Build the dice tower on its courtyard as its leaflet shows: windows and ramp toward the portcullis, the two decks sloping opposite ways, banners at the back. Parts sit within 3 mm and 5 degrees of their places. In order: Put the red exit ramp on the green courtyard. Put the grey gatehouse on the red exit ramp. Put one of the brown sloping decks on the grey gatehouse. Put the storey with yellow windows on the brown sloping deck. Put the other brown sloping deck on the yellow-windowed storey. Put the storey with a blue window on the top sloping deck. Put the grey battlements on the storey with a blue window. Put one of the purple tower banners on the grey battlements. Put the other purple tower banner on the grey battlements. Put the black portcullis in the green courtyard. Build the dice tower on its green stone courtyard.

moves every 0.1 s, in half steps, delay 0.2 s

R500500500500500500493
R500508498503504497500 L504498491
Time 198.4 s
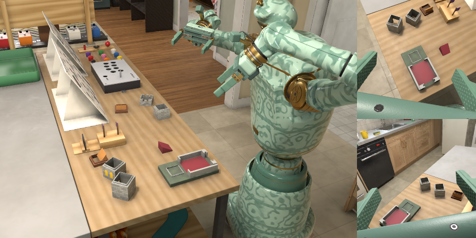C532 R511611557459518411409490540110e521634669 L533618486434575505518509598110e630594448

R494520493511508493492 L506494476
R488540484518514489500 L512488450
R480564476523520486493 L516484426
R475584467529524483500 L518482417
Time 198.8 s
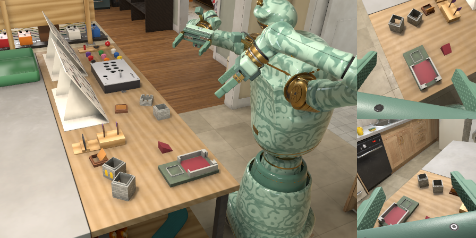C532 R510614556456524413410491543096e521633668 L533618483434575505518509598110e631596448

R470600462532526478492 L517484421
R469610460532528473500 L514486435
R469612460532528471493 L511490454
R469612460530528472500 L506494474
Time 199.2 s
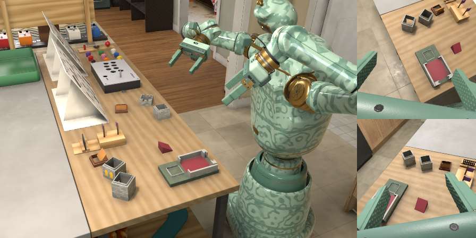C532 R503636547447550432419493558081e515629652 L537614465434575506519509598110e635606443

R469612460530528470496 L503496489
R471612460527530468500 L501498498
R473612459525530469500
R475608459523528467500
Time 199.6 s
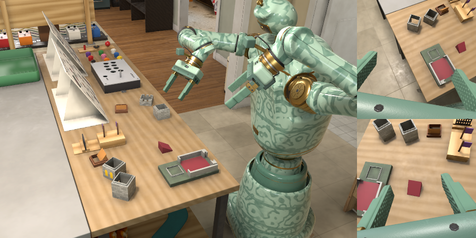C532 R497656540449571452429496570070e512629639 L538613462434575505518509598110e635607443

R478600462521526468500
R482586468517524471500
R485570473514520474500
R491552480511516477500
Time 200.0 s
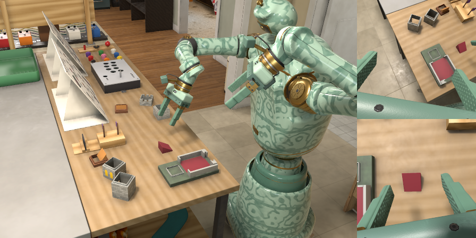C532 R492678531460588475444498583070e512635620 L538614462434575505518509598110e635607443

R494538485508514482500
R498520492503510489500
R500506498
R500500500
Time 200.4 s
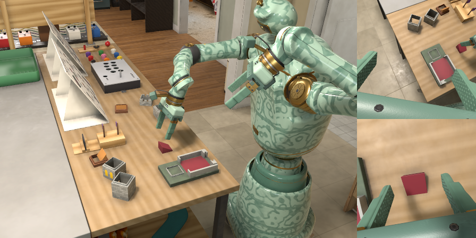C532 R490689527472595486454500589070e515640607 L538614462434575505518509598110e635607443

R500500500500500500500
hold
hold
R502498501
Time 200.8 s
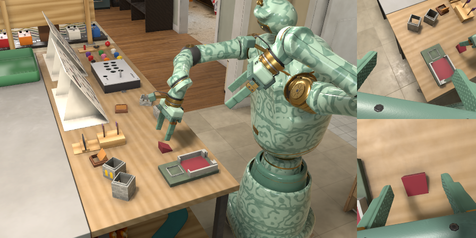C532 R490689527473595486454500589070e516640607 L538614462434575505518509598110e635607443

hold
hold
L502498501
hold
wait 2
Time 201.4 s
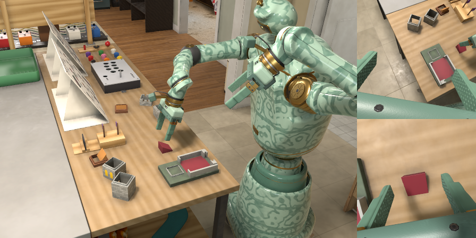C532 R490689527473595486454500589070e515640607 L538613462434575505518509598110e635607443

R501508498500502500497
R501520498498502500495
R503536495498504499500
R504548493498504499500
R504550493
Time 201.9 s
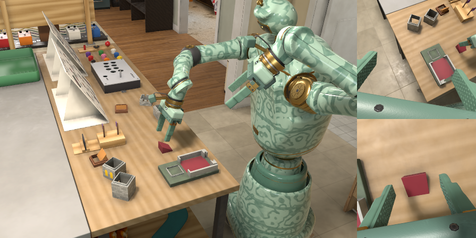C532 R490692527472595486455501589065e516642606 L538613462434575505518509598110e635607443

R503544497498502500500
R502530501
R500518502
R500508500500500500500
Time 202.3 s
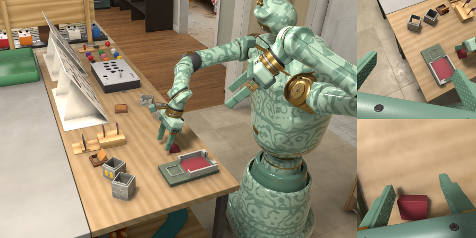C532 R490702526473595485457502590065e517648605 L538613462434575505518509598110e635607443

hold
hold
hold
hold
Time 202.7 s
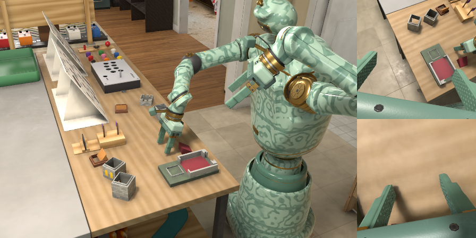C532 R490704526473595485457502590065e517649605 L538613462434575505518509598110e635607443

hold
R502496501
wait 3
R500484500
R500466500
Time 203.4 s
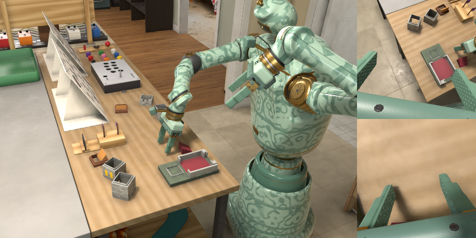C532 R490703526473595485457502590065e517649605 L538613462434575505518509598110e635607443

R506452500500502500500
R517450502500504500500
R541462500502508500500
R566478500502510501504
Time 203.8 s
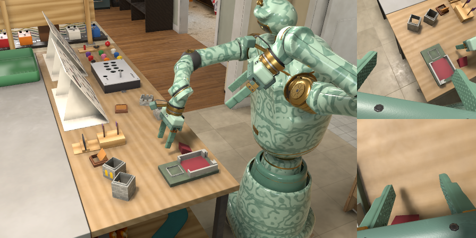C532 R492695526473595485459502591065e516643606 L538613462434575505518509598110e635607443

R574492498502510501500
R564498500502510501500e503480489
R549502500502508500500e503482489
R535502501502506500500
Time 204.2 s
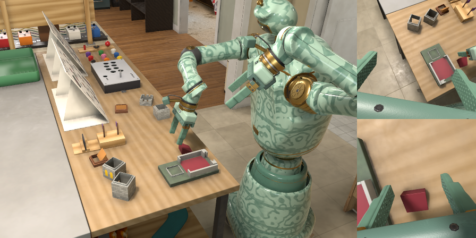C532 R505692526471595489465500594069e516640604 L538613462434575505518509598110e635607443

R519502501
R506500500
hold
hold
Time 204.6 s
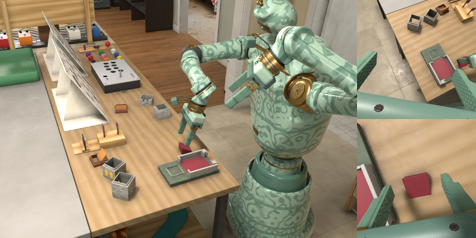C532 R510693526471595490468500595069e517638603 L538613462434575505518509598110e635607443

R502504500
R502512500498500499496
R501526498498502499500
R501534498498502499500
R504538499
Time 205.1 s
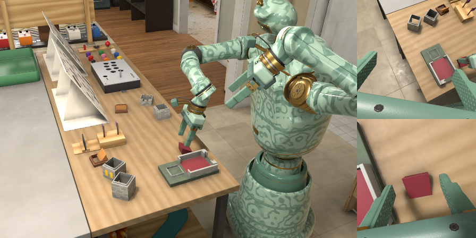C532 R510695525471595490468501595065e517639603 L538613462434575505518509598110e635607443

R502536500
R500526500
R500514500e500502500
Re500494500
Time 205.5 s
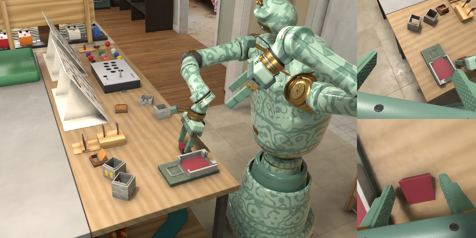C532 R510703525472595489469501595065e517645603 L538613462434575505518509598110e635607443

R502500501
hold
hold
R500498500500500500460
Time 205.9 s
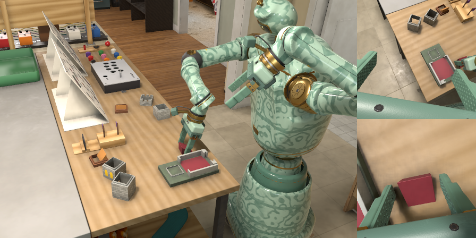C532 R510704525472595489469501595065e517645603 L538613462434575505518509598110e635607443

R500498500500500500460
R500498500500500500460
R500500500500500500490
R500498502500500500490
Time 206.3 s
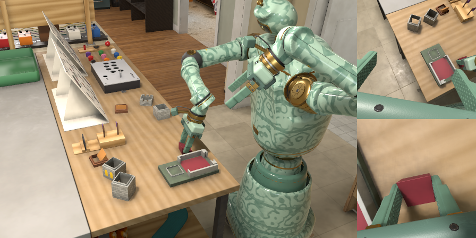C532 R510704525472595489469501595043e517645603 L538613462434575505518509598110e635607443

R501484504500502500490
R502468508500506500500
R510458532500514500500
R519456561500520500500
R526456588502526500500
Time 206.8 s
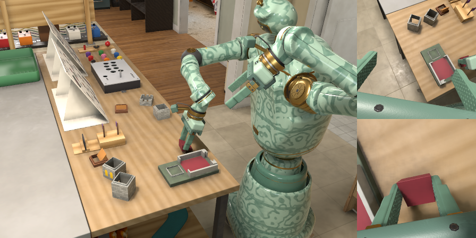C532 R511698528471595490473502596043e516641605 L538613462434575505518509598110e635607443

R533460605502530500500
R534464611502532500500
R533468607504530499500
R530474594504526499500
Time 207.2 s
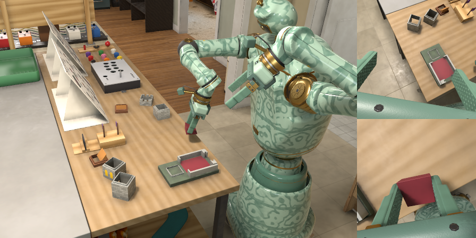C532 R517690548469595496493502600043e512635619 L538613462434575505518509598110e635607443

R525480576504522499500
R518486555502518500500
R512490538501514498500
R507494521
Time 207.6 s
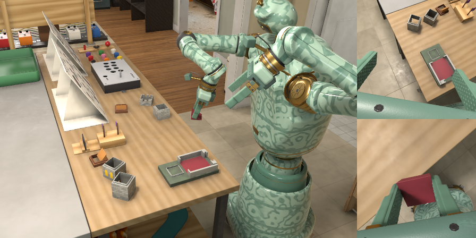C532 R522686564469595502509501600043e512631630 L538613462434575505518509598110e635607443

R504498507502504500500
hold
hold
R500498500
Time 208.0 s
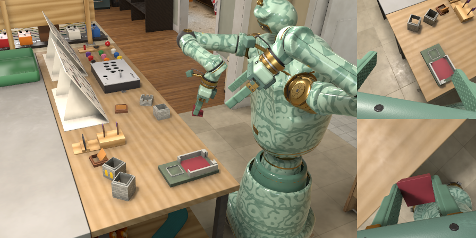C532 R523685566470595504513500599043e512631631 L538613462434575505518509598110e635607443

B502500503
B505500510
B508500517
B512499524
B516499530
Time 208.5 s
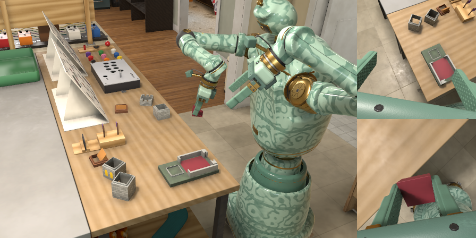C532 R522685565470595503512500599043e510631630 L538613461434575504517509598110e636607443

B519499536
B521500541
B523500545
B525500549
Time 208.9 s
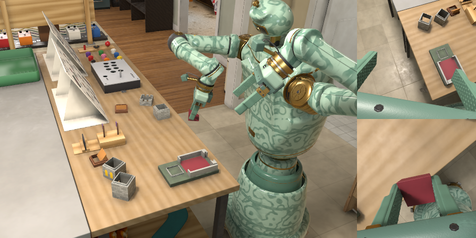C532 R517685555470595501503500600043e500631619 L542613453434575499509509599110e641607443

B527499552
B527499553
B527500553
B528500554
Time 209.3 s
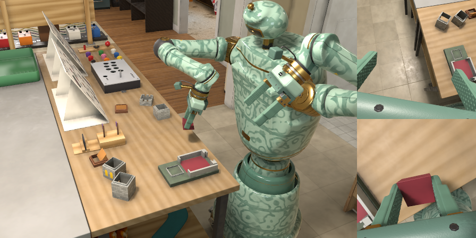C532 R511685537470595497489500599043e486631598 L551613440435575490495509599110e650607444

B527500553
B525500550
B524499546
B522499542
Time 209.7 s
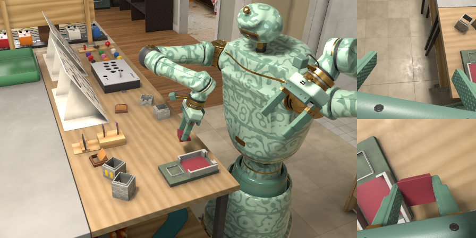C532 R508685515471595492472500596043e471631567 L563614425438575479478509597110e661607447

B519500537
B516500531
B513499526
B510499519
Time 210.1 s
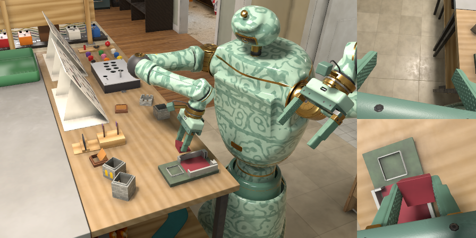C532 R507685501472595489462500593043e466631552 L572613418440575472468509594110e666607449

B506500511
hold
L502498501
hold
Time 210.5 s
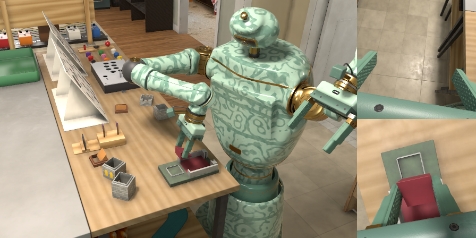C532 R508685493473595487457500590043e463631542 L577614414442575469462509592110e669607451

hold
hold
hold
hold
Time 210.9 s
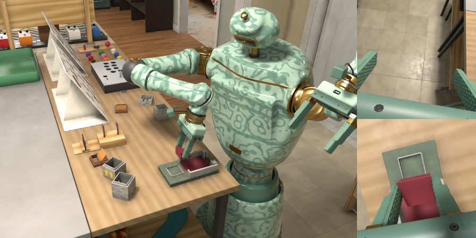C532 R508685493473595487457500590043e463631542 L577613414442575469462509592110e669607451

hold
R500510498
R500522494500498500500
R500526492
R499522494498498500500
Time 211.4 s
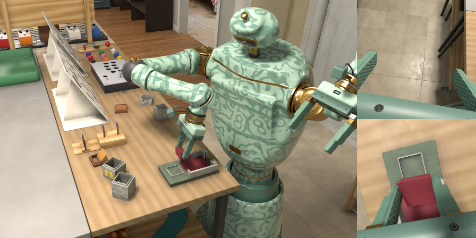C532 R508687493473595487457500590043e464632542 L577613414442575469462509592110e669607451

R500512498498498500500
R500504500
hold
hold
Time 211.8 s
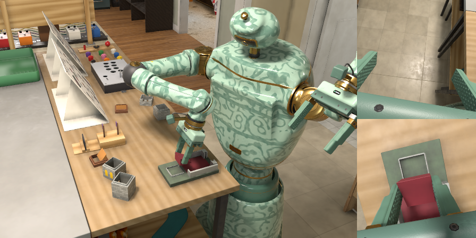C532 R508690492473595486456500590043e464634541 L577613414442575469462509592110e669607451

hold
R493500496497500497500
R485502491494500491500
R476506487491500488500
R474508486488500486500
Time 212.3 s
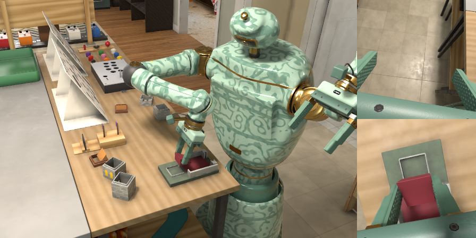C532 R507691491474596485455502589043e462636544 L577613414442575469462509592110e669607451

R479508489489500488500
R485510491492500492500
R493514496495500495500
R496516499
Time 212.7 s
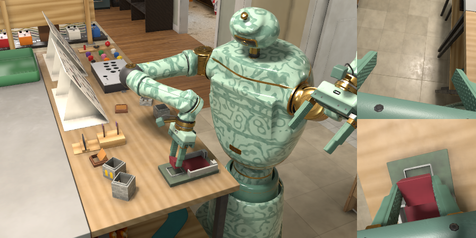C532 R502692488482596479456511589043e459640550 L577613414442575469462509592110e669607451

R500516500
R500514500
R500512500
R500510502
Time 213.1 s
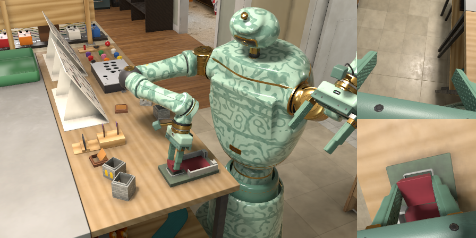C532 R501695488484596477456514589043e458643552 L577613414442575469462509592110e669607451

R500506502
R499502502
R495500503
R493500504
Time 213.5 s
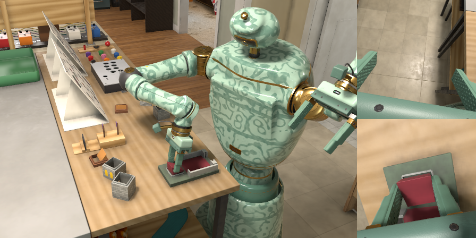C532 R501698488484596477456514589043e458645552 L577613414442575469462509592110e669607451

R496500501505500505500
R498502500512500514500
R500504498513500517500
R501504498512500516500
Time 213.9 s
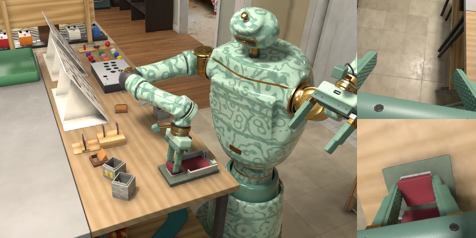C532 R500698488483596479456511589043e459643550 L577613414442575469462509592110e669607451

R502506500507500511500
R502506500e509490485
R502504500
hold
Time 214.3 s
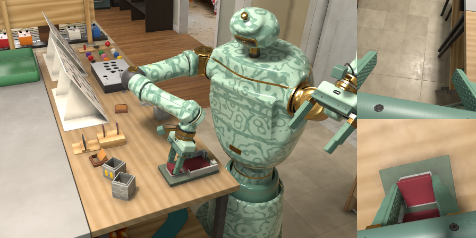C532 R501699488474596486456501590043e462640544 L577613414442575469462509592110e669607451

hold
R502502500502500500517
hold
hold
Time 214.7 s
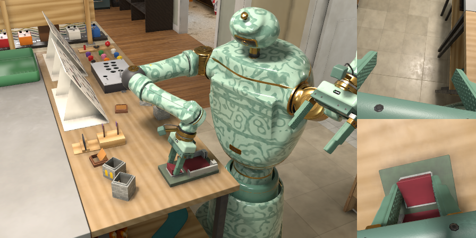C532 R501699488473595486456501590043e462639544 L577613414442575469462509592110e669607451

hold
R500488502
R500472502
R500460500498494500500
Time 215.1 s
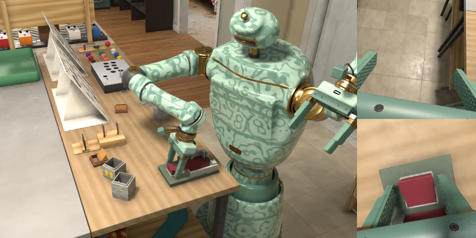C532 R501700487474596487456500590060e462639544 L577613414442575469462509592110e669607451

R498460499498486500500
R490466494500470500500
R480470486500454502500
R472476478499442502505
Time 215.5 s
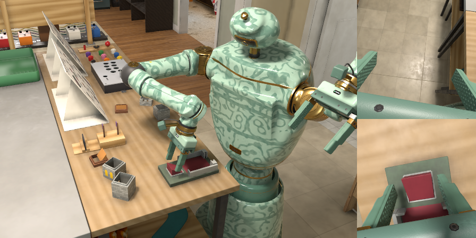C532 R500692487474595484449501586060e461634546 L577613414442575469462509592110e669607451

R465480476498436500500
R461482475498434500504
R458484473498434500500
R458486473498436500504
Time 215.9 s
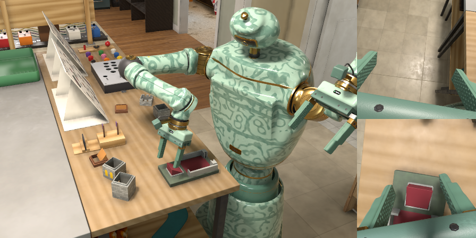C532 R494687483482595474418501558069e457632554 L577613414442575469462509592110e669607451

R458488473496436501500
R458488473496434501504
R458490473496434499500
R457490476498434499504
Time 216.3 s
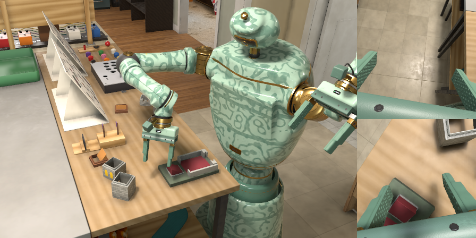C532 R486685477496594467401500514077e455632560 L577613414442575469462509592110e669607451

R457490476498434499500
R459490475496434499503
R459492475496434499500
R459494477498434499500
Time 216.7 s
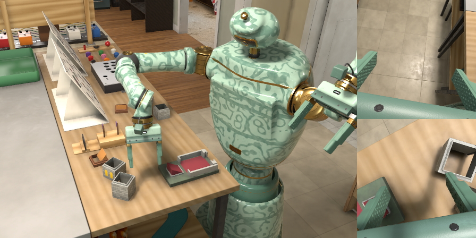C532 R477683472510594467404501473081e454632561 L577613414442575469462509592110e669607451

R460494479498434499500
R460498481498434499500
R463502483498434499500
R470506487498440499500
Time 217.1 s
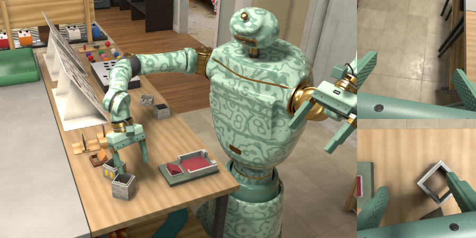C532 R469681467526593473427501432084e457632554 L577613414442575469462509592110e669607451

R480510493498450499500
R489510497498466500500
R496506499
hold
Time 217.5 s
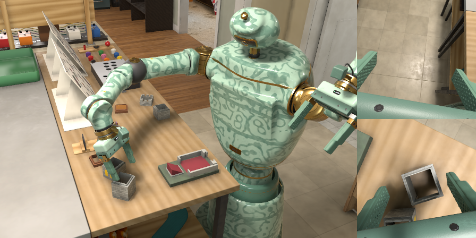C532 R463683464537592485461501408084e463631542 L577613414442575469462509592110e669607451

hold
hold
R500506500500500500497
R502514500500498498494
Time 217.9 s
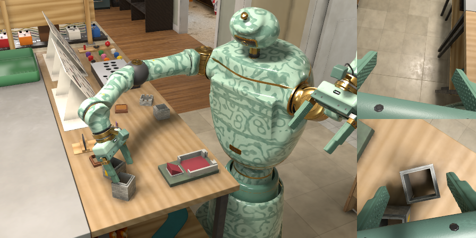C532 R462684464537592487468500405084e465632540 L577613414442575469462509592110e669607451

R504528499498498499500
R503540497
R502548500
R502550500
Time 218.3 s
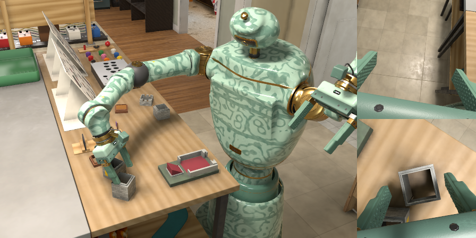C532 R462688464538592487468499405078e465635539 L577613414442575469462509592110e669607451

R502536500
R500522500
hold
hold
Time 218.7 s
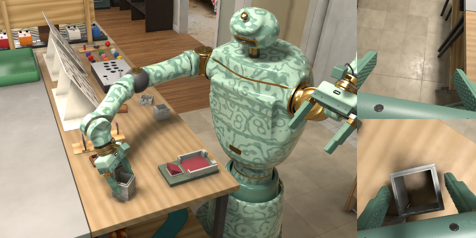C532 R463697463538592487468499405078e465639539 L577613414442575469462509592110e669607451

hold
R500498502500498500460
R500498502500498500460
R500500500500500500460
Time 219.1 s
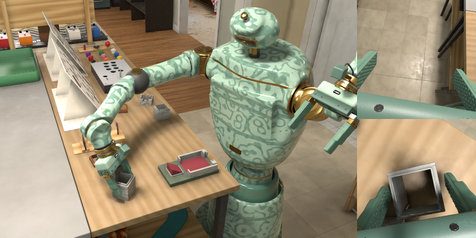C532 R462698463538592487469499405075e465640539 L577613414442575469462509592110e669607451

R500500500500500500490
R502498501500500500490
R502488501500504500490
R502474500500508500500
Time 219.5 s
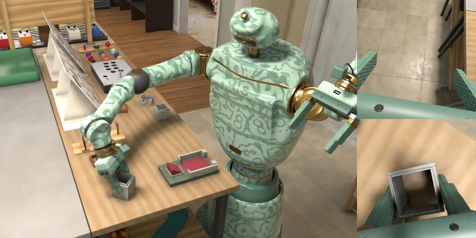C532 R462698463538592487469499405057e466640539 L577613414442575469462509592110e669607451

R504466501498522500500
R512464505500538500500
R523462511500550500500
R533464516500558500500
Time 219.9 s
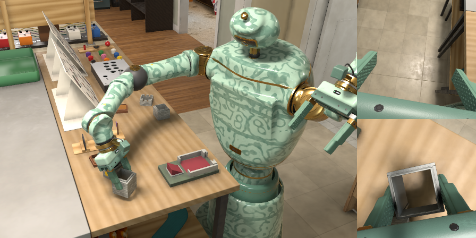C532 R463693463536592483458499409057e464638541 L577613414442575469462509592110e669607451

R543468522498562500500
R548472525500564498500
R550476527500564498500
R552480526500564500500
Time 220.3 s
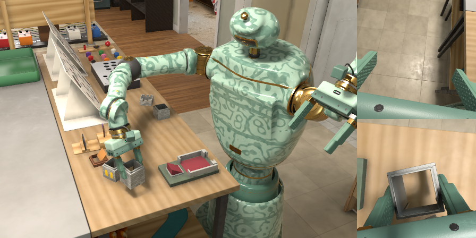C532 R470686467525592469425498434057e456635555 L577613414442575469462509592110e669607451

R552482528500564500500
R553484530502562500500
R553486532501562498500
R554488534500564498500
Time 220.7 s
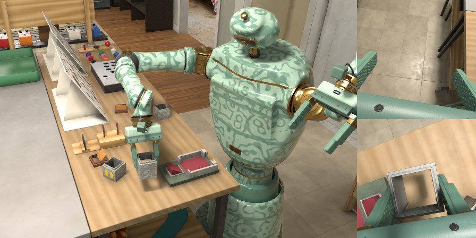C532 R482682473507592460402499479057e454631564 L577613414442575469462509592110e669607451

R551488532500564500500
R552488534500564500500
R552490534502564500500
R552492534502564500500
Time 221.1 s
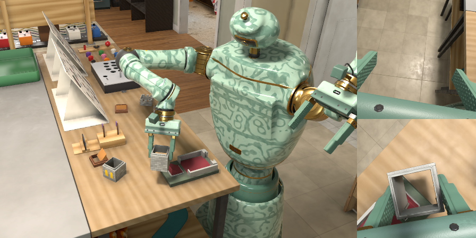C532 R492680479492591460402500519057e454629562 L577613414442575469462509592110e669607451

R552496534500564500500
R551500532500564500500
R547506531500562500500
R543510531502560500500
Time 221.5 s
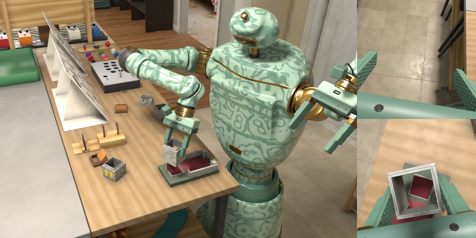C532 R504679487474592469424500565057e461623548 L577613414442575469462509592110e669607451

R531516523500552500500
R516518515500540500500
R506512507500522500500
hold
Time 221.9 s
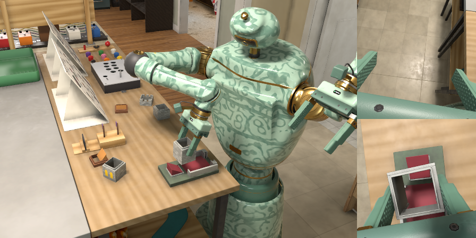C532 R510682492465592481453500588057e467624538 L577613414442575469462509592110e669607451

hold
R500500502
hold
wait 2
R491498496
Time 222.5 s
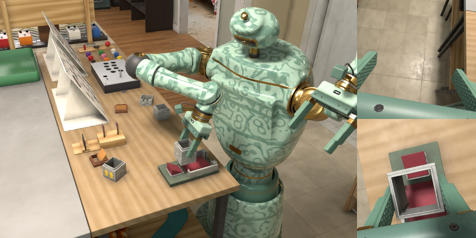C532 R510683493464592482456500590057e467624538 L577613414442575469462509592110e669607451

R481498490
R472500486
R467502485
R472502486500500498500
R479504491
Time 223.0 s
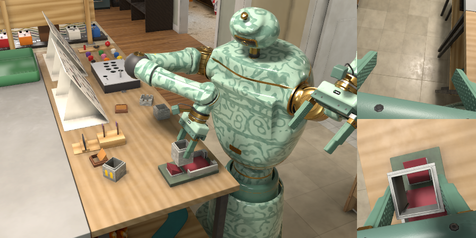C532 R507683491464592482456500590057e466624540 L577613414442575469462509592110e669607451

R488506495
R495510497
R498514500
R500516502
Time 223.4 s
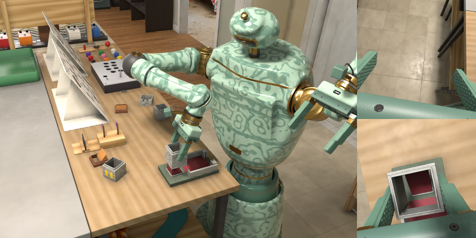C532 R502684488465592482456501590057e464625542 L577613414442575469462509592110e669607451

R500518502
R502520501
R502520500
R500520500
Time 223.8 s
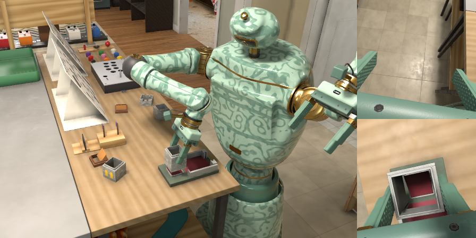C532 R502687488465592482456501590057e464628542 L577613414442575469462509592110e669607451

R500516502
R500512502
R500508502
R500508500
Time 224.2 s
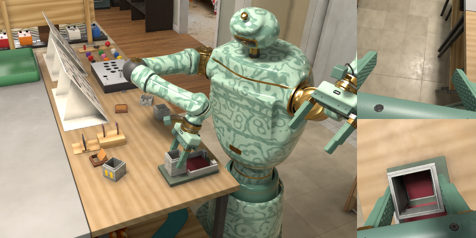C532 R502692488465592482456501590057e464631541 L577613414442575469462509592110e669607451

R500508500e501496498
Re503490497
R502504501
hold
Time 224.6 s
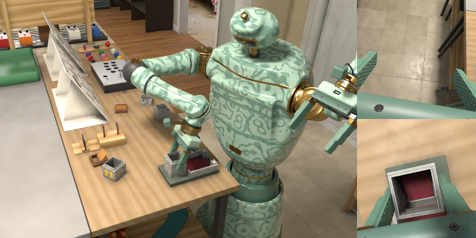C532 R502693488465592482456501590057e464630541 L577613414442575469462509592110e669607451

hold
R500504500502500500517
hold
hold
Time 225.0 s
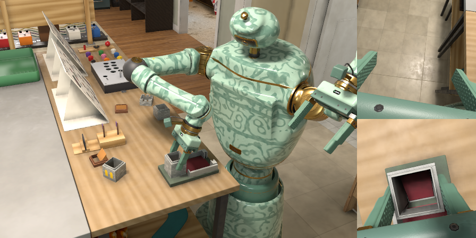C532 R502693488465592482456501590057e464630541 L577613414442575469462509592110e669607451

hold
R500488502
R500470502
R500452500500498500500
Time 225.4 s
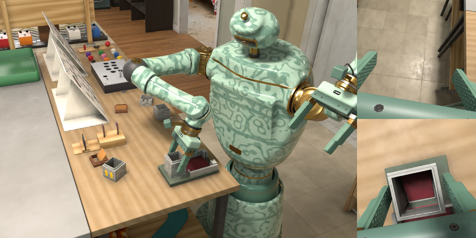C532 R502694488465592483456500590074e464630541 L577613414442575469462509592110e669607451

R500436500500496500500
R490436502500486500500
R475444506500470500500
R447462511500456500500
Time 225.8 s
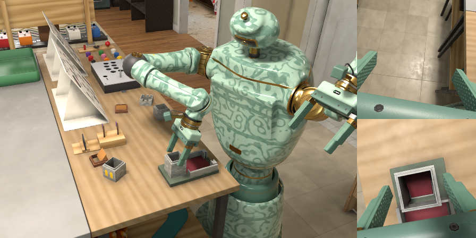C532 R502685488465592482455500589074e464625542 L577613414442575469462509592110e669607451

R418482519500446500500
R399500525500440500500
R390512530500436500500
R388520530498436500504
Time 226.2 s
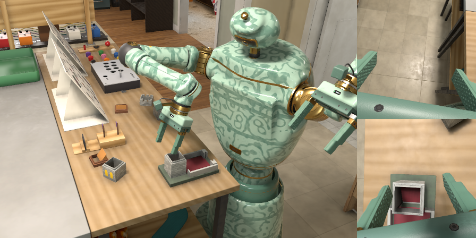C532 R492677490472592473431500573074e457621557 L577613414442575469462509592110e669607451

R388524530498436500500
R388528530498436500506
R388528530498436500500
R392528531498436500500
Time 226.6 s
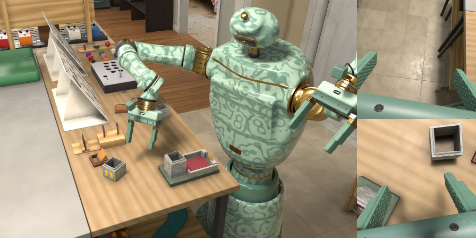C532 R468680496487592462406501534078e451628585 L577613414442575469462509592110e669607451

R399528532498438500500
R410526529498444500500
R423522523498450500500
R443516518500458500503
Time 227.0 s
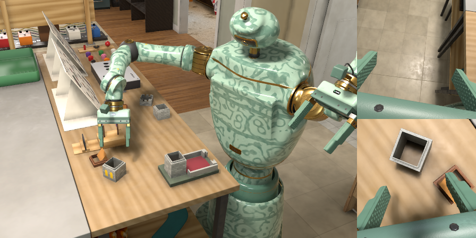C532 R446686502505591459401501490081e452633597 L577613414442575469462509592110e669607451

R462510512500466502500
R479504507499478502500
hold
R499500502500498500500
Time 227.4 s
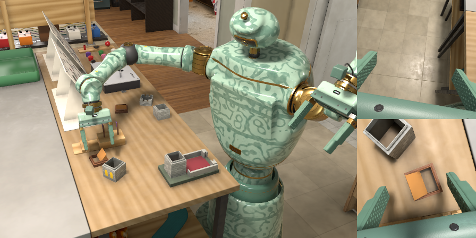C532 R432690506518591462409500458084e451635593 L577613414442575469462509592110e669607451

hold
hold
hold
R501506498500496500497
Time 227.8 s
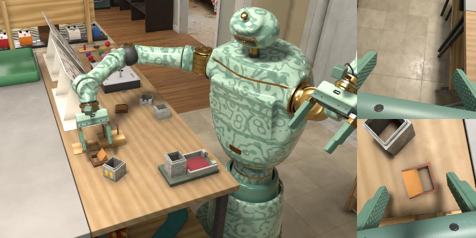C532 R432691506519591462410500456084e451635593 L577613414442575469462509592110e669607451

R501516496500494500500
R503530495498492500497
R501542496498490500500
R501550498
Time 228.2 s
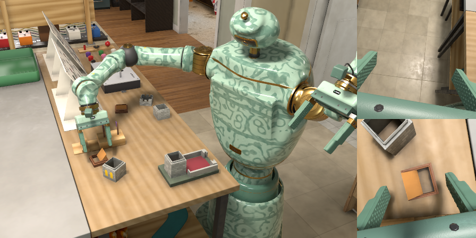C532 R432693506520591463411500453078e451636592 L577613414442575469462509592110e669607451

R502550500
R500536500
R500522500
R500508500
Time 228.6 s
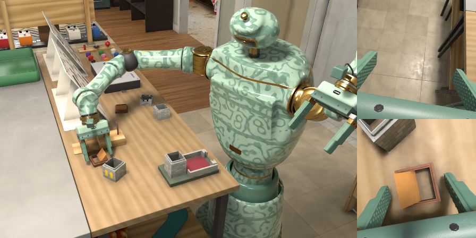C532 R432704505521590463413500450078e451641590 L577613414442575469462509592110e669607451

hold
hold
R500498502500500500460
R500498502500500500460
R500500500500500500460
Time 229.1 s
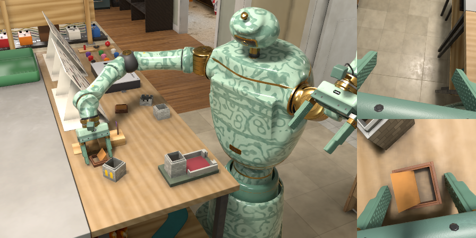C532 R432705505521590463413500450078e451642590 L577613414442575469462509592110e669607451

R500500500500500500490
R502496500500500500490
R502484501500500500490
R503468503
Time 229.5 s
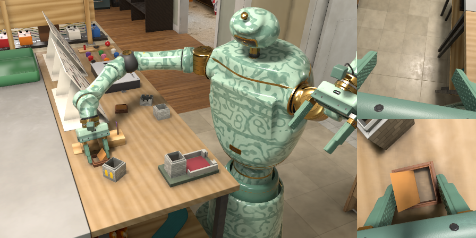C532 R432705505521590463413500450057e451642590 L577613414442575469462509592110e669607451

R512446516
R527432526500502500500
R555430531500504500500e508464556
R583434529
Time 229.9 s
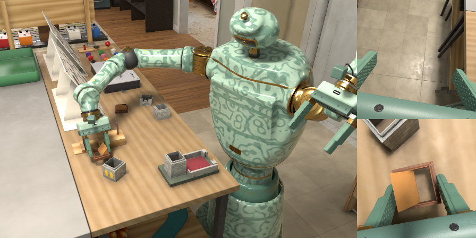C532 R434695508521590462413499451057e452638595 L577613414442575469462509592110e669607451

R603444517502502500500
R612454503501504498500
R617464489
R618470479500502498500
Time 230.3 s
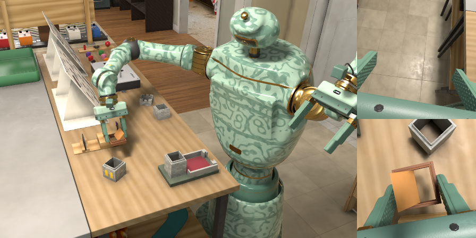C532 R451685512519591462412499453057e453633603 L577613414442575469462509592110e669607451

R618476468500502500500
R616482463502502500500
R609488458500502500500e491482430
R602496456500502500500
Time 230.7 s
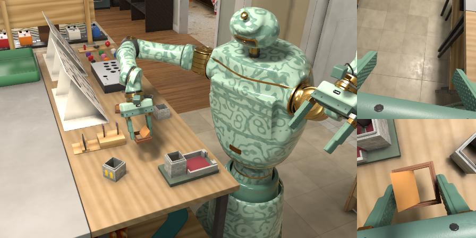C532 R475679507518591462411499455057e453631600 L577613414442575469462509592110e669607451

R587502460500502498500
R569508464500502498500
R547512472
R530512480
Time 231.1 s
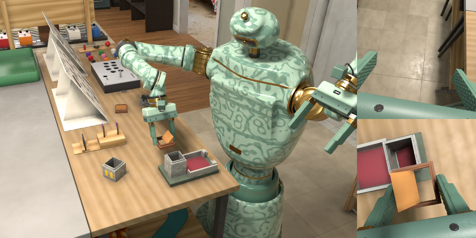C532 R496679497518591463410500457057e451628581 L577613414442575469462509592110e669607451

R516508488
hold
hold
hold
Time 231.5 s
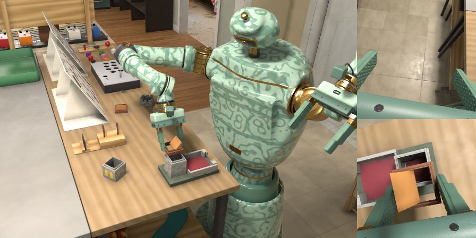C532 R500681494518591463410500457057e452629576 L577613414442575469462509592110e669607451

hold
R503500495
R507500488
R510498481
R511498479
R510500483
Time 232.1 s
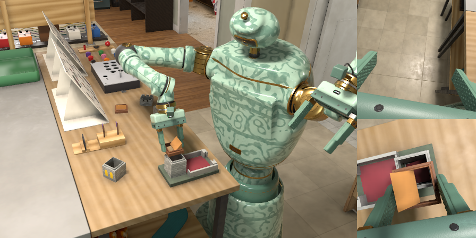C532 R501681493518591463410500457057e452629575 L577613414442575469462509592110e669607451

R507502488
R504506493
R503508497
R502510500
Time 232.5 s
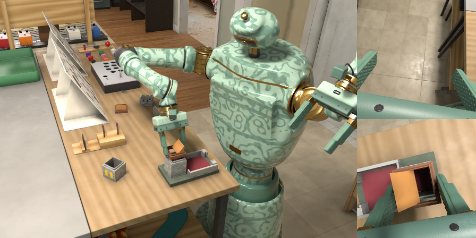C532 R503682489518591463410500457057e452629570 L577613414442575469462509592110e669607451

R500512502
R500512502
R500510502
R500506500
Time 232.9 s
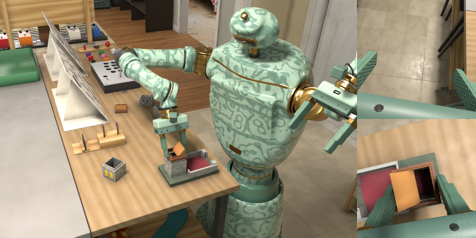C532 R503684489518591463410500457057e452630569 L577613414442575469462509592110e669607451

R500504500
hold
R499502502500500500500
hold
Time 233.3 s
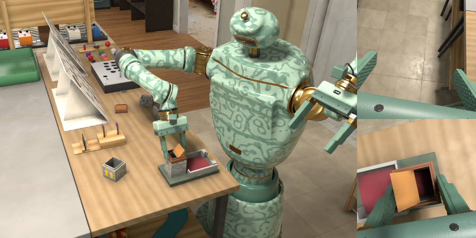C532 R503685489519591462410500457057e452632570 L577613414442575469462509592110e669607451

R500502500
R500502500500500502517
hold
hold
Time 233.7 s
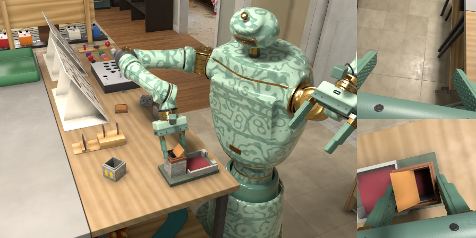C532 R503685489519590462410500457057e452632570 L577613414442575469462509592110e669607451

hold
R500496502
R500482502
R500462500
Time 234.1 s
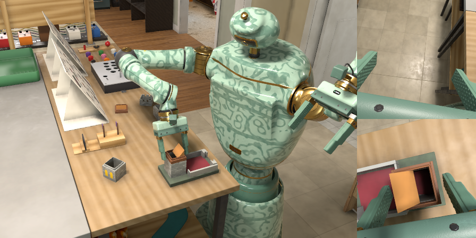C532 R503686489518591462410500456074e452632570 L577613414442575469462509592110e669607451

R500444500500502500500
R500438500500508500500
R495446497500522500500e504462501
R489460497500536500500
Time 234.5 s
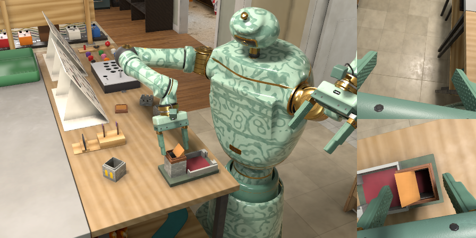C532 R503677489518591462409500458074e453626570 L577613414442575469462509592110e669607451

R474472496500550500500
R462480497500558500500
R451490496500562502500
R448498497500562502503
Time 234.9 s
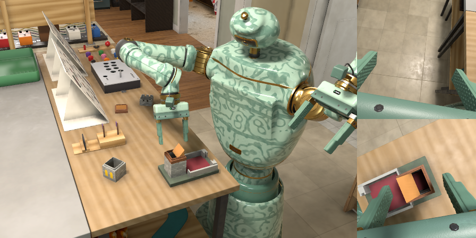C532 R499669488507591458401500485074e454621570 L577613414442575469462509592110e669607451

R446506497500562502500
R446512497500562500500
R446514497500562500500
R446518499500562502503
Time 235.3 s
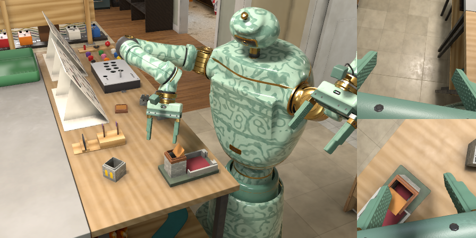C532 R489669487490591460403500524077e454619570 L577613414442575469462509592110e669607451

R447518501500562502500
R447520501500564502500
R447520501500562502500
R447520501500562502503
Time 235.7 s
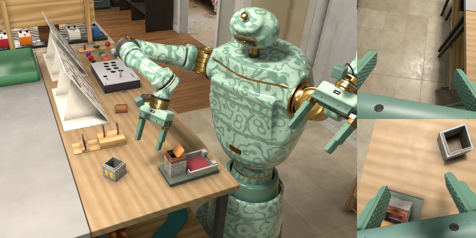C532 R478673487474591468423500564080e455620566 L577613414442575469462509592110e669607451

R449520502500562502500
R451520502500562500500
R451520502500562500500
R453522503500562502500
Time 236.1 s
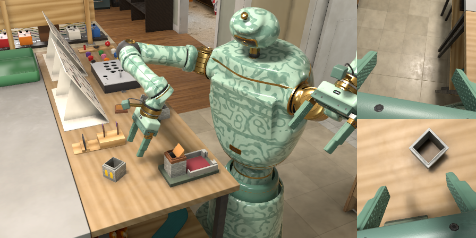C532 R465678487461591486465500594083e456621560 L577613414442575469462509592110e669607451

R456522505500562502500
R457520502500562502500
R459518502500562500500
R464518503500558500500
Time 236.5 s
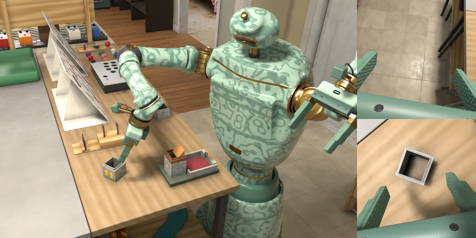C532 R455683487459591504510500600083e458624553 L577613414442575469462509592110e669607451

R474512502499548502500
R484508504499538502500
R492502502500520502500
R498500500500506500500
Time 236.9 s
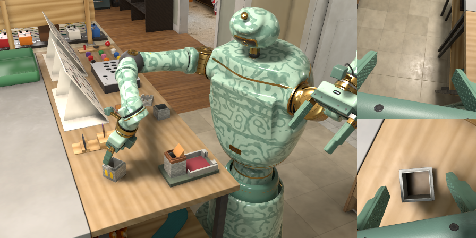C532 R449686488464591519547500588083e460627548 L577613414442575469462509592110e669607451

hold
hold
R502506501
R502516500500500500495
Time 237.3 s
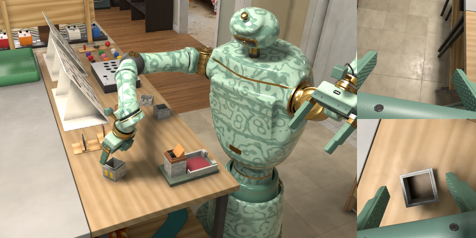C532 R448686488465591522552500585083e461627548 L577613414442575469462509592110e669607451

R502532500
R502544500498498499500
R500552502
R500552502
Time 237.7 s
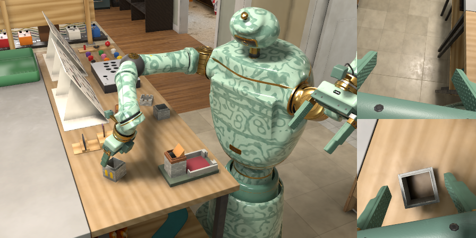C532 R448691487465591522552500585078e460631547 L577613414442575469462509592110e669607451

R500540500
R500522500
R500508502
hold
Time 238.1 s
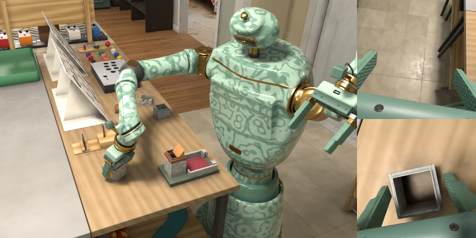C532 R448700487466592521552500586078e460636547 L577613414442575469462509592110e669607451

hold
hold
R500498500500500500460
R500498500500500500460
R502498500500500500460
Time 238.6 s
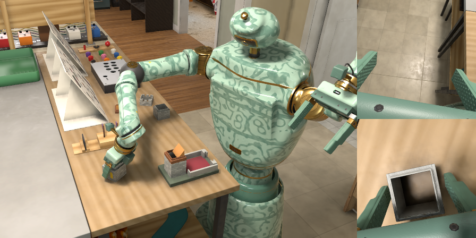C532 R448701488466592520552500586078e460637547 L577613414442575469462509592110e669607451

R502500500500500500490
R500492502500498500490
R500480502500494500490
R502468500500484500500
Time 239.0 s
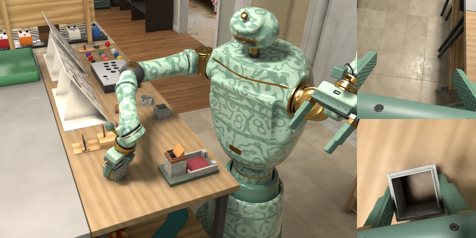C532 R448701487466592520552500586057e460637547 L577613414442575469462509592110e669607451

R508462498500466500500
R515458500500450500500
R523456502500440500500
R532456502502434500500
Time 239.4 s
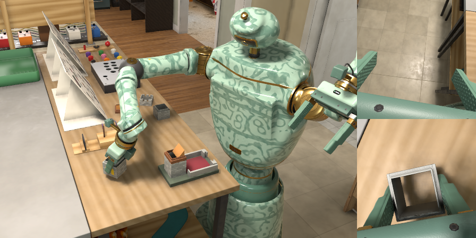C532 R449695487462592514536500593057e458631551 L577613414442575469462509592110e669607451

R540458504502434500500
R545460505501434498500
R549462506500434498500
R551464506500434498500
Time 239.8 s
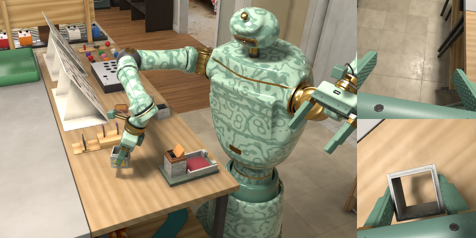C532 R456686488460591496489500599057e456625559 L577613414442575469462509592110e669607451

R553464505500434500500
R553466507502434500500
R556468509501432498500
R556468509500432498500
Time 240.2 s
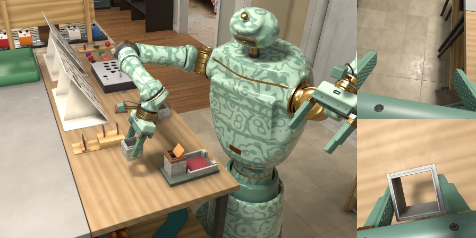C532 R466679489465591479449500586057e454622565 L577613414442575469462509592110e669607451

R558468510500434498500e498486532
R558470510500434498500
R560472510501434498500
R558474510501434498500
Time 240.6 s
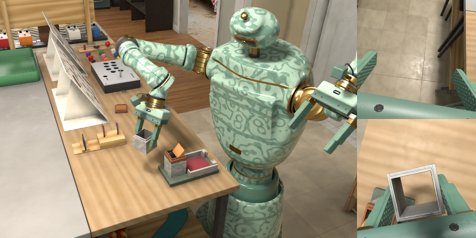C532 R477673491478591466415499552057e453620572 L577613414442575469462509592110e669607451

R559476512500432498500
R557482513500432498500
R557490515501432498500
R546500511501440498500
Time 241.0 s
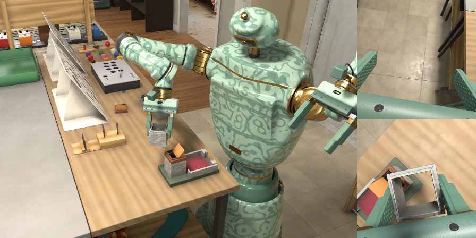C532 R490667493497591460400499506057e453619577 L577613414442575469462509592110e669607451

R531510507500450498500
R516512504500466498500
hold
hold
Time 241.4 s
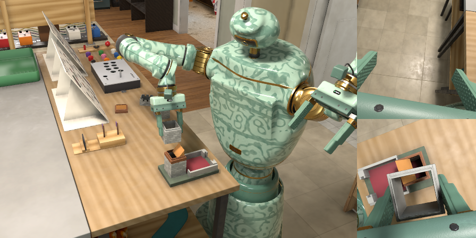C532 R499667495514591462407499463057e453621577 L577613414442575469462509592110e669607451

hold
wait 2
R506500492
R510500481500498500500
R514500472
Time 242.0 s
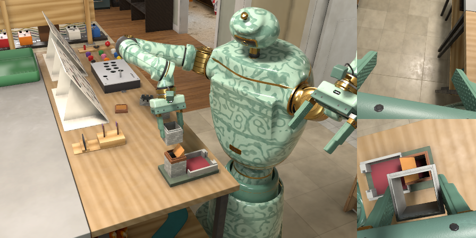C532 R500668495517591463409500457057e452622577 L577613414442575469462509592110e669607451

R513502470
R514504474
R510504481
R506506490
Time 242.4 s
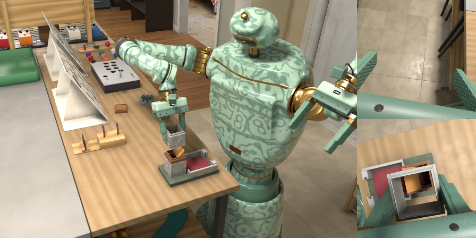C532 R502668490518591464410500457057e454622570 L577613414442575469462509592110e669607451

R503510497
R502516500
R500522500500498500500
R500524502
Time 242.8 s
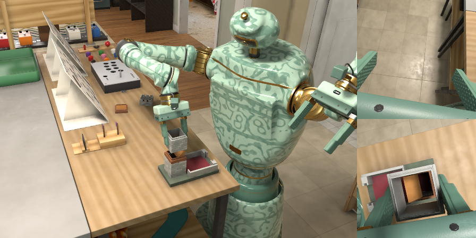C532 R504670488518591463410500457057e454623568 L577613414442575469462509592110e669607451

R500524502
R500518502
R500512500
R500510500
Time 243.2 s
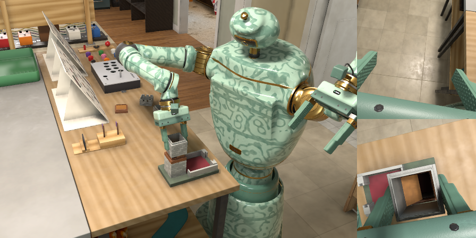C532 R504675487518591464410500456057e453625568 L577613414442575469462509592110e669607451

R500510500
R500508502
R500504502
hold
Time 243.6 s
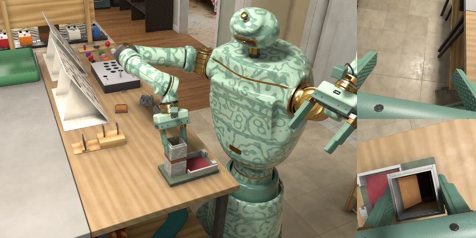C532 R503678487518591464410500456057e453626568 L577613414442575469462509592110e669607451

hold
R500502502500500500517
hold
hold
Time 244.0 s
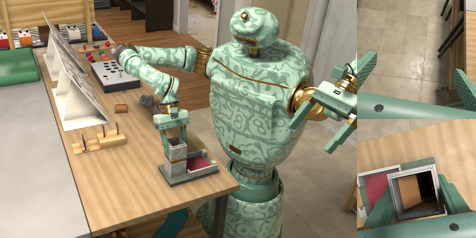C532 R503678487518591463410500456057e453627568 L577613414442575469462509592110e669607451

hold
R502496500
R500480500e502480501
R500458500e504470501
R500438500500504500500
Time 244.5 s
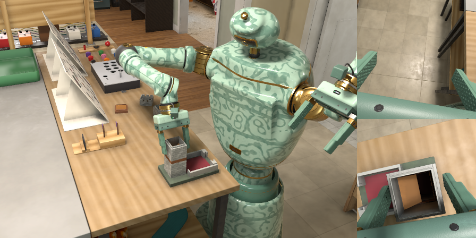C532 R504678487518591463410500456074e453626568 L577613414442575469462509592110e669607451

R494430501502510500500
R472438505502522500500
R445454512500534500500
R410482520500546502500
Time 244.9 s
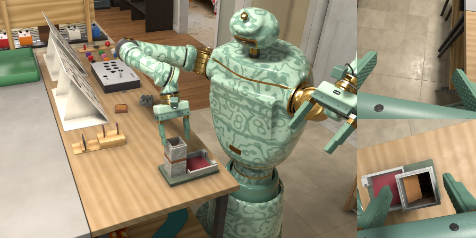C532 R503667487517591463409500459074e454620569 L577613414442575469462509592110e669607451

R381504528502552501500
R370522533502556501500
R368530533502556501505
R370536533502556501500
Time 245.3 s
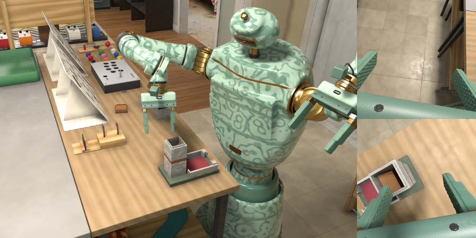C532 R482663492503592460400500493074e453619582 L577613414442575469462509592110e669607451

R372538534502556501503
R376540533502554501500
R382538532502552501500e500514523
R400534527502546501500e500506510
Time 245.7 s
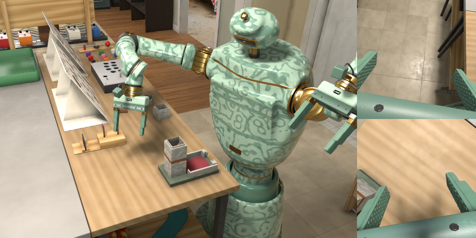C532 R459669498490592463404501528082e452623590 L577613414442575469462509592110e669607451

R417528523500540502500
R440520517500532502500
R460514512500524502500
R481506505500514502500
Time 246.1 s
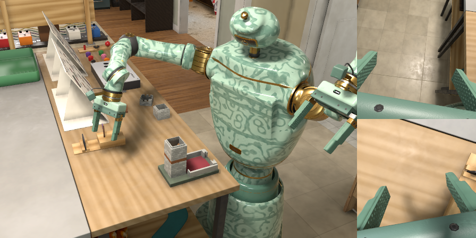C532 R436677504478593470420501560082e452626593 L577613414442575469462509592110e669607451

hold
hold
hold
R500500502
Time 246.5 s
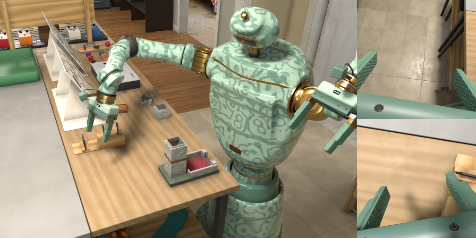C532 R432678505475593472426500567082e452626592 L577613414442575469462509592110e669607451

B499503494
B498509482
B496516469
B494523457
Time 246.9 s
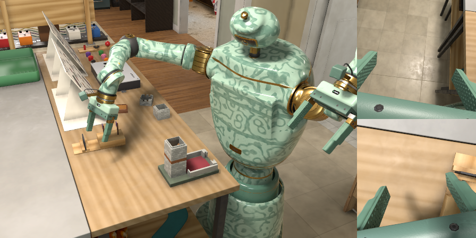C532 R432678508474593473427500568082e454626595 L575613414441575470464509593110e668607448

B493528446
B493533437
B492537429
B491540424
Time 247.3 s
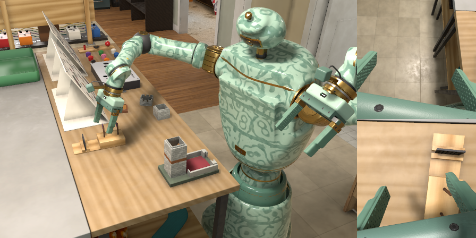C532 R436678525470593477438500578082e470626608 L563613411438575479478509597110e660607432

R502498500 B491542420
B491542420
B491541421
B491539425
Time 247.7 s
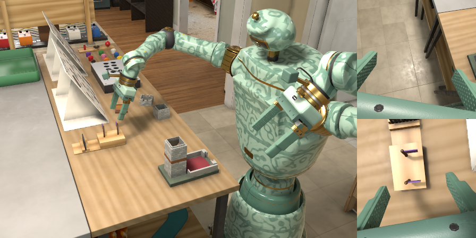C532 R446678551466593484457500590082e498626624 L545613411434575494501509600110e644607409

B492536432
B493532439
B494527449
B495520461
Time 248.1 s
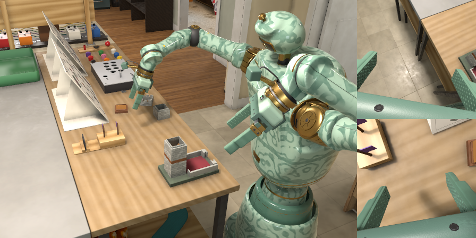C532 R458678569463593490474500597082e519626631 L530613414434575506519509598110e630607396

B496514474
B498507486
hold
hold
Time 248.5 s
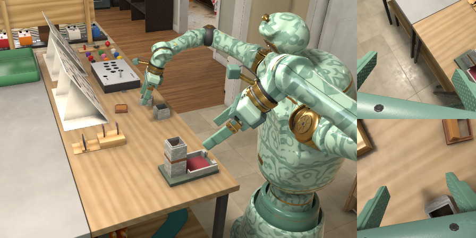C532 R466678578462593494484500599082e537626634 L522613416435575512529509595110e617607387

hold
hold
hold
hold
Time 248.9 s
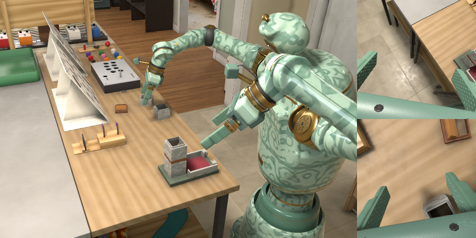C532 R466678579463593494484500599082e537626634 L522613416435575512529509595110e616607387

R490504511
R476510520
R456520538
R438528551
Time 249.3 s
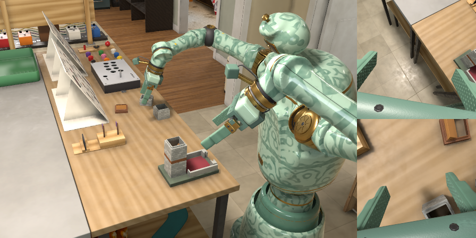C532 R464679581463593494484500599082e537627634 L522613416435575512529509595110e616607387

R427536562
R423536565500500500500
R430530559
R442524550
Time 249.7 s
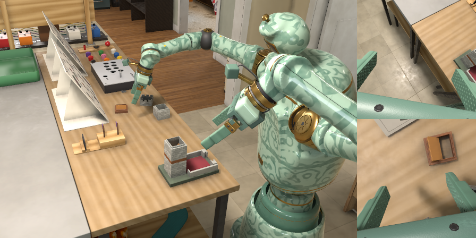C532 R450686592463593494484500599082e533631631 L521613417435575512529509595110e616607387

R457518535
R473512523
R486504512
hold
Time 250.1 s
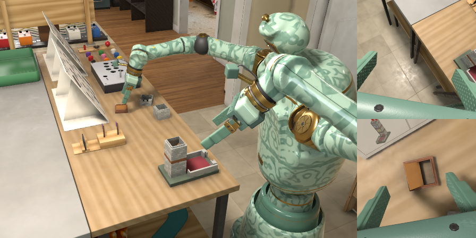C532 R440690600464593494484500599082e529634626 L521613417435575512529509595110e617607387

R500498500
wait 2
R498506500
R494516500500500500496
R491532498498500500500
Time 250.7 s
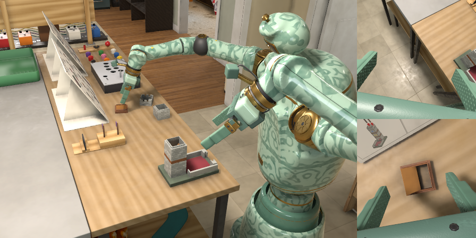C532 R439691601463593494484500599082e529634625 L521613417435575512529509595110e616607387

R491544498498498500500
R496552499
R500550500
R500538500
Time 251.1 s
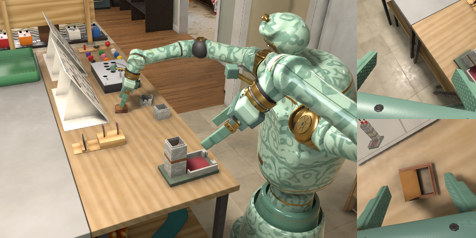C532 R438697601463593493484501599078e528638623 L521613416435575512529509595110e616607387

R500522500
R500508500
R502502501
hold
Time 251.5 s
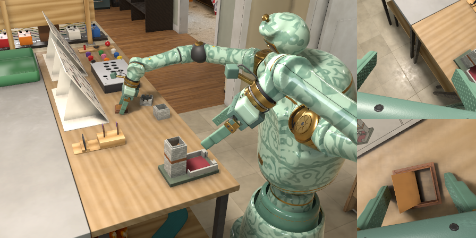C532 R437705600463593493484501599078e527642622 L521613417435575512529509595110e616607387

hold
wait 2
R502500500500500500460
R502500500500500500460
R500500502500500500460
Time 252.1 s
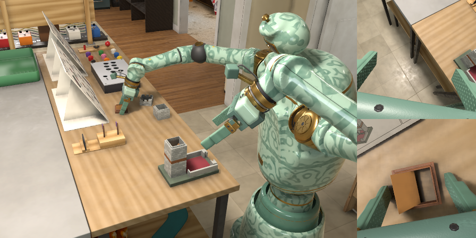C532 R437705600463593493484501599072e527642622 L521613416435575512529509595110e616607387

R500500500500500500490
R500492500500500500490
R501478498500500500490
R509462485
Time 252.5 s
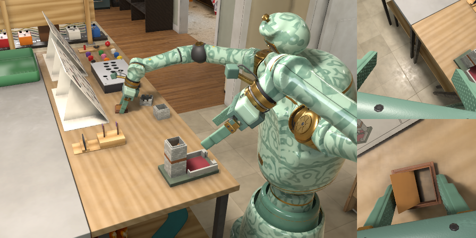C532 R437705600463593493484501599057e527642622 L521613417435575512529509595110e616607387

R522452464
R537454441
R547460426
R549468424
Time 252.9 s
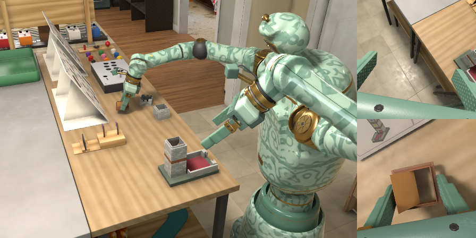C532 R440698595462592493484501599057e528638624 L521613417435575512529509595110e616607387

R543474432
R534482446
R523488461
R515492476
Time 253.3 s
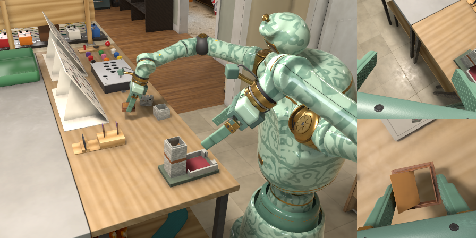C532 R450691580462592493484501599057e529633626 L521613416435575512529509595110e616607387

hold
hold
hold
B499503500
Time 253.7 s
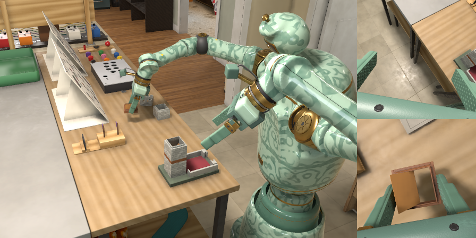C532 R452690577463593493484501599057e529633626 L521613417435575512529509595110e616607387

B496512500
B492523500
B489532500
B487538500
R502498500 B487540499
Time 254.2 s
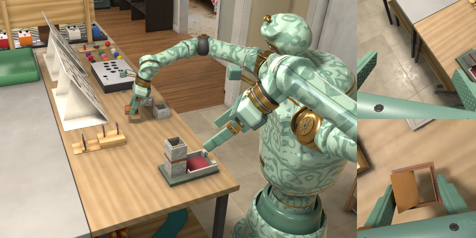C532 R454691573463593493484501599057e531633621 L523613413435575512529509595110e619607383

B488537499
B490529500
B494517500
hold
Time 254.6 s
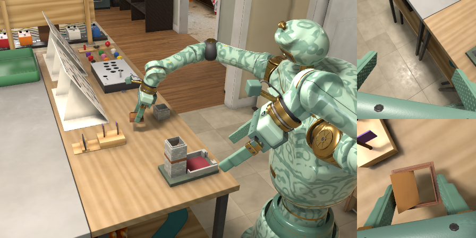C532 R462690555463593493484501599057e539633603 L531613395435575513529509595110e626607365

hold
hold
hold
R508484490500510500500
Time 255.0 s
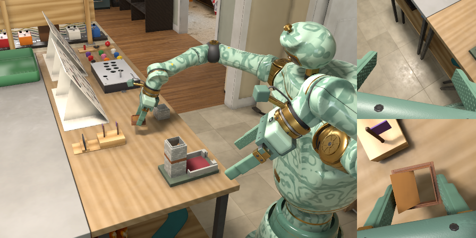C532 R463691554463593493484501599057e540633602 L532613393435575513529509595110e627607363

R514472480500520500500
R525456459500530500500
R538446437502538500500
R549440417502544500500
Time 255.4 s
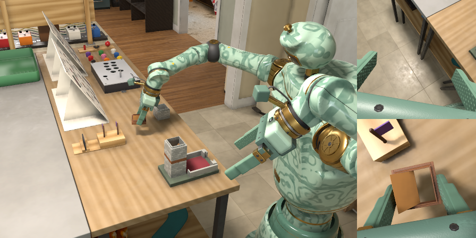C532 R465687550462593496493501600057e539630600 L532613393435575513529509595110e627607363

R555440406502546500500
R558442401500548500500
R561442398500548500500
R563444398500548500500
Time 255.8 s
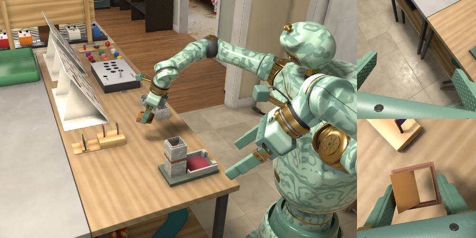C532 R473676536463593507520501598057e534623592 L532613393435575512529509595110e627607363

R563446398502546500500
R562450396500546500500
R564454393500548500500
R564464395500548500500
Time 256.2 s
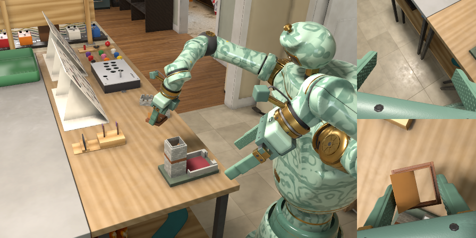C532 R488664512468593521555500583057e529611566 L532613393435575512529509595110e627607363

R563476398500546500500
R555500414500542500500
R543522434500538500500
R526536463498528500500
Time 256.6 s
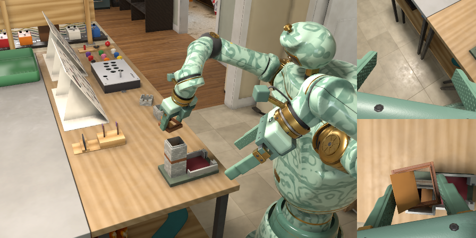C532 R499658493476593529578500563057e530607547 L532613393435575512529509595110e627607363

R513534484498518500500
R505522497498510500500
hold
hold
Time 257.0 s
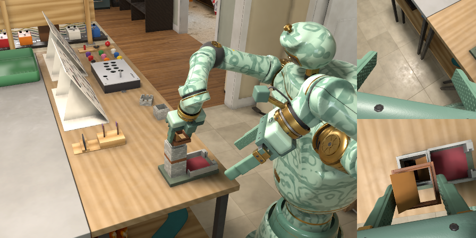C532 R505664483483593533590500544057e531612536 L532613393435575513529509595110e627607363

hold
hold
R496502507
R493504514500498498500
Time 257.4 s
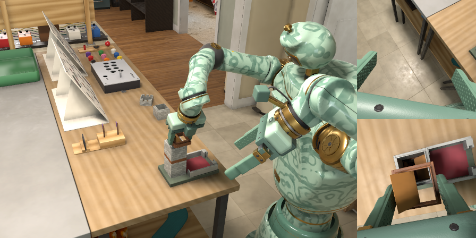C532 R505665483484593533590500543057e531613536 L532613393435575513529509595110e627607363

R491504521
R489504523498498500500
R491504521498498500500
R493504514
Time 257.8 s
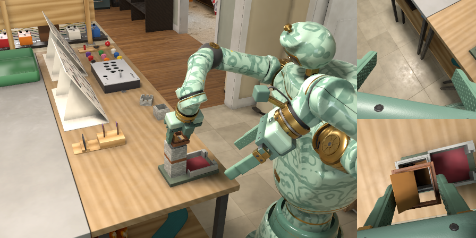C532 R503666487484593533590500544057e529613539 L532613393435575513529509595110e627607363

R496506509
R499508504500498500500
R500510502
R502510500
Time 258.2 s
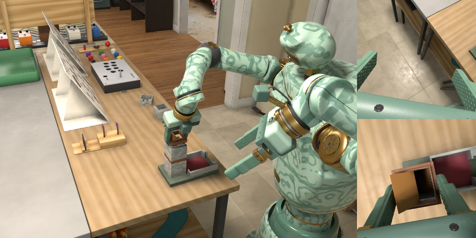C532 R502668489484593532589500545057e529614542 L532613393435575513529509595110e627607363

R502512500
R502510500
R500508500
R500504500
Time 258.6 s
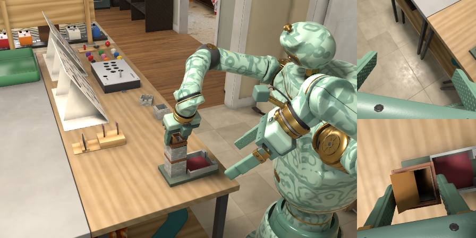C532 R502670489484593532589500545057e528616542 L532613393435575513529509595110e627607363

hold
hold
R502504501500500498517
hold
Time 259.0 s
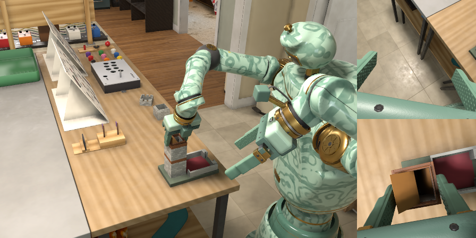C532 R502670489483593532589500545057e528616542 L532613393435575513529509595110e627607363

R500500500
hold
R502494500
R502480501
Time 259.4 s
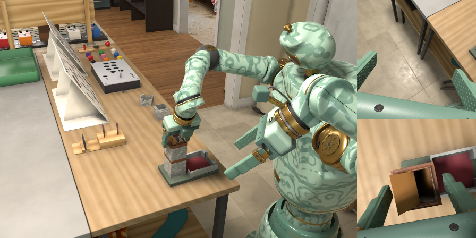C532 R502671489484593532589500545074e528616542 L532613393435575513529509595110e627607363

R500460502
R500440500500498500500
R499434504500494500500
R496444524498482500500
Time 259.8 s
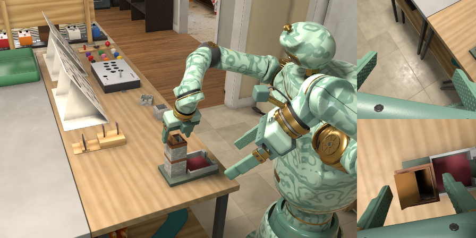C532 R502665489484593532589500545074e529614542 L532613393435575513529509595110e627607363

R490464552498470499500
R483488587500458498500
R480510608500452498500
R478526619499450496500
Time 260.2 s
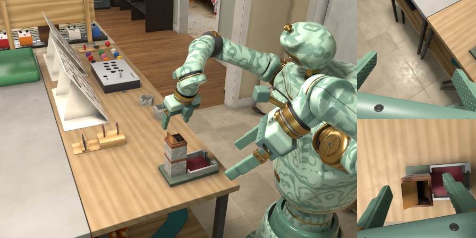C532 R500656499478594527578500562074e530606554 L532613393435575513529509595110e627607363

R480532618499452496503
R480536618500454498500
R482540616500454498500
R482542616499454496500
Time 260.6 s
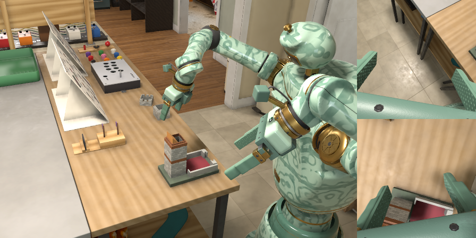C532 R495662523471594517551500586077e534611583 L532613393435575513529509595110e627607363

R482542616499456496504
R482544616500456498500
R483544614500454498500
R483544614500454498500
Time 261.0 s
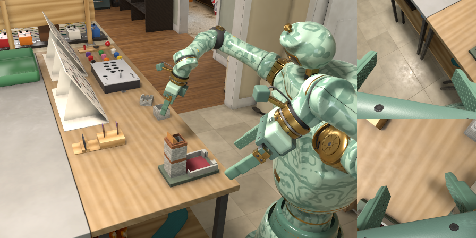C532 R492670544469595508525500597081e542617601 L532613393435575513529509595110e627607363

R483544614501454498503
R485544611501454498500
R487542604500454498500
R489536587500460498500
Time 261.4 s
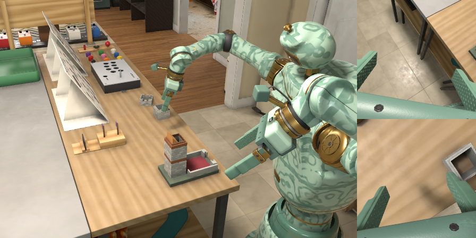C532 R487680571470595496487500599084e559628620 L532613393435575513529509595110e627607363

R489528571501466498500
R492520551501472498500
R496512534500478500500
R501504518500488500500
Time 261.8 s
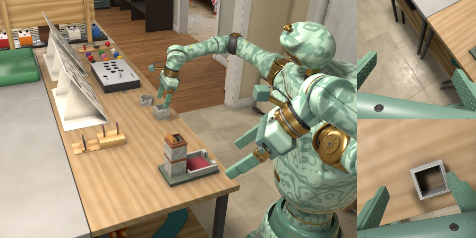C532 R485687586473596489462500593084e565631624 L532613393435575513529509595110e627607363

hold
R500498500
R500500498
hold
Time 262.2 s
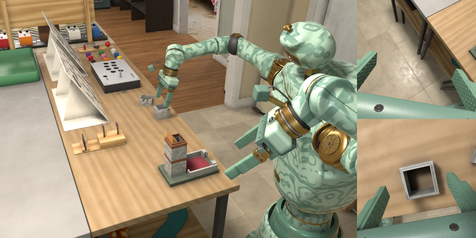C532 R485687589474596487457500590084e566632624 L532613393435575513529509595110e627607363

hold
R500506500500498502497
R498516500500498502494
R497532503
R495544503498500500500
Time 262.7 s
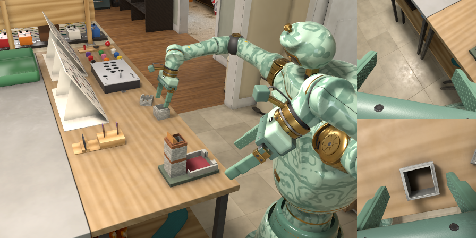C532 R485688589474596488457500590083e566632624 L532613393435575513529509595110e627607363

R499552502
R500552500
R502538500
R500522500
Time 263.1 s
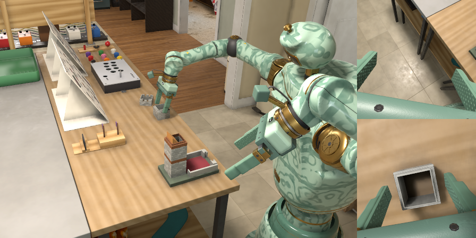C532 R484698589474596487456500590078e565635624 L532613393435575513529509595110e627607363

R500508502500500502500
hold
hold
R502498500
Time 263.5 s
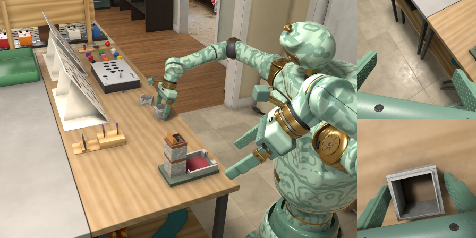C532 R484703589473595487457500590078e564636624 L532613393435575513529509595110e627607363

R502498500500500500460
R500498500500500500460
R500498500500500500460
R500500500500500500490
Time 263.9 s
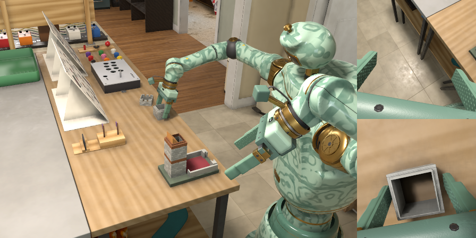C532 R484702589473595487456500590059e565636624 L532613393435575513529509595110e627607363

R502496500500500500490
R501482498500500500490
R503466489
R510450465
R515440436
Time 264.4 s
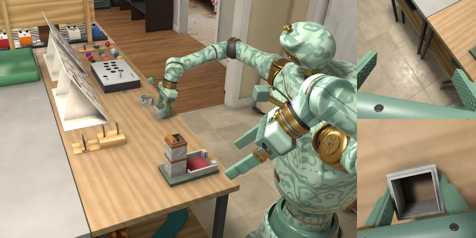C532 R484700589473595487456500590057e565635624 L532613393435575513529509595110e627607363

R519432413e481474488
R522430400e473470482
R525430395e465464474
R526430390
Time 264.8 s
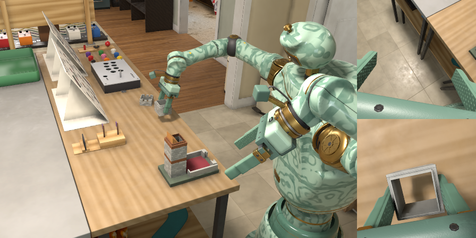C532 R487690577473595487457500590057e563632623 L532613393435575512529509595110e627607363

R528432390
R526434390
R526434390
R528436388
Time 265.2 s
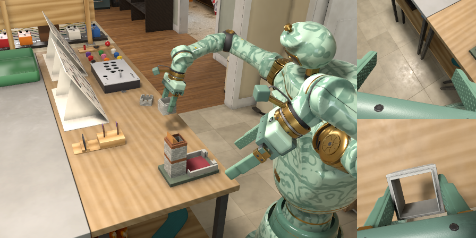C532 R493674552473595487457500590057e552623614 L532613393435575512529509595110e627607363

R528438388500500500500
R526438388
R525442386
R527446386
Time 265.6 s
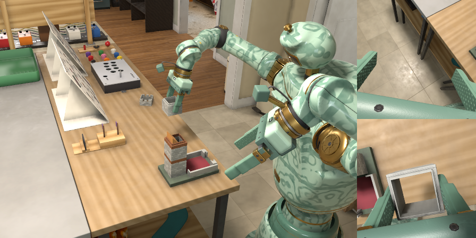C532 R498662532473596488456500590057e544617604 L532613393435575512529509595110e627607363

R529454385
R528462390e476462405
R523486403500500500500
R518506423
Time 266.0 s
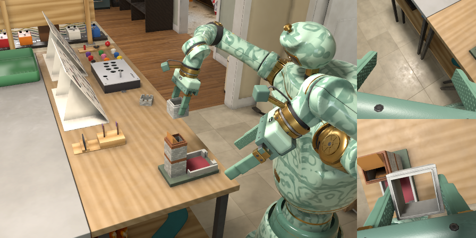C532 R504650505474596488456500590057e535606579 L532613393435575512529509595110e627607363

R511524454
R507530480
R503520495
R502508500
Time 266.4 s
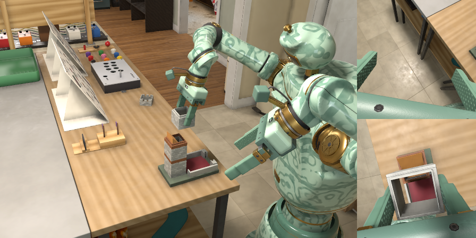C532 R507651492474596488457499590057e532605570 L532613393435575513529509595110e627607363

hold
hold
hold
R493498498
R486498493
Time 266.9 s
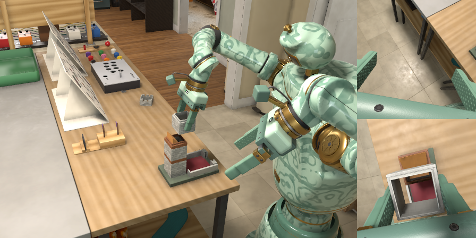C532 R508654491474596488456500590057e531607569 L532613393435575513529509595110e627607363

R481500490500498500500
R479502491
R482502492498498500500
R486504495
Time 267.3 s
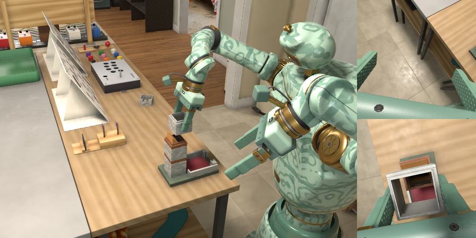C532 R504654489474596488456500590057e531607568 L532613393435575513529509595110e627607363

R493506498
R498510499
R500516498
R500522500
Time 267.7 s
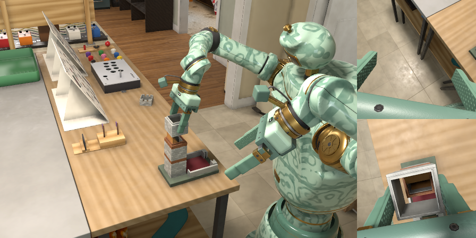C532 R502656488474596487455500589057e530608567 L532613393435575513529509595110e627607363

R502524501
R502524501
R500520502
R500514500
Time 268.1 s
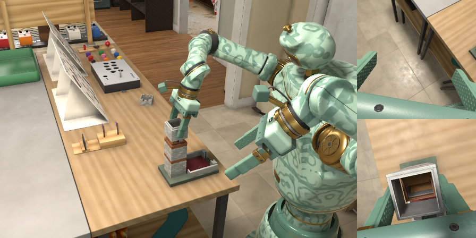C532 R502660488474596487455500589057e529611567 L532613393435575513529509595110e627607363

R502510500
R502508500
R502506501
R500506502
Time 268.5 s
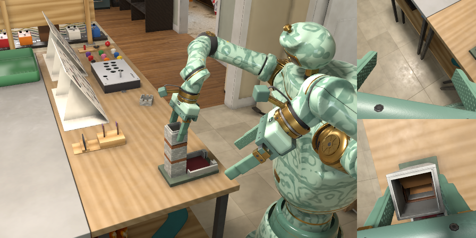C532 R502664488474596487455500589057e529613567 L532613393435575513529509595110e627607363

hold
R500502500
hold
hold
R500502500500500498517
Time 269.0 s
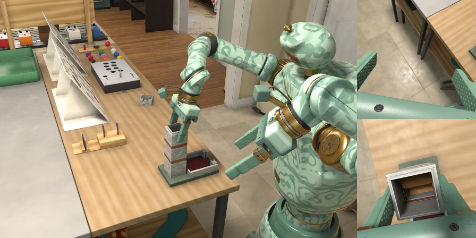C532 R502664488474596487455500589057e529613567 L532613393435575513529509595110e627607363

hold
hold
hold
R502488501
R502470501
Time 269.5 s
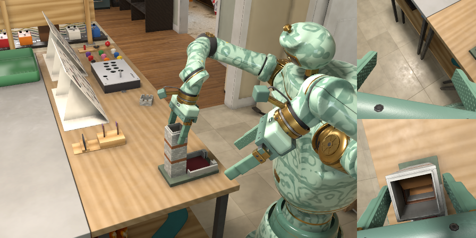C532 R502665488475596486455501589074e528613567 L532613393435575513529509595110e627607363

R500446502
R499424504500502502500
R493424522500506502500
R486444551500510500500
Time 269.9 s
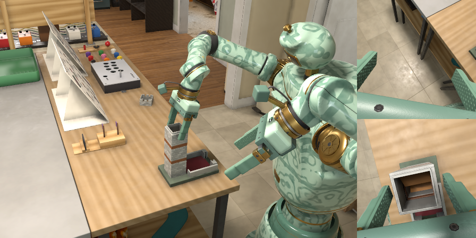C532 R502659488475596486455501589074e530610567 L532613393435575513529509595110e627607363

R476472584500512500500
R470496611500514500500
R469516623500514500500
R468526626500514500500
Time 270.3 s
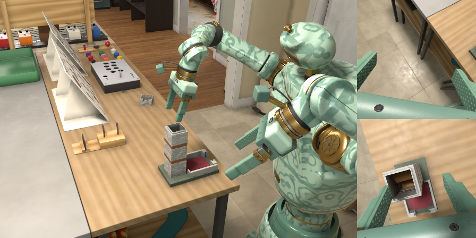C532 R498647501473596488462501592074e535605579 L532613393435575513529509595110e627607363

R467534624502514501503
R469536623502514501500
R469540623500514502500
R469540621500512500500
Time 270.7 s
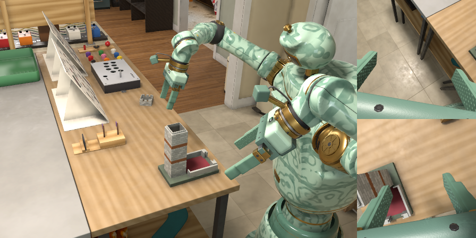C532 R492652524472595490470501595077e539609593 L532613393435575513529509595110e627607363

R469542621502512500500
R468542619502514501500
R468546619500514502504
R468546619500514502500
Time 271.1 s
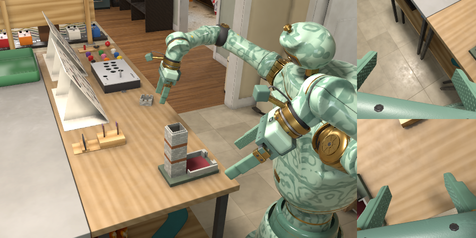C532 R484662552470595494480500598077e550619610 L532613393435575513529509595110e627607363

R471546621500514502500
R470546619500512502500
R470546617500512502503
R470548617502514501500e511518512
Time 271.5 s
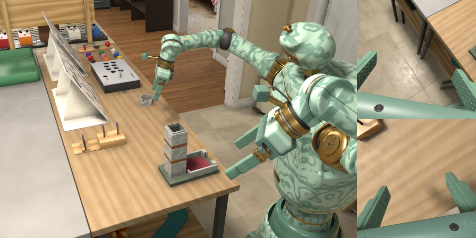C532 R477671577469595496490500599081e557626618 L532613393435575513529509595110e627607363

R469548615502514501500e508512506
R470548611500514502500
R474546601500514502500
R478542584500512502500
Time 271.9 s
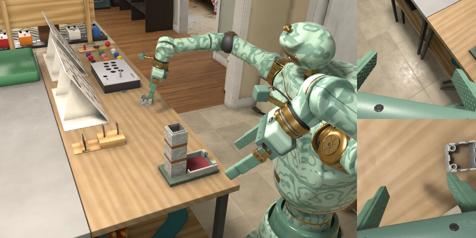C532 R470682601469595500499500600084e558629619 L532613393435575513529509595110e627607363

R483536562500510502500
R487528540502508501500
R493518520
R496506507500502502500
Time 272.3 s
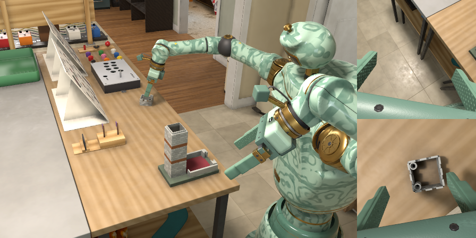C532 R466691618468595502507500600084e556633618 L532613393435575513529509595110e627607363

hold
hold
hold
hold
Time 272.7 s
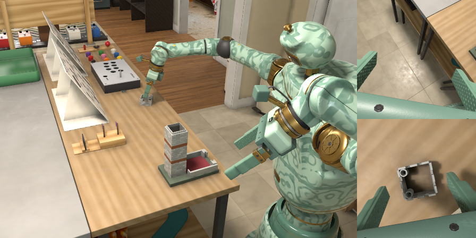C532 R466692620468595503509500600084e556634618 L532613393435575513529509595110e627607363

R500506498500500500497
R498514499500500500494
R496528501499498502500
R494538501
R496546501
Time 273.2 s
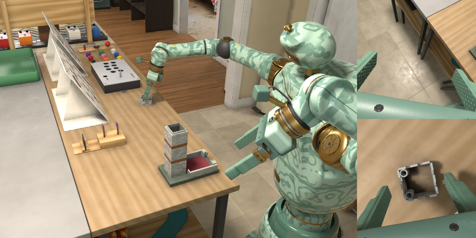C532 R465694620467595503509500600078e555635617 L532613393435575513529509595110e627607363

R498542499
R500530500
R502516500
R502508500
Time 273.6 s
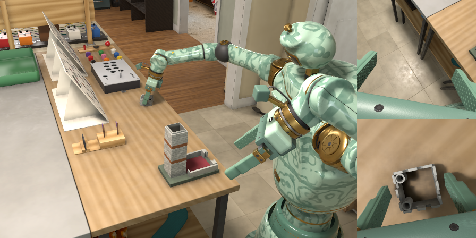C532 R464703620467594502508501600078e554638616 L532613393435575513529509595110e627607363

hold
hold
hold
R500498500500500500460
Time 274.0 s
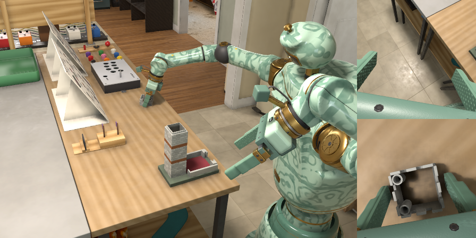C532 R464705620467594502508501600078e554639616 L532613393435575513529509595110e627607363

R500498500500500500460
R502498500500500500460
R502498501500500500490
R502490500500500500490
R501476496500502500490
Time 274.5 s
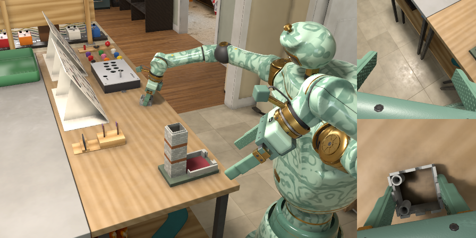C532 R464705619467594502508501600057e554639616 L532613393435575513529509595110e627607363

R507462478500508500500
R516452451500516500500
R524444422500522500500
R529440402500524500500
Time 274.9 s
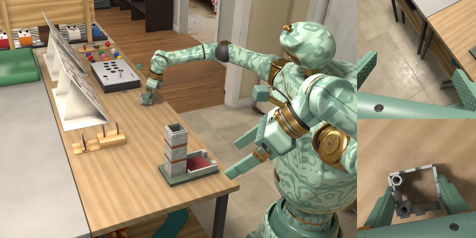C532 R465701618467594503510501599057e555637617 L532613393435575513529509595110e627607363

R533440393500524500500
R534442388500524498500
R534444388500524498500e476466479
R533444386500524498500e470460470
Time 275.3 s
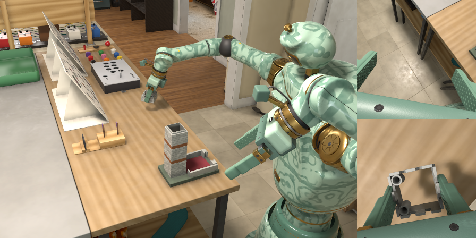C532 R470689599467594508526501596057e557632619 L532613393435575513529509595110e627607363

R533444386500522498500
R533444386500522498500
R535446386500522498500
R533448385500522500500
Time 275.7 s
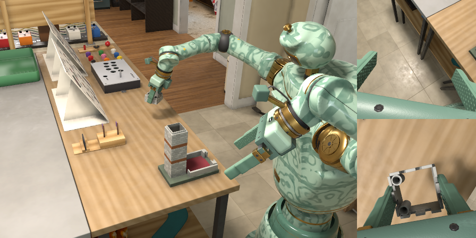C532 R478676573469594514544501590057e549622611 L532613393435575512529509595110e627607363

R534446382500522500500
R535446384500522500500
R535448384500522498500
R535450384500522498500
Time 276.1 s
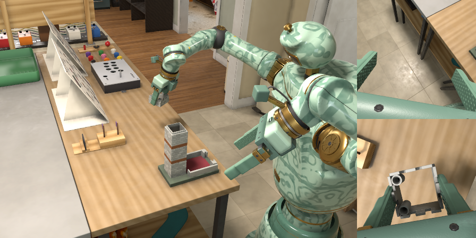C532 R484666553472594518556501583057e542616601 L532613393435575512529509595110e627607363

R535452384500522500500
R535452384500522500500
R537456384500522500500
R536458382498524500500
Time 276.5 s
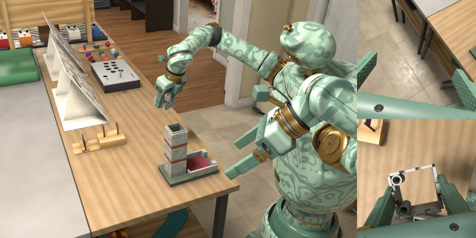C532 R492655526476594523570500571057e533606576 L532613393435575512529509595110e627607363

R536464382498524500500
R535470384500522500500
R531484395500522500500
R530502412498520500500
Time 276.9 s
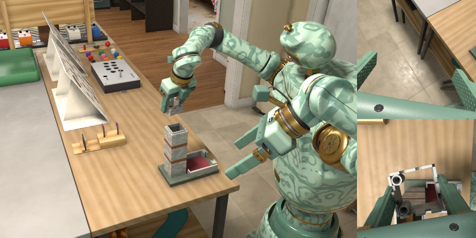C532 R500647501481594527582500558057e533600552 L532613393435575512529509595110e627607363

R520518439498516500500
R512528466498512500500
R505526486498508500500
hold
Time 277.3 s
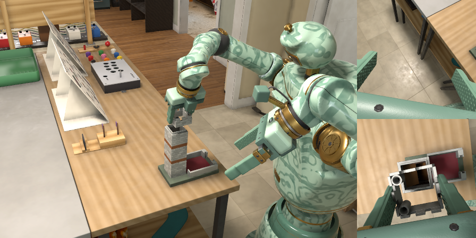C532 R505648484485594529589499546057e534602537 L532613393435575512529509595110e627607363

R502502500
hold
hold
hold
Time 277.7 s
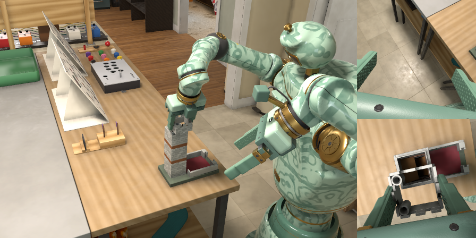C532 R506651483486595529590500544057e534604537 L532613393435575513529509595110e627607363

R496502509
R494504516
R489504523
R487502524
R491504521
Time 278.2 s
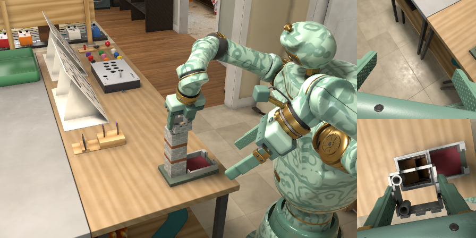C532 R505651485486595529590500544057e533604539 L532613393435575513529509595110e627607363

R494504516
R496506509
R499508504
R500512502
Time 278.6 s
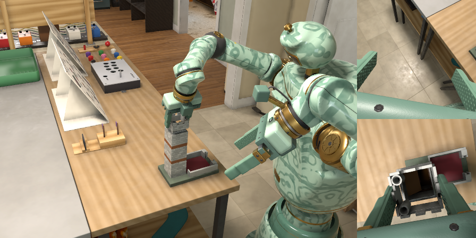C532 R503652489486595529590500544057e532604542 L532613393435575513529509595110e627607363

R500512502
R500510502
R502508500500498500500
R502508500
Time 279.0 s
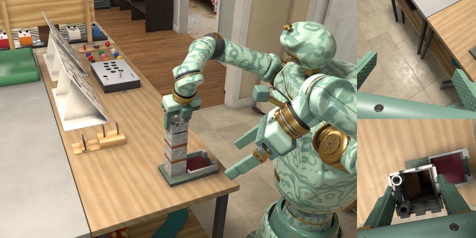C532 R502655489486595529590500544057e531606543 L532613393435575513529509595110e627607363

R502506500
hold
hold
R500504500500500500516
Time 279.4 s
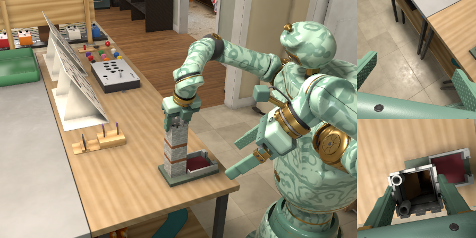C532 R502656489485595529589500545057e531607543 L532613393435575513529509595110e627607363

hold
hold
hold
R502496501
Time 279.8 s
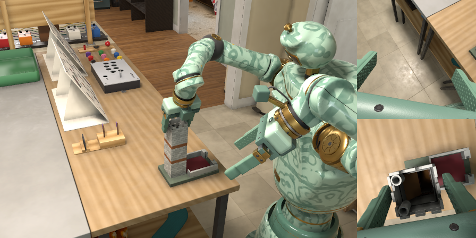C532 R502657489486595528589500545073e531607543 L532613393435575513529509595110e627607363

R502482501
R500466500
R500454500500502500500
R501448504500504498500
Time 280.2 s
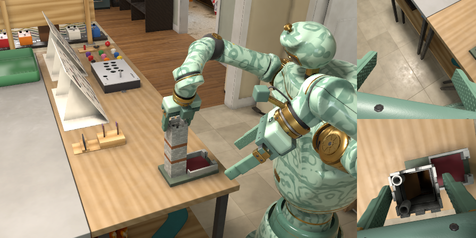C532 R502653489485595528589500545073e532605543 L532613393435575513529509595110e627607363

R498450515495508497500
R491462531493512498494
R482492558489518497500
R474524579486522495485
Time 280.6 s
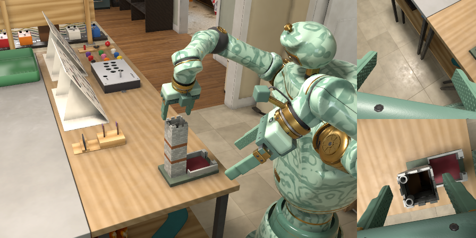C532 R501644492488596527592500540067e534600545 L532613393435575513529509595110e627607363

R470550592486524495500
R470562592486524495484
R472564587487524497500
R475562581487522497495
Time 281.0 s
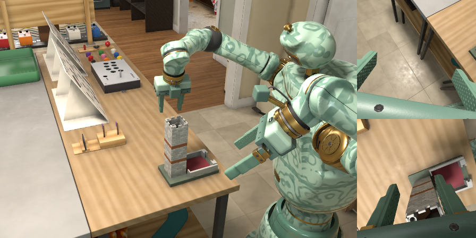C532 R495652510495598518597500524036e530608564 L532613393435575513529509595110e627607363

R478552569489520499500
R483542556491516498500
R487530538494512500500
R492522527494510500500
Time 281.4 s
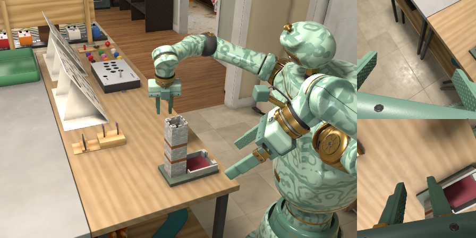C532 R490664525499599510599500510031e530618579 L532613393435575513529509595110e627607363

R495510514
hold
R502498500500502500500
hold
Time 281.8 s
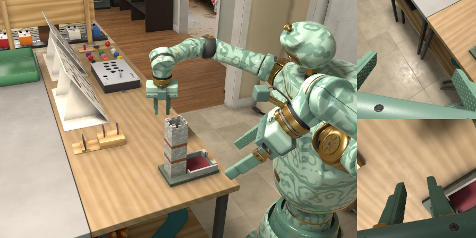C532 R489667528499600507600500506031e531621583 L532613393435575513529509595110e627607363

hold
hold
B501493508
B504480521
B507465535
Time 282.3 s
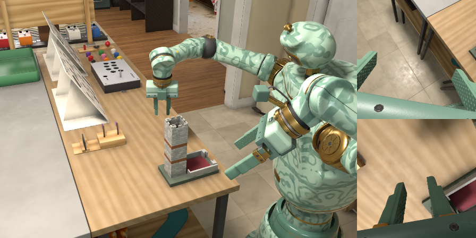C532 R489667528500600507600500505031e531621583 L532613393435575513529509595110e627607363

B510453547
B512445557
B513441562
B513439563
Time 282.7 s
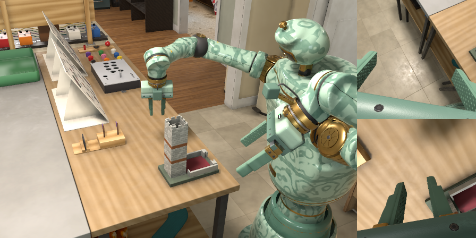C532 R483666527499600507599500514031e520621586 L538613396434575507520509598110e635607376

B513442559
B511449552
B508460541
B505474527
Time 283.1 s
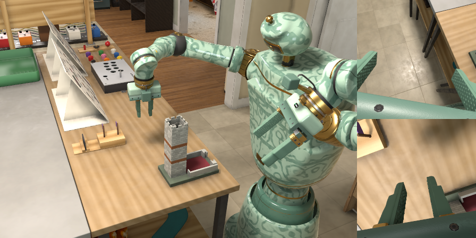C532 R472666524498600507595500531031e498621587 L549613405434575495503509600110e648607401

B502488512
hold
hold
hold
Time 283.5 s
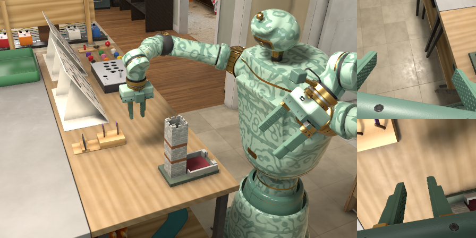C532 R466667521497600507592500539031e487621587 L553613409435575489494509599110e653607414

hold
hold
hold
R492504508
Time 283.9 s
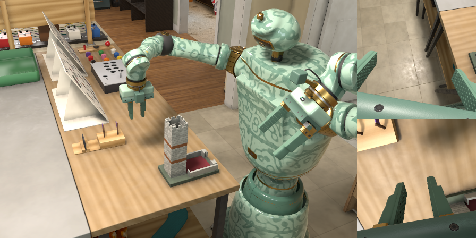C532 R466667521497600507592500539031e487621587 L553613409435575489494509599110e653607414

R480512517
R463522532
R449530542
R438536551
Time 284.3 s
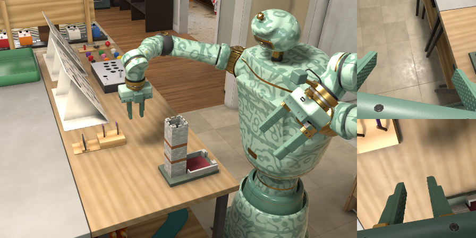C532 R465668523497600507592500539031e487621588 L554613409435575489494509599110e653607414

R435538553
R442532548
R452528539
R466518529
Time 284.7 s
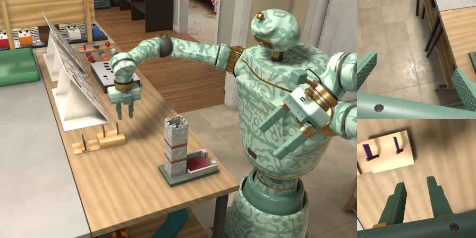C532 R452675532497600506592500539031e487625593 L553613409435575489494509599110e653607414

R478512520
R488506511
hold
hold
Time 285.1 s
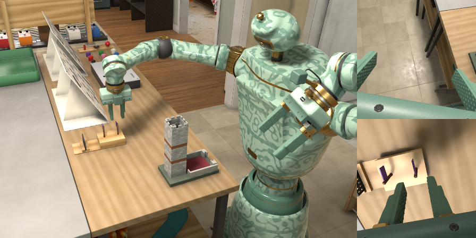C532 R444679539497600506592500539031e487628595 L553613409435575489494509599110e653607414

R502498500
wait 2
R502506500500500500497
R502514500498500500494
R502530500
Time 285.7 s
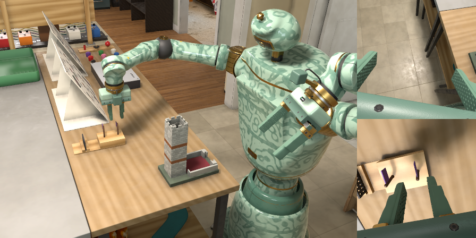C532 R444680539497600507592500539031e487628595 L553613409435575489494509599110e653607414

R502540500498500499500
R502548500
R502546501
R502534501
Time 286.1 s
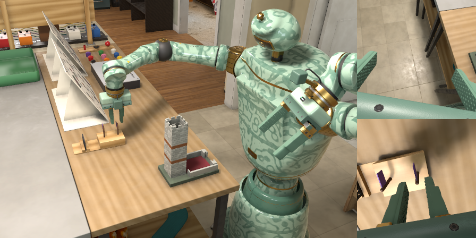C532 R444685539497600505592500539025e486631596 L554613409435575489494509599110e653607414

R502520501
R500508500
R500502500
hold
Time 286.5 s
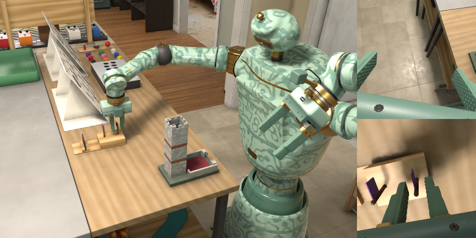C532 R444693539498600505592500539025e486636596 L553613409435575489494509599110e653607414

hold
R502498500500500500475
hold
hold
hold
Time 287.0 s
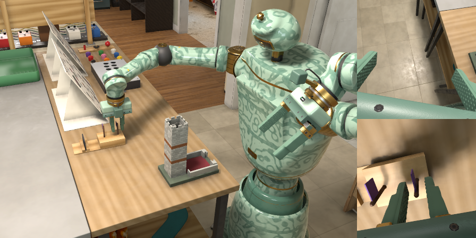C532 R444693539498600505592500539021e486636596 L554613409435575489494509599110e653607414

R500490502
R500472502
R500458502
R500452500500496500500
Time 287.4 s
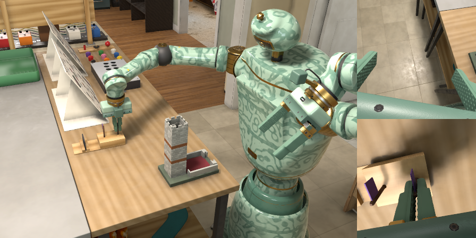C532 R444692539498600505592500539005e486634596 L553613409435575489494509599110e653607414

R503454497500484500500
R506456492500468500500
R513456484500454500500
R521454476500444500500
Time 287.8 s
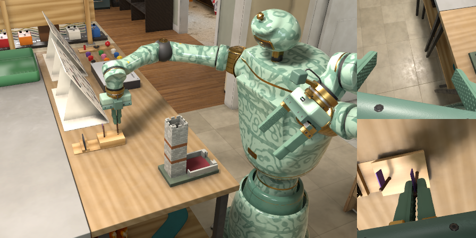C532 R445683539497600505589500546005e487629596 L553613409435575489494509599110e653607414

R529452468500436500500
R532452463500434500500
R535452460500434500500
R537454458500436500500
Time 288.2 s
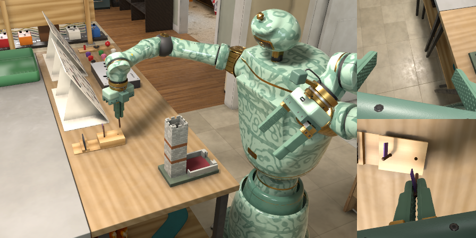C532 R449673533495600503562501578005e487622594 L553613409435575489494509599110e653607414

R538456455500436500500
R540456455500434500500
R540456453500434500500
R540458453500436498500
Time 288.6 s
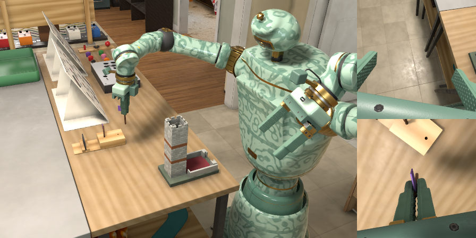C532 R457664524493600501520501598005e488616590 L553613409435575489494509599110e653607414

R542458452500436498500
R542458452500434500500
R544458452500434500500
R544458452498434500500
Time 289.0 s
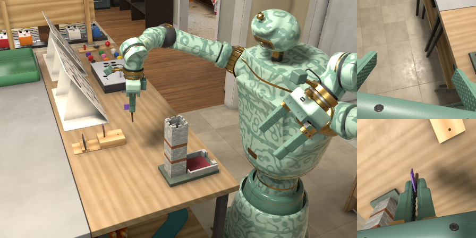C532 R464656515493600498478500598005e490611585 L553613409435575489494509599110e653607414

R544460452498436500500
R544460452498436500500
R544462452500434500500
R544462452500434500500
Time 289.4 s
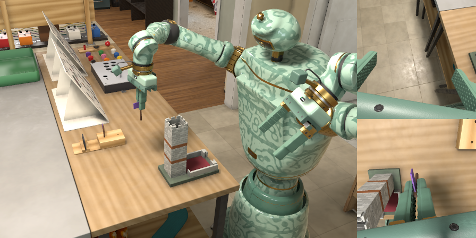C532 R473648505494600495436500577005e492605578 L553613409435575489494509599110e653607414

R544464452500436498500
R544464452498436499500
R544468452498434499500
R542470454498434500500
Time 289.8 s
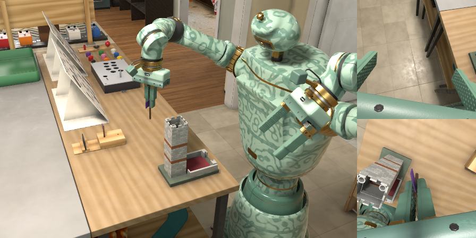C532 R484639494498600493406500533005e497599567 L554613409435575489494509599110e653607414

R541474457498434500500
R539480459498436500500
R533492467500442498500
R523504478500452500500
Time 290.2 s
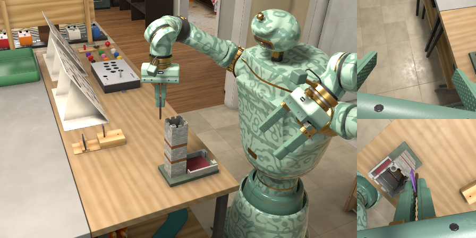C532 R492633484501600491401500486005e503596558 L554613409435575489494509599110e653607414

R512508489500468500500
R505506497498484500500
hold
hold
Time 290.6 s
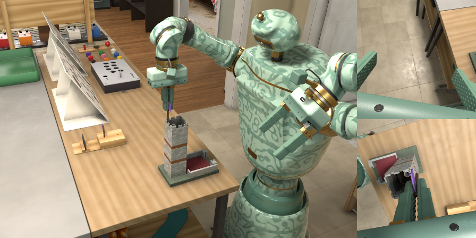C532 R496634480503600492409500458005e504596554 L554613409435575489494509599110e653607414

hold
hold
R505498503
R510498508
R517498510
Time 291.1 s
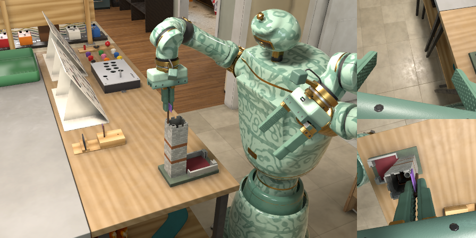C532 R496634480504600492410500457005e504596555 L554613409435575489494509599110e653607414

R519500510500498498500
R515502509
R510504508
R507506504
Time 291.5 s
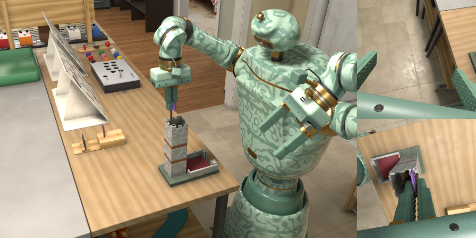C532 R500634482504600491410500456005e503596557 L554613409435575489494509599110e653607414

R505508503
R502510501
R500512502
R500512500
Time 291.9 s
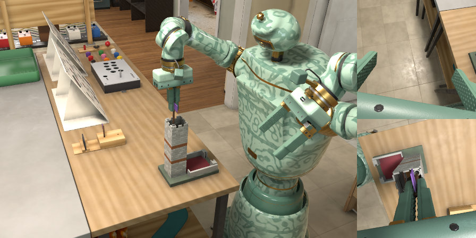C532 R501636482504600491410500456005e502597558 L554613409435575489494509599110e653607414

R500510500
R502512500
R502516501
R500516502
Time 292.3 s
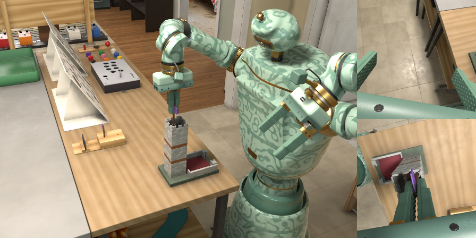C532 R501638482504600491410500456005e501598558 L553613409435575489494509599110e653607414

R500510500
R502508500
R502506500
hold
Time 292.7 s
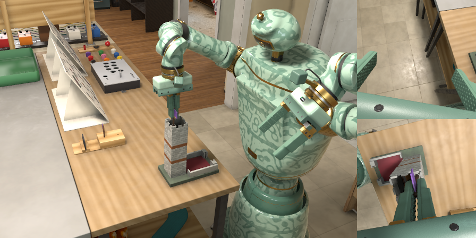C532 R501641482504600491410500456005e500600558 L553613409435575489494509599110e653607414

R500500502
hold
hold
hold
R502498500500500500516
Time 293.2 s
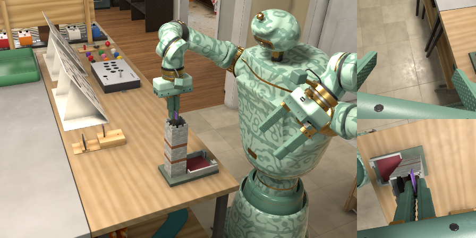C532 R501642482504600491410500456005e500600558 L554613409435575489494509599110e653607414

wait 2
R500500502
R500496502
R500480502
R500460500
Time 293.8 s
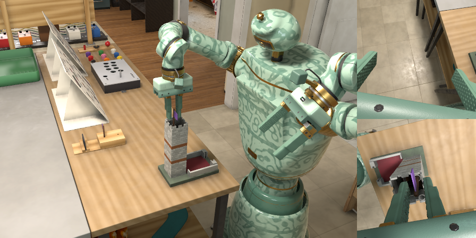C532 R501642482504600491410500456021e500600558 L554613409435575489494509599110e653607414

R500444500500504500500
R499440502500512500500
R490452509500528500500
R479470516500544502500
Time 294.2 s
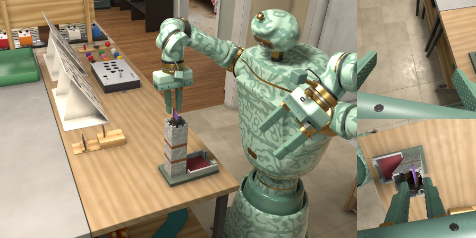C532 R501635482505600491410500457021e502596558 L554613409435575489494509599110e653607414

R463492526500556502500
R453508534500562502500
R448522540500564500500e472520536
R448530540500564500503
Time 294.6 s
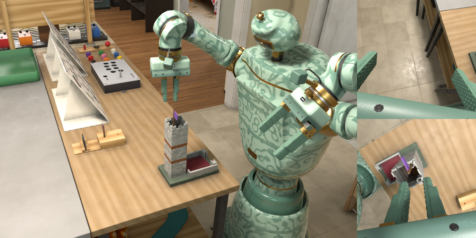C532 R495629486501600491401500490021e503593562 L554613409435575489494509599110e653607414

R446536540502566500500
R446536540502566501500
R447538542500566502500
R447540542500566502500
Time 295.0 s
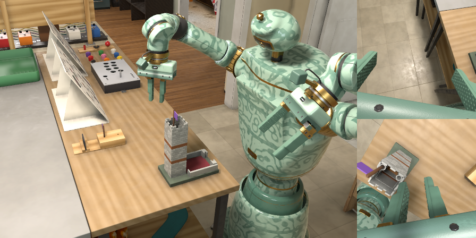C532 R485634493498600491405501530024e498597567 L553613409435575490494509599110e653607414

R447544542500564500500
R446544540502564500503
R447544542502566500500
R447544542500566502505
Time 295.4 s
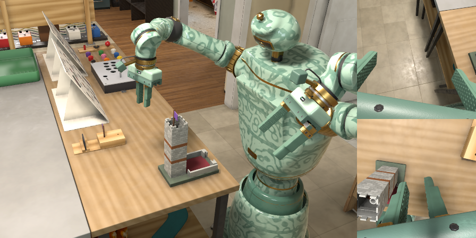C532 R474643502494600494429500571024e494602574 L553613409435575489494509599110e653607414

R449544542500566502500
R449544542500564500500
R448544540500564500500
R449546542500564500500
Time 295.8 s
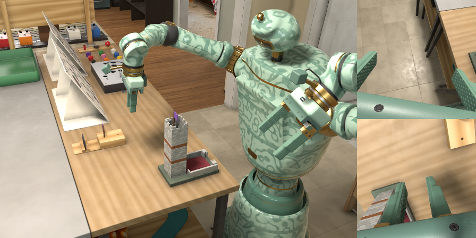C532 R461654511492600498476500597029e490610580 L553613409435575489494509599110e653607414

R449544542502566501500
R450544539502566501503
R452544539500564502500
R452544539500564502500
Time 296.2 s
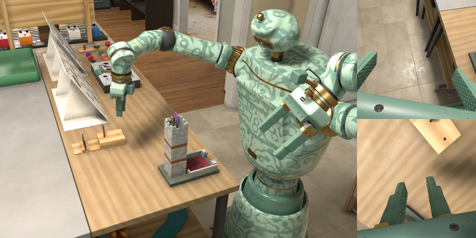C532 R451662519493600501517500599029e489615582 L553613409435575489494509599110e653607414

R452542539500566502500
R453540536500566500500
R457538534499564502500
R462534530500560502500
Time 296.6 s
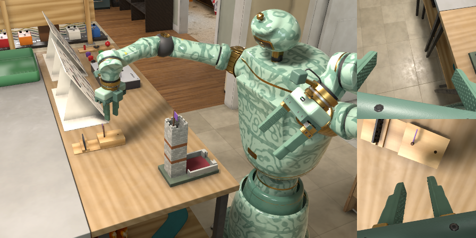C532 R440673528495600505565499576032e487622582 L553613409435575489494509599110e653607414

R473526523500550502500
R483516515500540500500
R492506508500522502500
R497502503500508502500
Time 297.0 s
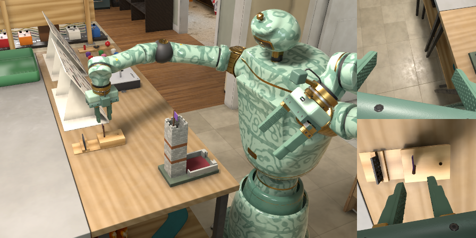C532 R432679533497600507590500544032e486627579 L553613409435575489494509599110e653607414

hold
R502498500
hold
hold
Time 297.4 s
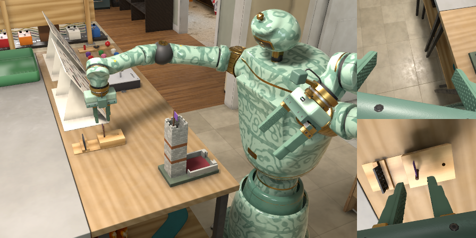C532 R432680534497600507593500538032e486627579 L553613409435575489494509599110e653607414

R500506502500500500497
R500516502498500499500
R500530502498498499496
R500540502498498500500
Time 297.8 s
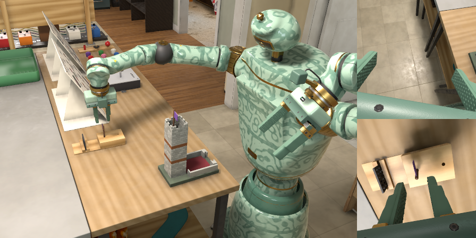C532 R432681534497600507593500538029e486628580 L554613409435575489494509599110e653607414

R500546502
R500546502
R500534502
R500518502
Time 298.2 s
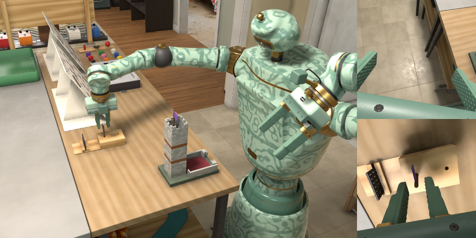C532 R432689534498600506592500539025e486633581 L553613409435575489494509599110e653607414

hold
R502502500
hold
hold
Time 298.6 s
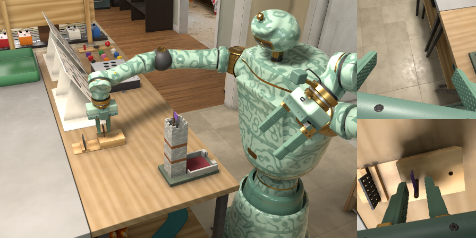C532 R432693534497600505592500539025e486635581 L554613409435575489494509599110e653607414

R500498500500500500475
hold
hold
hold
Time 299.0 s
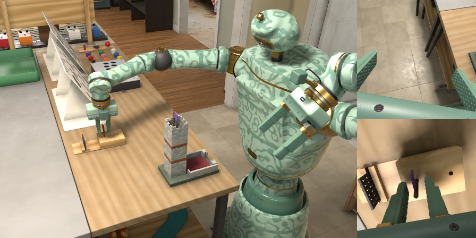C532 R432693534497600505592500539005e486635580 L553613409435575489494509599110e653607414

R500496502
R500480502
R502464500
R504450499
R511440493
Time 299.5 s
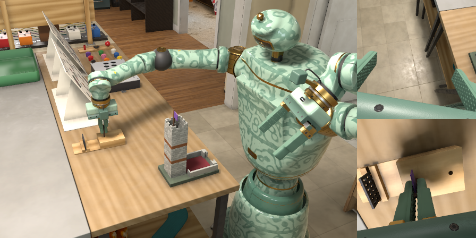C532 R431692534497600505592500539005e486634581 L553613409435575489494509599110e653607414

R532430478500498500500
R557424457
R575420446502498500500
R582420440502498500500
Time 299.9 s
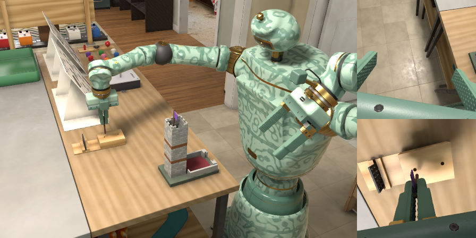C532 R434680532497600505592501539005e486627581 L553613409435575489494509599110e653607414

R585424437
R587426437502498500500
R589426434
R589426434e519462454
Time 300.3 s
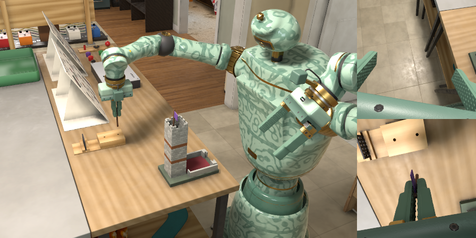C532 R453662518496600507591501540005e489615578 L553613409435575489494509599110e653607414

R589428434500498498500
R587430437500498500500
R587434437502498500500
R582436440502498500500
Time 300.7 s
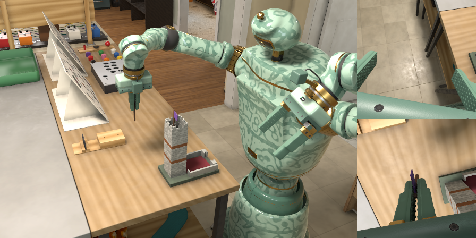C532 R471647505496600507591500542005e494606568 L554613409435575489494509599110e653606414

R573448447
R562462458500498500500
R544480470500498500500
R528494479
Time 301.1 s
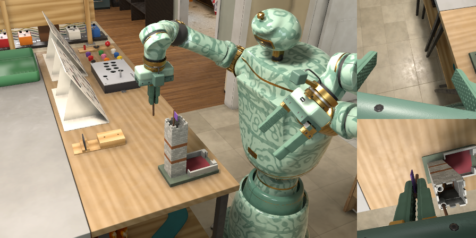C532 R486636494496600509590500543005e500600559 L554613409435575489494509599110e653606414

R514500490
R505500497
hold
hold
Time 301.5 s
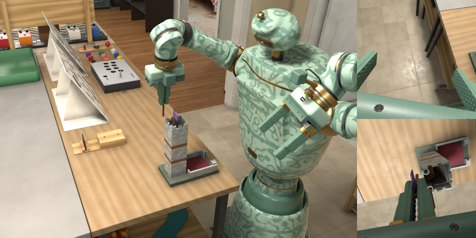C532 R493634489496600509590500544005e503598554 L554613409435575489494509599110e653606414

hold
R505500503
R510502506
R514502507
R516502508
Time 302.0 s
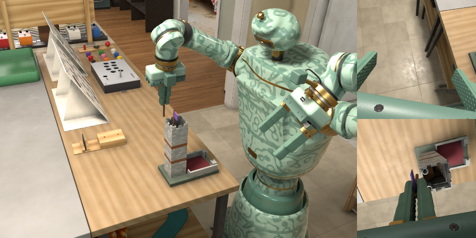C532 R493634490496600509590500544005e503598555 L554613409435575489494509599110e653606414

R514504507500498498500
R512506505
R507508502
R504508501
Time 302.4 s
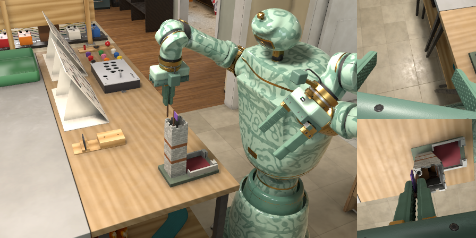C532 R496635491496600508590500544005e502599556 L554613409435575489494509599110e653606414

R502510501
R502510501
R500512502
R500512500
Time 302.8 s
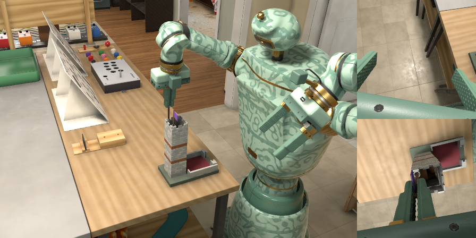C532 R497637491496600508590499545005e501600556 L554613409435575489494509599110e653606414

R500514500
R500514502
R500514502
R500510502
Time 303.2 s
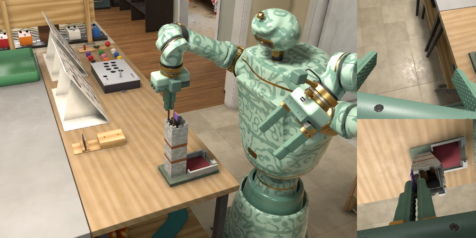C532 R496640491497600508590499545005e499602557 L554613409435575489494509599110e653606414

R500508502
R500506502
hold
hold
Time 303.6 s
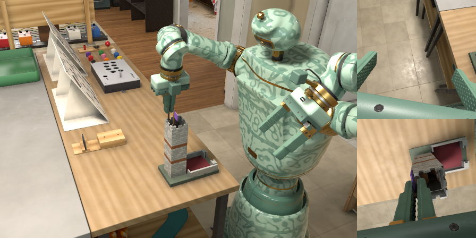C532 R496642491497600508590499544005e498604557 L554613409435575489494509599110e653606414

R502500500500500500516
hold
hold
hold
R500496502
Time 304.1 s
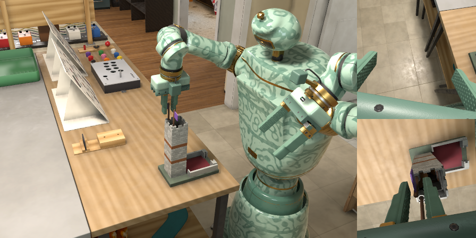C532 R496642491497600508590499544021e498604557 L553613409435575489494509599110e653606414

R500480502
R500460500
R500440500500498502500
R497432503500492502500
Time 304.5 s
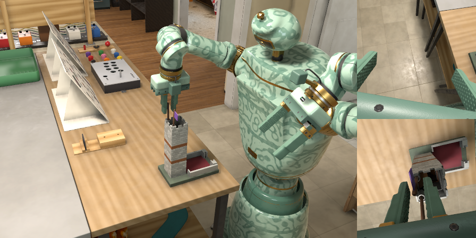C532 R496641491497600508590499544021e499603557 L553613409435575489494509599110e653607414

R480440511502480501500
R456464521505470503500
R426498535508462506500
R406530544508456508508
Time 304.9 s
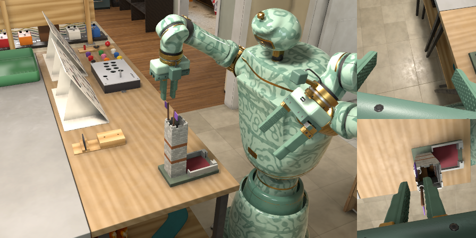C532 R494628492495599509585500553021e505593557 L554613409435575489494509599110e653606414

R399554548508452508500
R396566547508452508513
R398570546506454509500
R400572544506454509512
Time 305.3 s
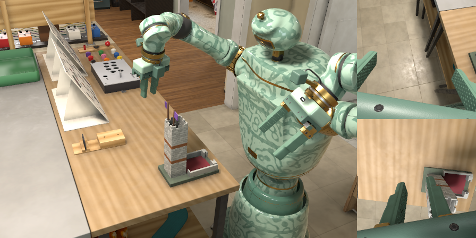C532 R474635501486598512564500577041e499597564 L553613409435575489494509599110e653607414

R404574543504456509500
R404578543505456511513
R405580540503454512500
R404578538500454510512
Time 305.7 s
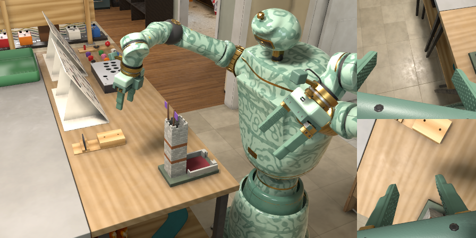C532 R453650510477597510536499593066e492607572 L554613409435575489494509599110e653607414

R406578538500454510500
R408580537499454513500
R412580536499456513500
R418576533499456511500
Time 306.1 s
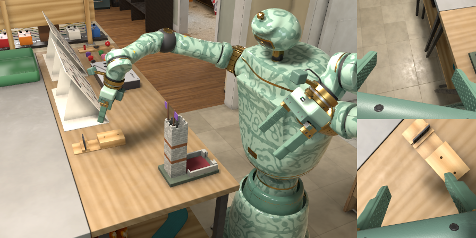C532 R433667518468595502503499600079e488618580 L554613409435575489494509599110e653607414

R431568528496460509500
R445558520496466509503
R462544514496472507500
R477532506498478507500
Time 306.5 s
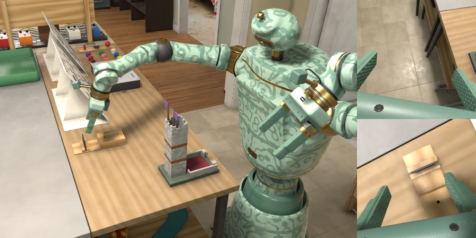C532 R417682524463592490474500597079e486630584 L553613409435575489494509599110e653607414

R490516502
hold
R502498500498500500500
R502500500
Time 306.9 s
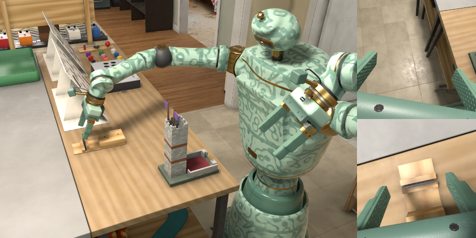C532 R413688526461591485462499592082e486633585 L553613409435575489494509599110e653607414

hold
hold
R500506500500500500496
R500516500498500500493
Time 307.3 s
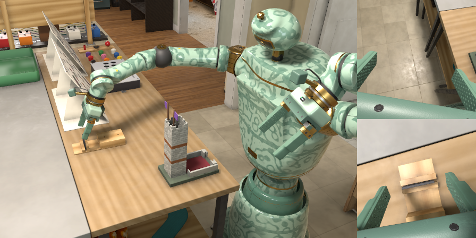C532 R413688526461591484462500592082e486633585 L553613409435575489494509599110e653606414

R500532498498498500500
R500538498
R502534500
R500520500
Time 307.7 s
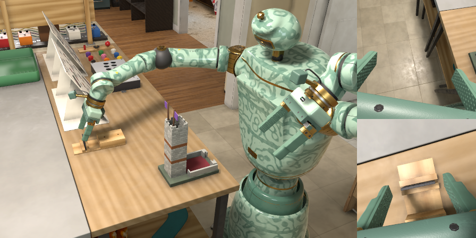C532 R413693525461591483461501592075e486637585 L554613409435575489494509599110e653606414

R500510502
hold
hold
hold
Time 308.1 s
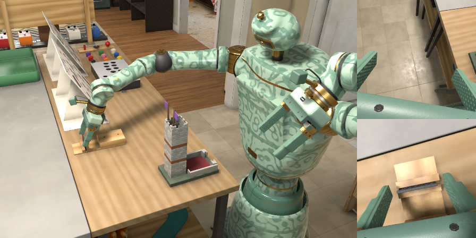C532 R413697525461590483461501592075e486638585 L554613409435575489494509599110e653606414

R502498500500500500460
R500498500500500500460
R500498500500500500460
R500498500500500500490
R502488500500500500490
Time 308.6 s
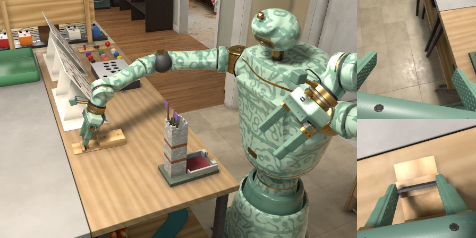C532 R413697525461590483461500592055e486638585 L553613409435575489494509599110e653606414

R502472500500500500490
R515454500
R540440502
R570438501
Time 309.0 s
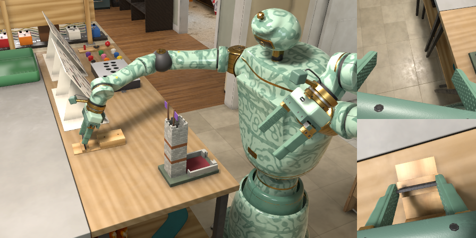C532 R413694525461590483461501592054e486635586 L553613409435575489494509599110e653606414

R601448499500498498500
R621464497
R631474496
R634482493501498498500
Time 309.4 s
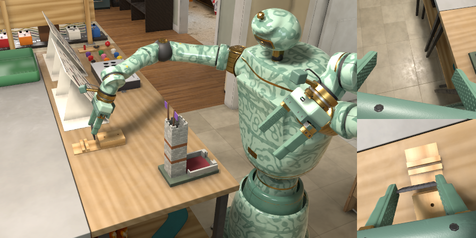C532 R429682525460590482460501592054e487627599 L554613409435575490494509599110e653607414

R634488491
R633492489
R633494487500498498500
R634496485
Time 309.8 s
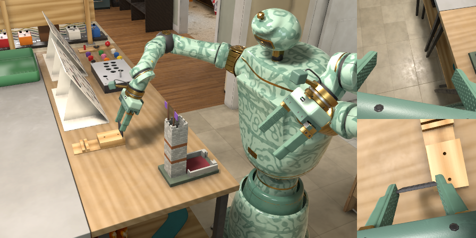C532 R456679523461590482459500591054e489624605 L554613409435575490494509599110e653606414

R634498483
R633500479
R634502477501498498500
R633504473
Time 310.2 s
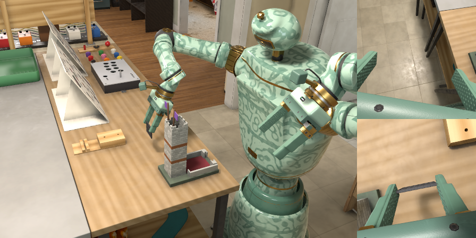C532 R484678520461590482459501591054e488621599 L554613409435575489494509599110e653606414

R633506471
R628506466502498500500
R625508463
R610512460500498498500
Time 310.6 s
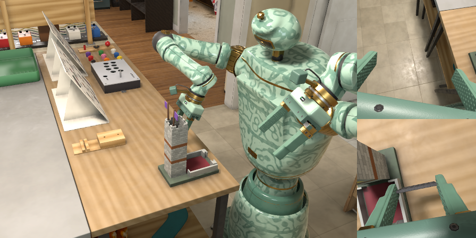C532 R511679515461590482458500591054e488618578 L553613409435575489494509599110e653606414

R591516459500498498500
R563518464
R530520470
R507516480
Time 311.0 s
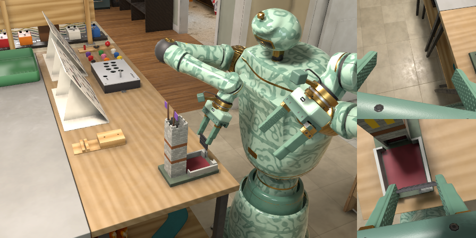C532 R530681508462591482457500590054e492619559 L554613409435575489494509599110e653606414

R500508492
hold
hold
hold
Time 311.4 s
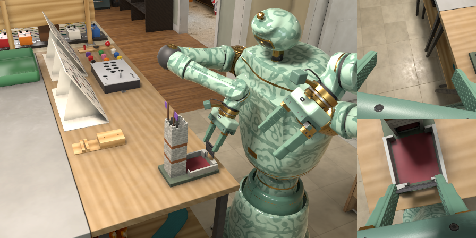C532 R533684503462591482457500590054e495621552 L553613409435575489494509599110e653606414

hold
Re504478499
Re514444499
R500498500500498500500e528418497
Re539406499
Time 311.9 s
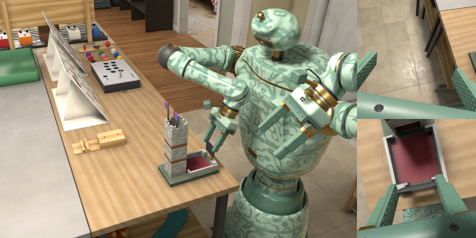C532 R533685503462591482457500590054e496616552 L553613409435575489494509599110e653607414

Re549406496
Re555408497
Re565414494
Re575416494
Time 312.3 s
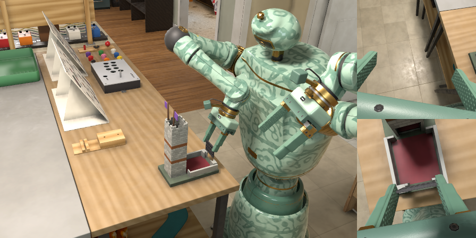C532 R533685503462591482456500590054e506597551 L554613409435575489494509599110e653607414

R500496500e584422491
Re592428489
Re600436489
R500498502498500499500e585452493
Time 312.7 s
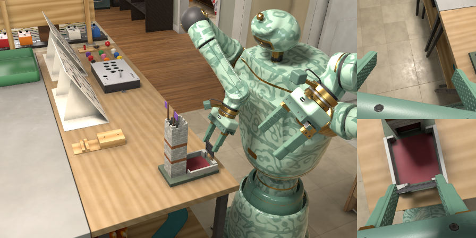C532 R533685503462591482456500590054e518584550 L554613409435575489494509599110e653607414

R499498504488500495500e532478511
R497500505482500492500
R496504507482498492500
R497504505486498493500
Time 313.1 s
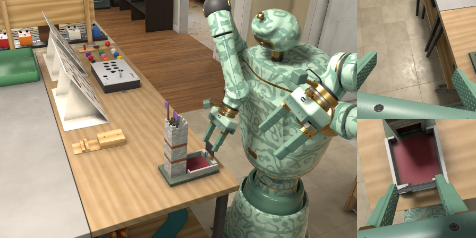C532 R533684503463591479456503590054e533574549 L554613409435575489494509599110e653607414

R502506501
R502510501
R500514500
R500512500
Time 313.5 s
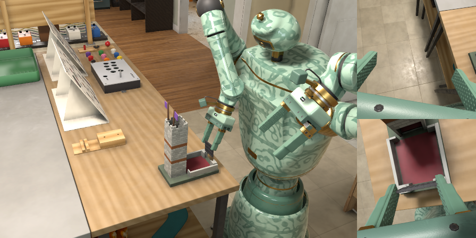C532 R533685504468590470456514589054e528575552 L554613409435575489494509599110e653607414

R500508502
R499502504
R497500505
R497500505502500501500
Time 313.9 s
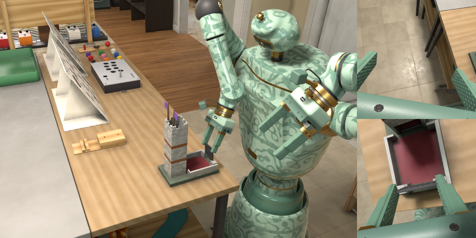C532 R533688504468590470456514589054e527577550 L554613409435575489494509599110e653607414

R500502500507500504500e523494486
R501502496514500507500
R501504496517500510500
R501506496515500509500
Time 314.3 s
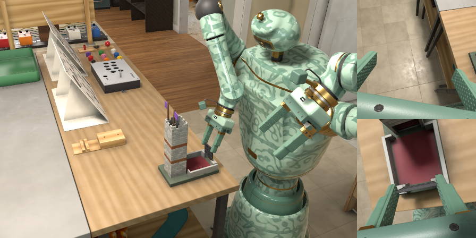C532 R532688504467590473456510589054e530576548 L554613409435575489494509599110e653607414

R501512498
R501518498e509510479
R500520498
R500518498
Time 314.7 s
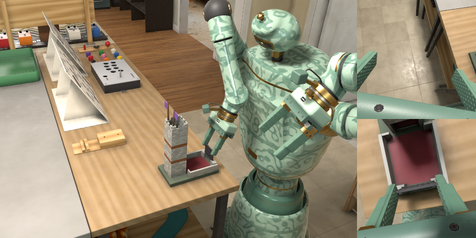C532 R533690504463591481456501590054e534577543 L554613409435575489494509599110e653607414

R500514500
R500510500
R500506500e510502491
R500504500e515498494
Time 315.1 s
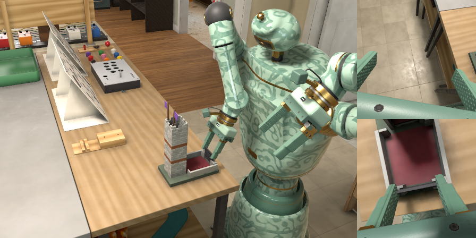C532 R533694504462591481456501590054e534579540 L554613409435575489494509599110e653607414

hold
hold
hold
hold
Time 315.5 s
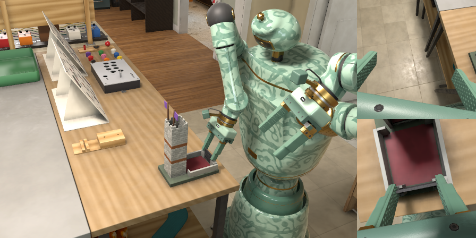C532 R533695504463591481456501590054e536579540 L554613409435575489494509599110e653607414

hold
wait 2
Re525492494
Re545488491
R500500500500500502500e541490492
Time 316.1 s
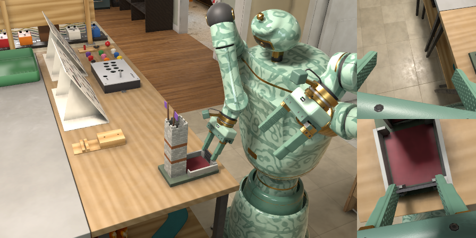C532 R533695504463591481456501590054e538579539 L553613409435575489494509599110e653607414

Re523498492
R498502500
hold
R498502500500500500517
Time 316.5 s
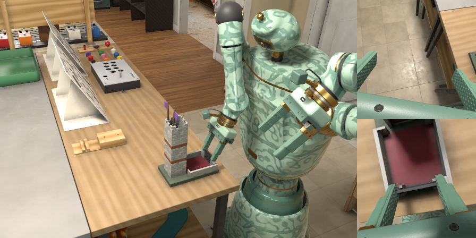C532 R533695504462591481456500590054e543577538 L554613409435575489494509599110e653607414

hold
hold
hold
R502490500
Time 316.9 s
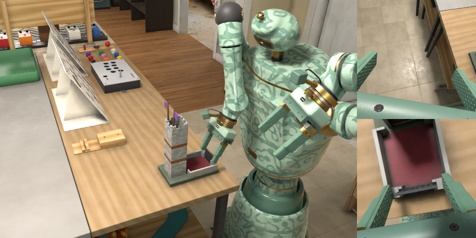C532 R533695504462591481456500590071e543578538 L553613409435575489494509599110e653607414

R502474500e484486525
R498452499e461480549
R486430495501500498500e436478572
R475414490501500498506e419486586
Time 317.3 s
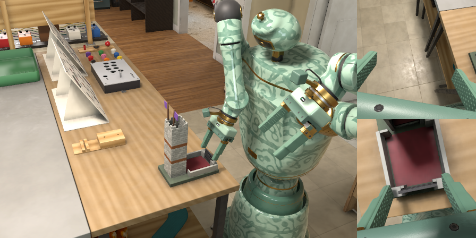C532 R533692503462591481456500590071e542576540 L554613409435575489494509599110e653607414

R463400483501500498500e408500593
R453396479503502497510e406516587
R449392478503502497500e422522575
R447392476503502497509e453514557
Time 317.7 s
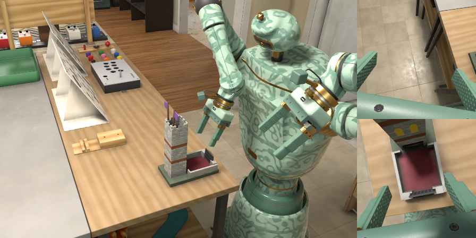C532 R527673500464591481456501590087e527573557 L554613409435575489494509599110e653607414

R446392474501500498500e471510542
R446392472501500498509e486502528
R444394473501502498500
R442398473501502498504
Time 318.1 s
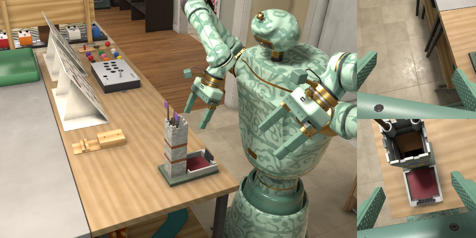C532 R515647495467593483456500590105e514577571 L554613409435575489494509599110e653607414

R442404473
R444426475502500500500
R451458477502500500500
R464492480
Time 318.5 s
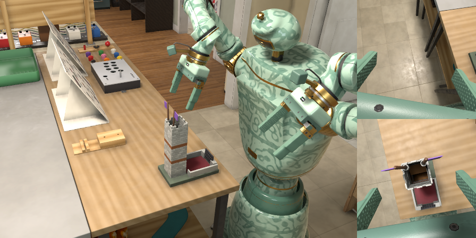C532 R503628489468594485456500590109e517575570 L554613409435575489494509599110e653607414

R481516488500502500500
R493522496
R500514500
R500504502
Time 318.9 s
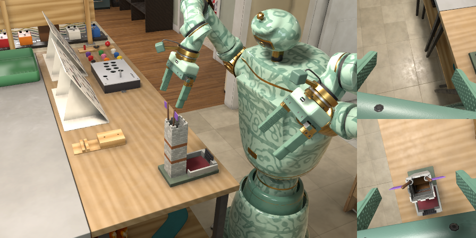C532 R498629487469594485457500590109e516576567 L553613409435575489494509599110e653607414

hold
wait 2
R502508500500498500500
R503518497500496498500
R503528497
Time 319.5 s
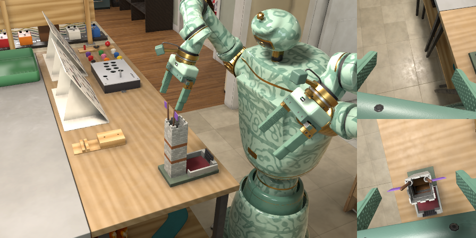C532 R498630487469594485457500590109e515577567 L554613409435575489494509599110e653607414

R502534500500498500500
R502532500
R502524501
R502512501
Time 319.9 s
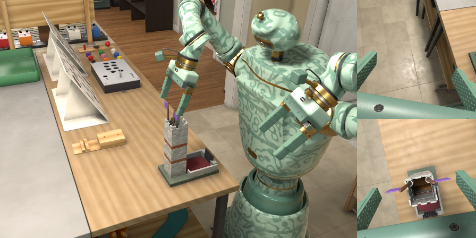C532 R498636486470594485455500589109e513579567 L553613409435575489494509599110e653607414

hold
hold
R500500500500500500497
R500500500500500500496
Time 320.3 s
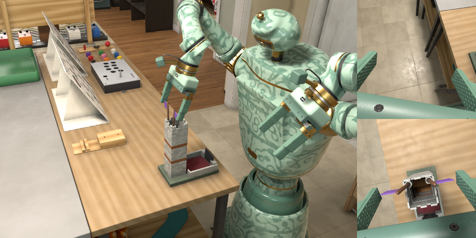C532 R498639486470594484455500589109e512580567 L554613409435575489494509599110e653607414

hold
R500498502498500500497
hold
R500498500500500500497
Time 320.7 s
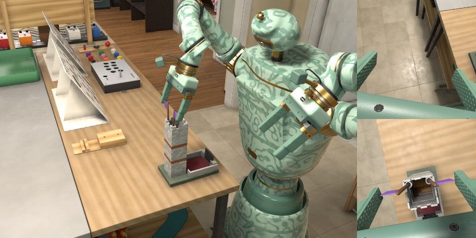C532 R498639486470594484455500589102e512580567 L554613409435575489494509599110e653607414

R502498500
R502500500500500500497
hold
R500498502500500500497
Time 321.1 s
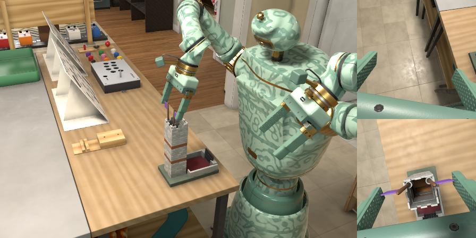C532 R498639486470594484455500589096e512580567 L554613409435575489494509599110e653607414

hold
R500498500500500500497
hold
R500500502500500500497
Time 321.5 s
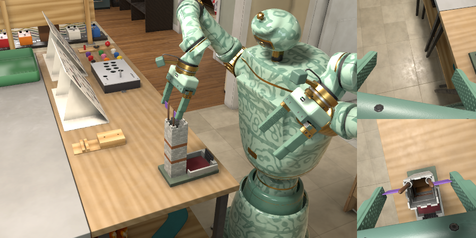C532 R498639486470594484455501589090e512580567 L554613409435575489494509599110e653607414

hold
R502500501500500500497
hold
R500498500500500500497
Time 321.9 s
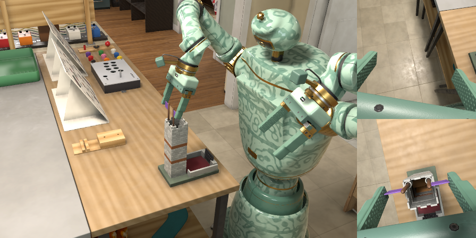C532 R498639486470594484455501589084e512580567 L554613409435575489494509599110e653607414

R500498500500500500503
hold
hold
hold
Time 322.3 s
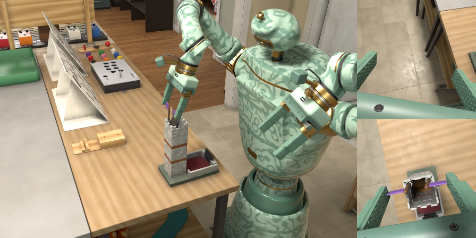C532 R498639486470594484455501589088e512580567 L554613409435575489494509599110e653607414

R500500502500500500504
hold
R500498500500500500505
R500490500
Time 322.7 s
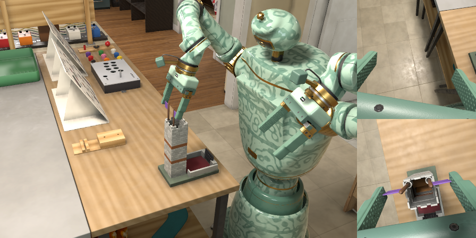C532 R498639486470594484455500589091e512580567 L554613409435575489494509599110e653607414

R502482500500500500509
R502472501
R500464502500500500504
R500466500
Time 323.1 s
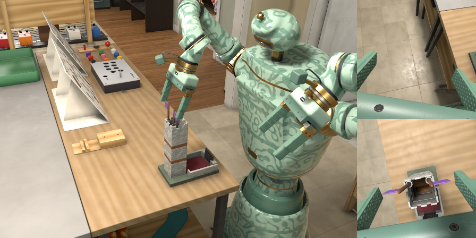C532 R498636486470594484455500589105e513579567 L554613409435575489494509599110e653607414

R500476500
R500488500
R500496502
hold
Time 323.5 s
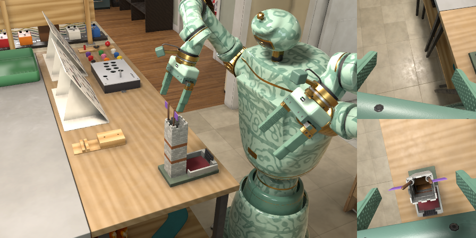C532 R498631486470594484455500589109e514578567 L554613409435575489494509599110e653607414

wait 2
R500510500
R502522500
R500530502500498500500
R500528502
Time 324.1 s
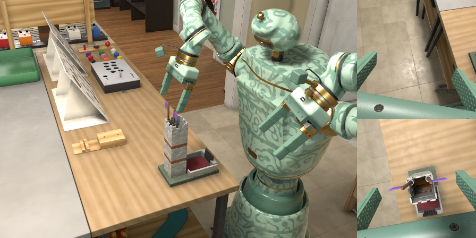C532 R498632486470594484455500589109e514578567 L554613409435575489494509599110e653607414

R500524502
R499518504
R498512507
R496506509
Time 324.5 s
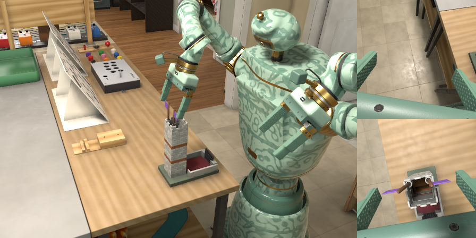C532 R498638486470594484454500589109e512580567 L554613409435575489494509599110e653607414

R496500509
R498498509
R498498507
R498500507
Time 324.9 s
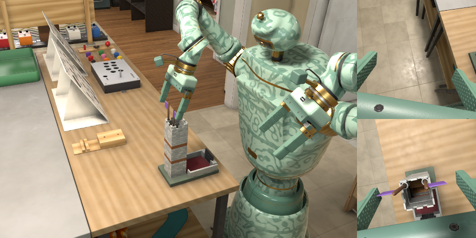C532 R497639488470594484454501589109e511580569 L554613409435575489494509599110e653607414

hold
R499498504
hold
hold
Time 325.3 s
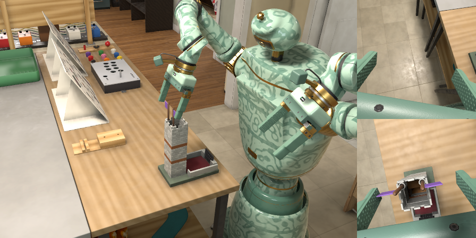C532 R497639489470594484454501589109e511580570 L554613409435575489494509599110e653607414

hold
R502500500
R503500497
hold
R501498498
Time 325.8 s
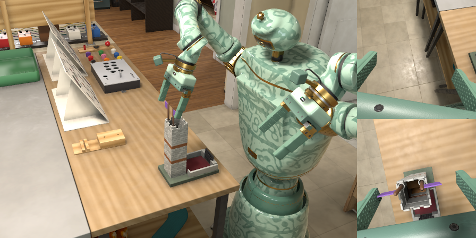C532 R497639489470594484454501589109e511580570 L554613409435575489494509599110e653607414

R501498498
R503500497
hold
R502498500
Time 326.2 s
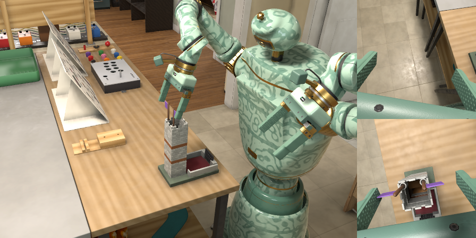C532 R497639488470594484454501589109e511580569 L554613409435575489494509599110e653607414

R501498498
hold
R503498497
R503494495
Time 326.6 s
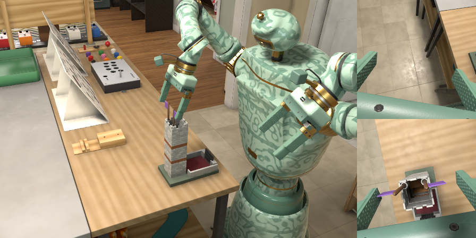C532 R497639488470594484454501589109e511580569 L554613409435575489494509599110e653607414

R505482495
R505472495
R503464497
R501462498
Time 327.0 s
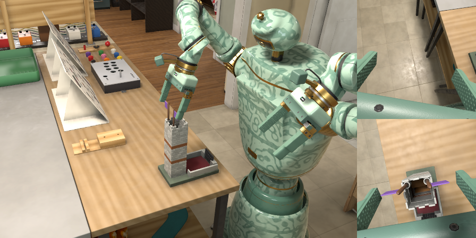C532 R498638487470594484454501589109e512580568 L553613409435575489494509599110e653607414

R502474500
hold
hold
hold
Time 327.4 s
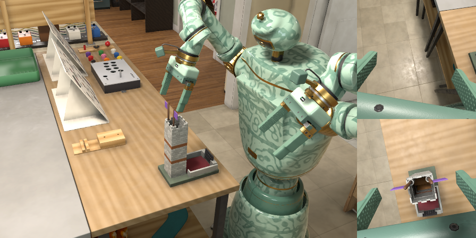C532 R498631486470594484454500589109e514578567 L554613409435575489494509599110e653607414

hold
R509486496
R522472488
R547466472
R570470458
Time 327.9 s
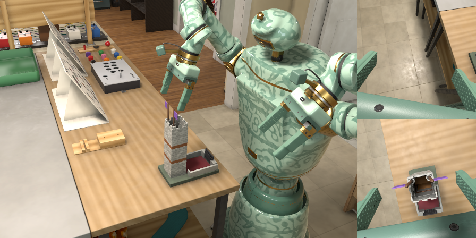C532 R500628485470594484454501589109e516577566 L553613409435575489494509599110e653607414

R588474447
R596478445
R587482451e542502446
R572486459498500500500e529510451
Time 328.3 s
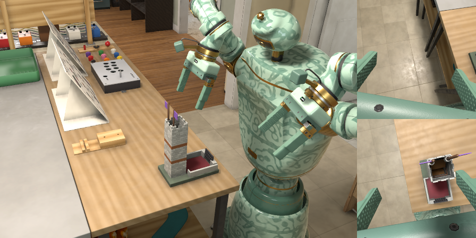C532 R514623476470594484454500589109e523575559 L554613409435575489494509599110e653607414

R550490469e515514463
R534494479
hold
R506498499
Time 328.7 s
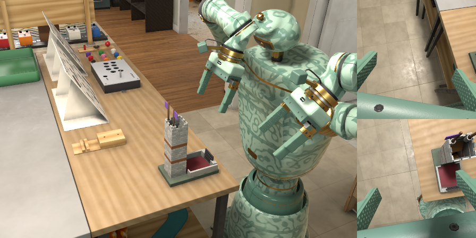C532 R529621468470594484454500589109e530576547 L553613409435575489494509599110e653607414

hold
hold
hold
hold
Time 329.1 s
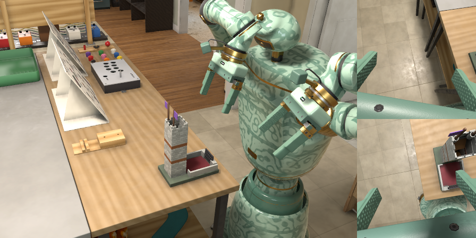C532 R529621468470594484454501589109e531576547 L554613409435575489494509599110e653607414

hold
hold
hold
hold
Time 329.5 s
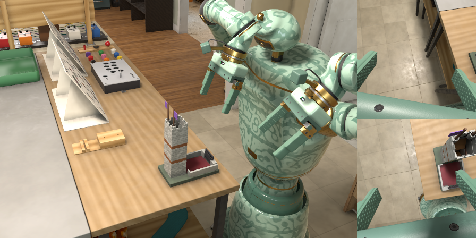C532 R529621468470594484454501589109e531576547 L554613409435575489494509599110e653607414

hold
hold
hold
hold
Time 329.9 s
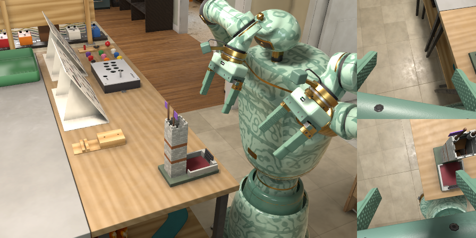C532 R529621468470594484454501589109e531576547 L554613409435575489494509599110e653607414

done
